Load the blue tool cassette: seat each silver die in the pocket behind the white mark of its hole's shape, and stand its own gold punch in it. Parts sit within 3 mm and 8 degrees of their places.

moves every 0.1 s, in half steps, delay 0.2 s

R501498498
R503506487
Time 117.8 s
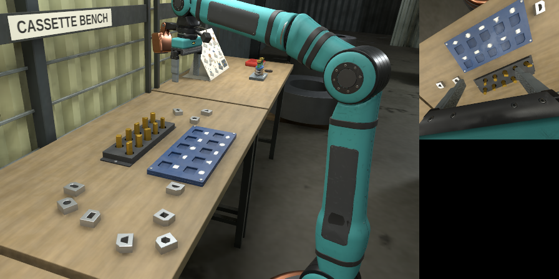C525 R484576529500600500448500414110

R501518470500498500500
R501536442500496500500
R500552418500494500500
R499566399500492500500
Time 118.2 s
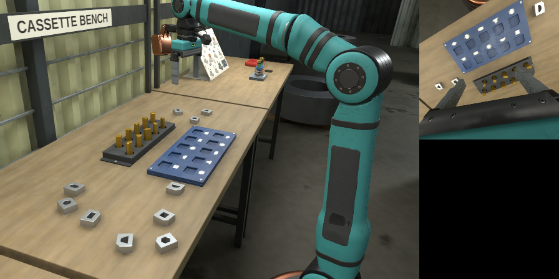C525 R484578527500600500449500414110

R501572390500490500500
R501574388500490500500
R501574388499490502500
R499572389499492502500
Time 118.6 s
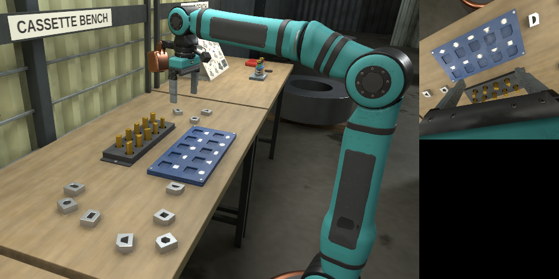C525 R484590510501600500453500412110

R499574389499492502500
R499574389499492502500
R501574390499490502500
R501574390499490502500
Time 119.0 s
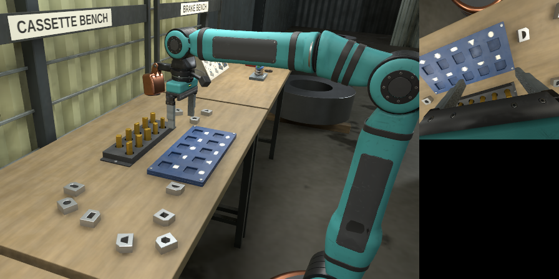C525 R484603491500600500458500409110

R501574390500492500500
R501576390500492500500
R500578392499492502500
R500574405499492502500
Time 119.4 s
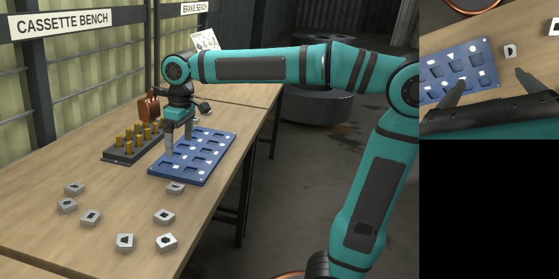C525 R483616473500600501463501407110

R500564423499494502460
R502548450499496502460
R502532476499498502460
R502516491499500502476
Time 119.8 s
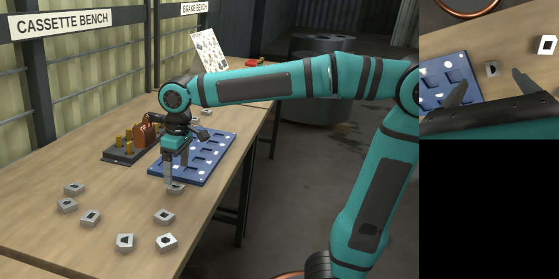C525 R483628457500600501467501406087

hold
hold
hold
hold
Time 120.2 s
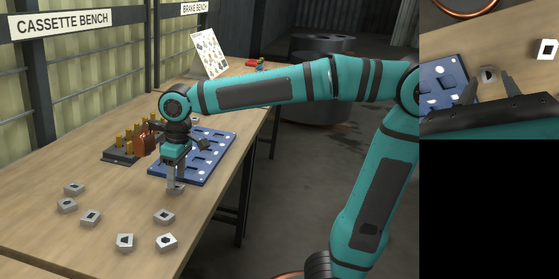C525 R483632455500600500467500406052

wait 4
R503496500
hold
hold
hold
R503500500
R502510501500502500500
R500522503500506500500
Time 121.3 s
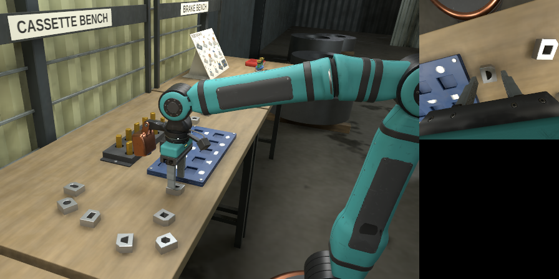C525 R483631455500600500467500406052

R499528502
R499524502
R501514498
R503506500
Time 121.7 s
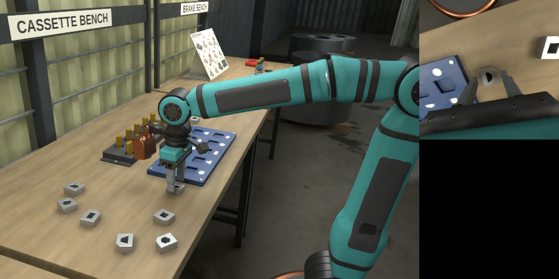C525 R483635456500600500465500407052

hold
hold
R501498498500500500460
R501498498500500500460
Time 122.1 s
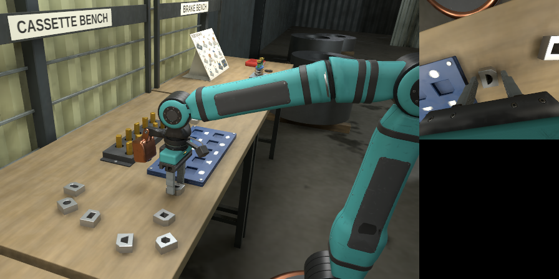C525 R483637456500600500464500407052

R501498498500500500460
R502498501500500500490
R502498501500500500490
R502498501500500500490
hold
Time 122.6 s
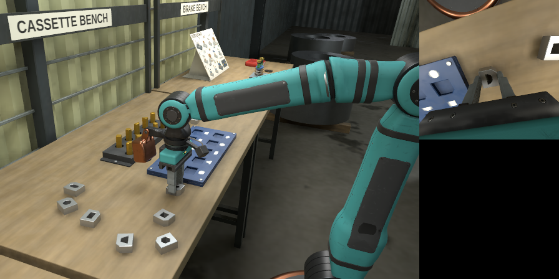C525 R483637456500600500465500407036

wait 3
R502476504500504500500
R500456513500512500500
R497440539500536500500
R496442566500560500500
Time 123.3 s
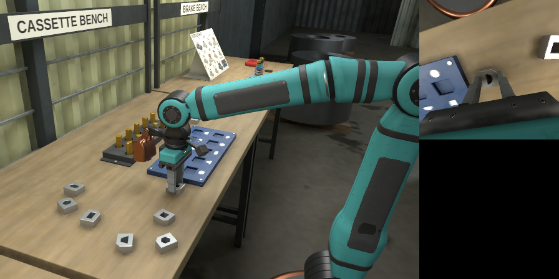C525 R483635456500600500464500407036

R491458591500580500500
R490474602500588500500
R491488606501592498500
R490494608501594498500
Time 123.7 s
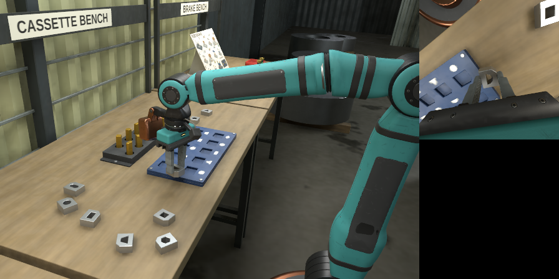C525 R482627467500600499434499425036

R490496608503596500500
R490498608503594500500
R490502605503594500500
R491504601501590498500
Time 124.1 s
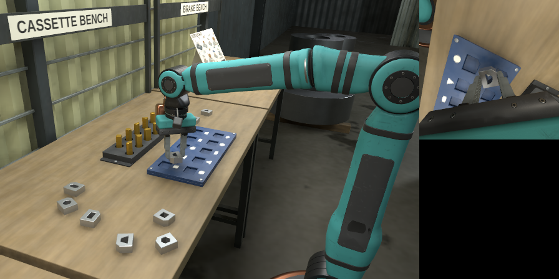C525 R480626485500600499404500471036

R493510585501576498500
R496514566501558498500
R497516539502534501500
R499514517502518501500
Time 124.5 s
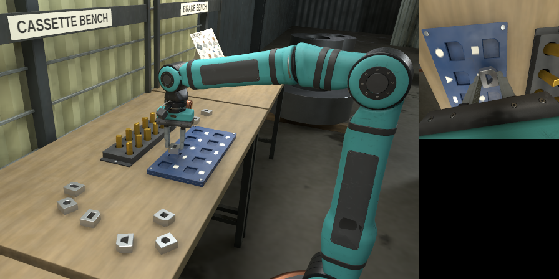C525 R478627502500600499402500521036

R501508506
hold
hold
R501498498
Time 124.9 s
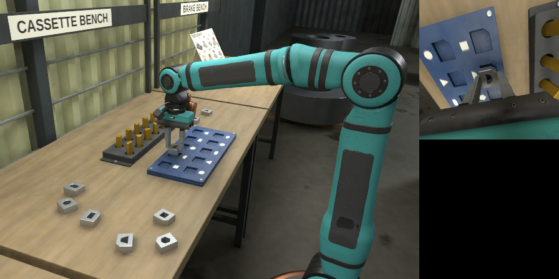C525 R478630505500600500405500532036

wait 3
R501502498
R501508498
R500514497
R501516498
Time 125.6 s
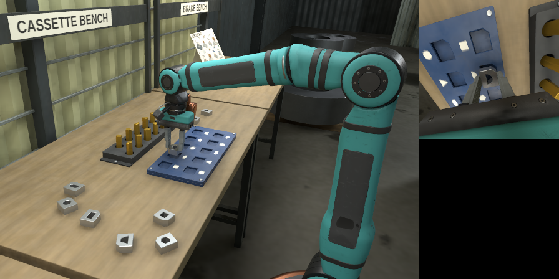C525 R478630505500600500405500532036

R501514498
R501512498
R501508498
hold
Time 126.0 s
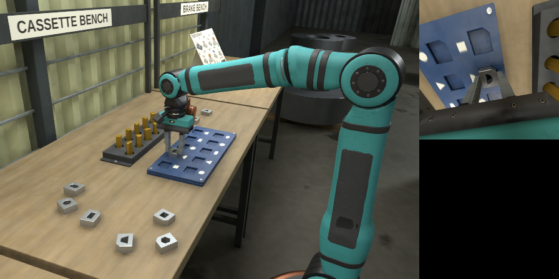C525 R478634505500600500405500532036

hold
hold
R503498500500500500512
hold
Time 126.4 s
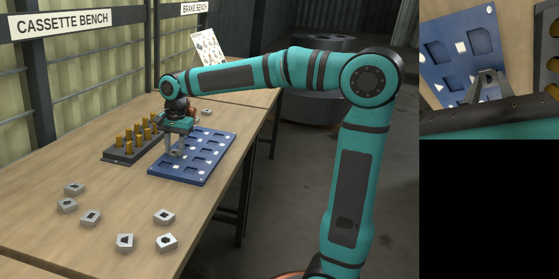C525 R478635505500600500405500532036

hold
R501498498
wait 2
R501474496500498500500
R501452486500494500500
R501438457500480500500
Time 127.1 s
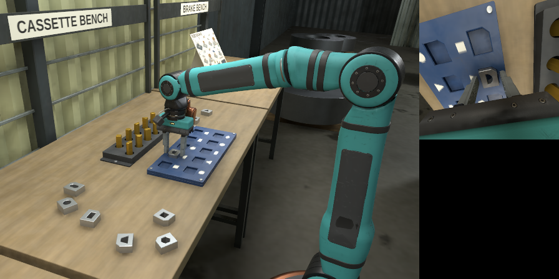C525 R478635505500600500405500532048

R503446423500464500500
R504466390500450500500
R505484370500440500503
R504494362500436500500
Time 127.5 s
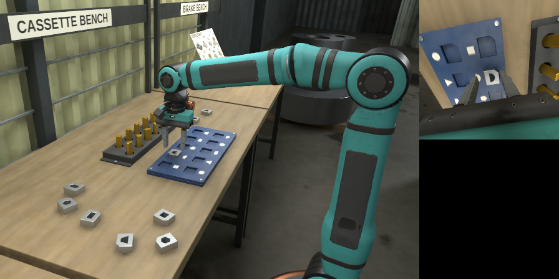C525 R478627500500600500403500523048

R503498359500436500500
R503498359497436500500
R503498359497436500500
R503500359497434500500
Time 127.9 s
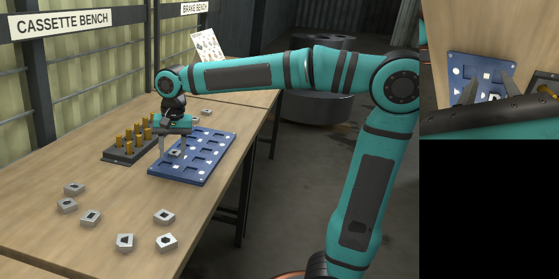C525 R478625477500600501401500487051

R503498359499434502500
R503498359499434502500
R503498359497436500500
R503502366497438500500
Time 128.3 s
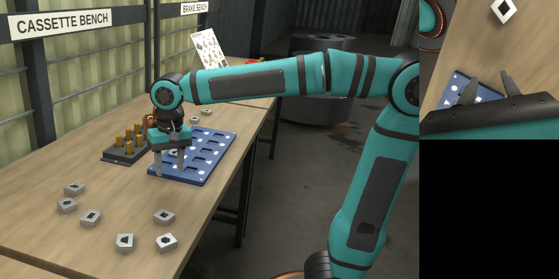C525 R479625453500600501413501451051

R502506376497444500500
R504526406497456500500
R502542437497472500500
R502546468497486500500
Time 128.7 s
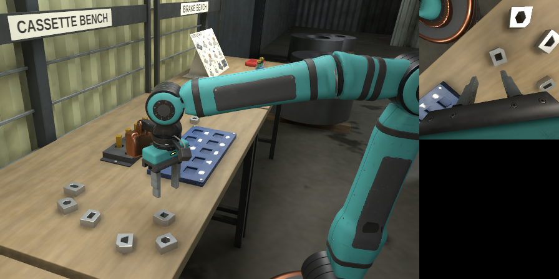C525 R479625431500600501437501423051

R502532488
R503514497
R503504500500500500500
hold
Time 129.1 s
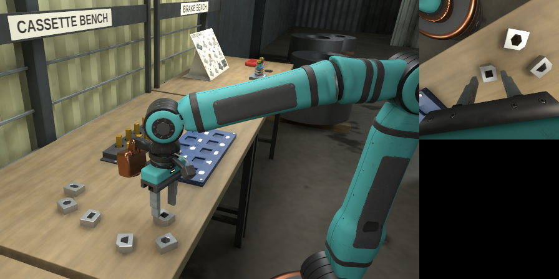C525 R479632422500600500447500415051

hold
hold
R502508501500504500500
R502516501500508500500
R502522501
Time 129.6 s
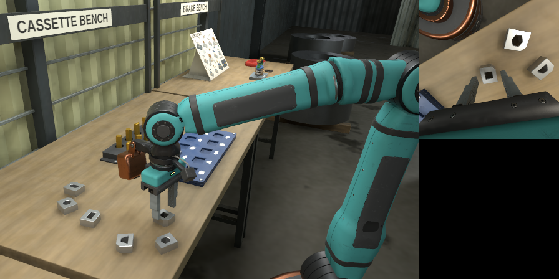C525 R479633422500600500447500415051

R500518500
R501510498
R503504500
R503500500
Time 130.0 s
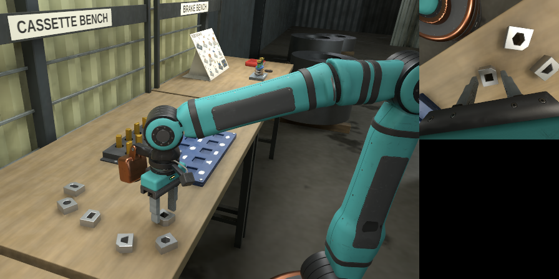C525 R479636422500600500444500417051

R503500500500500500460
R503498500500500500460
R503498500500500500460
R502498501500500500464
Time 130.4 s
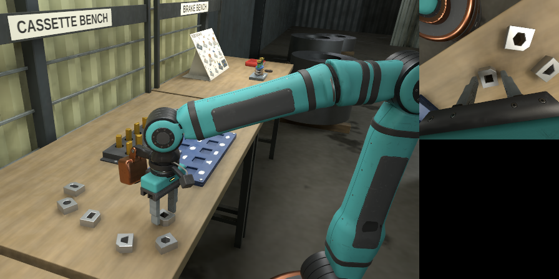C525 R479637422500600500444500417051

hold
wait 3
R502478504500502500500
R500458513500508500500
R499442540502524501500
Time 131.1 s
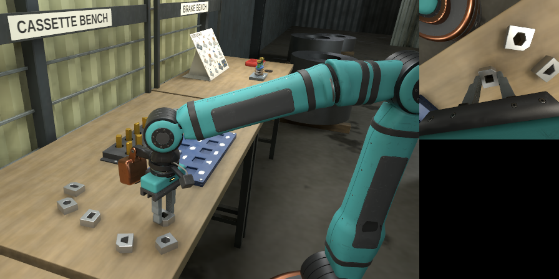C525 R479637422501600500444500417036

R495442570502540501500
R492456599500556500500
R488470616500566500500
R489486625500570500500
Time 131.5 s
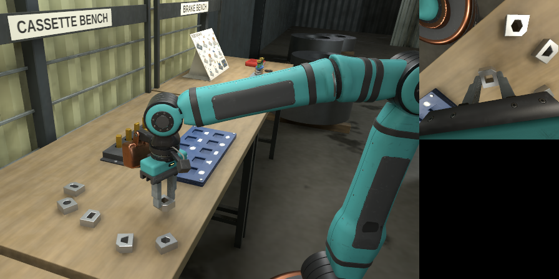C525 R478629430500600500432500426036

R490494628502572501500
R488496626503572500500
R488498626503572500500
R488498626503572500500
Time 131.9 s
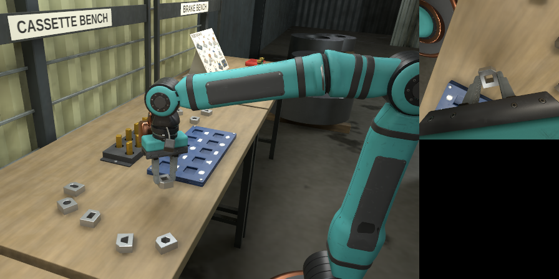C525 R476626451500600499409499460036

R488498626503570500500
R490502621503568500500
R491504613501562498500
R494510590500552500500
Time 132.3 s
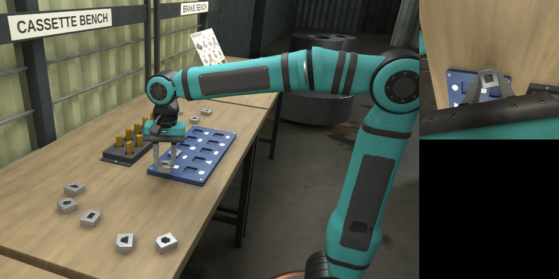C525 R473626472500600500400500501036

R496514566500538500500
R497516536502522501500
R499514517
hold
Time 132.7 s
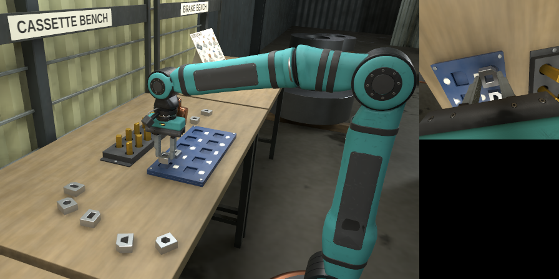C525 R472629487500600499404500530036

hold
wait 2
R501502498
R501508498
R501514498
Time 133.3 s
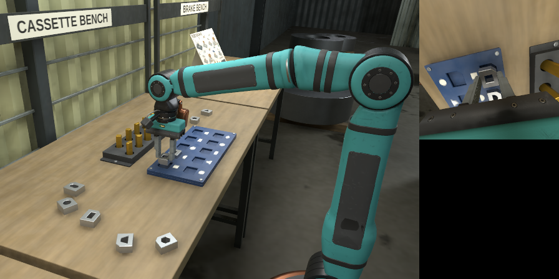C525 R472630488500600500405500532036

R501516498
R503516500
R502514501
R502510501
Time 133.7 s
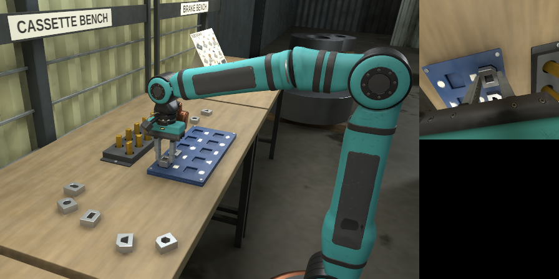C525 R472633488500600500405500532036

hold
hold
R501498498
hold
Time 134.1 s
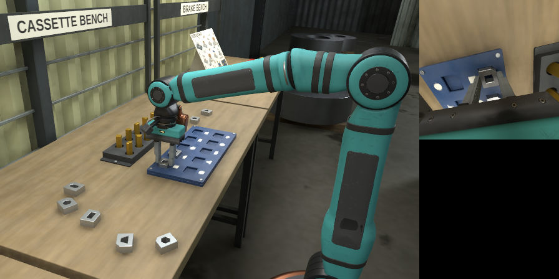C525 R472635488500600500405500532036

R501498498500500500512
hold
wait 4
R501476498
R501456493
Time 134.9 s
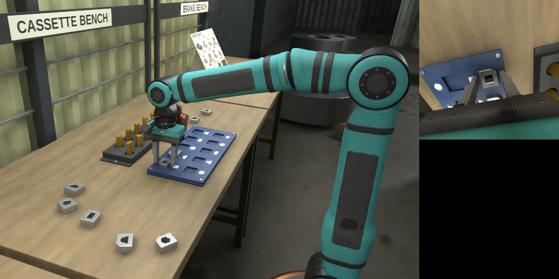C525 R472635488500600500405500532048

R498440468500496500500
R493444438500492500503
R490460404500486500500
R486478383500484500500
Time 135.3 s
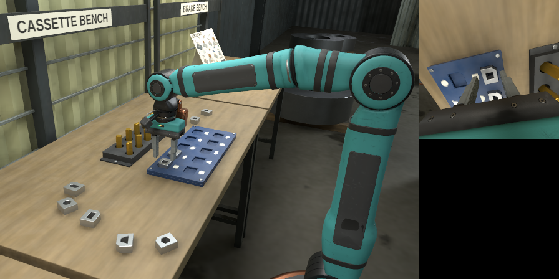C525 R472629485500600500405500531048

R486494371500482500500
R484500367500480500500
R484500367500480500500
R484498367497480500500
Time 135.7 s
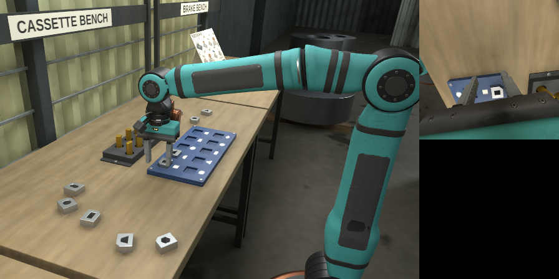C525 R469625466500600501402500522051

R484498367497482500500
R484498367497482500500
R483498365499482502500
R483500365499480502500
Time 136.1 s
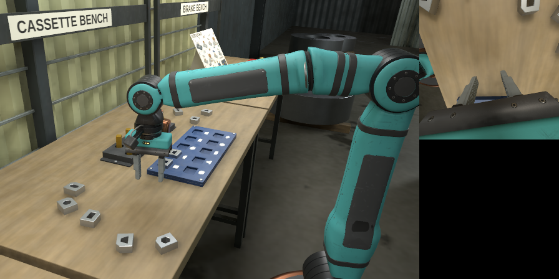C525 R466625444500600501401500511051

R484500367499480502500
R484500367497480500500
R485504369497482500500
R485514375497482500500
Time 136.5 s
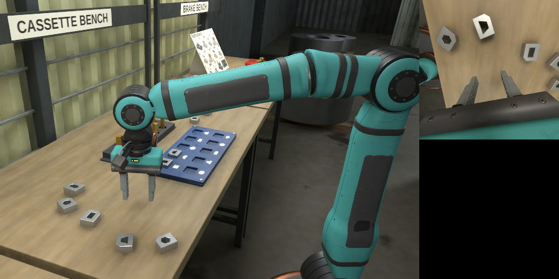C525 R463625421500600501400500499051

R488530400498486499500
R494542431498490499500
R498538465
R501528486
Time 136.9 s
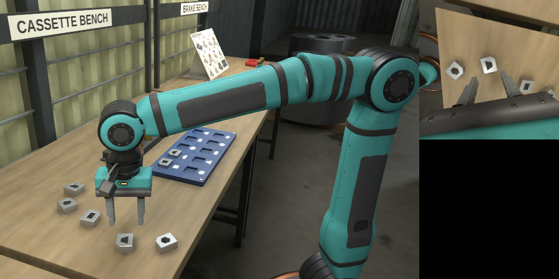C525 R460628401500600501401500489051

R503512497499500502500
hold
hold
hold
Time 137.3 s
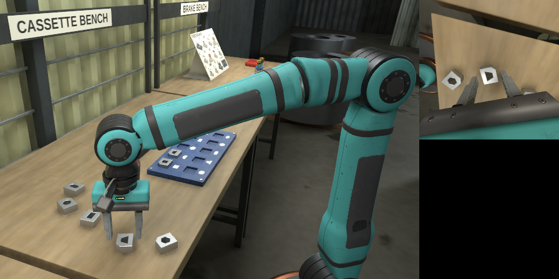C525 R460633398500600500401501488051

R502506501
R502514501
R503520503
R503518503
R504512501
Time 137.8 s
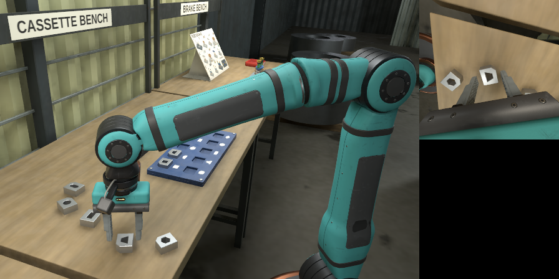C525 R460634398500600500401500488051

hold
hold
hold
R502496501500500500460
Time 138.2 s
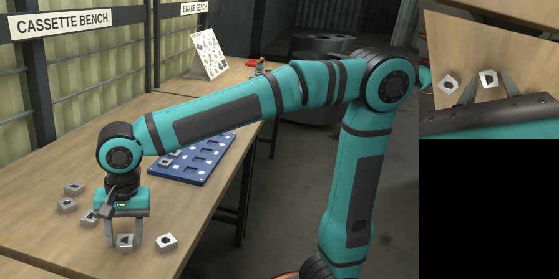C525 R460637398500600500401500488051

R502496501500500500460
R502496501500500500460
R503498500500500500490
R503498500500500500490
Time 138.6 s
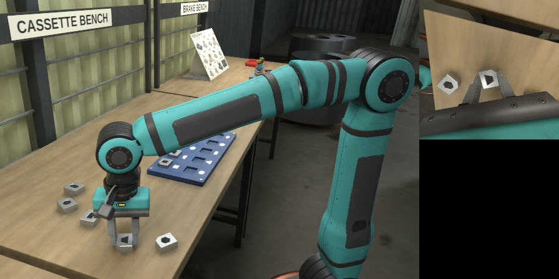C525 R460637398500600500401500488036

R503498500500500500490
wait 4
R504476508
R506456521499502502500
R514440555499506502500
R524444591500508500500
R529458621500510500500
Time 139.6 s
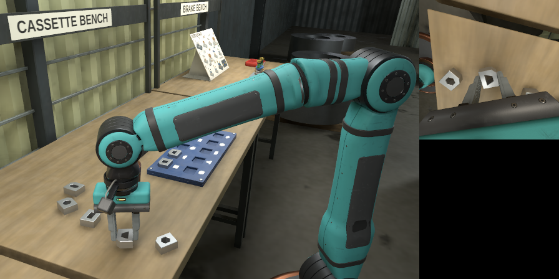C525 R460633400500600500401500489036

R531472633500510500500
R533486637502510501500
R533492637503510500500
R534496640503512500500
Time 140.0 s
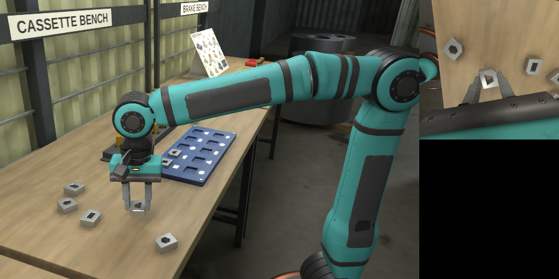C525 R465627420500600499400500494036

R532496639503512500500
R534498640503512500500
R533498637503510500500
R535498638503510500500
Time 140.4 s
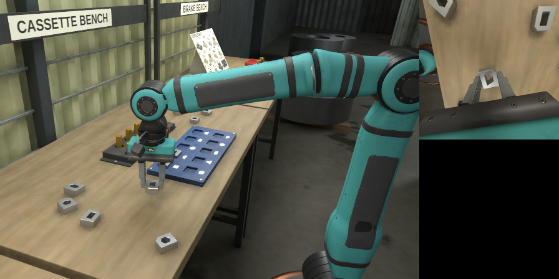C525 R470626443500600499400500501036

R532498639501510498500
R532498639501512498500
R532498639501512498500
R532498639503512500500
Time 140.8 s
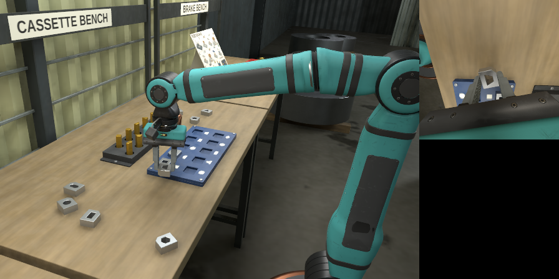C525 R475626466500600499400500507036

R535496638503510500500
R532496639503510500500
R532498639503510500500
R532498639502512501500
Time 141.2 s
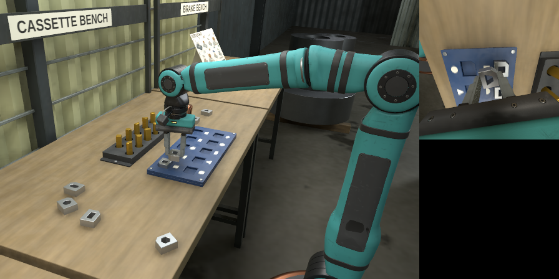C525 R480626490500600499401500514036

R532498639502512501500
R532498639501510498500
R532498639501510498500
R532498639501510498500
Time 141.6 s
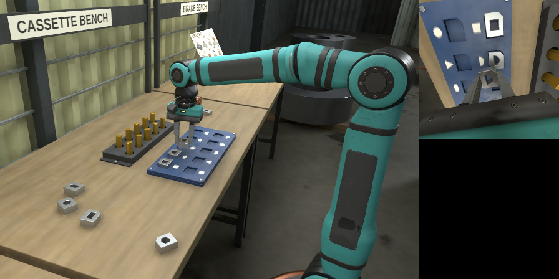C525 R485626513499600499402499520036

R533498637503512500500
R532502636503512500500
R530504635503510500500
R525510618501508498500
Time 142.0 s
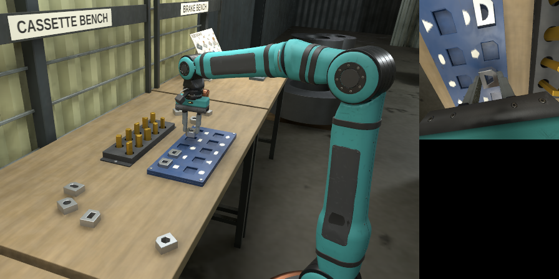C525 R491626537500600499404500526036

R522516594501508498500
R513516557
R506514528
R502506507
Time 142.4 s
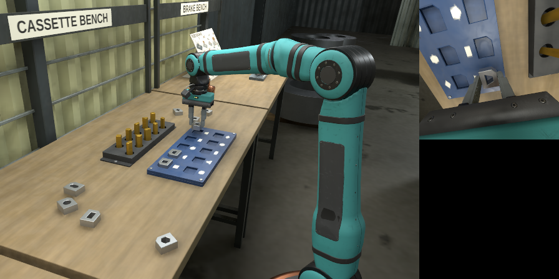C525 R495629556500600499405501531036

R500502500
hold
hold
hold
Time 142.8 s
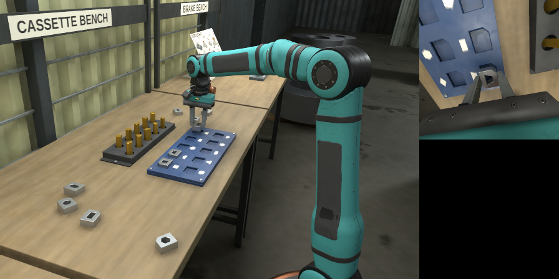C525 R496630558500600500405500532036

hold
R501496496
R499496494
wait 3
R500502497
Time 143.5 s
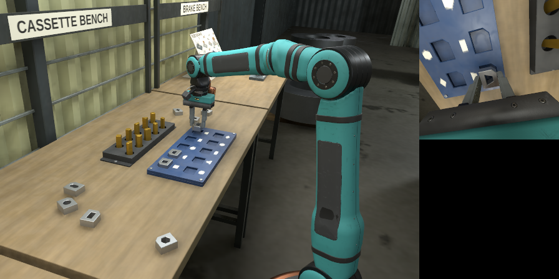C525 R495630558500600500405500532036

R501508496
R501514496
R500514497
R500514497
R500514497
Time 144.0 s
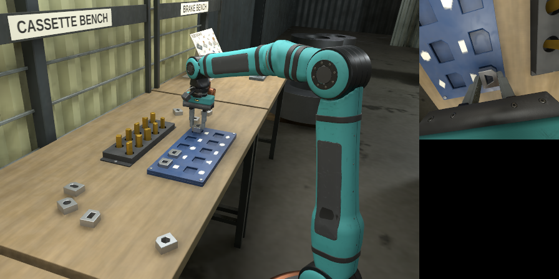C525 R495632558500600500405500532036

hold
hold
hold
R501498498500500500512
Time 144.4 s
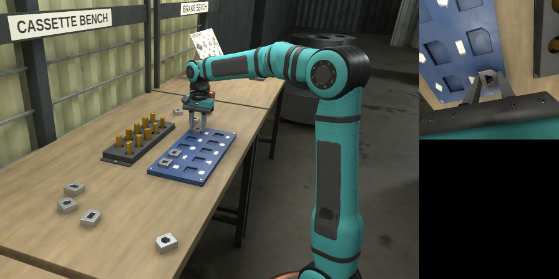C525 R495635558501600500405500532036

hold
hold
hold
hold
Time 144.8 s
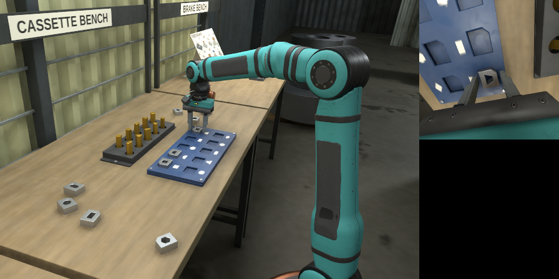C525 R495635558501600500405501532048

hold
R500476500
R499454504
R498438532502496501500
R494444562500494500503
R491462598500492500500
R487482618500492500500
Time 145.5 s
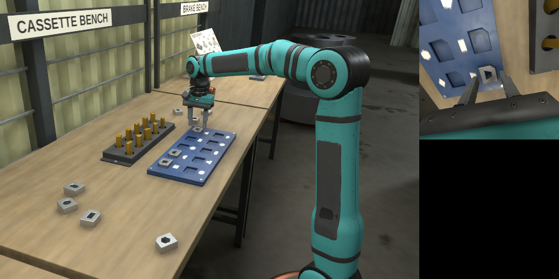C525 R495629559500600500405500532048

R487500628500490500500
R488514626500490500500
R491530601500492500500
R493540569502494501500
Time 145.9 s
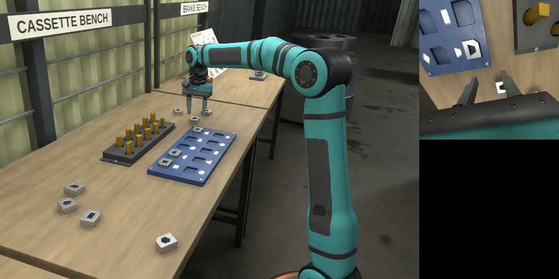C525 R493625578500600500404500527051

R496536533
R498524512
R502512501
hold
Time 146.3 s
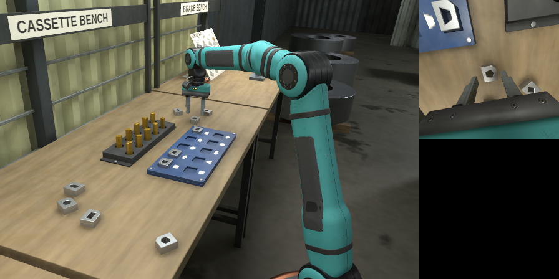C525 R491631592500600500403500523051

hold
hold
R500506497500504500500
R500514497500508500500
R500520497500508500500
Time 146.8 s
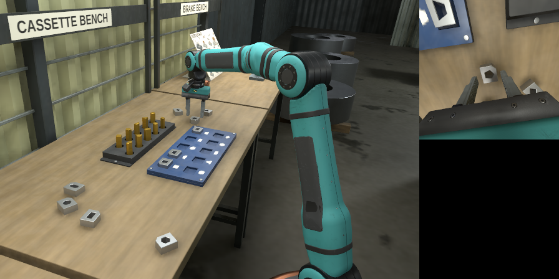C525 R492633593500600500403500523051

R501516496
R501510496
hold
hold
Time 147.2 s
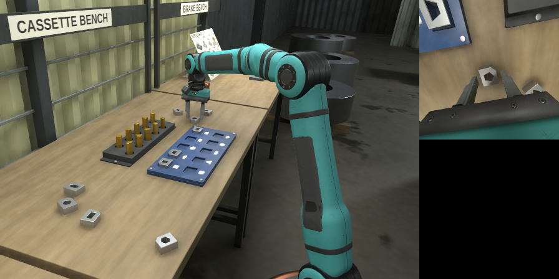C525 R491636592500600500404500526051

hold
R501498498500500500460
R501498498500500500460
R501498498500500500460
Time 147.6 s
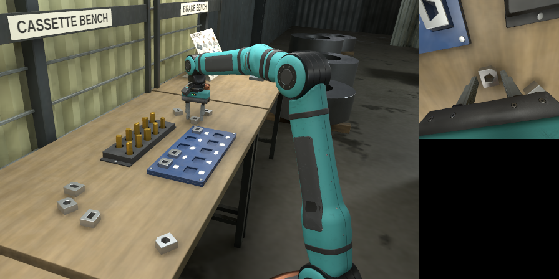C525 R491637592500600500404500526051

R500496497500500500490
R500496497500500500490
R500496497500500500490
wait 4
R500474490
R499454476
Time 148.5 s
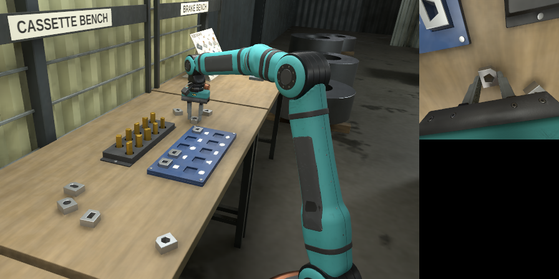C525 R491637592500600500404500526036

R493440438502502501500
R489444402
R486458371500504500500
R486472361
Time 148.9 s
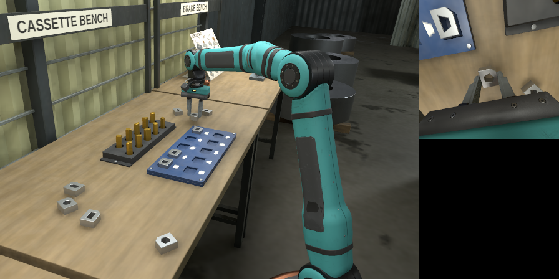C525 R491631587500600500404500527036

R485484357498504499500
R485492357
R483496355500504500500
R483498355
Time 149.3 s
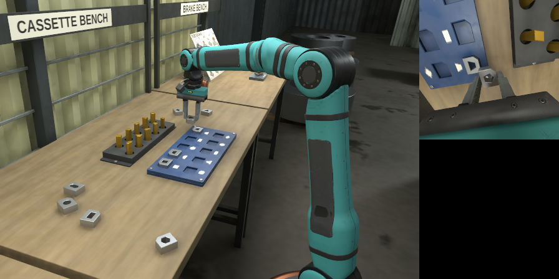C525 R488627564500600500404500529036

R484500354
R485502359499502502500
R488508375
R490512397497502500500
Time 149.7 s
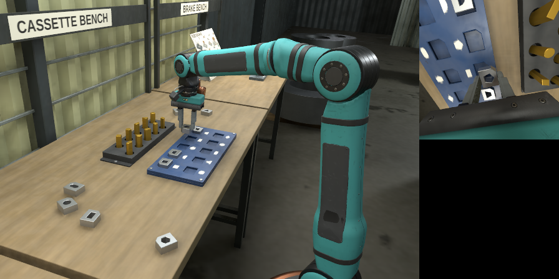C525 R485627540500600501405500530036

R494516434498502499500
R496514466
R499510489
hold
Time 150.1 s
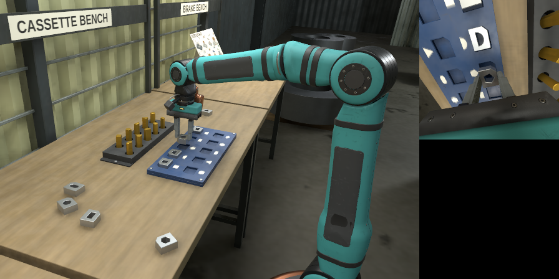C525 R484629523500600500405500532036

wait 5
R502496501
hold
hold
hold
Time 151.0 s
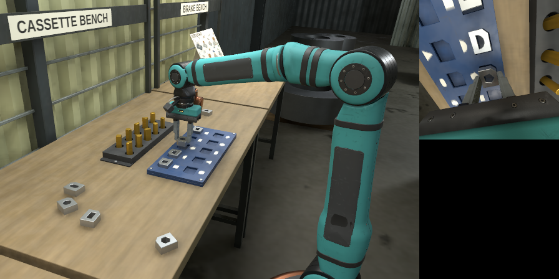C525 R483630523500600500405500532036

hold
R501502498
R501508498
R501514498
R501516498
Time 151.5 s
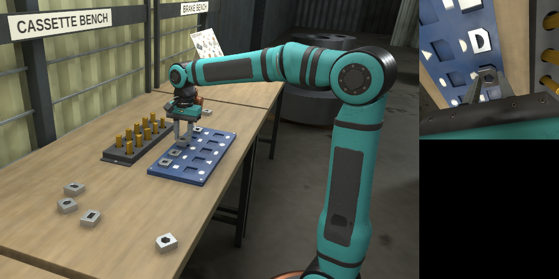C525 R484631523500600500405500532036

R503516500
R503516500
hold
hold
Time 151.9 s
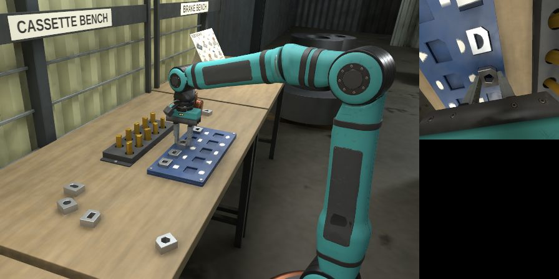C525 R484634523500600500405500532036

hold
R501498498500500500512
hold
hold
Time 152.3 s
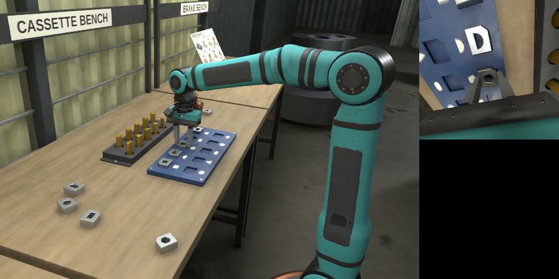C525 R484635523500600500405500532036

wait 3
R500474500
R502450507
R508430532502502501500
R517432562500502500504
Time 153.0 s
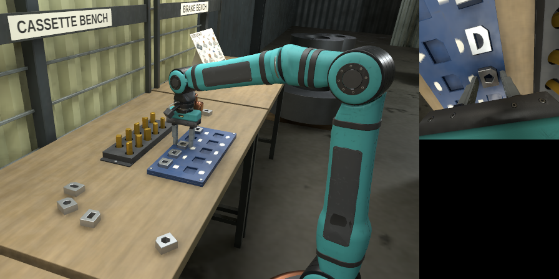C525 R484635523501600500405501532048

R523452598500504500500
R527474622500504500503
R530492635500506500500
R532498639500504500503
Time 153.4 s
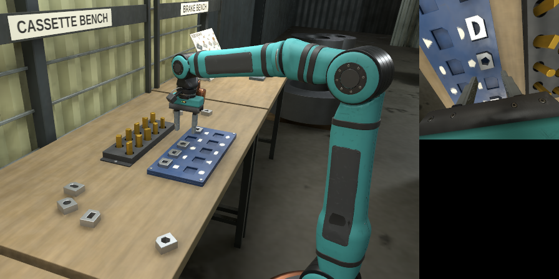C525 R486624532500600500406500533052

R534498640500504500500
R534500640503504500500
R534498640503506500500
R532498639503506500500
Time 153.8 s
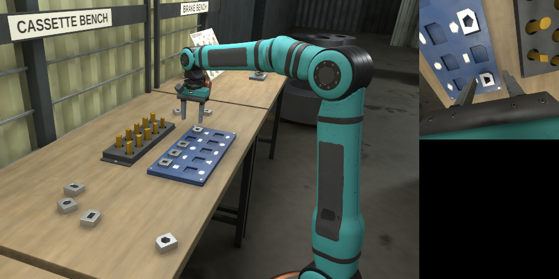C525 R490623555500600499406500535058

R532498639500506500500
R532498639
R532498639501504498500
R532500639503504500500
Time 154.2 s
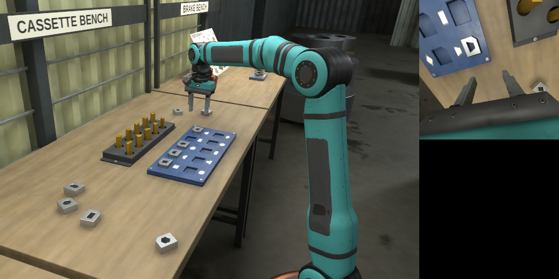C525 R496623580500600500408500538058

R530506638503506500500
R530518632
R524536604501504498500
R518552571
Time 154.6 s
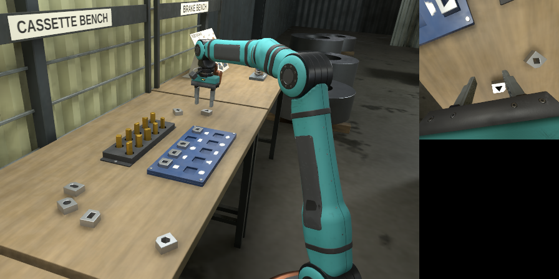C525 R501623604500600500409500541058

R510548536
R504532514
hold
R500502497
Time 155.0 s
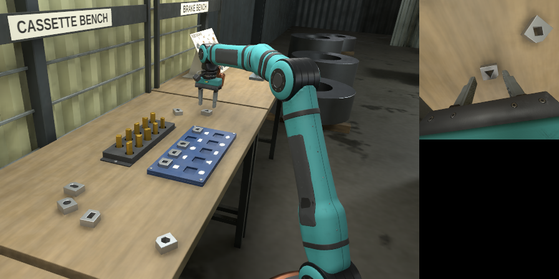C525 R505631619500600500409501542058

hold
hold
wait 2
R501496496
hold
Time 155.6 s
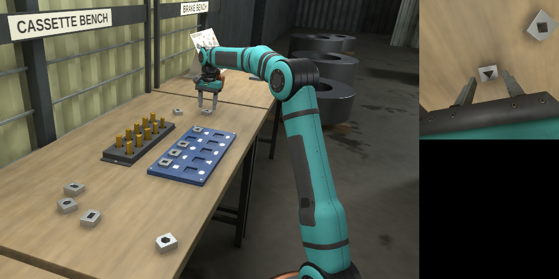C525 R505633619500600500409500542058

hold
R499506494500504500500
R498514493500506500500
R498520493
R499516494
R500510497
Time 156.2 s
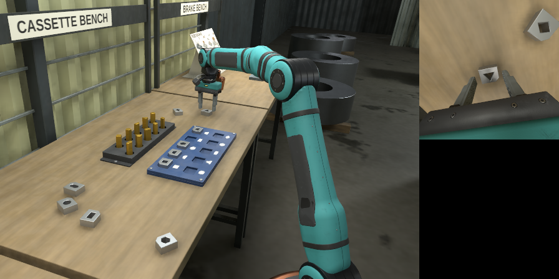C525 R504635619501600500410501544058

hold
hold
R500498497500500500460
R501496496500500500460
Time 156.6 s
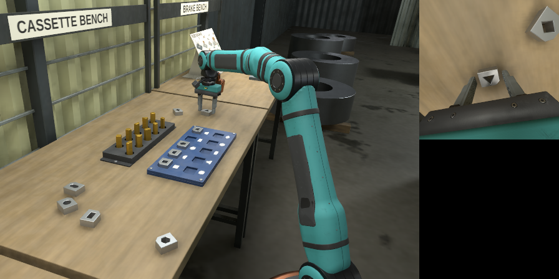C525 R504637619501600500411500545058

R501496496500500500460
R503496497502500501490
R501496498500500500490
R501496498500500500490
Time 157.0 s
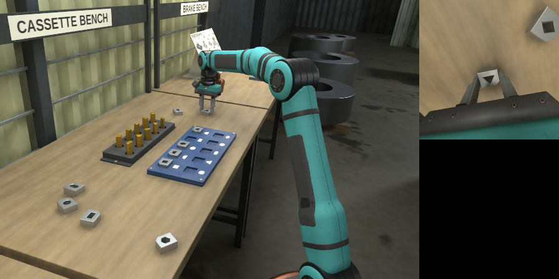C525 R504637618501600500411501545042

hold
hold
hold
hold
hold
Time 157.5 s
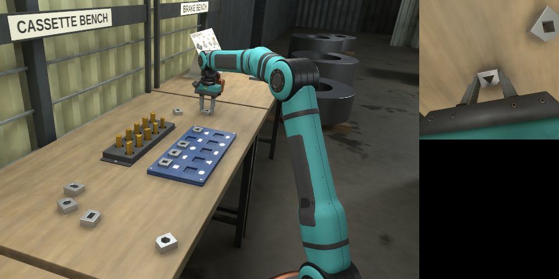C525 R504637618500600500411500545042

R499474492500498500500
R499454482500494500500
R497438449502480501500
R497440415502468501500
R495456385500454500500
R495472370500448500500
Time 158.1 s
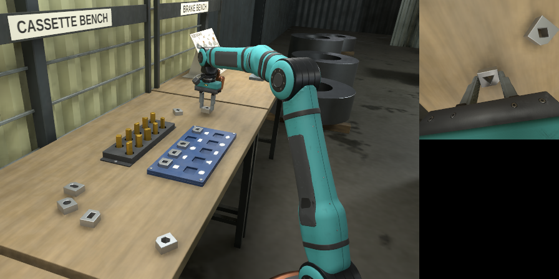C525 R504632616500600500409500541042

R494486364500446500500
R494492361499446502500
R495494360499444502500
R494496361497444500500
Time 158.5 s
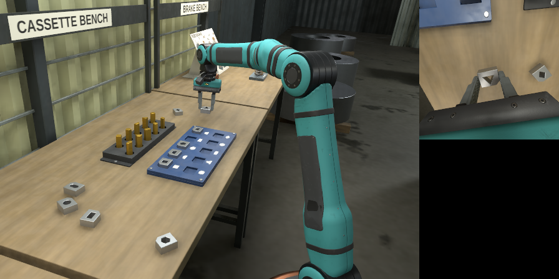C525 R503627596500600501401500514042

R494496361500444500500
R494496361500444500500
R494496361500444500500
R494496361500444500500
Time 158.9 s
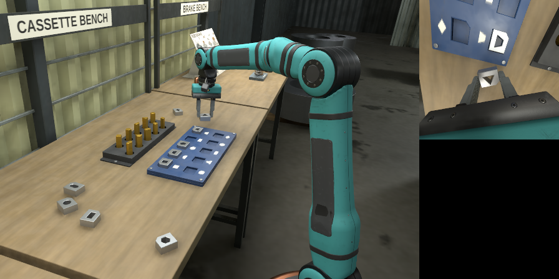C525 R502627572500600500402500481042

R494496361498446499500
R494496361497446500500
R494496361497444500500
R494496361499444502500
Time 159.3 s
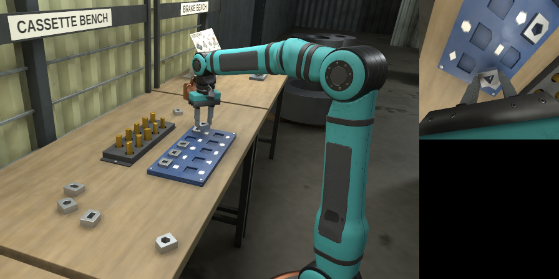C525 R501627549500600501414501450042

R494496361499444502500
R494496361499446502500
R494498367499446502500
R494502374500450500500
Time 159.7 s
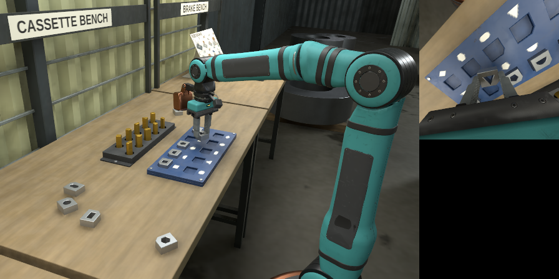C525 R499627526500600501435501424042

R496508397500458500500
R496514422498470499500
R498516455497482500500
R499512479
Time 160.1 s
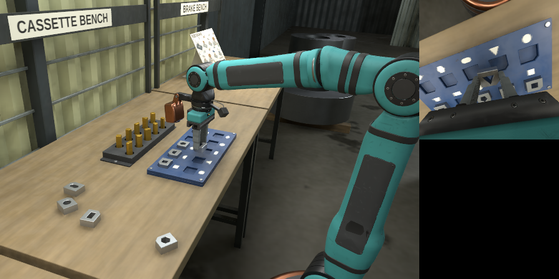C525 R498627504500600501461501408042

R501508493
hold
hold
R500496500
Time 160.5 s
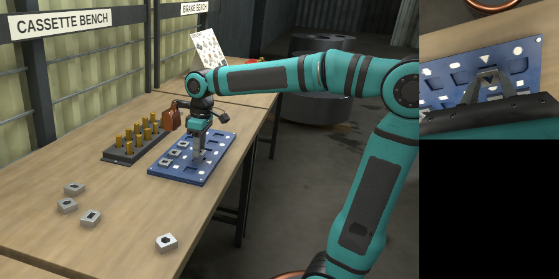C525 R498630498500600500468500405042

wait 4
R503498500
hold
hold
R500502500
R500508500
R502514501
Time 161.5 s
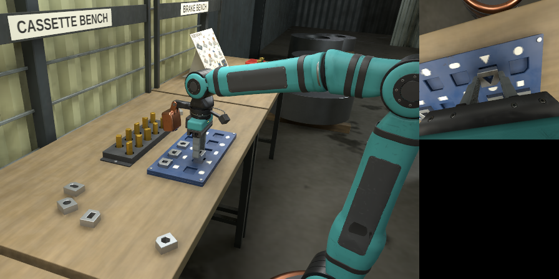C525 R498631499500600500468500405042

R503516500
R503516500
R501514498
hold
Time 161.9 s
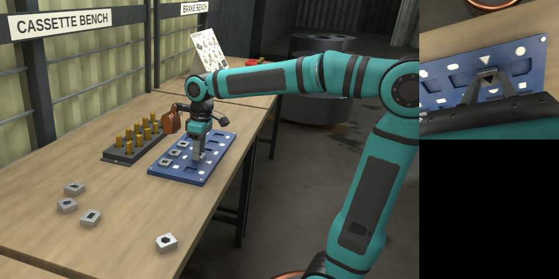C525 R498633499500600500468500405042

R501502498
hold
hold
R501500498500500500513
hold
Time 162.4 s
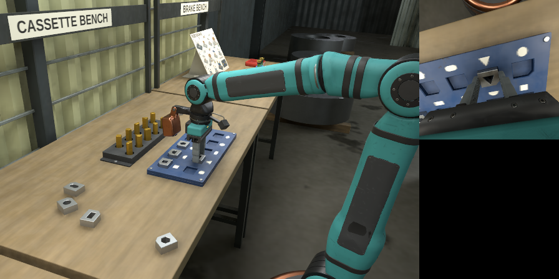C525 R498635499500600500468500405042

hold
hold
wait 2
R501476498
R501454493
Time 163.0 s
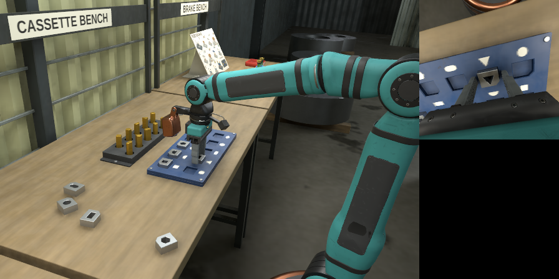C525 R498635499500600500468500405055

R497438469500506500500
R492442440500510500500
R486462406500518500500
R483480384500520500503
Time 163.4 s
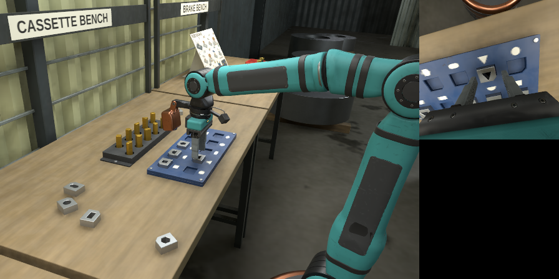C525 R498628496500600500466500406055

R482494370500524500500
R481498367500524500500
R481498367499524502500
R481498367499524502500
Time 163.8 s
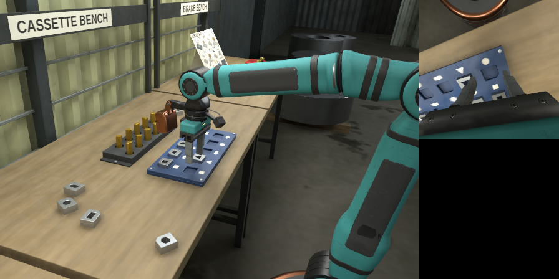C525 R495625477500600501455501411058

R480498366497524500500
R480498366497526500500
R480500366497526500500
R480500366499524502500
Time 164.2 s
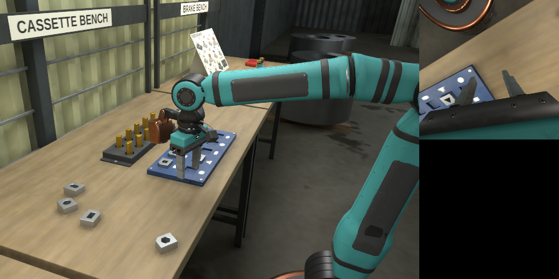C525 R491625455500600501443501418058

R481500364499524502500
R480498366499524502500
R480498366497526500500
R481498367497524500500
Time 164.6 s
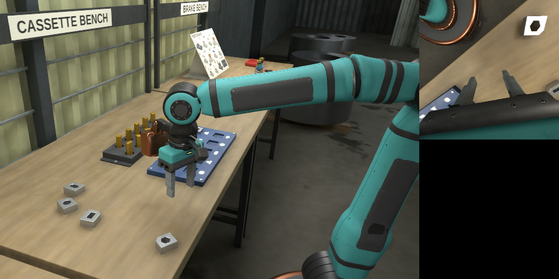C525 R488625432500600501432501427058

R482504370497524500500
R483512381497522500500
R486528409498516499500
R491542441498510499500
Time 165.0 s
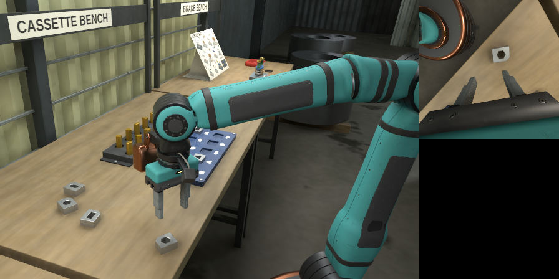C525 R484625410500600501422500438058

R497542472
R500530490
hold
R502504501499500502500
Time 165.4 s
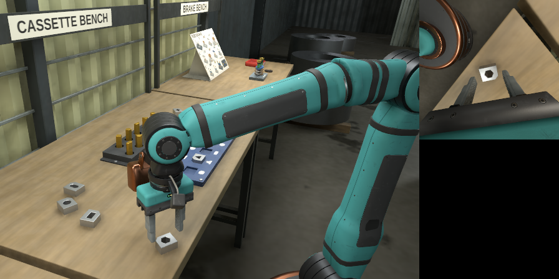C525 R482632400501600501418501442058

hold
hold
hold
hold
hold
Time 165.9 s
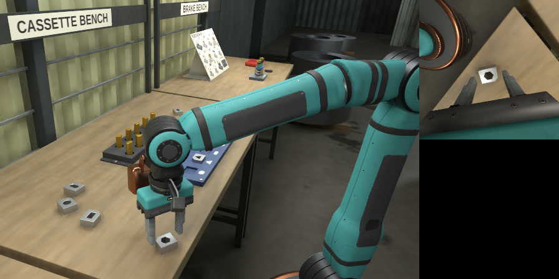C525 R482633400500600500418500442058

hold
R504498501
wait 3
R503506503
R503514503
R503520503
R502518501
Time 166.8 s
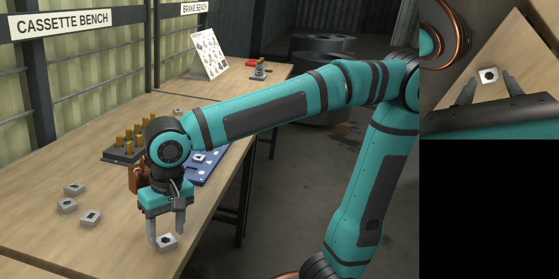C525 R483634400500600500418500442058

hold
R503504500
R503500500
R503500500500500500460
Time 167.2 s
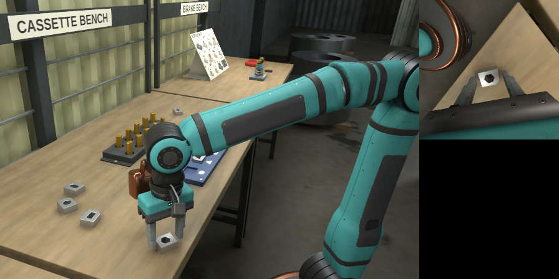C525 R483637400500600500418500442058

R502498501500500500460
R502498501500500500460
R502498501500500500490
R503498500500500500490
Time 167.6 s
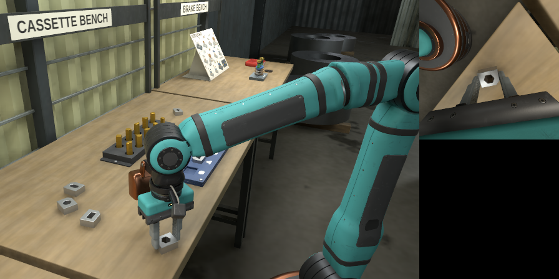C525 R483637400500600500418500442042

R503498500500500500490
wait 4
R505476507500498500500
R508456519500496500500
R513442554500492500500
R521444589500488500500
R525458618500484500500
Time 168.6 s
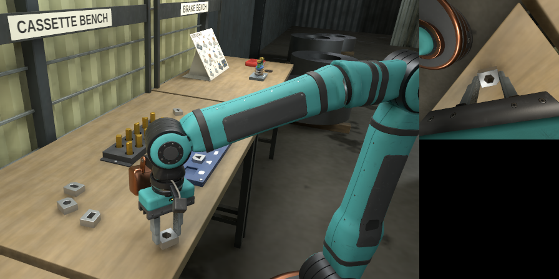C525 R483633402500600500419500441042

R528472631502484501500
R530486635502482501500
R529492636502482501500
R529496636503482500500
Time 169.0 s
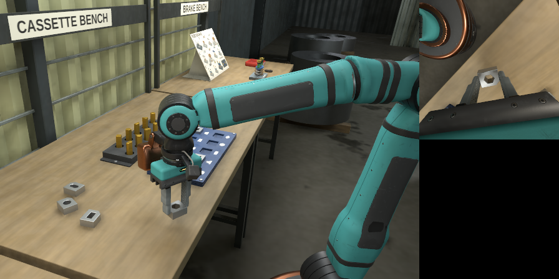C525 R487627421500600499425500434042

R529496636503482500500
R529498636503482500500
R530498638503482500500
R530498638503482500500
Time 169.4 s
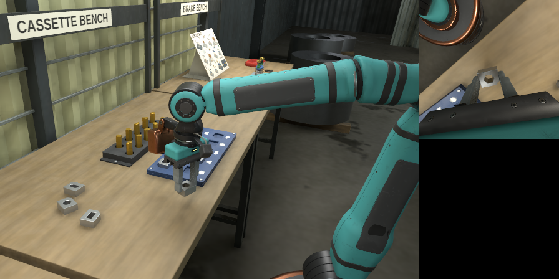C525 R492626444500600499432499427042

R530498638503482500500
R529498636502480501500
R529498636503482500500
R529498636503482500500
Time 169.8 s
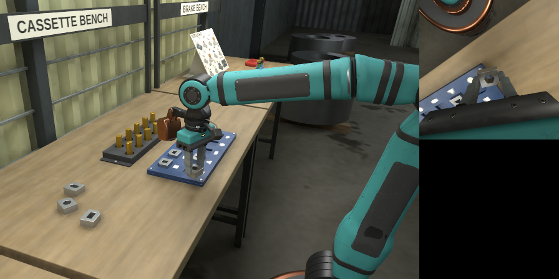C525 R496626467500600499440499420042

R530498638503482500500
R530498638501480498500
R530498638501480498500
R529498636501482498500
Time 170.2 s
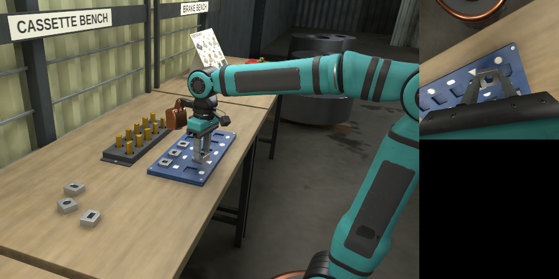C525 R501626490500600499449499414042

R529500636503482500500
R529502636503482500500
R527504632503482500500
R525510615500484500500
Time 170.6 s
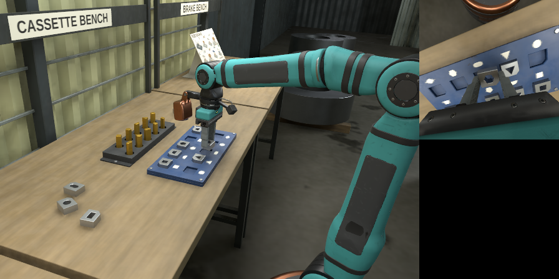C525 R506626513500600499459499409042

R520514590500488500500
R513516554
R506514525503496500500
hold
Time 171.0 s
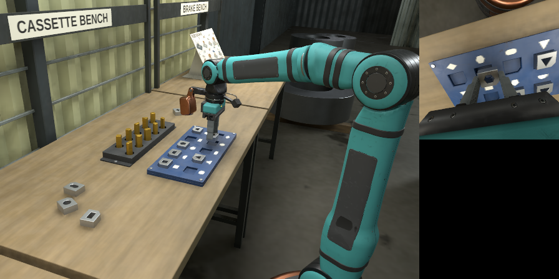C525 R510629532500600499467499406042

hold
R501498498
hold
hold
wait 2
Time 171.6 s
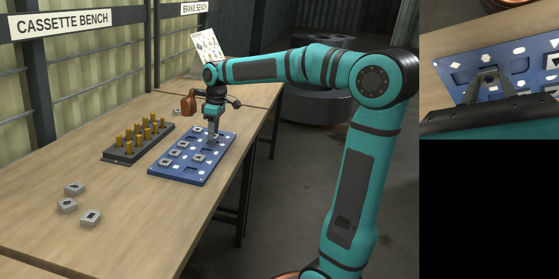C525 R510631534500600500468500405042

R500498497
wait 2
R501502496
R501506496
R501512496
R501516498
R501516498
R501514498
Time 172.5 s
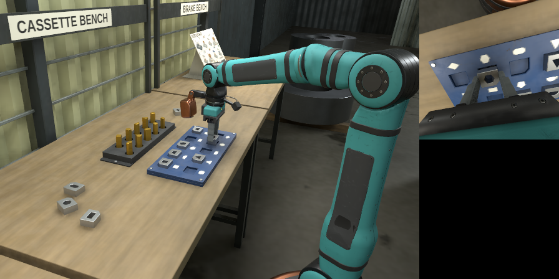C525 R510632533500600500468500405042

R501508498
hold
hold
R501500498500500500512
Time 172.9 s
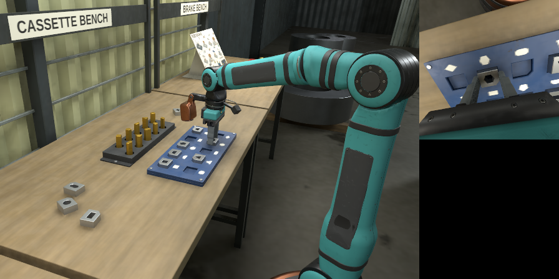C525 R510635534500600500468500405042

hold
hold
hold
hold
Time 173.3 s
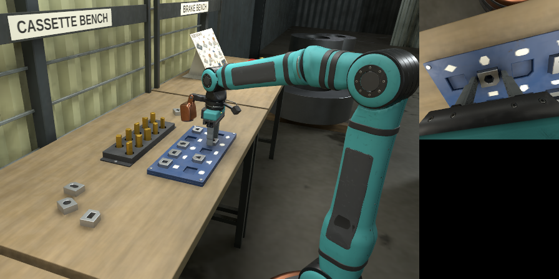C525 R510635534500600500468500405054

hold
R500474500
R498452506500502500500
R488438524500508500500
R477444548500516500500
R462464580500524500500
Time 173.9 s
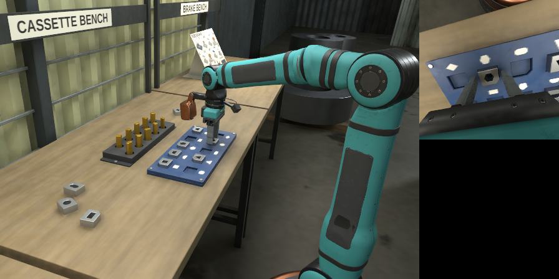C525 R510632534500600500468500405054

R453482603500530500500
R446494618500534500500
R445498623500536500500
R443498621502538501500
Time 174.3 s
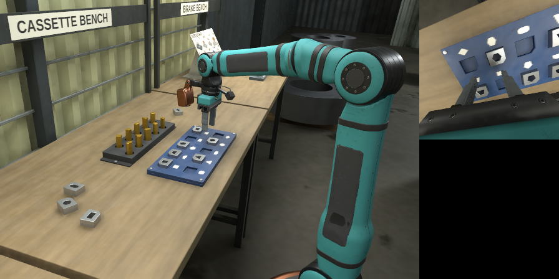C525 R504625545500600500457500410054

R443498621503536500500
R443498621503536500500
R443498621501536498500
R443498621500538500500
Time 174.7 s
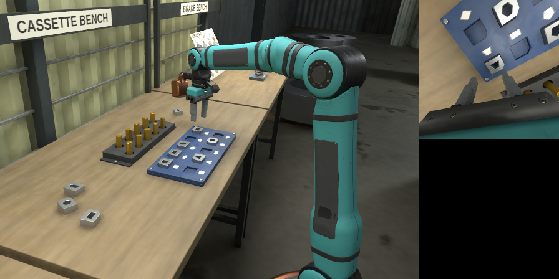C525 R495625566500600499438499421054

R445498620500536500500
R443498621502536501500
R443498618502536501500
R444504617503536500500
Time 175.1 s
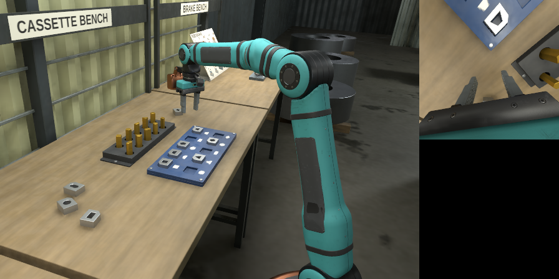C525 R485625588500600499423500437054

R448512609503534500500
R459530585501526498500
R473540556502516501500
R489538527
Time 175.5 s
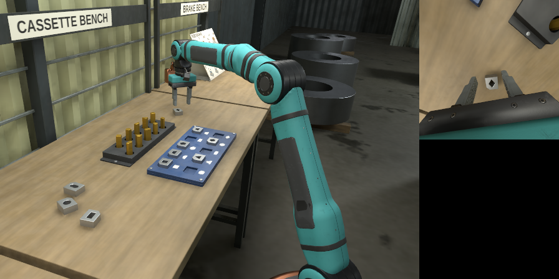C525 R475626608500600500411500454054

R495524509502502501500
R500510500
R500502497
hold
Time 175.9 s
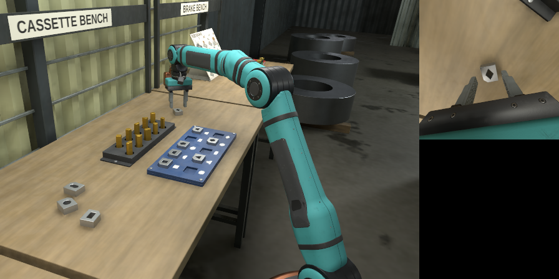C525 R472632616500600500408500461054

hold
hold
R500506497500504500500
R501514496500506500500
R501520496500506500500
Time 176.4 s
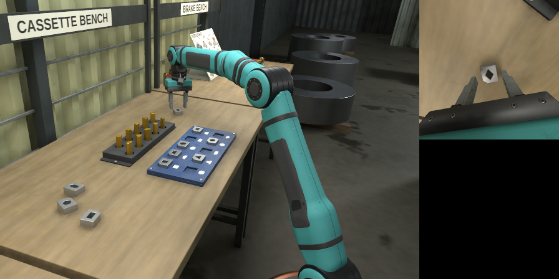C525 R471633616500600500408500461054

R500516497
R500510497
hold
hold
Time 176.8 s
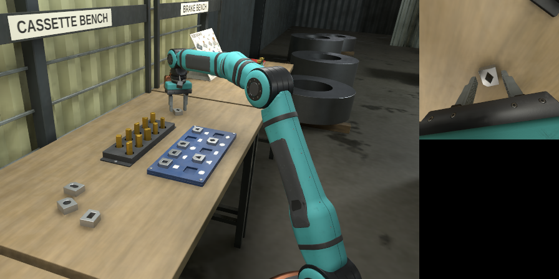C525 R471637615500600500407500464054

R501496498
R501496498500500500460
R501496498500500500460
R501496498500500500460
R500496497500500500490
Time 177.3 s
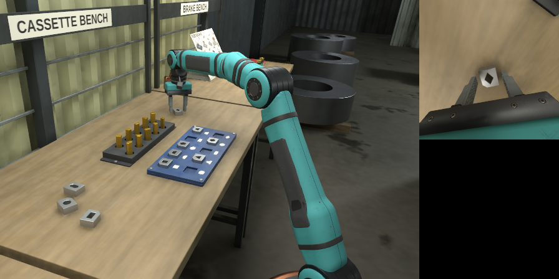C525 R471637615500600500407500464050

R500496497500500500490
R500496497500500500490
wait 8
R503472493502496501500
R510452485502488501500
R526436462502464501500
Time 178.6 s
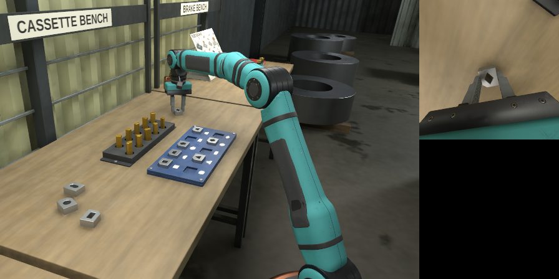C525 R471637616500600500407500464036

R542440439500438500500
R554458420500418500500
R559472411500408500500
R560486410500404500500
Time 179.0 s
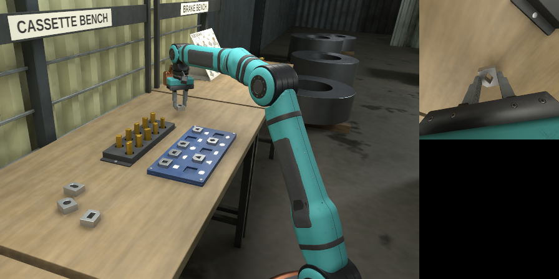C525 R475629611500600500414500448036

R560492410500404500500
R562496411498404499500
R563496409498404499500
R563496409498404499500
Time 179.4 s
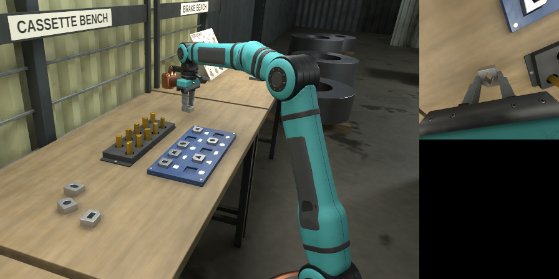C525 R485626596500600501455500411036

R561494408500404500500
R561494408500404500500
R560494410500404500500
R560496410498404499500
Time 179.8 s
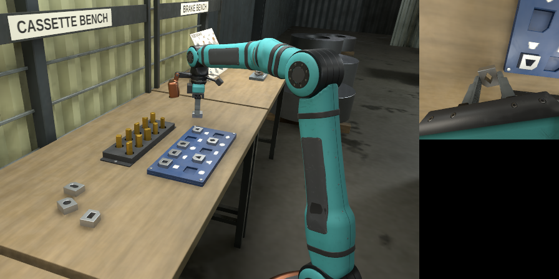C525 R495627581500600500510500401036

R560496410498404499500
R562498411498404499500
R559502414500408500500
R550508425500422500500
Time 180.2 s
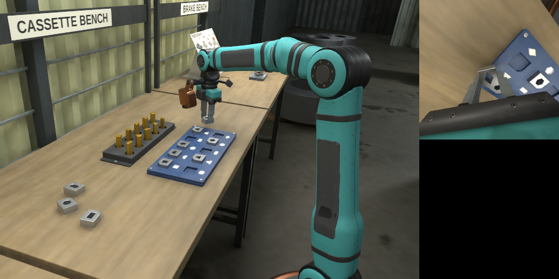C525 R505627566500600500563500422036

R539512442500440500500
R523514465498464499500
R511514483498482499500
R503508493
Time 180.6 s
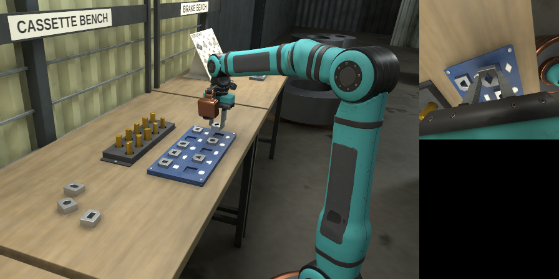C525 R514628553500600500592501460036

hold
hold
hold
hold
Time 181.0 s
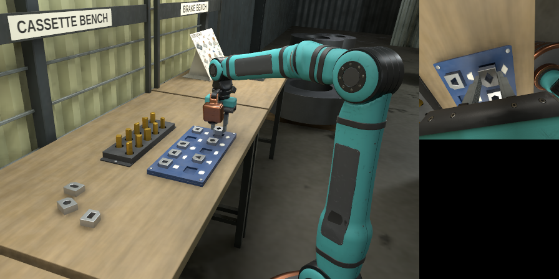C525 R516630551500600500595500468036

R500502500
R500508500
R500514500
R500516497
R501516496
R501514496
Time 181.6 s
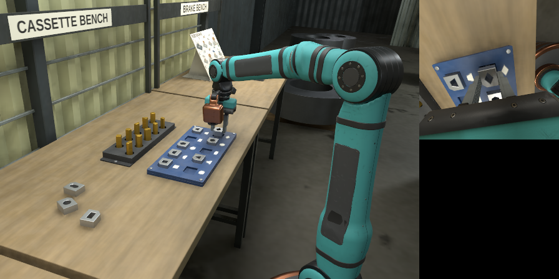C525 R516632551500600500595500468036

R501508498
hold
hold
hold
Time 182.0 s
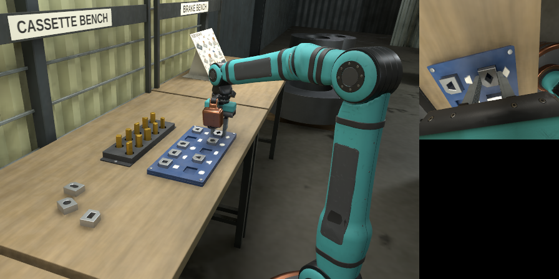C525 R516635551500600500595500468036

R501498498500500500512
hold
hold
hold
hold
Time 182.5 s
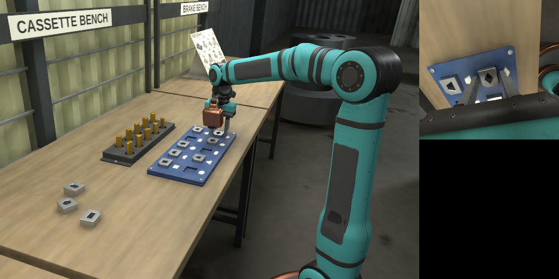C525 R516635551500600500595500468048

hold
R498474496
R495450491500502500500
R479436475502510501500
R461444456502520501500
R434464432500532500500
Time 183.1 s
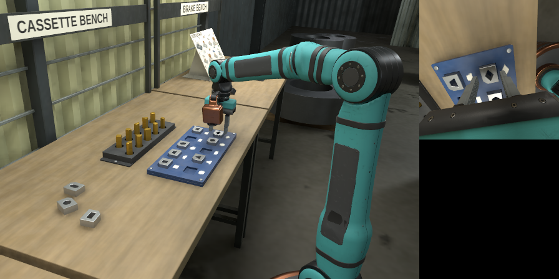C525 R515631551500600500594500467048

R415482414500540500503
R404494402500544500500
R401498397500546500500
R399498396499548502500
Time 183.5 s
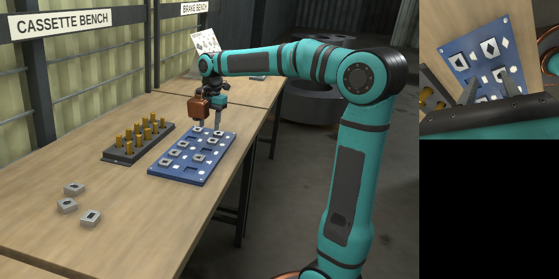C525 R504625540500600500587500450051

R399498396499548502500
R399498396499548502500
R399498396499548502500
R401498397499548502500
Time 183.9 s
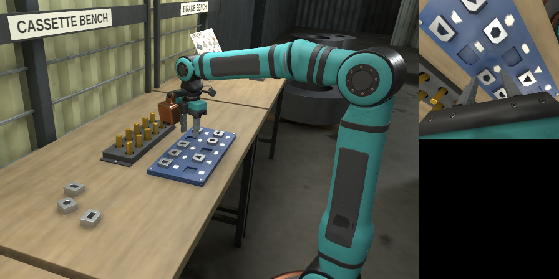C525 R487625522501600500569500428051

R401498397499548502500
R401498397500548503500
R399498396500548503500
R399500396499548502500
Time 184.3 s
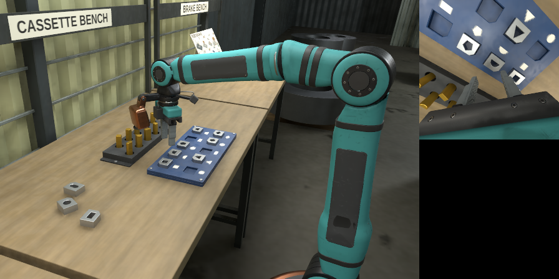C525 R470625505501600500546500411051

R399500396499548502500
R399500398499548502500
R401498397499548502500
R401498397499548502500
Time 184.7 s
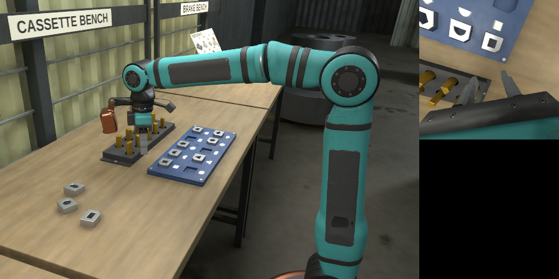C525 R453625487500600500520500402051

R401498397499548502500
R401500397499548502500
R399500398499548502500
R403504401499546502500
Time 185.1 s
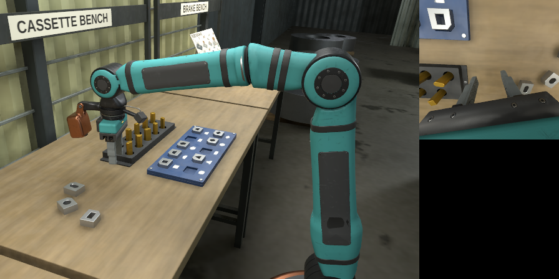C525 R436625470500600500491500400051

R410510407500544500500
R431526426500534500500
R453540450499524502500
R476540476499512502500
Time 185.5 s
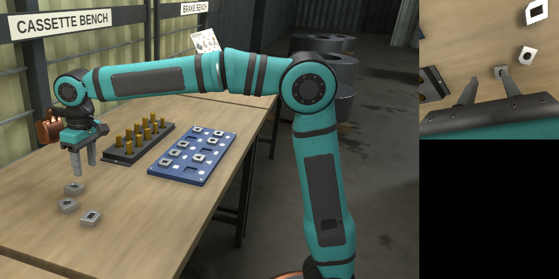C525 R419626453501600501465501406051

R492528491
R500512497
R503502500
hold
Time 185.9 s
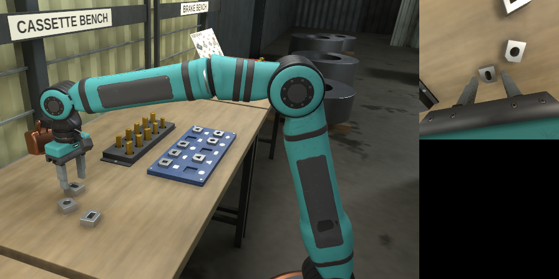C525 R414633449501600500457500410051

hold
hold
R503498503
R503498505
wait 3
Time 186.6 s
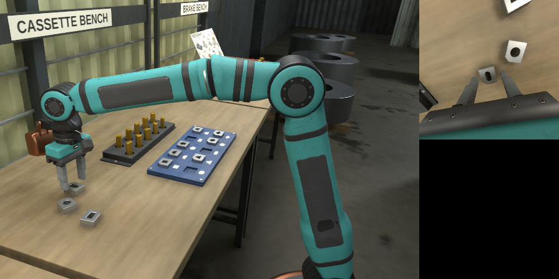C525 R414633449500600500458500409051

R502506504500498500500
R501516506500496500500
R499520507
R502518504
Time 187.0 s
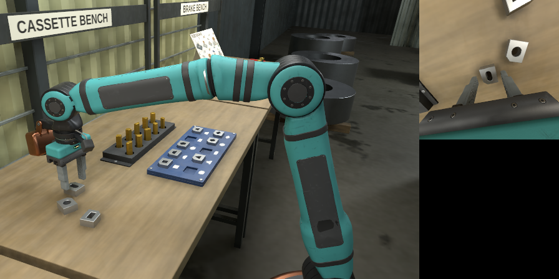C525 R414634449500600500458500409051

R503510503
hold
hold
R502498501500500500460
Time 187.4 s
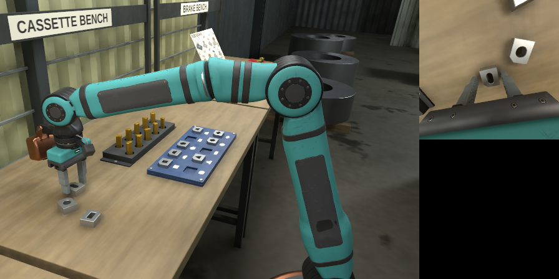C525 R414637450500600500459500409051

R502496501500500500460
R503496500500500500461
hold
R503496500
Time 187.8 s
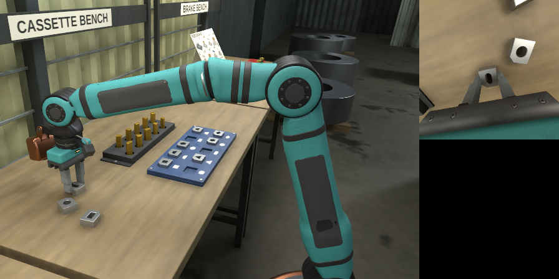C525 R414637450501600500459500409036

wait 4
R507474503499498502500
R517454511499492502500
R543438530499478502500
R571442552500464500500
R596458569500452500500
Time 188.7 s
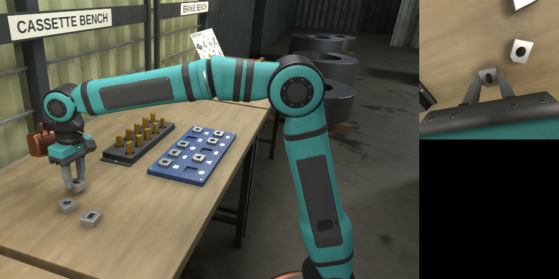C525 R415633451500600500461500408036

R608474579500444500500
R614488582500440500500
R614494584501440498500
R616496583501440498500
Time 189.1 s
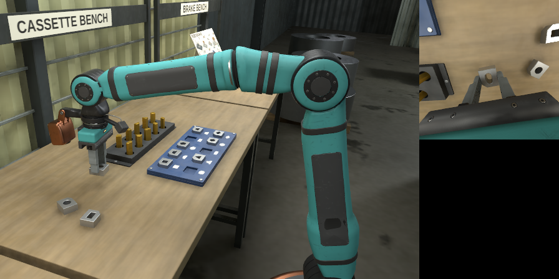C525 R431627462500600499489499401036

R616496583503440500500
R616496583500440500500
R614496584500442500500
R614496584500442500500
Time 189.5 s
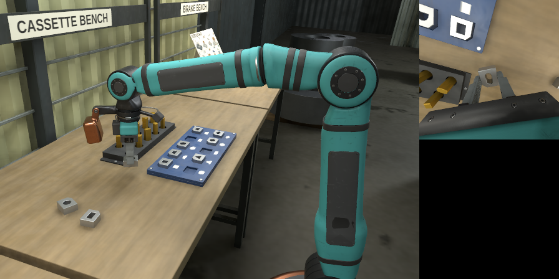C525 R450627476500600500525500403036

R614496584501440498500
R616496583501440498500
R616496583501440498500
R616498583501440498500
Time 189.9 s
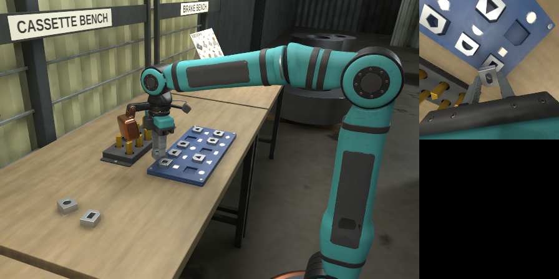C525 R469626491500600499557500418036

R616498583501440498500
R611500582501442498500
R605502577501446498500
R588508563501456498500
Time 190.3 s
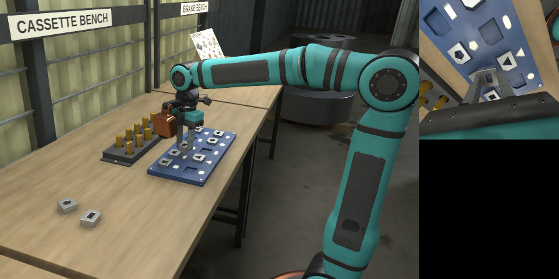C525 R489627505500600499582500443036

R566514548501466498500
R540516527501480498500
R519514515
hold
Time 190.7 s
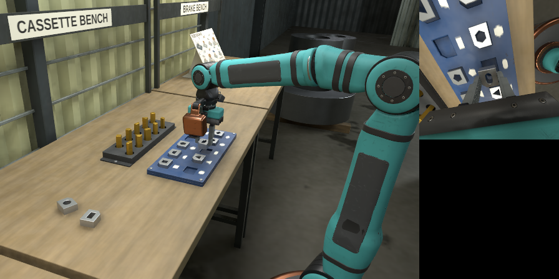C525 R503629515500600500594500466036

hold
R501498498
hold
hold
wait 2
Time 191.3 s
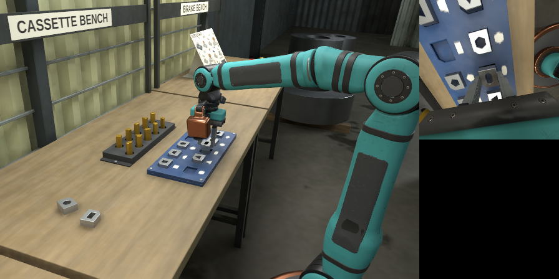C525 R504630517500600500595500468036

R501498496
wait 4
R500502497
R500508497
R500514497
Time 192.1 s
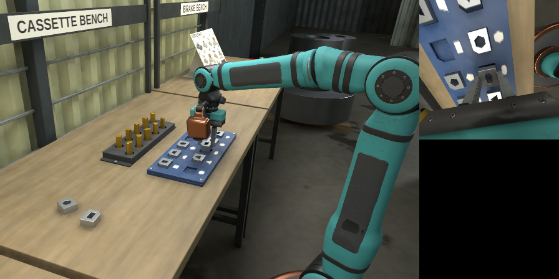C525 R504631516500600500595500468036

R501516498
R501516498
R501514498
hold
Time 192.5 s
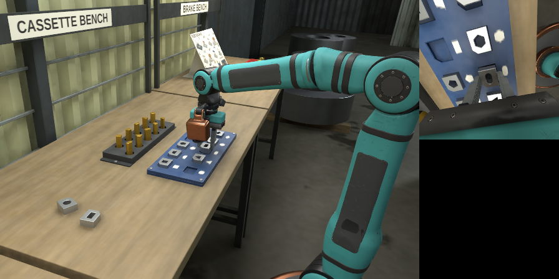C525 R504633516500600500595500468036

hold
hold
R501500498500498500512
hold
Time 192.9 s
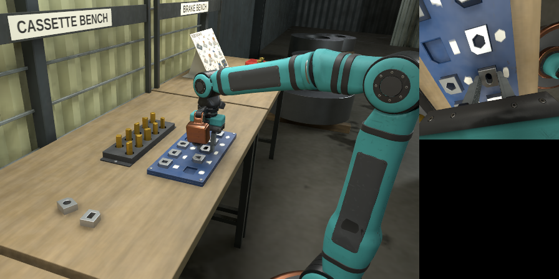C525 R504635516500600500595500468036

hold
hold
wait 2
R500474497
R496452492
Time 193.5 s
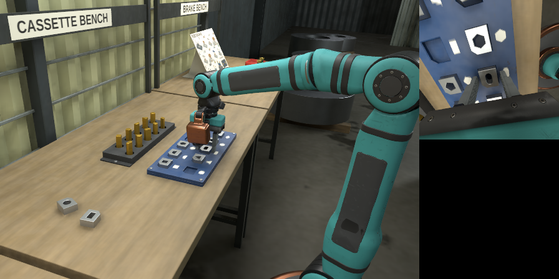C525 R504635516500600500595500468048

R480438468
R461444440500500500503
R441464414500498500500
R431480398
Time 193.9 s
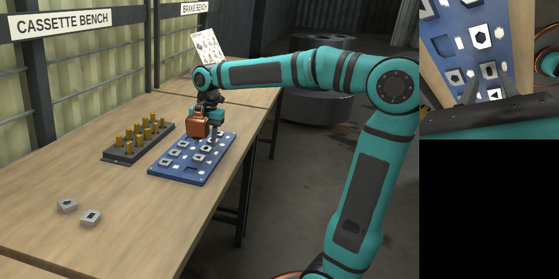C525 R502628513500600500595500468050

R423494389499496502500
R421498385499496502500
R421500385499496502500
R422500383
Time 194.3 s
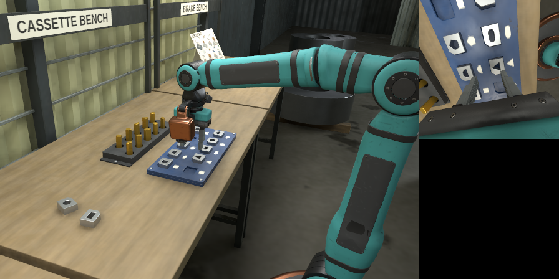C525 R490625497500600500595500470051

R422500383499496502500
R421498385
R421498385499496502500
R421498385
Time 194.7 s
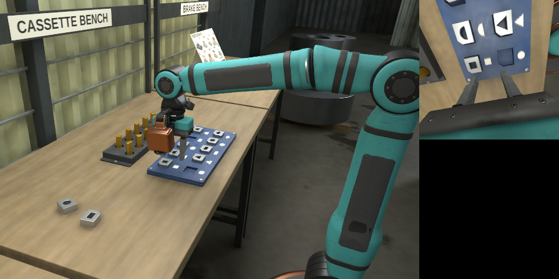C525 R477625477501600501596500471051

R421500385499496502500
R421498385
R421500385499496502500
R421500385497496500500
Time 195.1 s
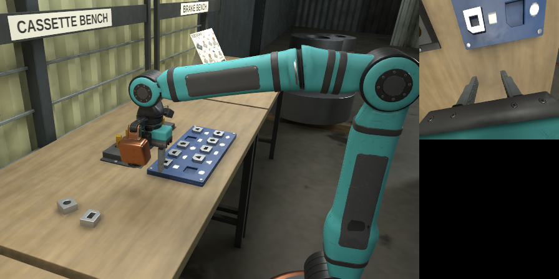C525 R463625458500600501596500473051

R422500386
R422500386497496500500
R422506386
R424512390499496502500
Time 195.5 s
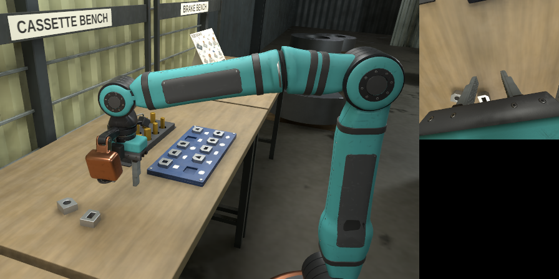C525 R450625438501600500597499475051

R438528411
R456542436
R478540467
R491530485
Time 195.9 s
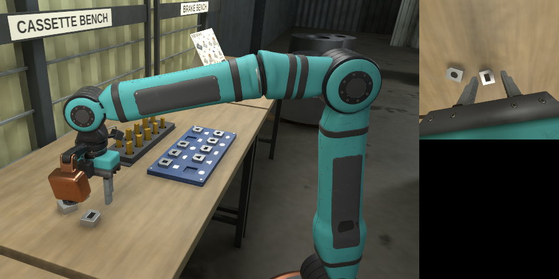C525 R438628421501600501597500477051

hold
hold
hold
hold
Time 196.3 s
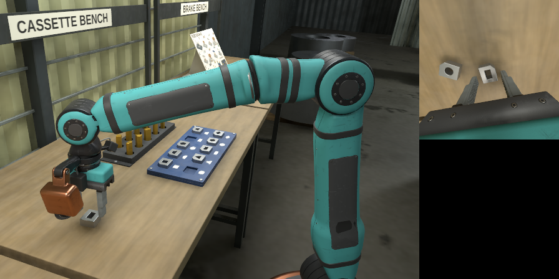C525 R436633418500600500597500477051

hold
hold
R503498503
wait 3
R503506503500498500500
R503514505500496500500
R503518505
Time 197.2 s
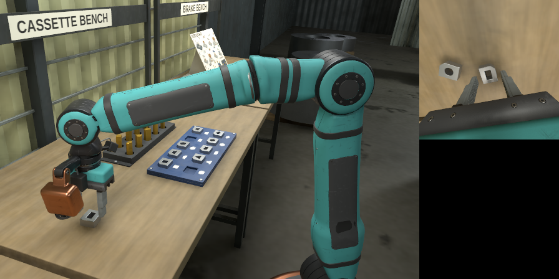C525 R436633418500600500597500477051

R502516504
R502510501
hold
hold
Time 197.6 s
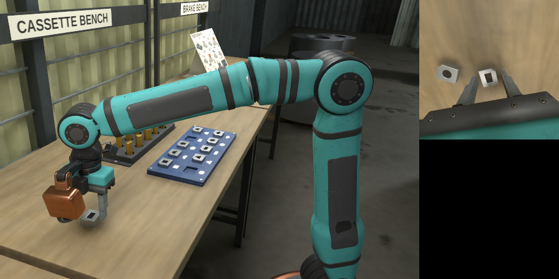C525 R436636419500600500598500479051

hold
R502498501500500500460
R502498501500500500460
R502498501500500500460
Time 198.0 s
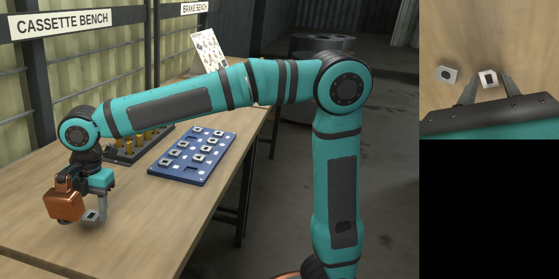C525 R436637419500600500598500479050

hold
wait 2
R505476507502504501500
R510454516502512501500
R523438544499534502500
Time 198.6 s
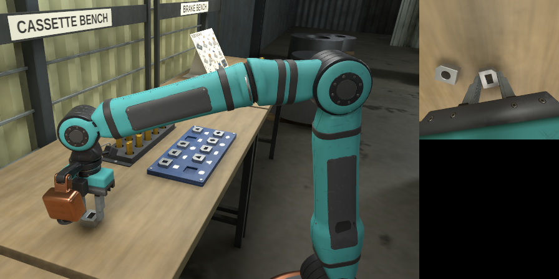C525 R436637419501600500598499479036

R538440577499558502500
R548456606500580500500
R555472619500590500500
R557488623501594498500
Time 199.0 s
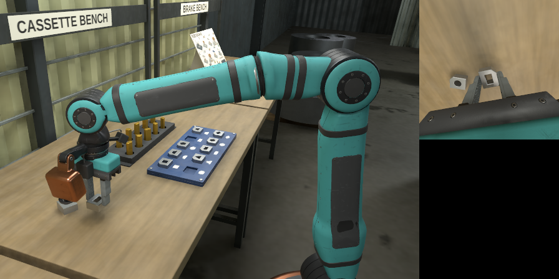C525 R439628427500600499591500458036

R558494626502596501500
R559496627503596500500
R559496627503596500500
R559498627501596498500
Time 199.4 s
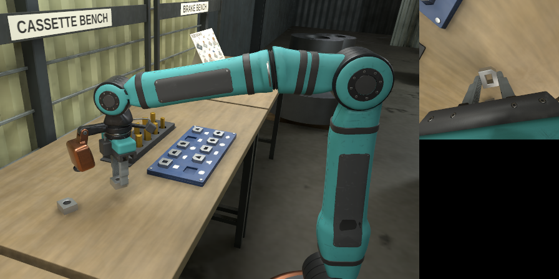C525 R448626448500600499555499416036

R558498626501596498500
R559498627501596498500
R560496626503596500500
R559496627503596500500
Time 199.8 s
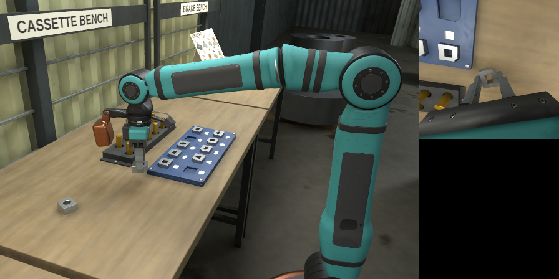C525 R458626470500600499501499400036

R558496626503596500500
R558498626503596500500
R558498626501596498500
R558498626501596498500
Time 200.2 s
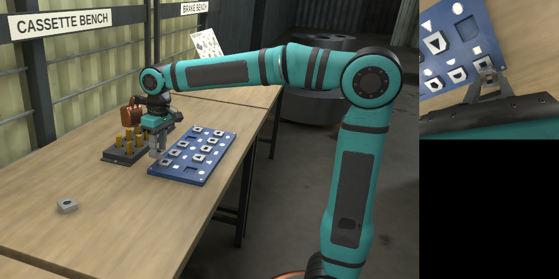C525 R467626491500600499447499415036

R558496626501598498500
R558498626503598500500
R558498626503596500500
R557500623501594498500
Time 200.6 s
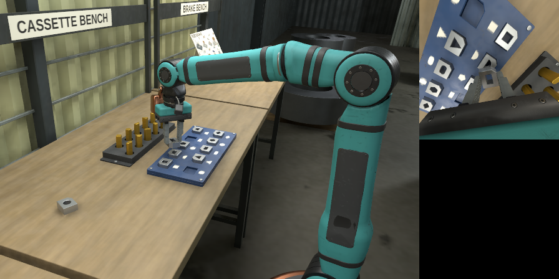C525 R477626512500600499409499458036

R552504617501588498500
R545510598501574498500
R533516573501558498500
R522516543501534498500
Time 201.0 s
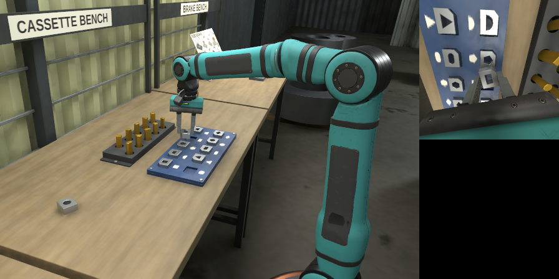C525 R486627533499600499401500512036

R511514519
R503508505
hold
hold
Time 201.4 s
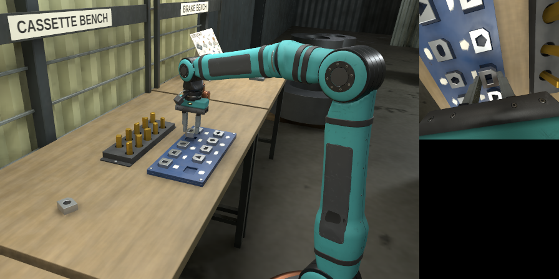C525 R490630541500600500405500531036

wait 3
R499498494
hold
hold
R500496497
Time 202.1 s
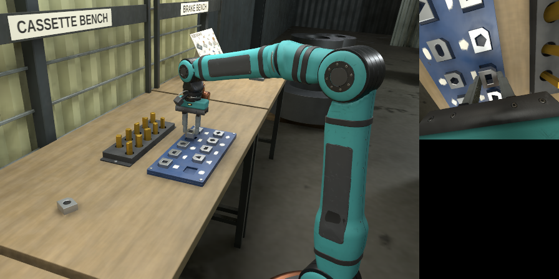C525 R490630541500600500405500531036

R500496497500502500500
hold
R501496498
R501500498
R501504498
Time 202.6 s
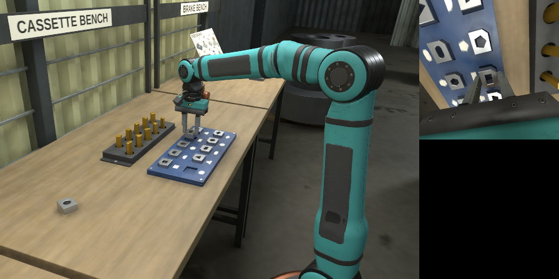C525 R489630540500600500405500532036

R500510497
R500514497
R500516497
R501516498
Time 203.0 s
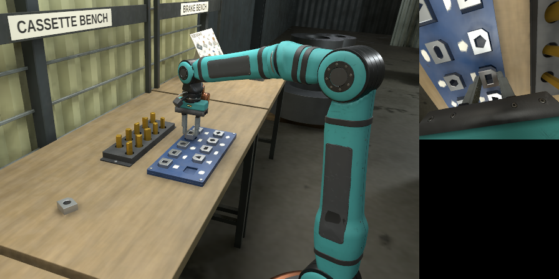C525 R489632540500600500405500532036

R501510498
R501504498
hold
hold
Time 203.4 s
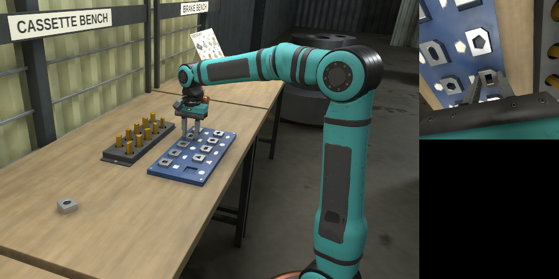C525 R489635540500600500405500532036

R501498498500500500512
hold
hold
hold
hold
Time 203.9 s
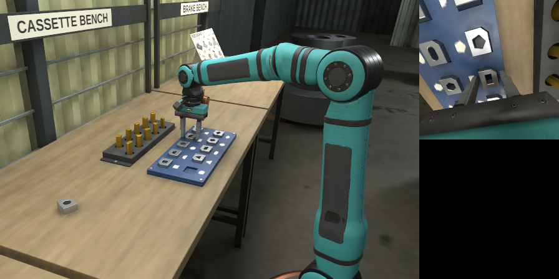C525 R489635540500600500405500532048

hold
R501474496
R496452489500498500500
R481438469502492501500
R466446444500484500503
R447466416500476500500
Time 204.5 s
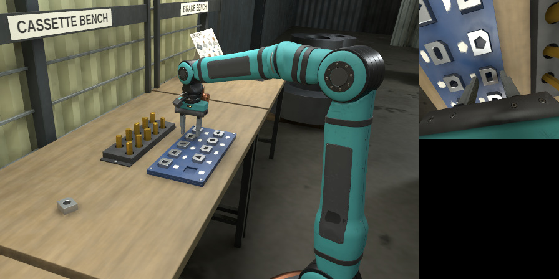C525 R489630540500600500405500532048

R434482398500470500500
R425492386500468500500
R423496382500466500500
R423498379499466502500
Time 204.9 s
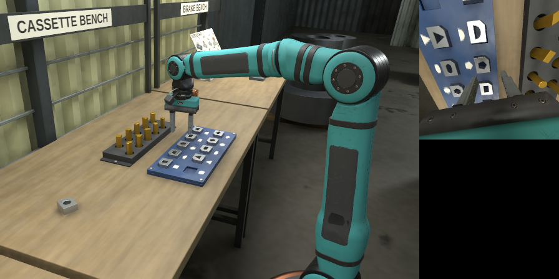C525 R480625526500600500402500518051

R423498379499466502500
R422498380499466502500
R423498382499466502500
R423498382499466502500
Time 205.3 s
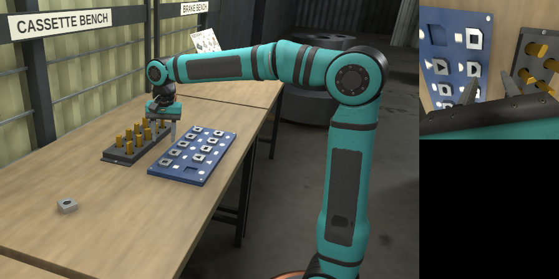C525 R467625506500600501400500498051

R423498382499466502500
R423498382499466502500
R423500382497466500500
R423500382497466500500
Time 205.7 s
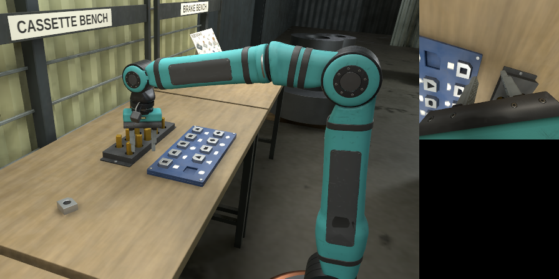C525 R453625486500600501402500478051

R423498382499466502500
R423498382499466502500
R423498382499466502500
R423498382497468500500
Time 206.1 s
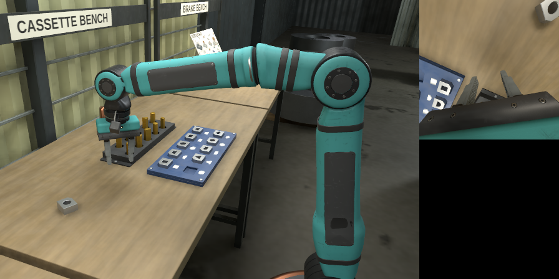C525 R440625466500600501409501459051

R422500383497468500500
R424504384499468502500
R429512391499468502500
R442528412499474502500
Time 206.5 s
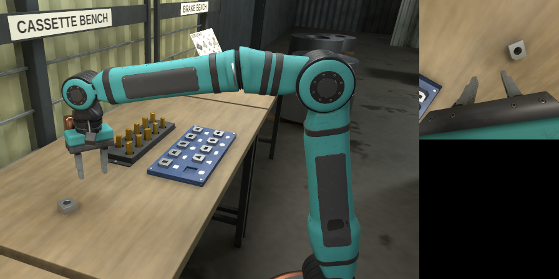C525 R427625446500600500419501442051

R461542440499482502500
R481540469
R494528488
R500512497
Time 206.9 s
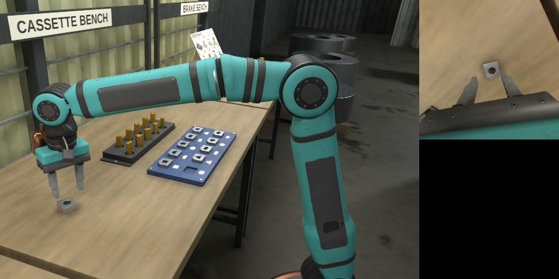C525 R417630431500600501428500431051

R502502501500500500500
hold
hold
hold
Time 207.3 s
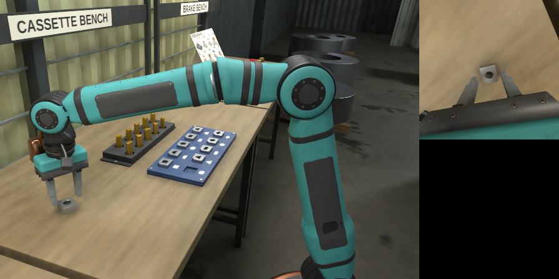C525 R416633430500600500428500430051

hold
hold
R503498503
hold
hold
R503496503
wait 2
R503506500
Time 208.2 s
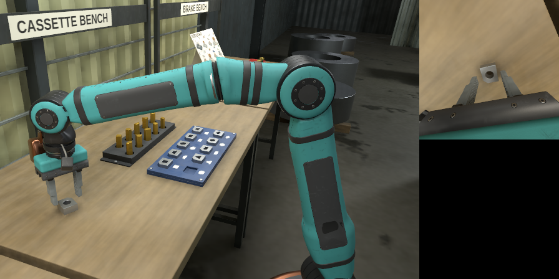C525 R417633431500600500428500430051

R503514497500502500500
R503520497
R501518498
hold
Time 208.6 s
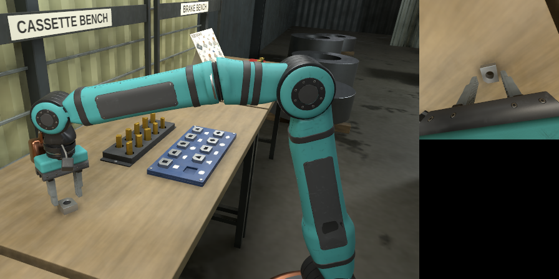C525 R417634431500600500428500430051

R502504501
hold
R503498500500500500460
R503498500500500500460
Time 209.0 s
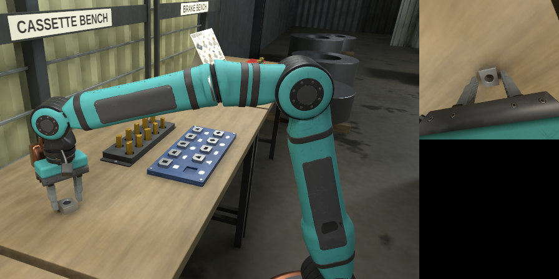C525 R417637430500600500428500431051

R503498500500500500462
hold
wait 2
R507476503500498500500
R514456508500490500500
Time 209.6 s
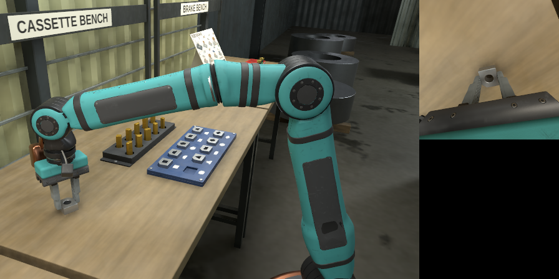C525 R417637430500600500428500431036

R538440526499472502500
R566440543499452502500
R590454560500434500500
R603470567500422500500
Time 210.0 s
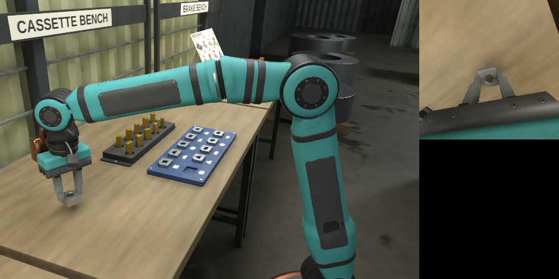C525 R420631433500600500434500425036

R607486571500418500500
R610492573500416500500
R612494572500416500500
R612496572501416498500
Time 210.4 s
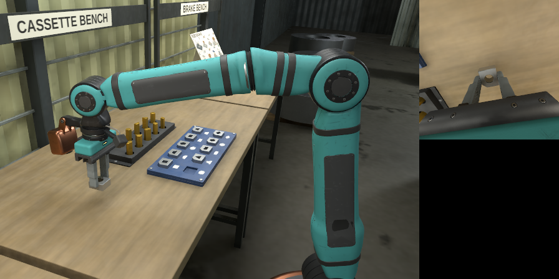C525 R436626444500600500474500403036

R612496572501416498500
R610496573501416498500
R610496573500416500500
R610496573500416500500
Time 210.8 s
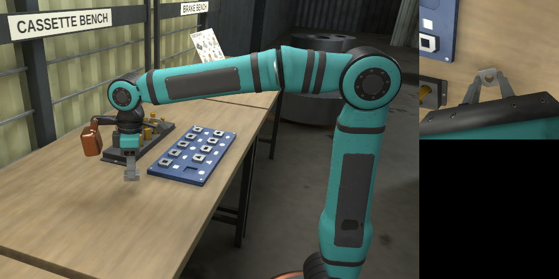C525 R455626456500600500523500403036

R610496573500416500500
R610496573501416498500
R607500571501418498500
R599504565501424498500
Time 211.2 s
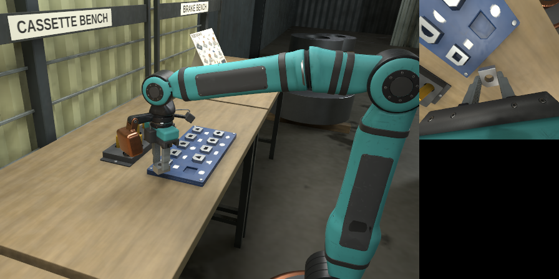C525 R474626469499600499567500426036

R581510552501438498500
R560514538501456498500
R534514522501474498500
R515512510
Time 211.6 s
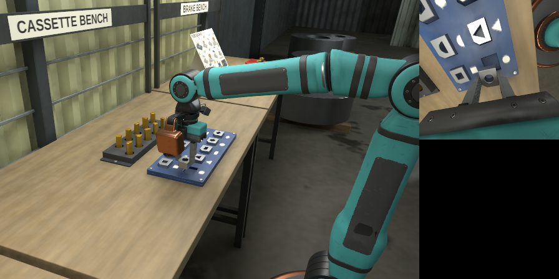C525 R489628479499600500592500461036

hold
R503502500
hold
hold
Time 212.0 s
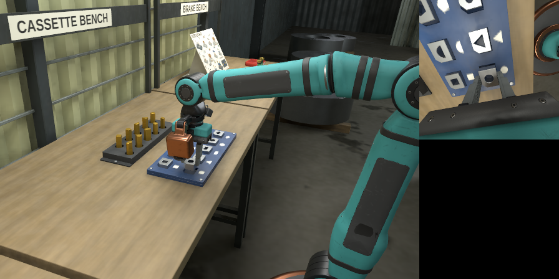C525 R492630481500600500595500468036

hold
R500498500
R500498497
hold
hold
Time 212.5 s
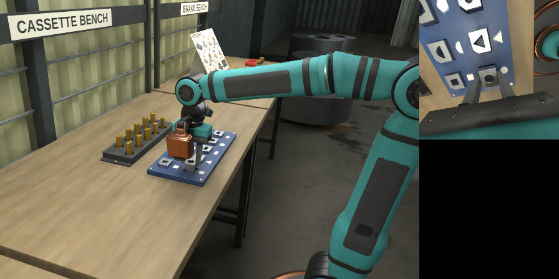C525 R492630481500600500595500468036

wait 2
R501504498
R501508498
R501514498
R501516498
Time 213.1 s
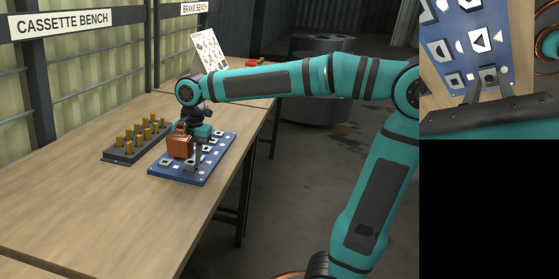C525 R492630481500600500595500468036

R501516498
R501514498
R501508498
hold
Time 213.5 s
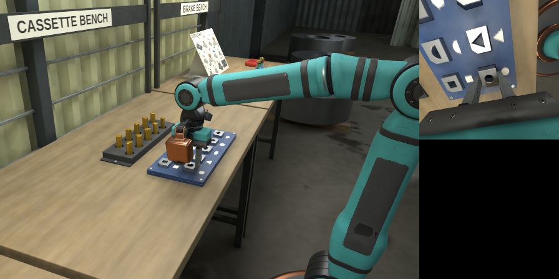C525 R492634481500600500595500468036

hold
R503500500500500500512
hold
hold
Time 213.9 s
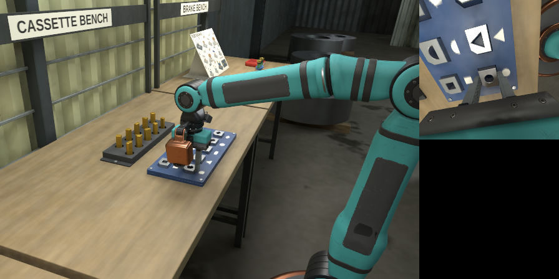C525 R492635481500600500595500468036

hold
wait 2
R500478500
R496456502
R477428510
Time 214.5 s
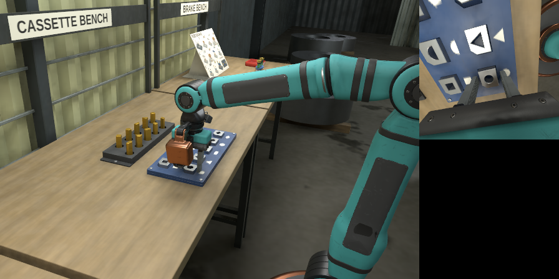C525 R492635481500600500595500468048

R453416516500502500494
R423424528500504500500
R404442536500506500488
R389466542500508500500
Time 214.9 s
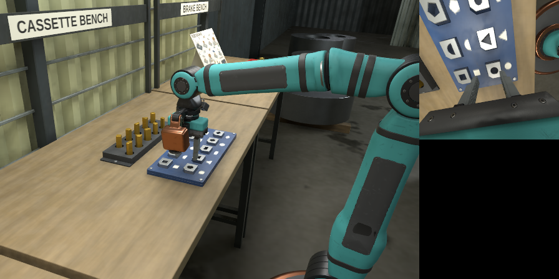C525 R487624483500600500595500467042

R384482545500508500493
R382492544500508500500
R384498545500508500500
R385502544502508501500
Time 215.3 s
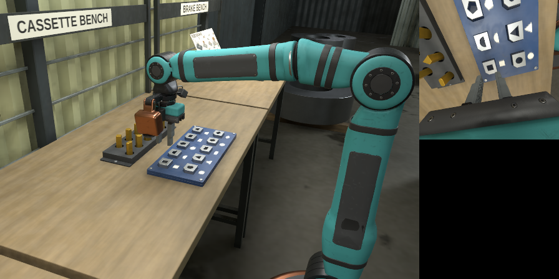C525 R469618490501600500593499463028

R388506543502508501500
R406512537
R429516528500504503500
R460516514
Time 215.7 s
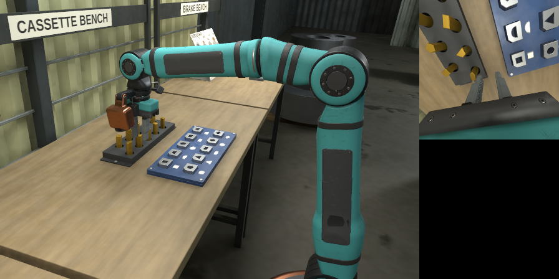C525 R449619497501600500591499459028

R482510506
R497506500
R503502500500500500500
R503500500
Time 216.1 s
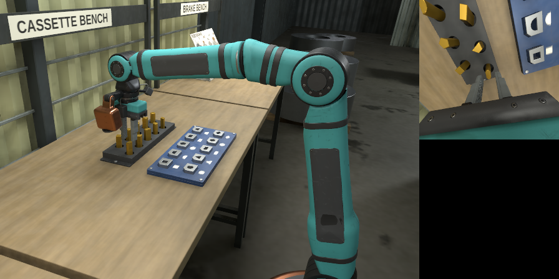C525 R442621500500600500591500458028

hold
hold
R502506501500506500500
R502516501500510500500
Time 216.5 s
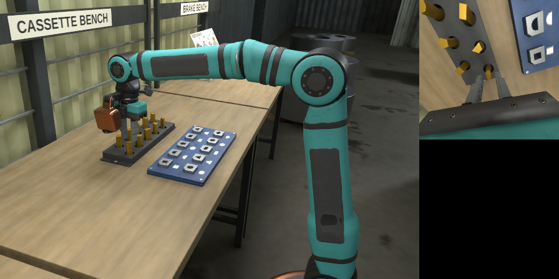C525 R442622500500600500591500458028

R502528501500510500500
R500532500500506500500
R501528498
R501520498
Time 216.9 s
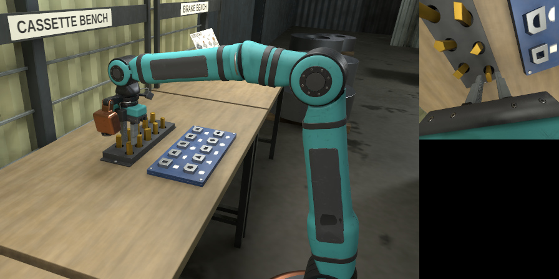C525 R442625500500600500589500454028

R503510500
R503504500
hold
hold
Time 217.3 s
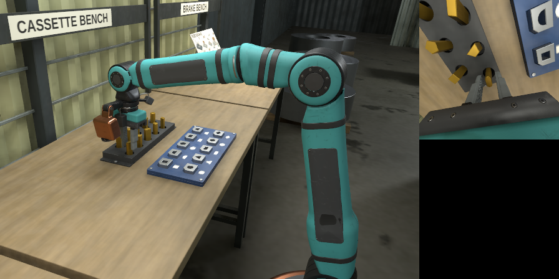C525 R441629500500600500588500453028

hold
R500496500500500500472
hold
hold
hold
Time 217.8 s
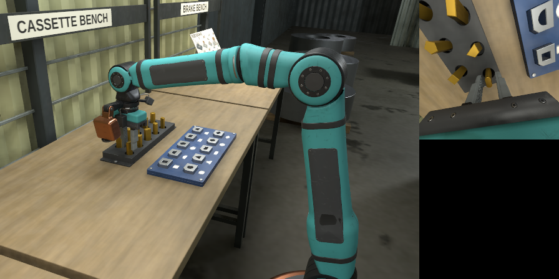C525 R442629500500600500588500453019

R503498500
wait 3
R503476500
R504450501
R516420503
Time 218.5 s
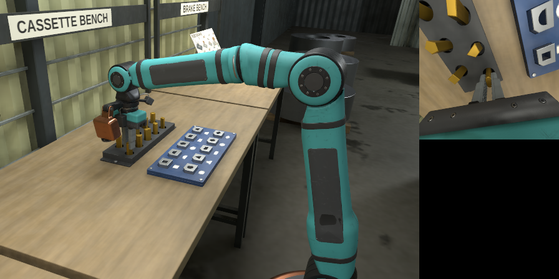C525 R441629500500600500588500453011

R536408506500498500500
R569424517500496500500
R599454523500492500500
R621482531500492500500
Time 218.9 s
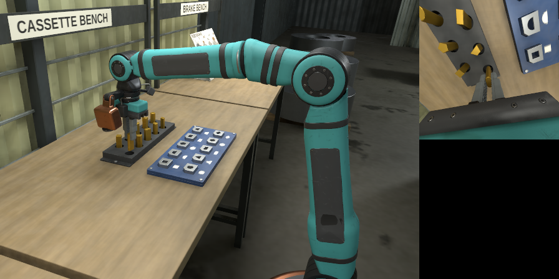C525 R443619501500600500588500453011

R631494531500490500500
R633496533500490500500
R633496533501490498500
R633498533501490498500
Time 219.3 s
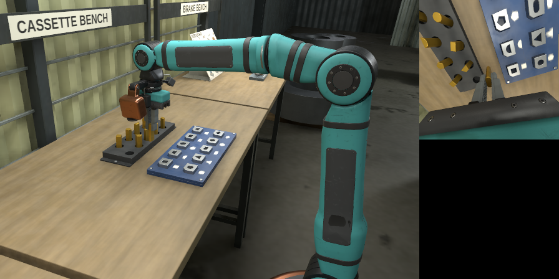C525 R461613505500600500591500458011

R633498533501490498500
R633504533501492498500
R627512530501492498500
R602528523501494498500
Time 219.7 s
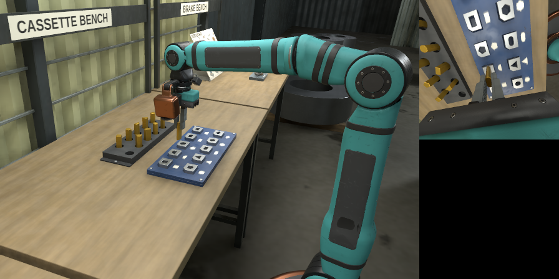C525 R484613511499600500593500463011

R571540517
R537538509
R516528503
R504512501500498500500
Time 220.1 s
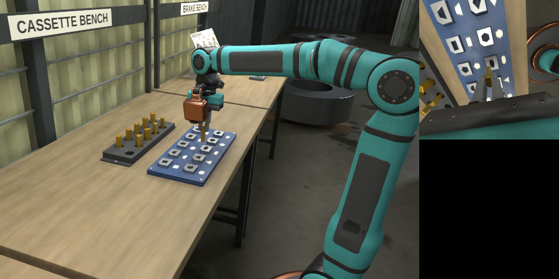C525 R502617516499600500594501467011

hold
hold
hold
R501504498
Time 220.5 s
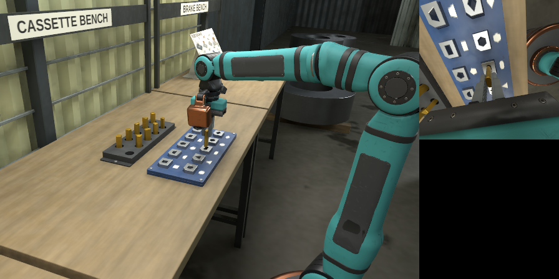C525 R504621516500600500595500468011

R503510497
R503518497
R501520498
R501522498
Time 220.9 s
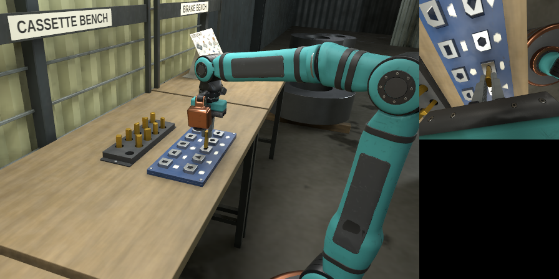C525 R504623516500600500595500468011

R500524500
R501520498
R501514498
hold
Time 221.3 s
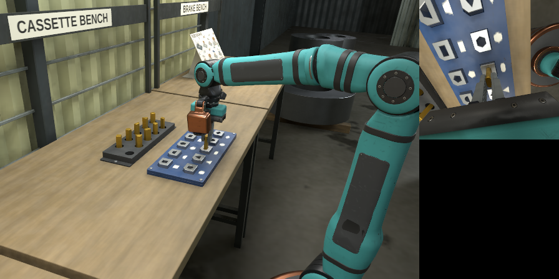C525 R504627516500600500595500468011

hold
R501500498500500500513
hold
hold
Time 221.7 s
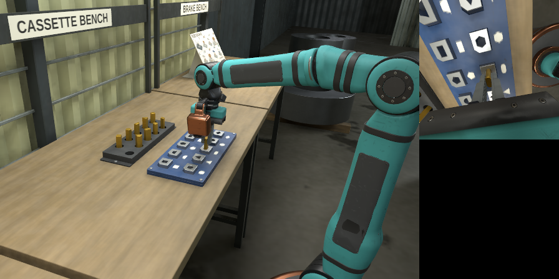C525 R504628516500600500595500468013

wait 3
R501472498
R499444502
R487408507
R468392518500500500503
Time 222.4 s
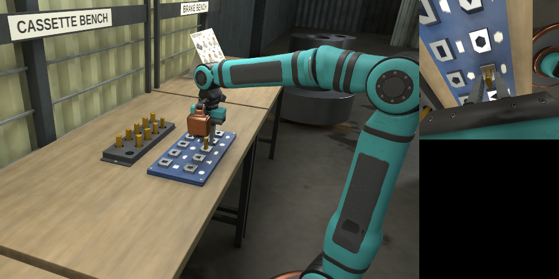C525 R504628516500600500595500468024

R437404537
R409432552500500500504
R389466565
R379488570500500500503
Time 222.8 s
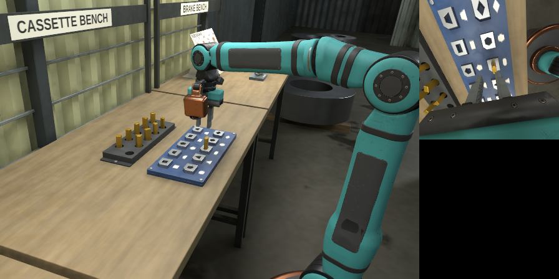C525 R499612519500600500595500468027

R375500572
R377510573
R379524570
R387540563
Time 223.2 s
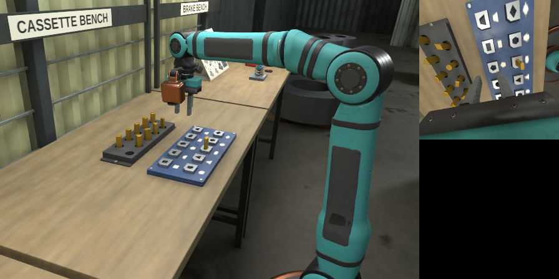C525 R480608531500600500595500468034

R411558549
R440566534
R471554517
R489534507
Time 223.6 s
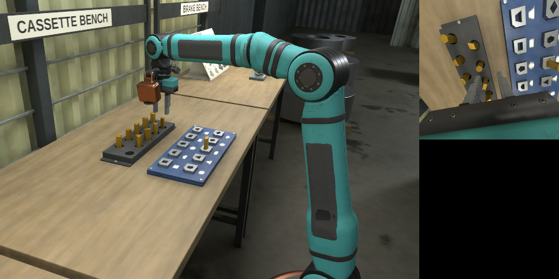C525 R460614542500600500595499468034

R499514502
hold
R501500498
hold
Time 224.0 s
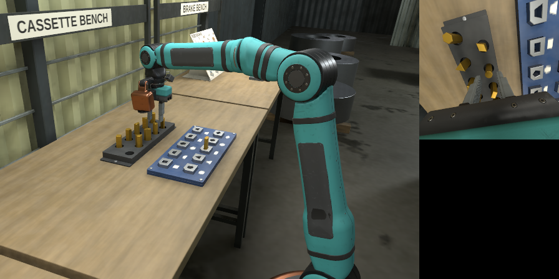C525 R456622544500600500595500468034

hold
R501506498
R501516498
R500528500
R500532500
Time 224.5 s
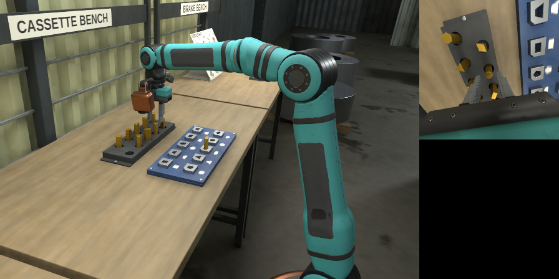C525 R456622544500600500595500468034

R501528498
R501520498
R501510498
R501504498
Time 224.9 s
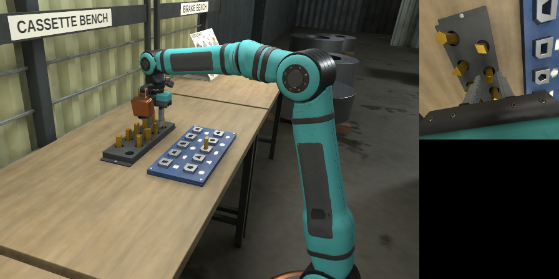C525 R456627545500600500595500468034

hold
R501498498500500500466
hold
hold
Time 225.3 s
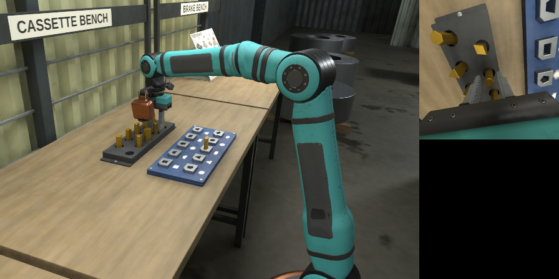C525 R456629544500600500595500468034

hold
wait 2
R501476498
R503452497
R508420486
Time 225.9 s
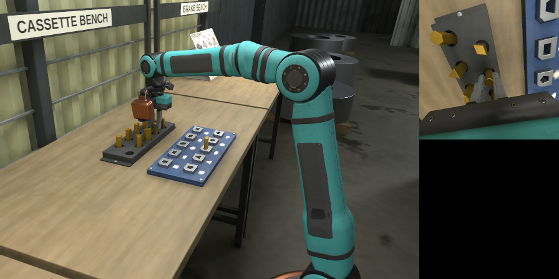C525 R456629545500600500595500468017

R518408468
R533424440
R550452412
R561480392
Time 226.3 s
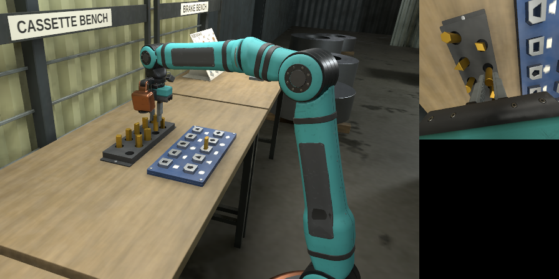C525 R457619543500600500595500468017

R564492385
R566496383
R566498383
R567496382
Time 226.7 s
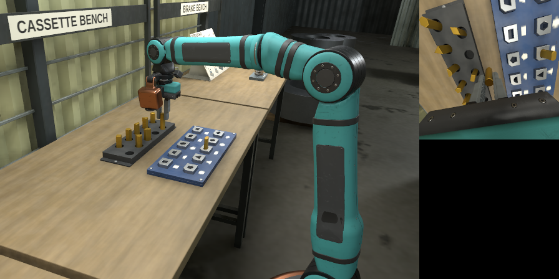C525 R466613527500600500595500468017

R567496382
R569496383
R567498385
R566502386
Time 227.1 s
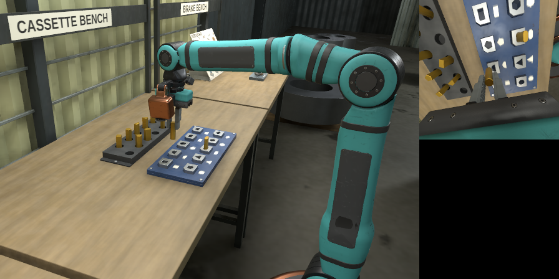C525 R477613507500600501595500468017

R561510392
R547526417
R531540448
R514540476
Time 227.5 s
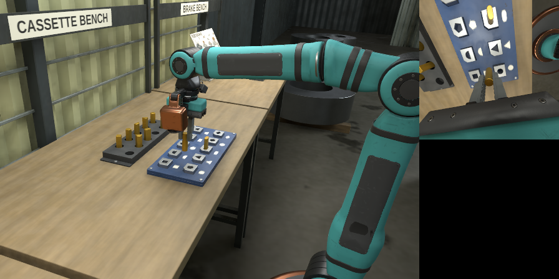C525 R488614488500600501595500468017

R506530492
R503512497
hold
hold
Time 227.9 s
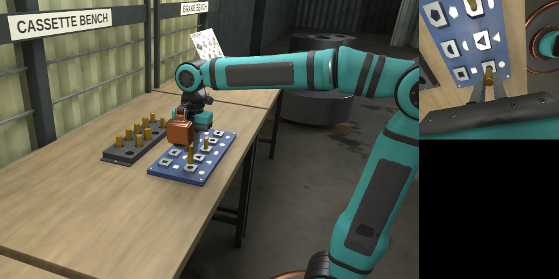C525 R492621481500600500595500468017

hold
R501502498
R501510498
R501518498
R503522500
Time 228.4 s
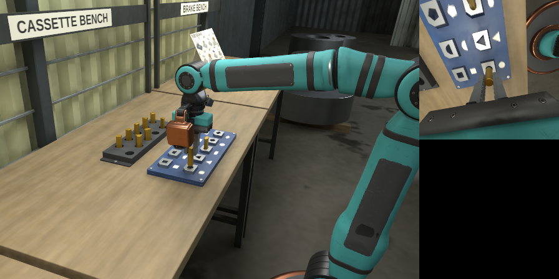C525 R492622481500600500595500468017

R503524500
R503524500
R501520498
R501512498
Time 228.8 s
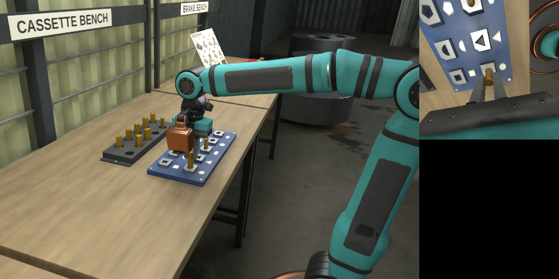C525 R492626481500600500595500468017

R501504498
hold
hold
R500498500500500500513
hold
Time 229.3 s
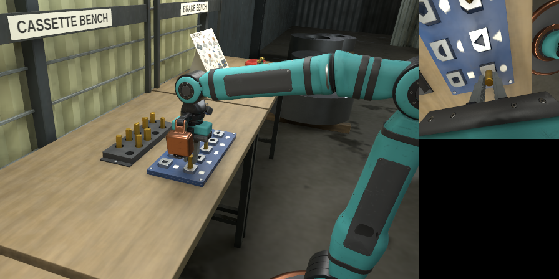C525 R492628481500600500595500468017

hold
R503498500
hold
hold
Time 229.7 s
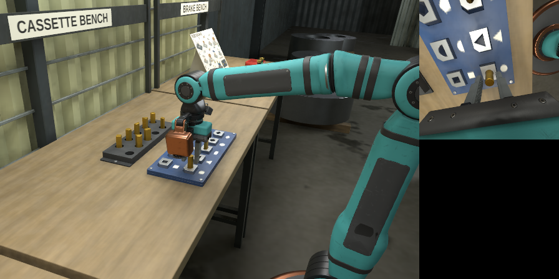C525 R492628481500600500595500468030

R501476498
R500450500
R494416508500504500500
R482404522500508500500
R461422548500516500500
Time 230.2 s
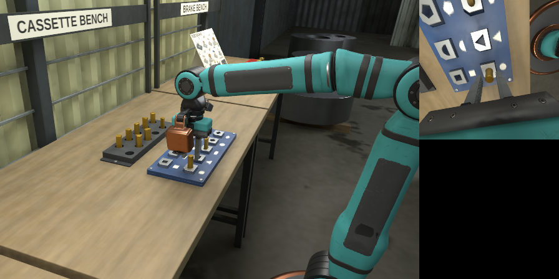C525 R492624481500600500595500468030

R441454573500522500500
R425482593500528500500
R416496602500532500497
R412498606500534500500
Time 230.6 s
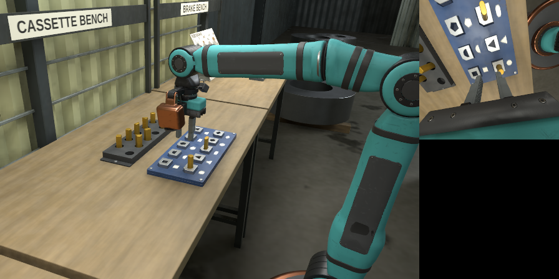C525 R485612489500600500591500459030

R412500606502534501500
R411498608502534501500
R412500606502532501500
R414508603502532501500
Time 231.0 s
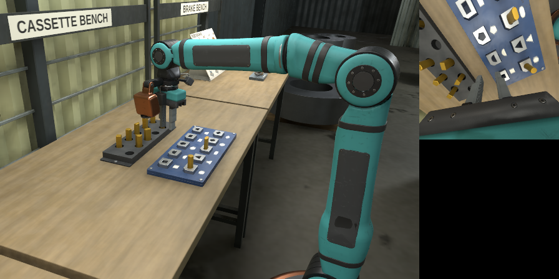C525 R470612507500600499581499442027

R421520598503530500500
R440540575503524500500
R461552548502516501500
R482546522
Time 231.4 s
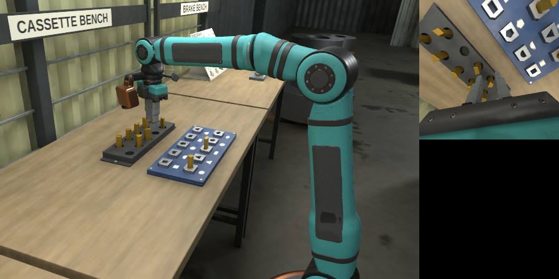C525 R455614525500600500569500428027

R495530506
R500514500
hold
hold
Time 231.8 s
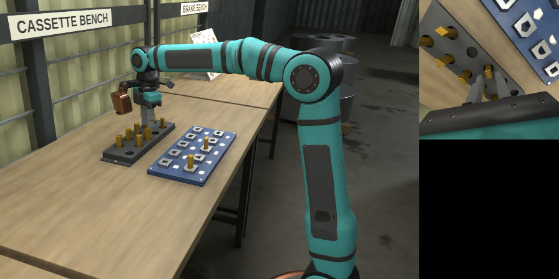C525 R451621530500600500565500424027

hold
R500506500500494500500
R500516500500490500500
R500526500
R500530500
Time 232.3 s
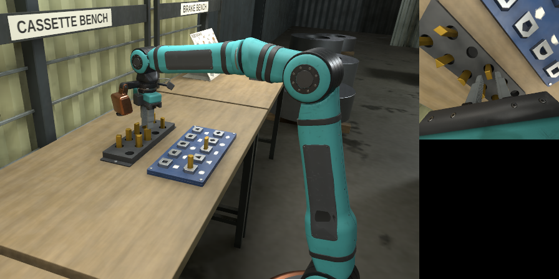C525 R451622530500600500566500425027

R501528498
R501522498
hold
R503504500
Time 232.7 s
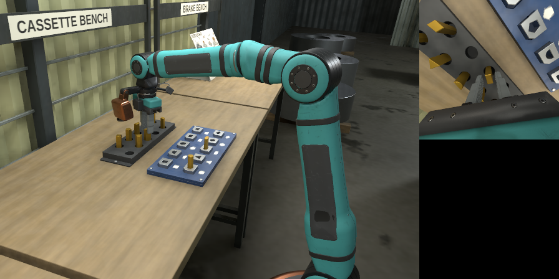C525 R451627530500600500569500427027

hold
R501498498500500500473
R501498498
hold
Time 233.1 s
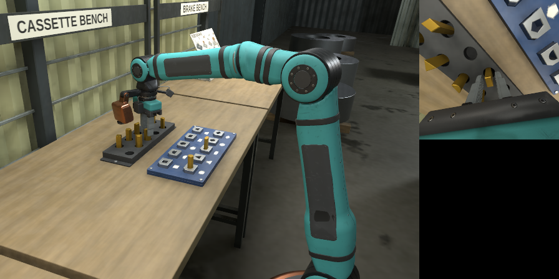C525 R451629530500600500569500427027

hold
hold
hold
hold
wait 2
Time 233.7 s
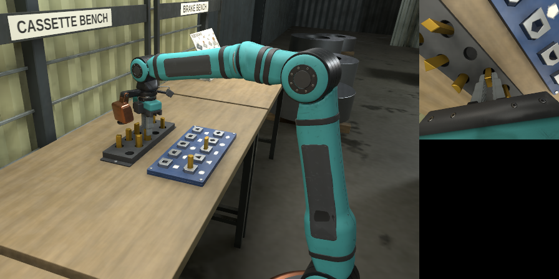C525 R451629530500600500569500427012

hold
R501472498
R503446500
R514416501500496500500
R531406507500488500500
R563426515500478500500
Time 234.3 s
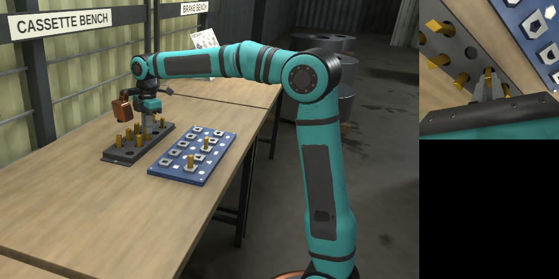C525 R451626530500600500569500427012

R591456524500466500500
R616484532501458498500
R629496535501454498500
R630502536501454498500
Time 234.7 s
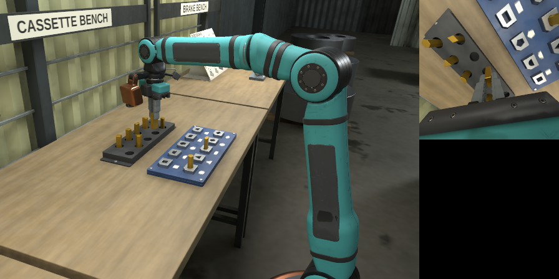C525 R459614532499600500576500435012

R623510532500456500500
R597526527500466500500
R566540517501476498500
R535540508
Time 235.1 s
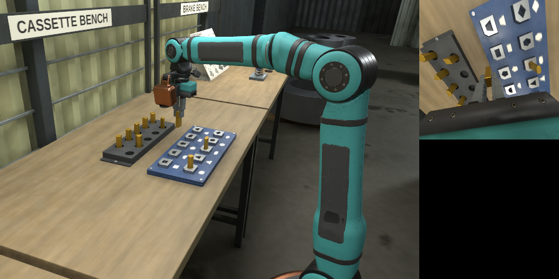C525 R481614538499600500591501458012

R516530503501494498500
hold
R501504498
hold
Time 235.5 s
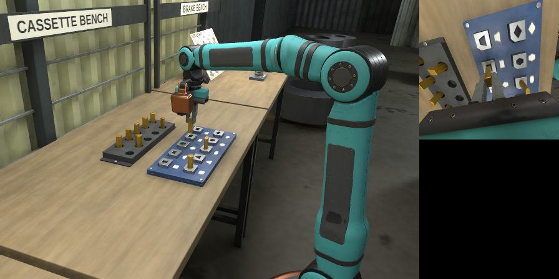C525 R489620541500600500595500468012

hold
hold
R503502497
R501508496
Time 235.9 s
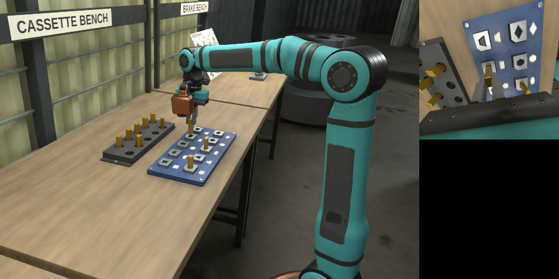C525 R489621541500600500595500468012

R501516496
R500522497
R501524498
R501524498
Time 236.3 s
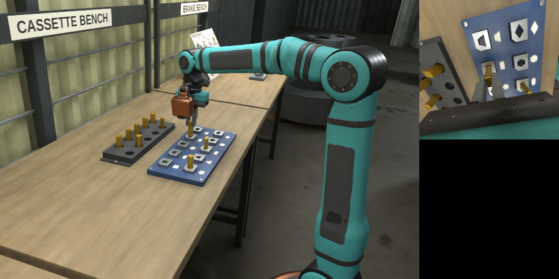C525 R489623540500600500595500468012

R501518498
R501512498
hold
R501500498
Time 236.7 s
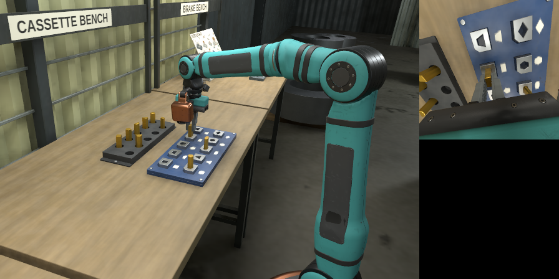C525 R489628540500600500595500468012

hold
hold
R501498498500500500512
hold
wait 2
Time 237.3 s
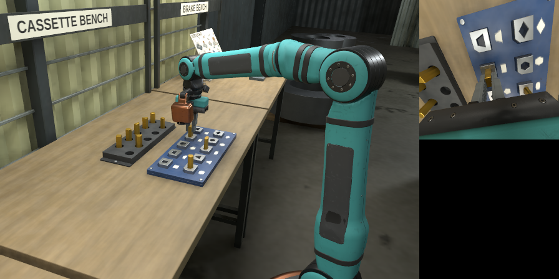C525 R489628540500600500595500468020

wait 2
R500478497
R498456499
R492424504
R483408512500498500500
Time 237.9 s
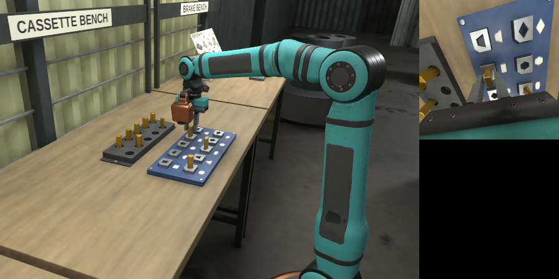C525 R489627541500600500595500468024

R457420527500494500500
R433446541500490500503
R412476555500486500500
R402494565500484500500
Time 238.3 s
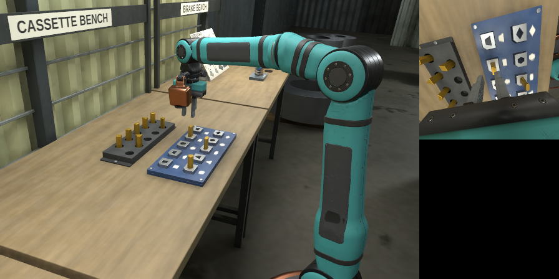C525 R485613543500600500595500470025

R402512565500486500500
R408528560500486500504
R432544543
R459548526502492501500
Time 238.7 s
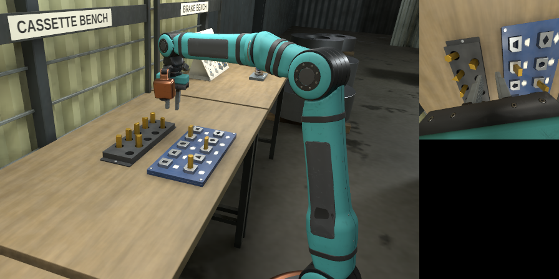C525 R469613554500600500598500478031

R482540509
R494524501
hold
hold
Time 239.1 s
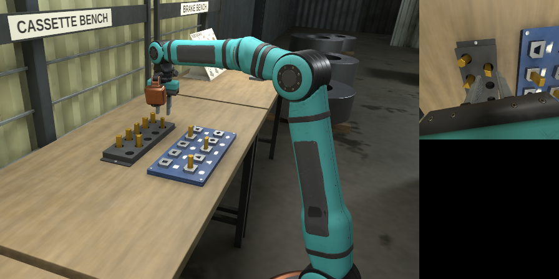C525 R461621559500600500598500482031

R501498498
R501498498
hold
R501500498500502500500
R501506498500508500500
R500516500500514500500
R500526500
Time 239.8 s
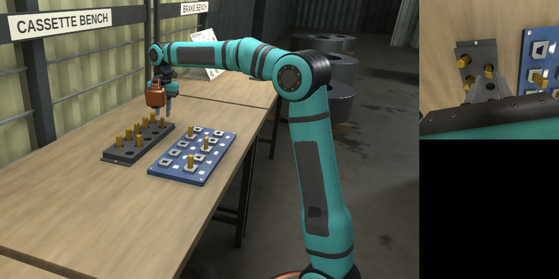C525 R461622559500600500598500482031

R500530500
R501528498
R501520496
R501512496
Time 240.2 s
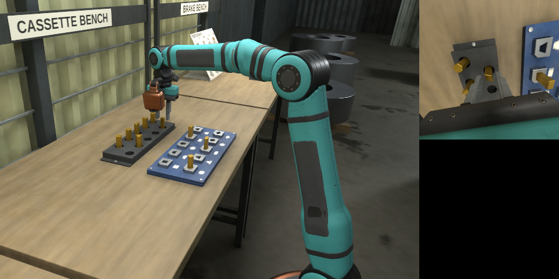C525 R461626559500600500597500476031

hold
hold
hold
R501498498500500500469
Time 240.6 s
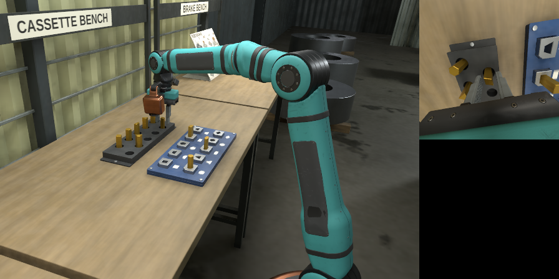C525 R461629559500600500597500476031

hold
hold
hold
hold
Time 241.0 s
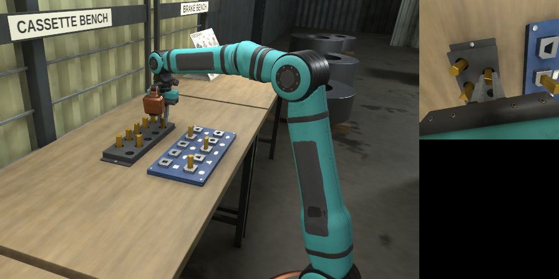C525 R461629559500600500597500476014

hold
R501472498
R504446498500502500500
R519412495500506500500
R540398491500514500500
R577416487500526500500
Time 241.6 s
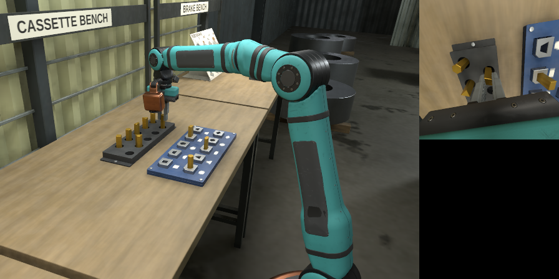C525 R461624559500600500597500476014

R609444483500538500500
R634476480500546500500
R641488478501548498500
R644494477501548498500
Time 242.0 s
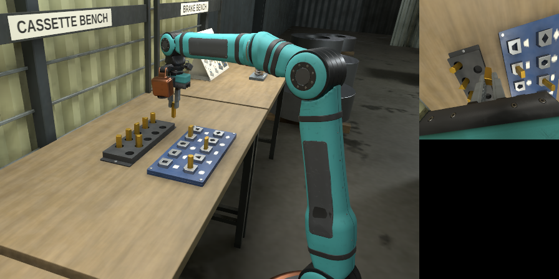C525 R475612557500600500592500461014

R643498476501548498500
R638506478500548500500
R630516479500544500500
R599536485500534500500
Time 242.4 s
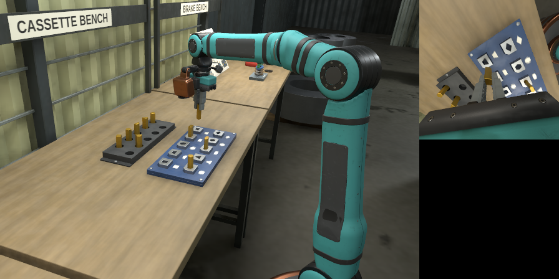C525 R499611554500600500577500436014

R566550489500522497500
R531548494
R511534496
R503514497
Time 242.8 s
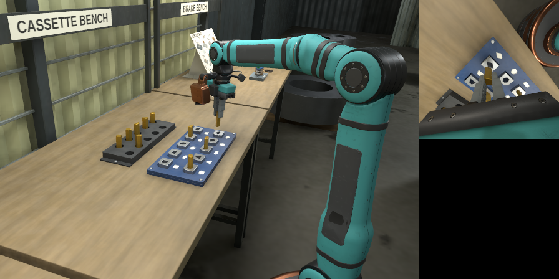C525 R515618551500600500563500423014

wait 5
R501496496
hold
hold
R500504497
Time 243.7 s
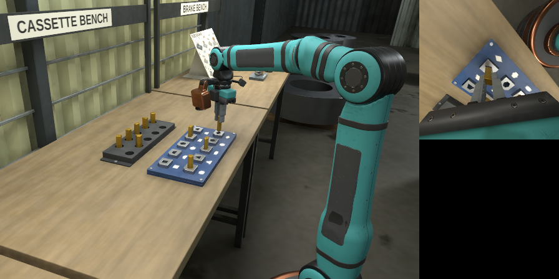C525 R516621551500600500563500422014

R500510497
R500518497
R500520497
R501522498
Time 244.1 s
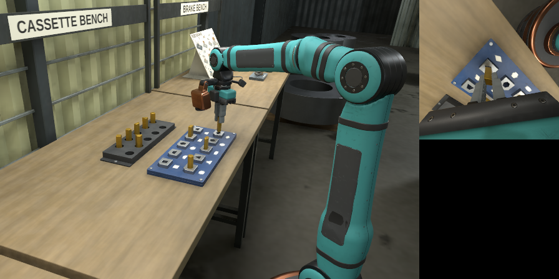C525 R516622551500600500563500422014

R501522498
R501520498
R500514497
hold
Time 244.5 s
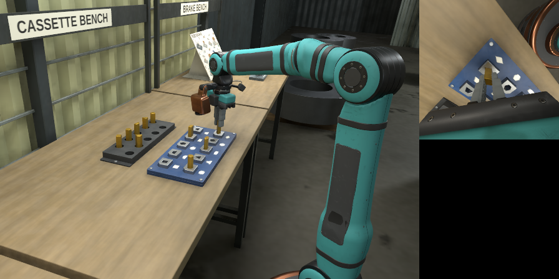C525 R516626551500600500563499422014

hold
hold
R501498498502500501513
hold
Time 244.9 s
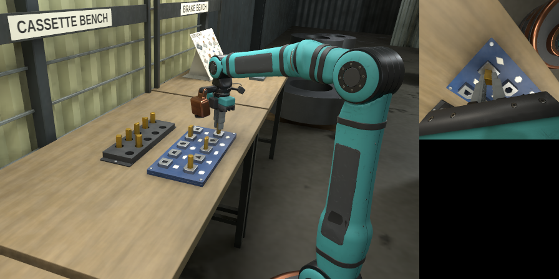C525 R515628551500600500563500422014

hold
hold
hold
hold
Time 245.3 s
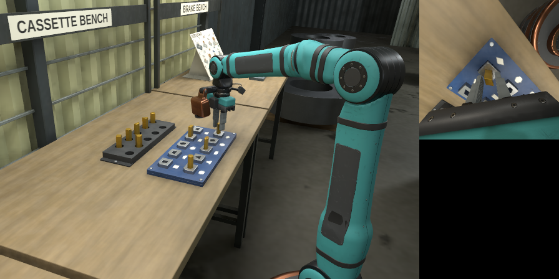C525 R516628551500600500563500422027

R501472498
R497444497500502500500
R480410499500504500500
R454398499500508500503
R418414503500512500500
R387444504500518500506
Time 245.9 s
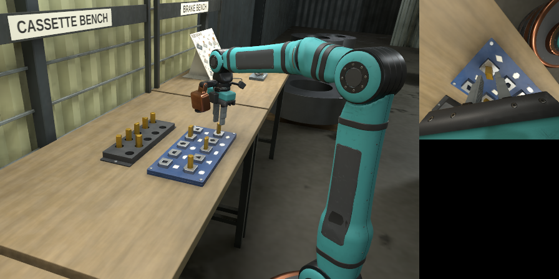C525 R515621551500600500562500422027

R364476506498522499500
R356492507500522500503
R354498506500522500500
R354498506500522503500
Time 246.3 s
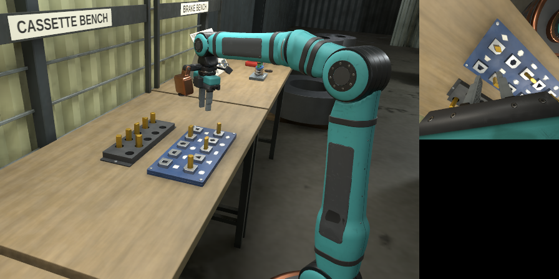C525 R498610552500600500555500416033

R354500506499524502500
R356506507499522502500
R357518505500522500500
R365532505502520501500
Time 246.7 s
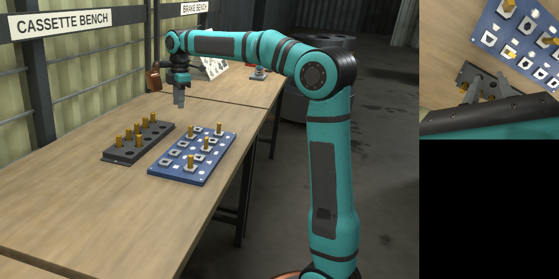C525 R474609554500600500543500410036

R392548503502518501500
R425558501500512503500
R462550500
R486532499
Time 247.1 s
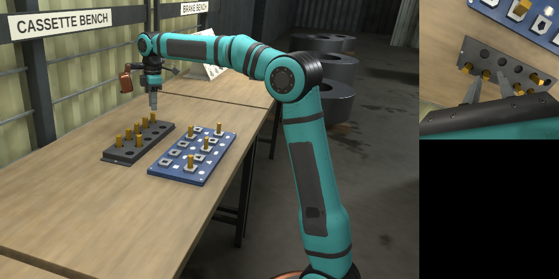C525 R450614555501600500531500405036

R497514500
hold
hold
R501498498
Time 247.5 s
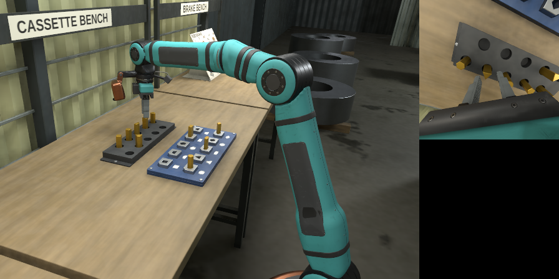C525 R445621555500600500529500404036

hold
R501500498
R500506500500498500500
R499516502500496500500
R499526502
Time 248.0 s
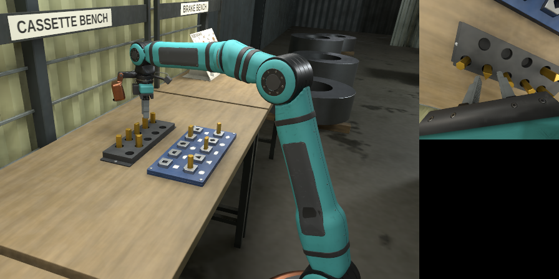C525 R445622555500600500529500404036

R500532500
R501528498
R501520498
R501510498
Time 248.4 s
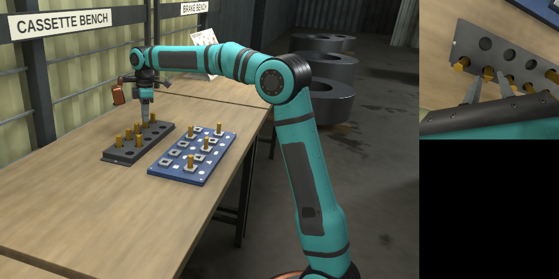C525 R445627556500600500531500405036

hold
hold
hold
R501498498500500500465
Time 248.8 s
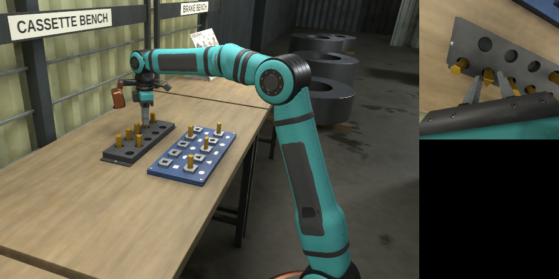C525 R445629556500600500531500405036

hold
hold
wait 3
R501474498
R503446497
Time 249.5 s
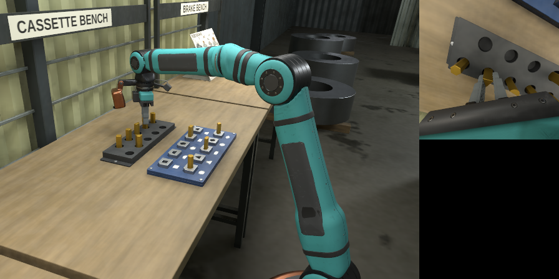C525 R445629556500600500531500405018

R510410488
R524394473
R548414446501502498500
R570446423501504498500
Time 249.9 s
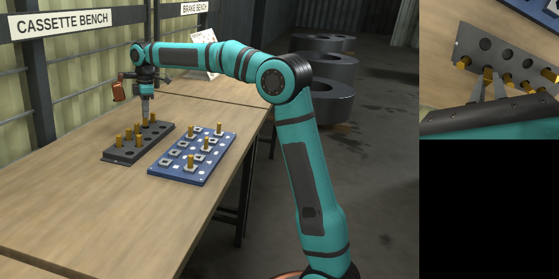C525 R446620555500600500531500405018

R586478403500506500500
R594490396500506500500
R597496393500506500500
R597496393500506500500
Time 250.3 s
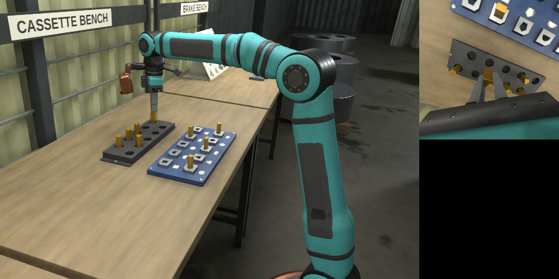C525 R457611543500600500529500404018

R597496393500506500500
R598496394498506499500
R597498396498508499500
R597500396
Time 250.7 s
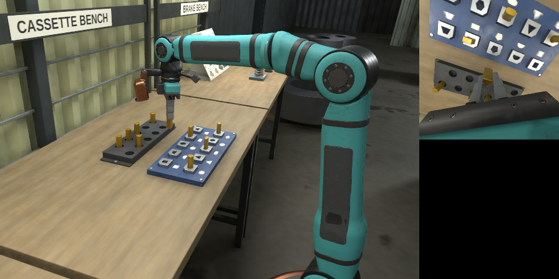C525 R473611524500600501525501403018

R595506394500506500500
R592516399500506500500
R572536420
R551550446
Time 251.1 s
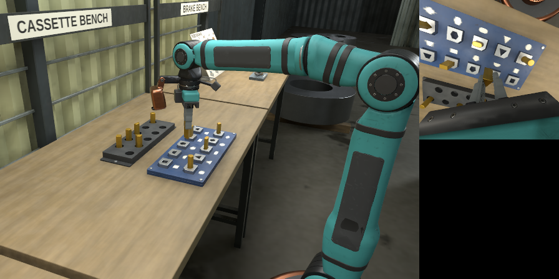C525 R490612507500600501522500402018

R525548472
R512532489
R504514495
hold
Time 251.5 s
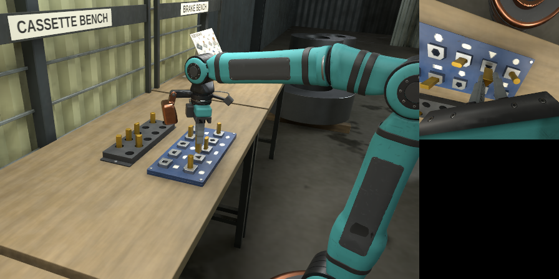C525 R498620498500600500520500402018

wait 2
R503496500
R503496500500502500500
R503500500
R500506500
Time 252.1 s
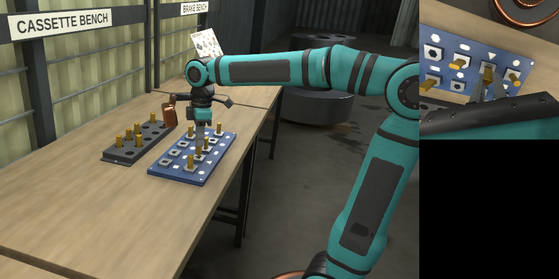C525 R498621498500600500520500402018

R500514500
R500520500
R501524498
R503524497
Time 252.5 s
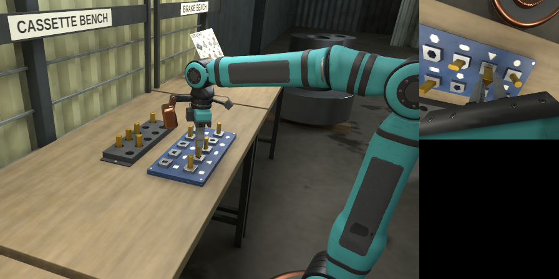C525 R498623498500600500519500402018

R503522497
R501516498
R501510498
hold
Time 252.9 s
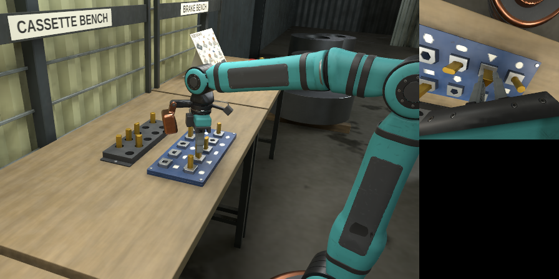C525 R498627498500600500519500402018

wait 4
R503500500
hold
hold
R503500500500500500513
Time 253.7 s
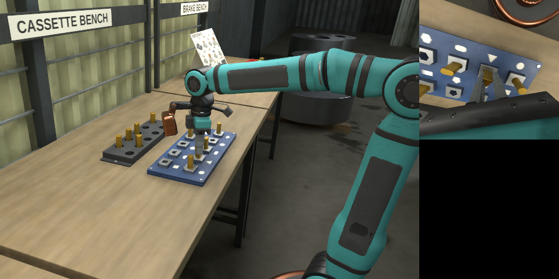C525 R498628498500600500519500402018

hold
hold
hold
hold
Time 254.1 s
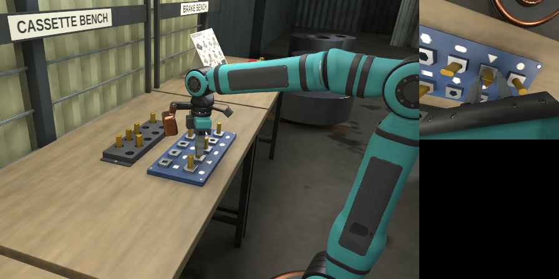C525 R498628498500600500519500402031

hold
R500476500
R500452500
R492416504
R481398508500498500503
R452410521
R427440533500496500500
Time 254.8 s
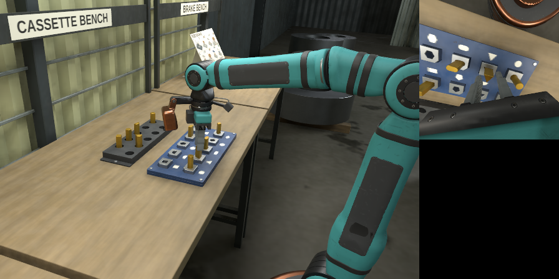C525 R498622498500600500519500402031

R401472546500496500500
R388490553500496500500
R382496554500494500500
R379498554
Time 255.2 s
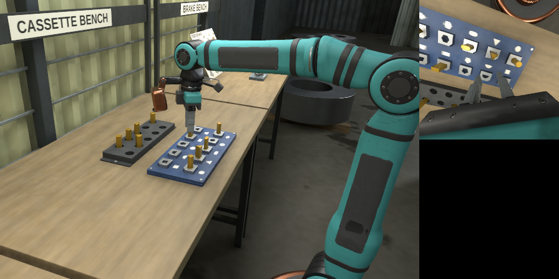C525 R487610503500600500521500402034

R380498553500494500503
R381498555
R381500555502494501500
R381502555500494503500
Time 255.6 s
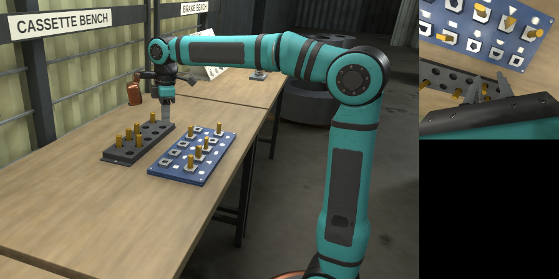C525 R467610512501600500524500403034

R386518552500494503500
R396536547500494500500
R424554534
R454560519
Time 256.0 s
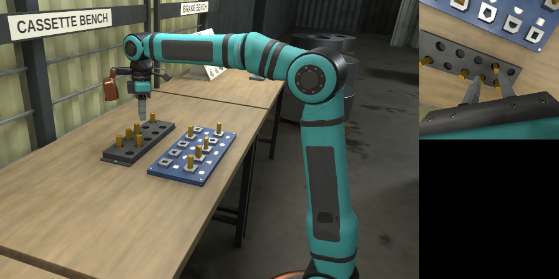C525 R446610522500600500527500404037

R484546507
R496528502500500503500
R500512500
hold
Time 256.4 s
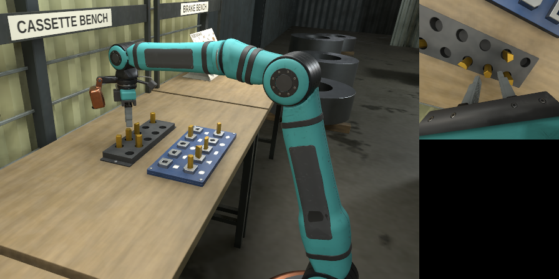C525 R436620526501600500529500404037

hold
hold
R500506500500496500500
R499516502500492500500
R499528502500492500500
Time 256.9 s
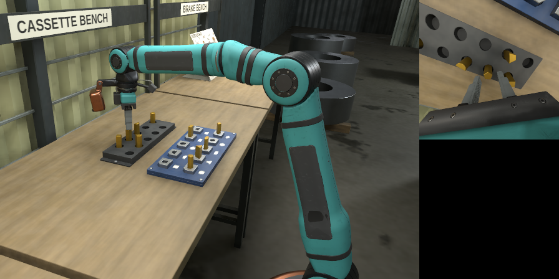C525 R435622526500600500529500404037

R500532500
R503526500
R503520500
hold
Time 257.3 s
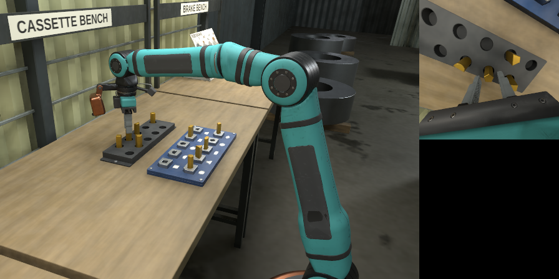C525 R435626527500600500532500405037

R501504498
hold
R501498498500500500463
hold
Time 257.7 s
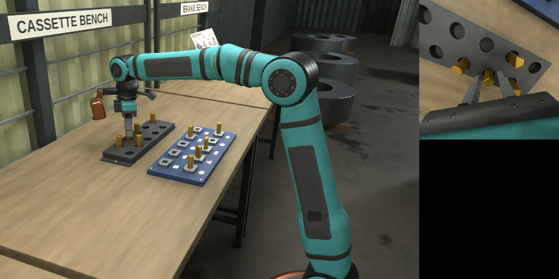C525 R435629527500600500532500405037

hold
hold
hold
hold
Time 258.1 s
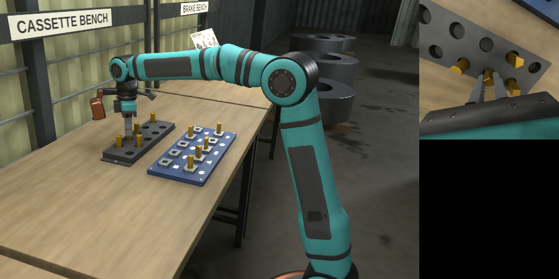C525 R435629527500600500532500405019

R501476498
R503452500
R514420498502498501500
R534408496502494501500
R565424493500488500500
R594454491500484500500
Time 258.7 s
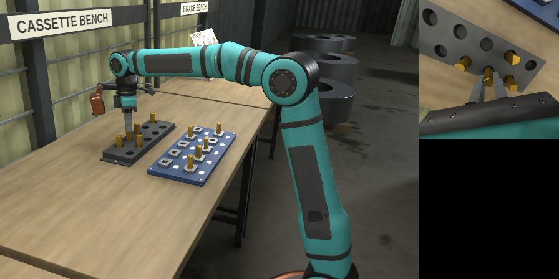C525 R435623527500600500533500405019

R618480490500480500500
R631492490500478500500
R635494488500478500500
R634498487500478497500
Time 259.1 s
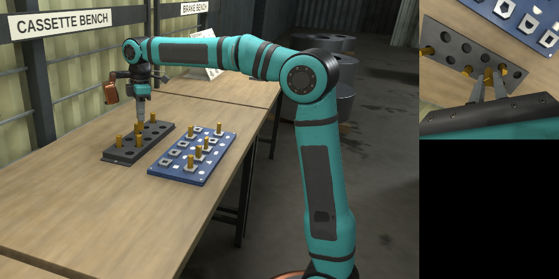C525 R449614526500600500540500409019

R631502487501478498500
R620510489501480498500
R592526492500484500500
R559540494
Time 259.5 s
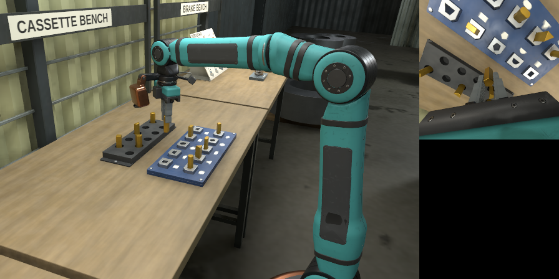C525 R471614524500600500552500415019

R525540497
R510528498
hold
hold
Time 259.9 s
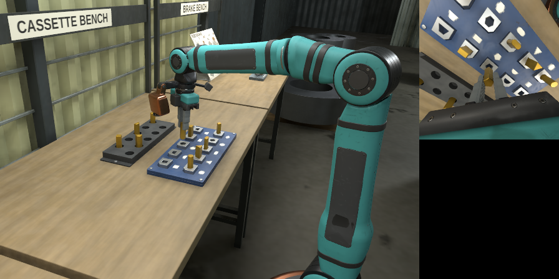C525 R484620523500600500558500419019

R501498498
hold
hold
R501504498500498500500
R501510498
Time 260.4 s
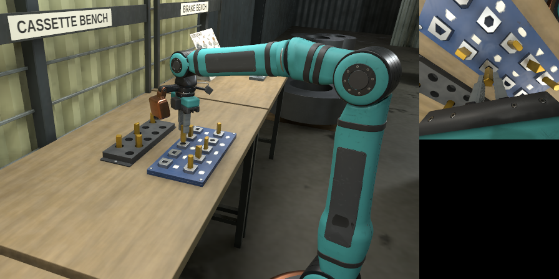C525 R484621523500600500558500419019

R501518498
R501520498
R501522498
R501522498
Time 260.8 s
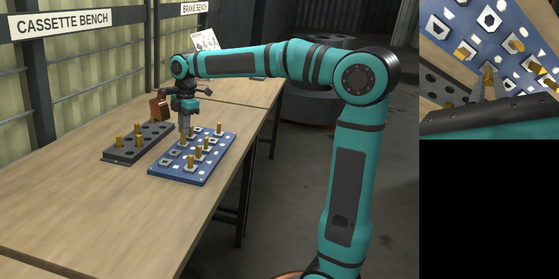C525 R484624523500600500559500419019

R501520498
R501514498
hold
hold
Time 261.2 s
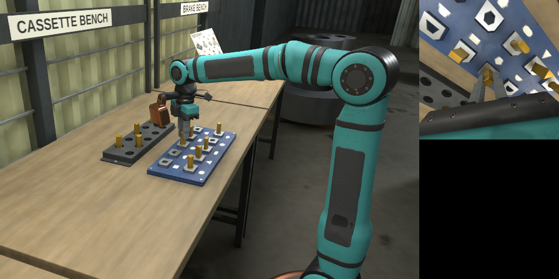C525 R484628523500600500559500419019

R501500498500500500513
hold
hold
hold
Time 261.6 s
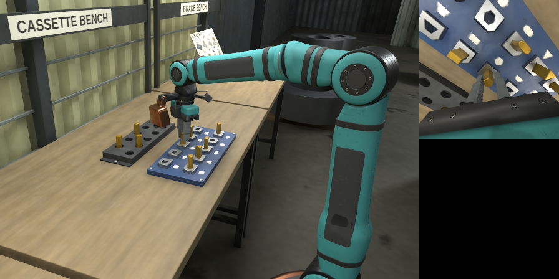C525 R484629523500600500559500419032

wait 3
R501476498
R501454498
R493424497500504500500
R478416495500508500500
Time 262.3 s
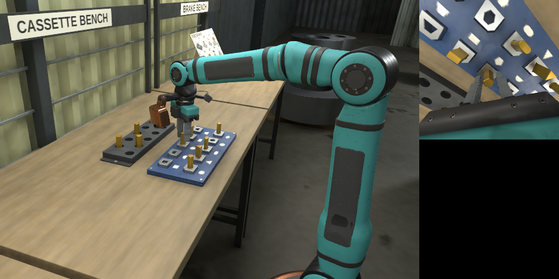C525 R484628523500600500559500419032

R448430489500518500500
R421460483500528500500
R395484477500536500500
R382496474500542500500
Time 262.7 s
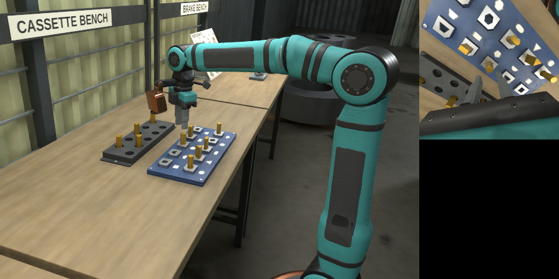C525 R481616522500600500555500417032

R375498474500544500500
R373498472500544500500
R373498472500544500500
R376498472500542503500
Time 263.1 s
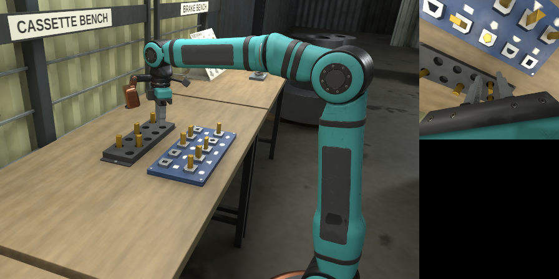C525 R462614518500600500535500406032

R386504475500540503500
R401512479500534503500
R432530486500524500500
R459542490500514500500
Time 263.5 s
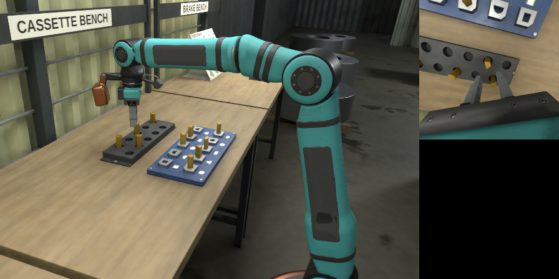C525 R440614514500600500510500400032

R484540495
R497526497
hold
hold
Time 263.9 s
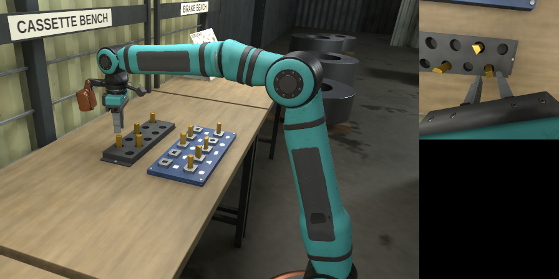C525 R431620512501600500498500400032

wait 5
R502496501
hold
hold
hold
R502506501500494500500
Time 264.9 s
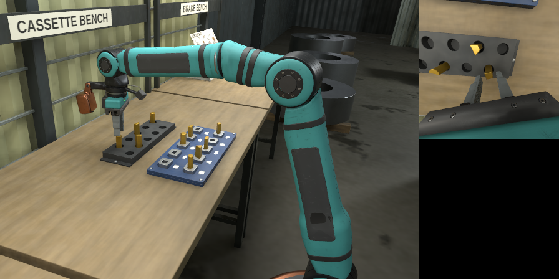C525 R430622512500600500499500400032

R500516503500488500500
R499528502500488500500
R499532502
R500530500
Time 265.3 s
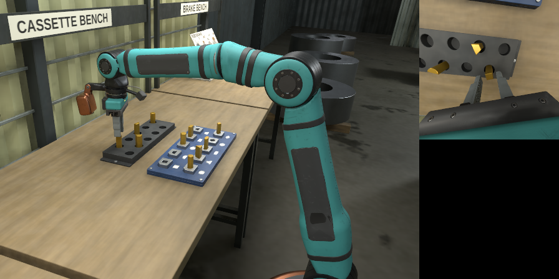C525 R430623513500600500503500400032

R503522500
R503512500
hold
hold
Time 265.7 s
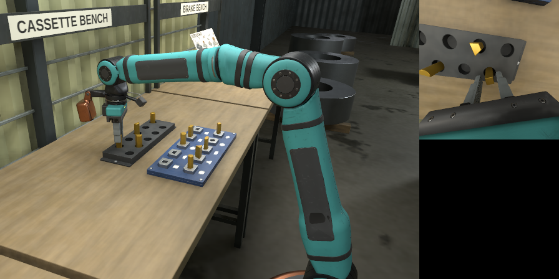C525 R430629513501600500504500400032

R501498498499500502468
hold
hold
hold
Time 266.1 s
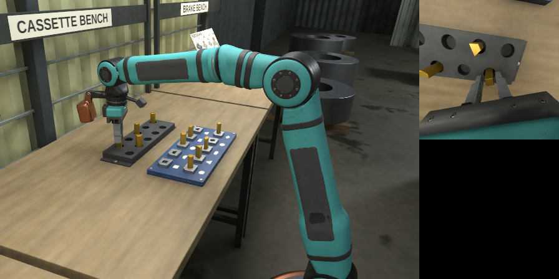C525 R430629513500600500504500400017

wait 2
R502476501
R503452500
R512422494502502501500
R527406486500506500500
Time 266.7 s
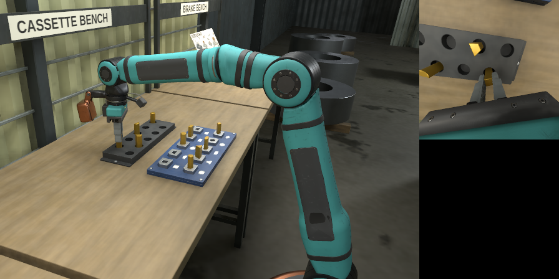C525 R430628513500600500504500400015

R554422469500512500500
R578450455500518500500
R599480441500524500500
R610492434500528500500
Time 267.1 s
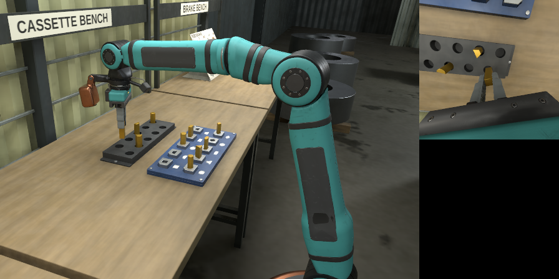C525 R435614510500600500500500400015

R614496432500528500500
R614498432500528500500
R612504434500528500500
R607512437498526499500
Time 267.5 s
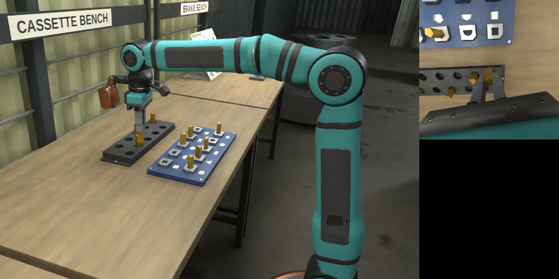C525 R453613499499600500484500401015

R583528451500520497500
R555540467500514497500
R525538484
R512526494
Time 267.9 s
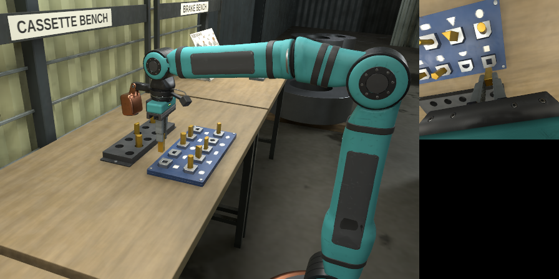C525 R470616489500600500470500404015

hold
R503500500
hold
hold
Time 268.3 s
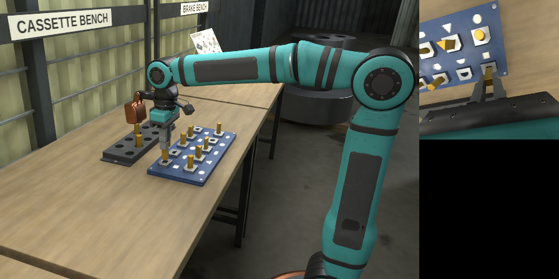C525 R472621488501600500468500405015

R501504498
R501510498
R501518498
R503522500
R503524500
R503524500
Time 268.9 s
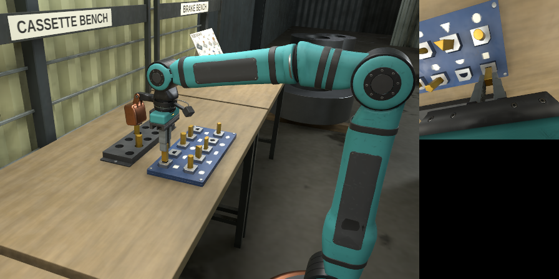C525 R472623488501600500468500405015

R503518500
R501512498
hold
R501500498
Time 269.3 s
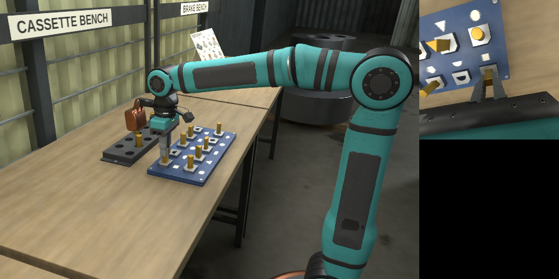C525 R472627488501600500468500405015

hold
R502498501
hold
hold
hold
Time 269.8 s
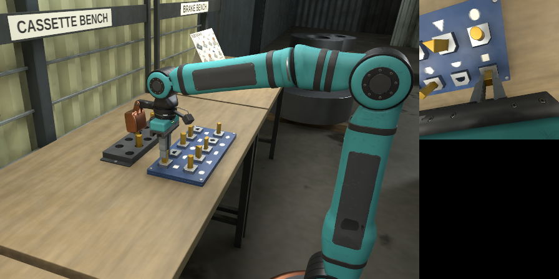C525 R472628488501600500468500405015

R501498498502500501513
hold
hold
R503498500
hold
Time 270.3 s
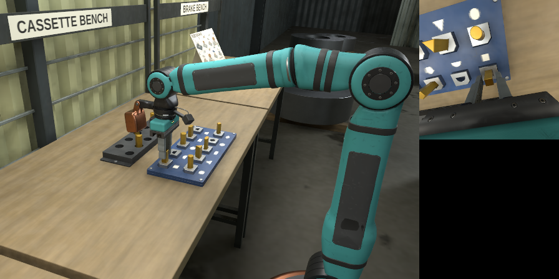C525 R472628488500600500468500405028

hold
R501474498
R499448502
R492420509499494502500
R481414523499488502500
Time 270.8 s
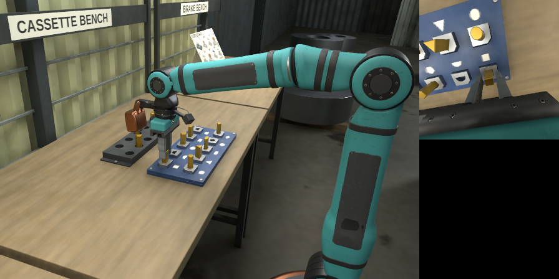C525 R472627488500600501468501405028

R459436544498474499500
R440466565500464500500
R425490581501456498500
R420498587500452500500
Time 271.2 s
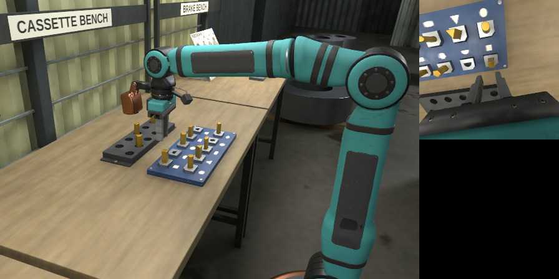C525 R468614493500600500477500403028

R420502587500452500500
R423512582500454500500
R440528565500464500500
R459542544502476501500
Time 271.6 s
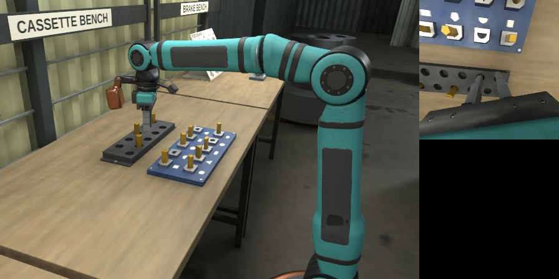C525 R454614507500600500505500400028

R480540522502488501500
R492528509
R499512502
hold
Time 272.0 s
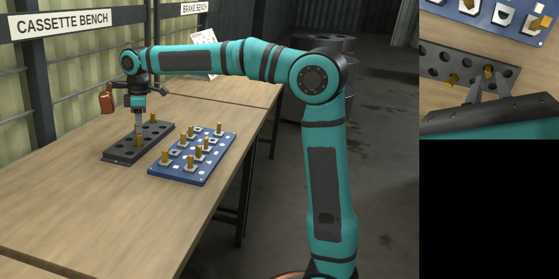C525 R447621515500600500519500402028

hold
hold
R500508500500502500500
R500516500500504500500
R500528500
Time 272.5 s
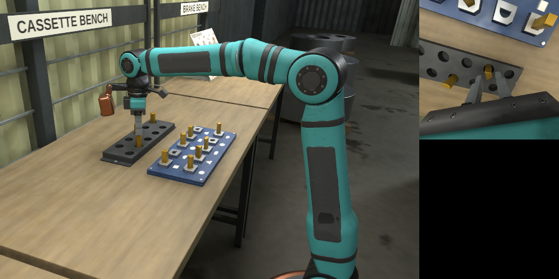C525 R446622515500600500519500402028

R502532501
R503528500
R503522500
R501510498
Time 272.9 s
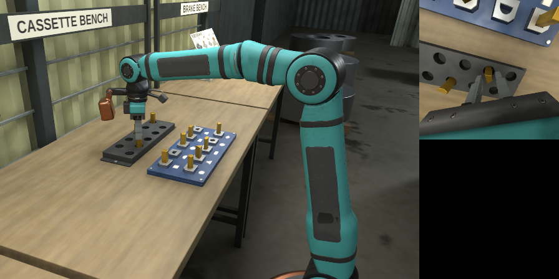C525 R446627515500600500517500401028

R501504498
hold
R501498498500500500472
hold
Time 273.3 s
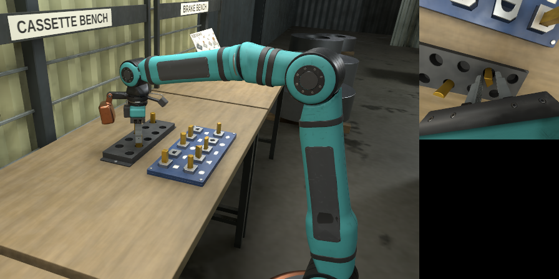C525 R446629515500600500517500401028

hold
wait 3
R503476500
R504452501500502500500
R511424509500512500500
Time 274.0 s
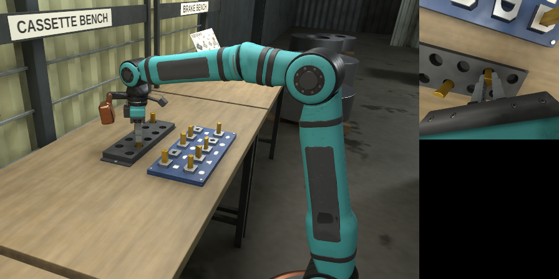C525 R446629515500600500517500401013

R522416518500524500500
R539436534500548500500
R558464549500568500500
R570486559500582500500
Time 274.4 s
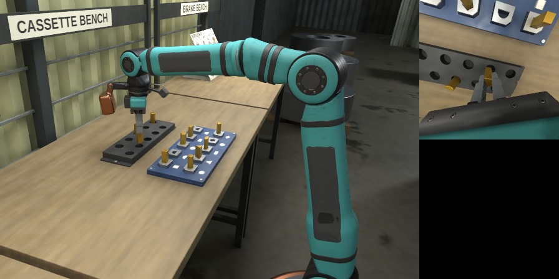C525 R447619516500600500512500401013

R577496564500588500500
R577498564502590501500
R578498566501592498500
R578496566501592498500
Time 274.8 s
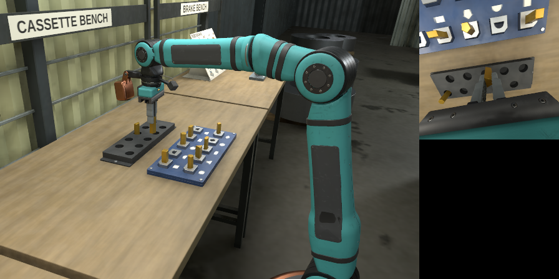C525 R458615525500600499469499405013

R578496566501590498500
R577498564501590498500
R577498564501590498500
R577498564501592498500
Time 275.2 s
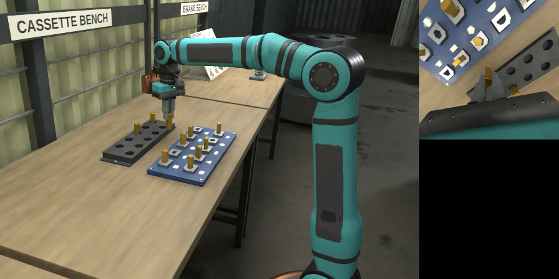C525 R471615537500600499424499435013

R577498564501590498500
R575500563501588498500
R572504561501584498500
R558516549501568498500
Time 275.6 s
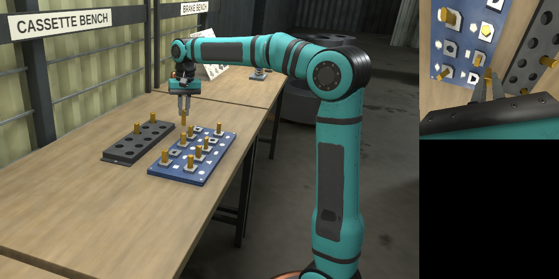C525 R484615548500600499401500484013

R542528534501550498500
R523530516501526498500
R511522506
R503510500502502501500
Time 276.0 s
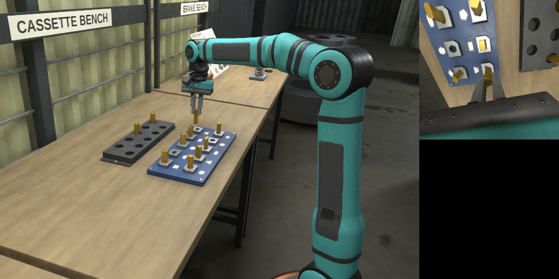C525 R494618557500600499404500527013

hold
hold
hold
hold
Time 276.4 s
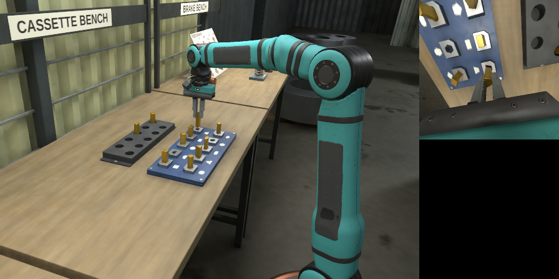C525 R495621558500600500405500531013

hold
R500496497
R498496496
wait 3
R501502496
R501510496
R501518496
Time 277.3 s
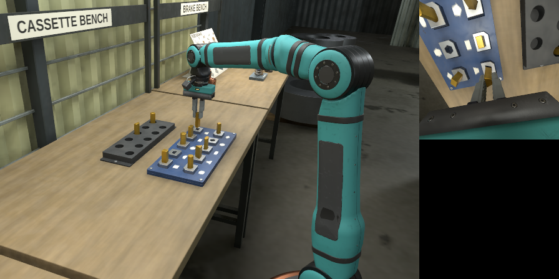C525 R495621558500600500405500531013

R501522498
R501524498
R500524497
R500518497
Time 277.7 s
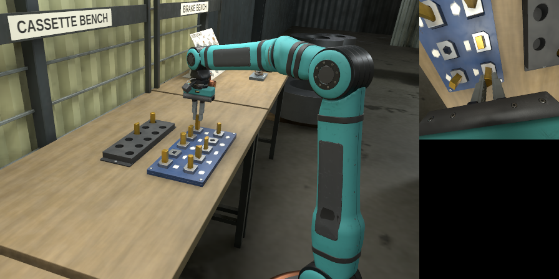C525 R495624558500600500405500531013

R500512497
hold
hold
hold
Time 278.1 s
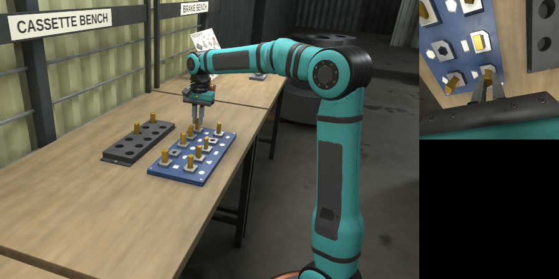C525 R495628558500600500405500531013

R500498497500502500513
hold
hold
hold
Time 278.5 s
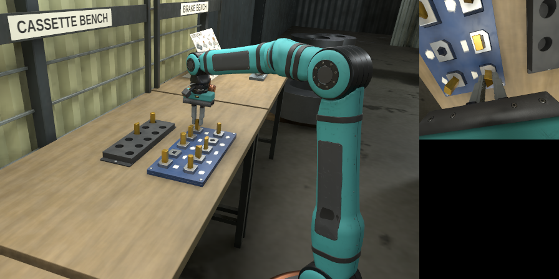C525 R495628558500600500405500532026

R503498497
hold
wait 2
R501476498
R498452499
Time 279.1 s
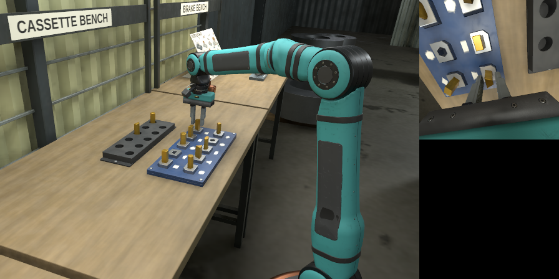C525 R495628558500600500405500532026

R489420501
R475406506500502500500
R446420513500508500500
R418450522500512500503
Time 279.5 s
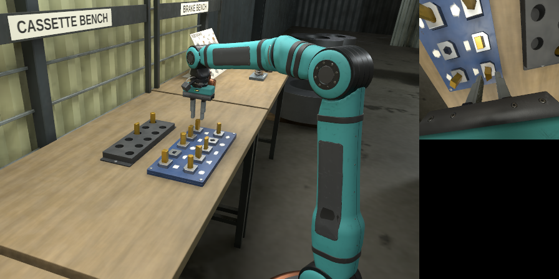C525 R494620558500600500405500532026

R392478529500516500500
R381492533500516500500
R376496533500516500500
R376500533500516500504
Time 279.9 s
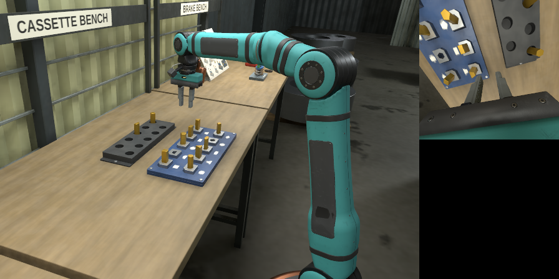C525 R480612562500600500408500539029

R380512531500518500500
R388526531500516500500
R416542522500512500500
R447550514500508503500
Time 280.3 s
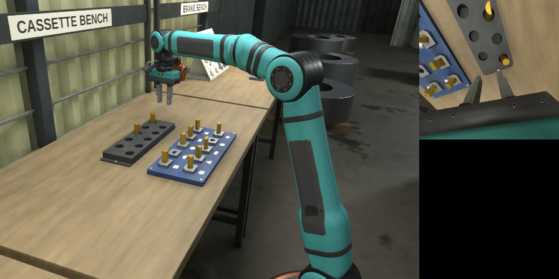C525 R459613568501600500412501548033

R476542504
R493526499
hold
hold
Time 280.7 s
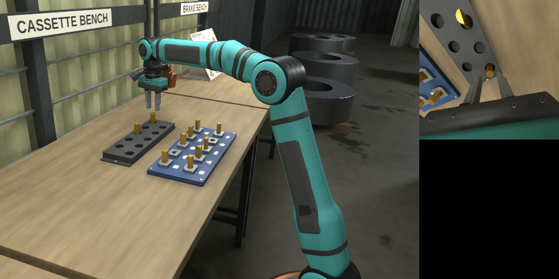C525 R450621571500600500415500552033

hold
R503498497
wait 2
R501506498
R502516501
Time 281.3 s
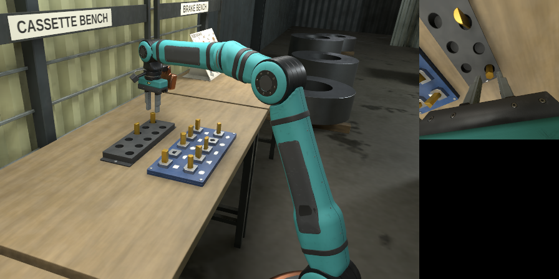C525 R450622571500600500415500552033

R502526501
R500530500
R500526497
R500520497
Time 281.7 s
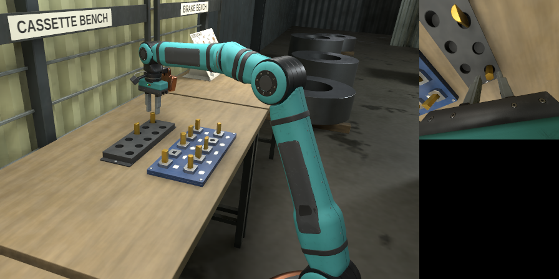C525 R450624571500600500415500552033

R501512498
hold
hold
hold
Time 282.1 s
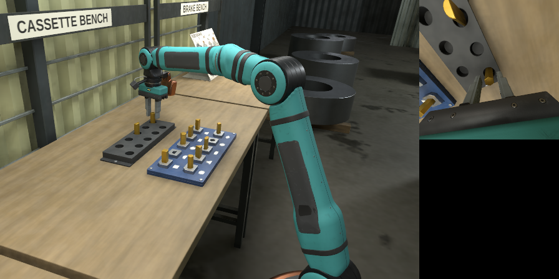C525 R450629571500600500415500552033

R500498497500500500467
hold
hold
hold
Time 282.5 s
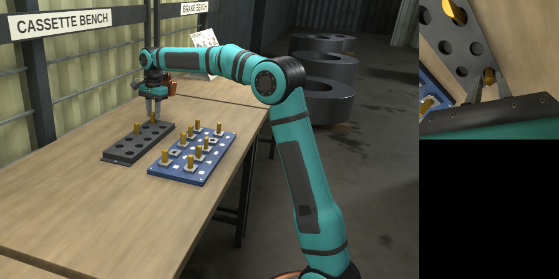C525 R450629571500600500415500552019

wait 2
R501476498
R503452497
R512416492
R526398480500498500500
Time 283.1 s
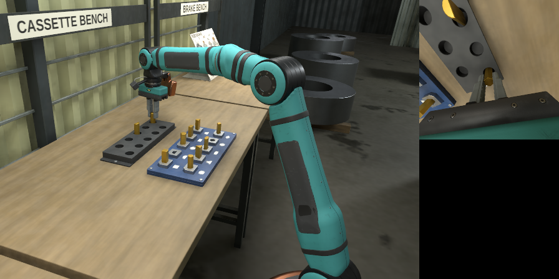C525 R450628571500600500415500552017

R553404463500494500500
R578426448501492498500
R598458435501490498500
R608478430500488500500
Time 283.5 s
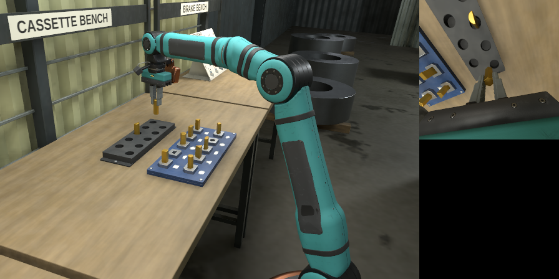C525 R455613568500600500414500550017

R612492428500488500500
R612496428500488500500
R612496428500488500500
R610498427498488499500
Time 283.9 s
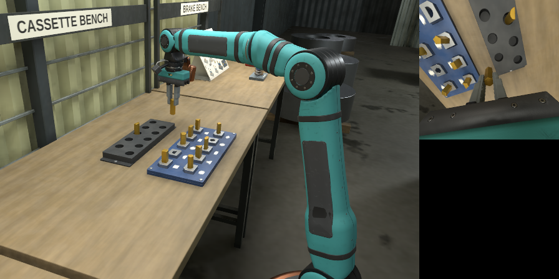C525 R473609557499600500410500544017

R612502428498488499500
R610508427501488498500
R608520430501488498500
R600534434501490498500
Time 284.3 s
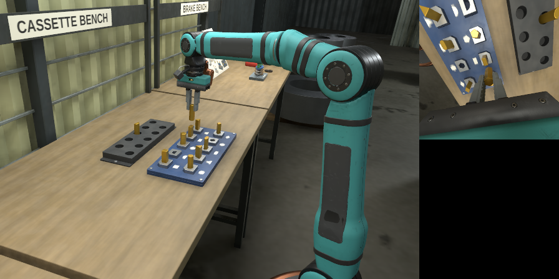C525 R492610545500600500408500538017

R576546451500492500500
R549552468
R524542483500496500500
R511528493
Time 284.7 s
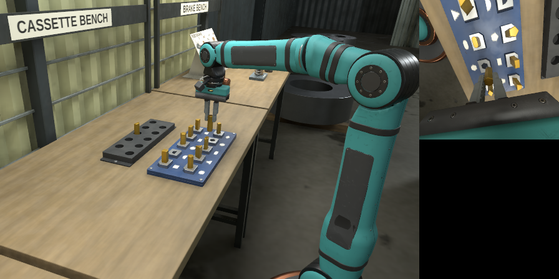C525 R508616535500600500405500533017

hold
hold
hold
R501502498
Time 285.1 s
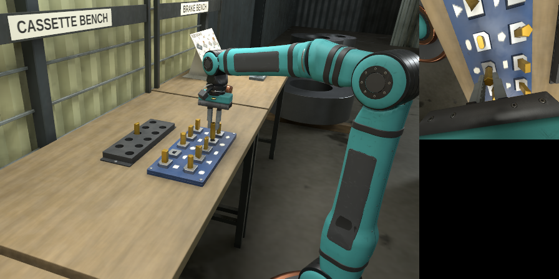C525 R510621533500600500405500531017

R501510498
R501518498
R501522498
R501524498
R501524498
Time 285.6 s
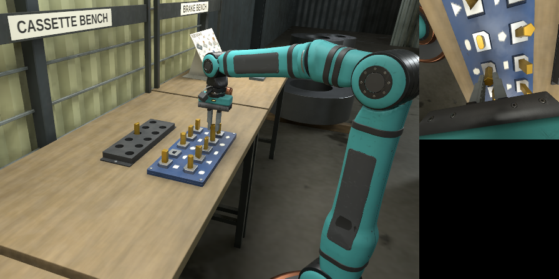C525 R510624534500600500405500531017

R501518498
R501512498
hold
hold
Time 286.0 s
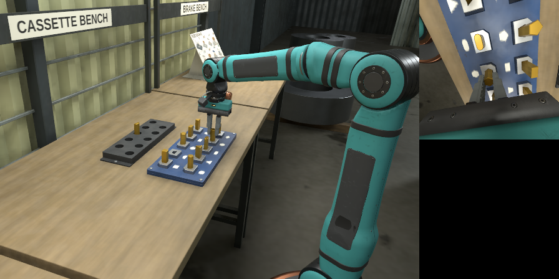C525 R510628534500600500405500531017

hold
R501498498500500500513
hold
hold
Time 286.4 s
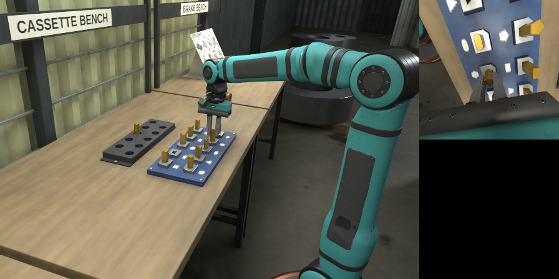C525 R510628534500600500405500531018

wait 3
R501478498
R500454497
R490420500500502500500
R474404500
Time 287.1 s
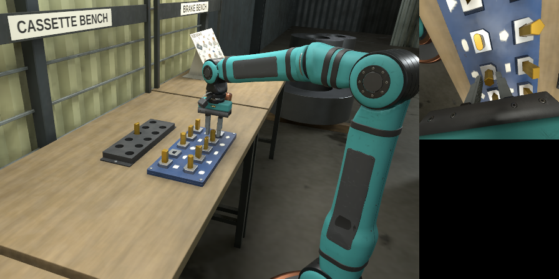C525 R510628534500600500405500531030

R442420505500506500500
R413450507500508500500
R386478511500510500500
R375492512500512500500
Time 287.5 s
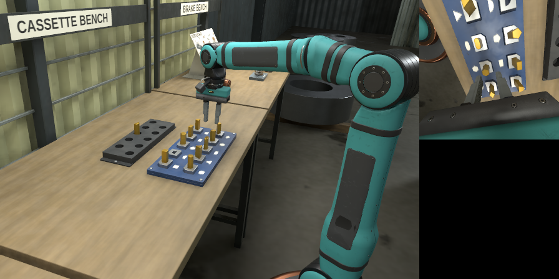C525 R506614534500600500406500533030

R372496512500512500500
R372498512500512500497
R370498511499512502500
R369500513499512502500
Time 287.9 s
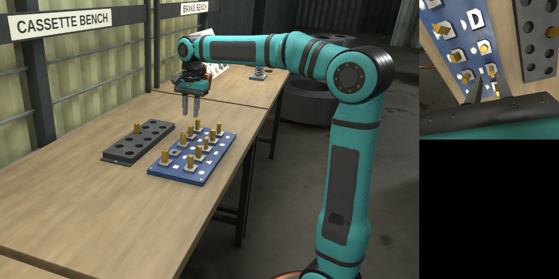C525 R486612536501600500408500539030

R369500513499512502500
R372502512502512501500
R375510512502512501500
R383524511500510503500
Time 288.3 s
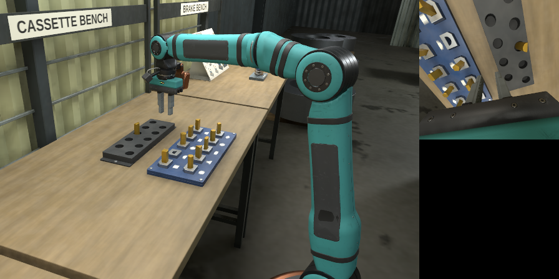C525 R464612539501600500411501545027

R411540508499508502500
R445550504
R476542501
R493528499
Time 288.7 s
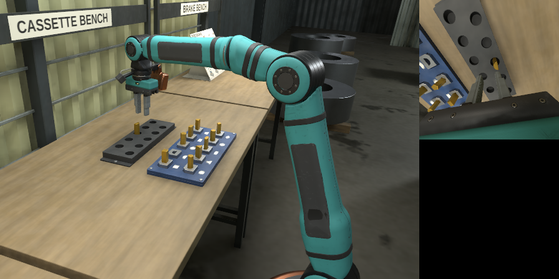C525 R443616541500600500414500551027

hold
hold
hold
hold
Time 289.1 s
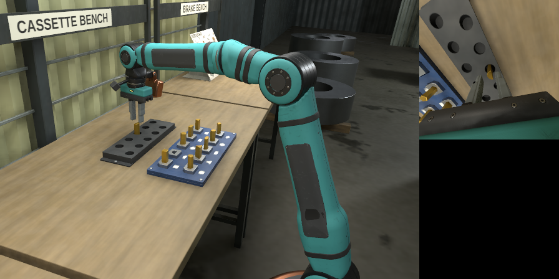C525 R440622541500600500414500552027

hold
hold
R503498500
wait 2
R502506501500504500500
R502516501500506500500
R502528501500506500500
R503532500
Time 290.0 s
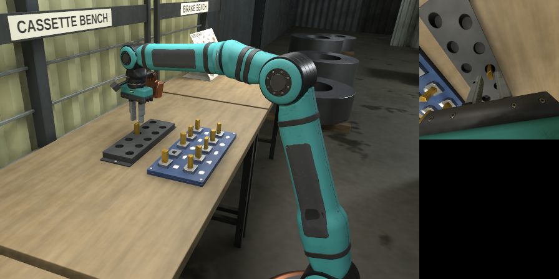C525 R440622541500600500415500552027

R501528498
R501520498
hold
R501504498
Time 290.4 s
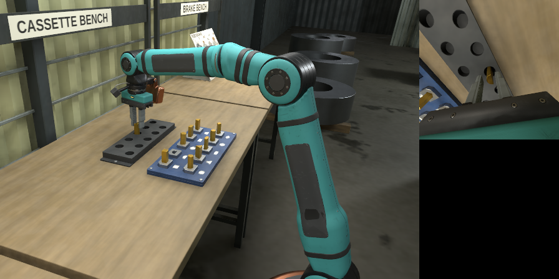C525 R440628542500600500416500554027

hold
R501498498500500500473
hold
hold
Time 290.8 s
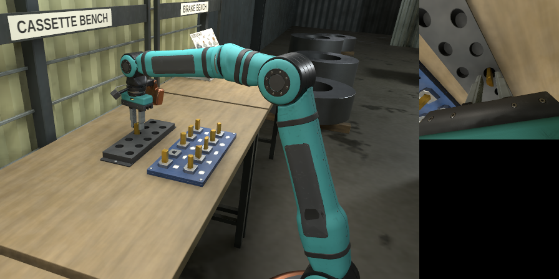C525 R440629542500600500416500554025

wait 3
R501474498
R504452498500498500500
R509432492502480501500
R518434484502458501500
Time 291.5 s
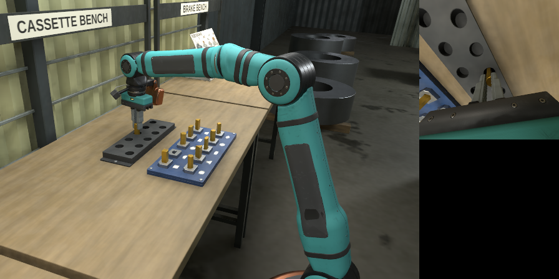C525 R440629542500600500416500554011

R527452473500434500500
R532472467500420500500
R536488465500412500500
R536494465500408500500
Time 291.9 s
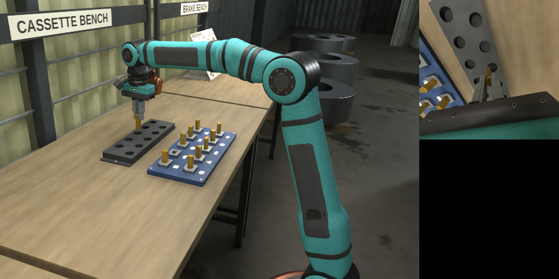C525 R443618540500600500407500536011

R537496463500408500500
R537496463500406500500
R537498463500408500500
R537496463500408500500
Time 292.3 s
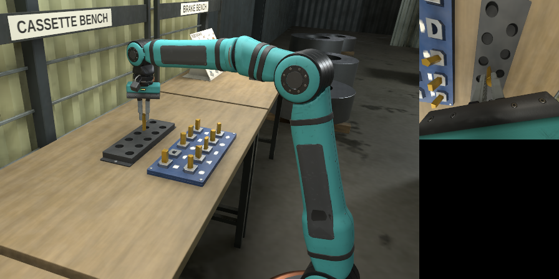C525 R448617534500600500401500484011

R537498463500408500500
R537496463500406500500
R537496463499406502500
R537496463499406502500
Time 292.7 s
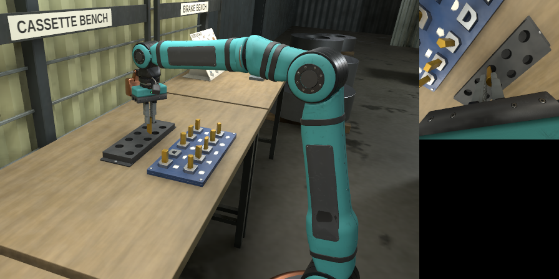C525 R455617528500600500424500435011

R536496465500408500500
R536496465500408500500
R536498465500408500500
R539498465500406500500
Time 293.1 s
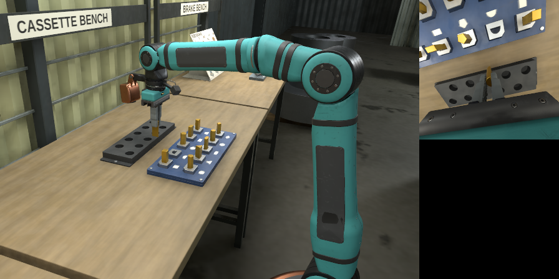C525 R461617522500600500470500404011

R539496465500406500500
R537496463500406500500
R537496463498408499500
R537498463498408499500
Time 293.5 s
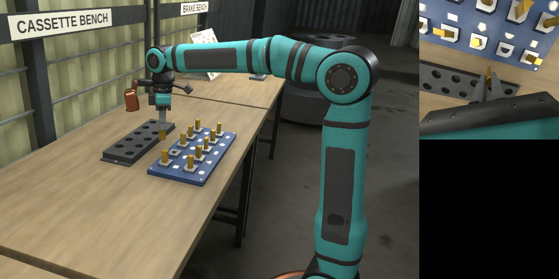C525 R467617516500600501525501403011

R537500463498408499500
R536504465500410500500
R531510468500422500500
R524514476500438500500
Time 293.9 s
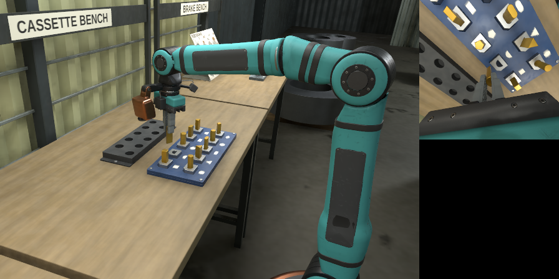C525 R473617510500600500572500431011

R516516487500460500500
R508514493
hold
hold
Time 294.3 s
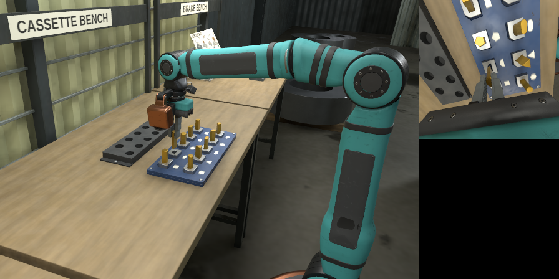C525 R477620505500600500594500465011

hold
hold
R503504500
R503510500
R503518500
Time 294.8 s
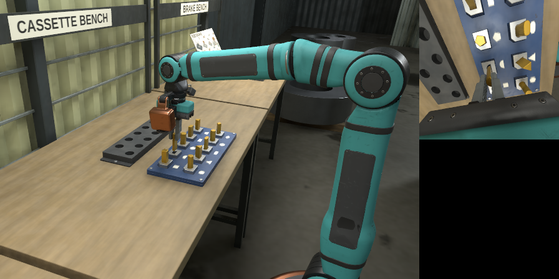C525 R477621505500600500595500467011

R501522498
R501524498
R501524498
R501518498
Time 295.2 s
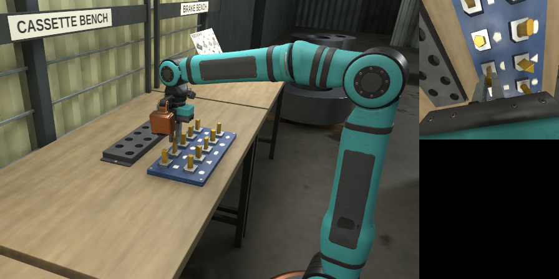C525 R478625505500600500594500467011

R503512500
hold
hold
R501498498
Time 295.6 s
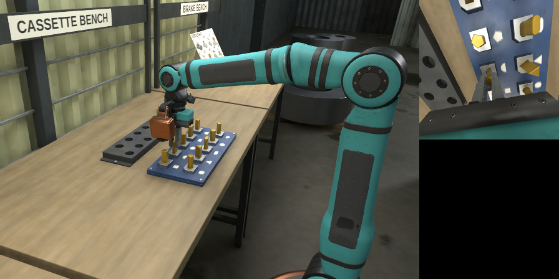C525 R478628505500600500594500467011

hold
hold
R501500498500500500513
hold
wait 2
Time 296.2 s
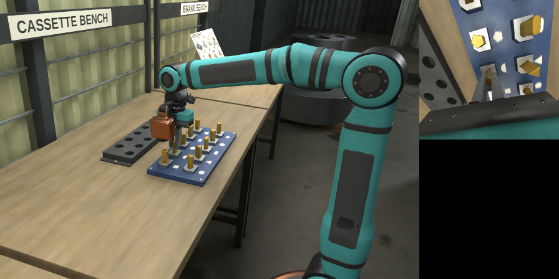C525 R478628505500600500594500467017

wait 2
R501474498
R503450500
R503412500
R504388498
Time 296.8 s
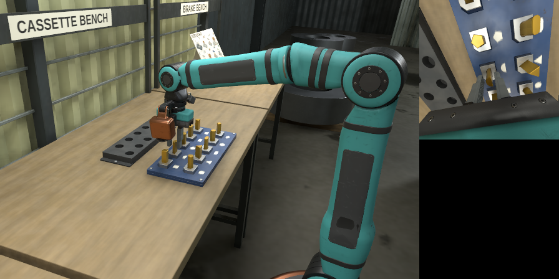C525 R478627505500600500594500467024

R508372496
R515368494500500500540
R530370491500500500540
R547378484500500500540
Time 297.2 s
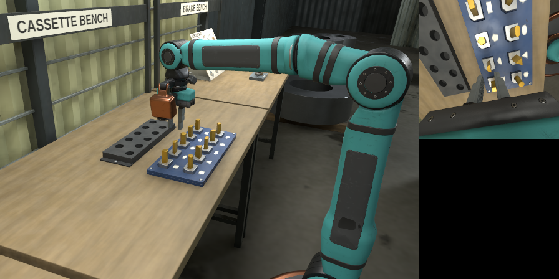C525 R478609505500600500594500467024

R574408475500500500525
R594440466
R599472467
R586488469
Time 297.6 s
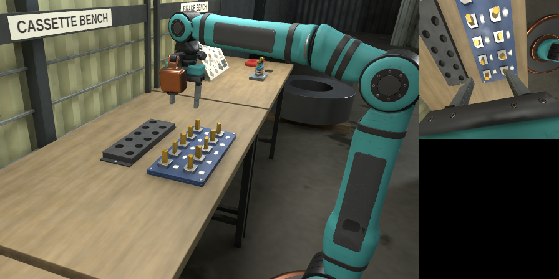C525 R487590502499600500594501467070

R558496480500500497500
R534498486
R515498494
R507500498
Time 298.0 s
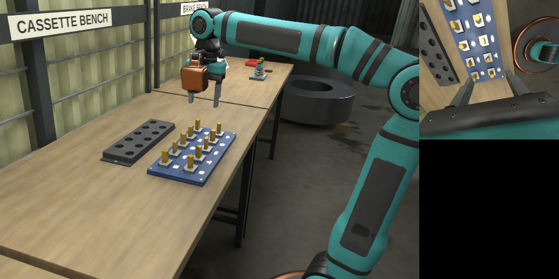C525 R500588498500600500595501467070

hold
hold
hold
hold
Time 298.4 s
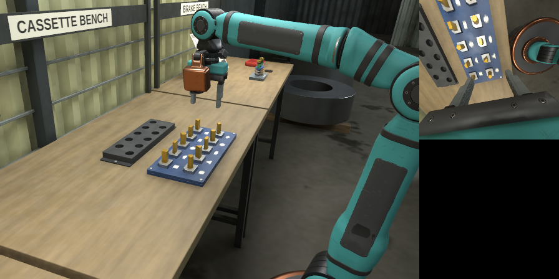C525 R501588497500600500595500467070

hold
hold
hold
hold
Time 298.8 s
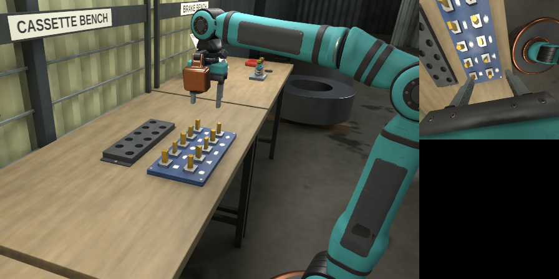C525 R501588497500600500595500467070

hold
hold
hold
hold
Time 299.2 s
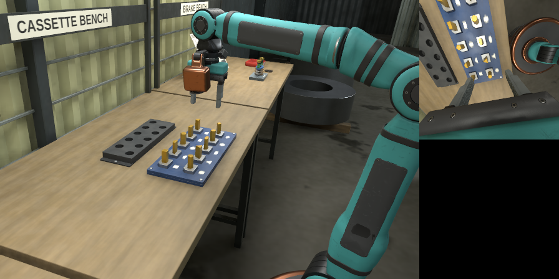C525 R501588497500600500595500467070

done
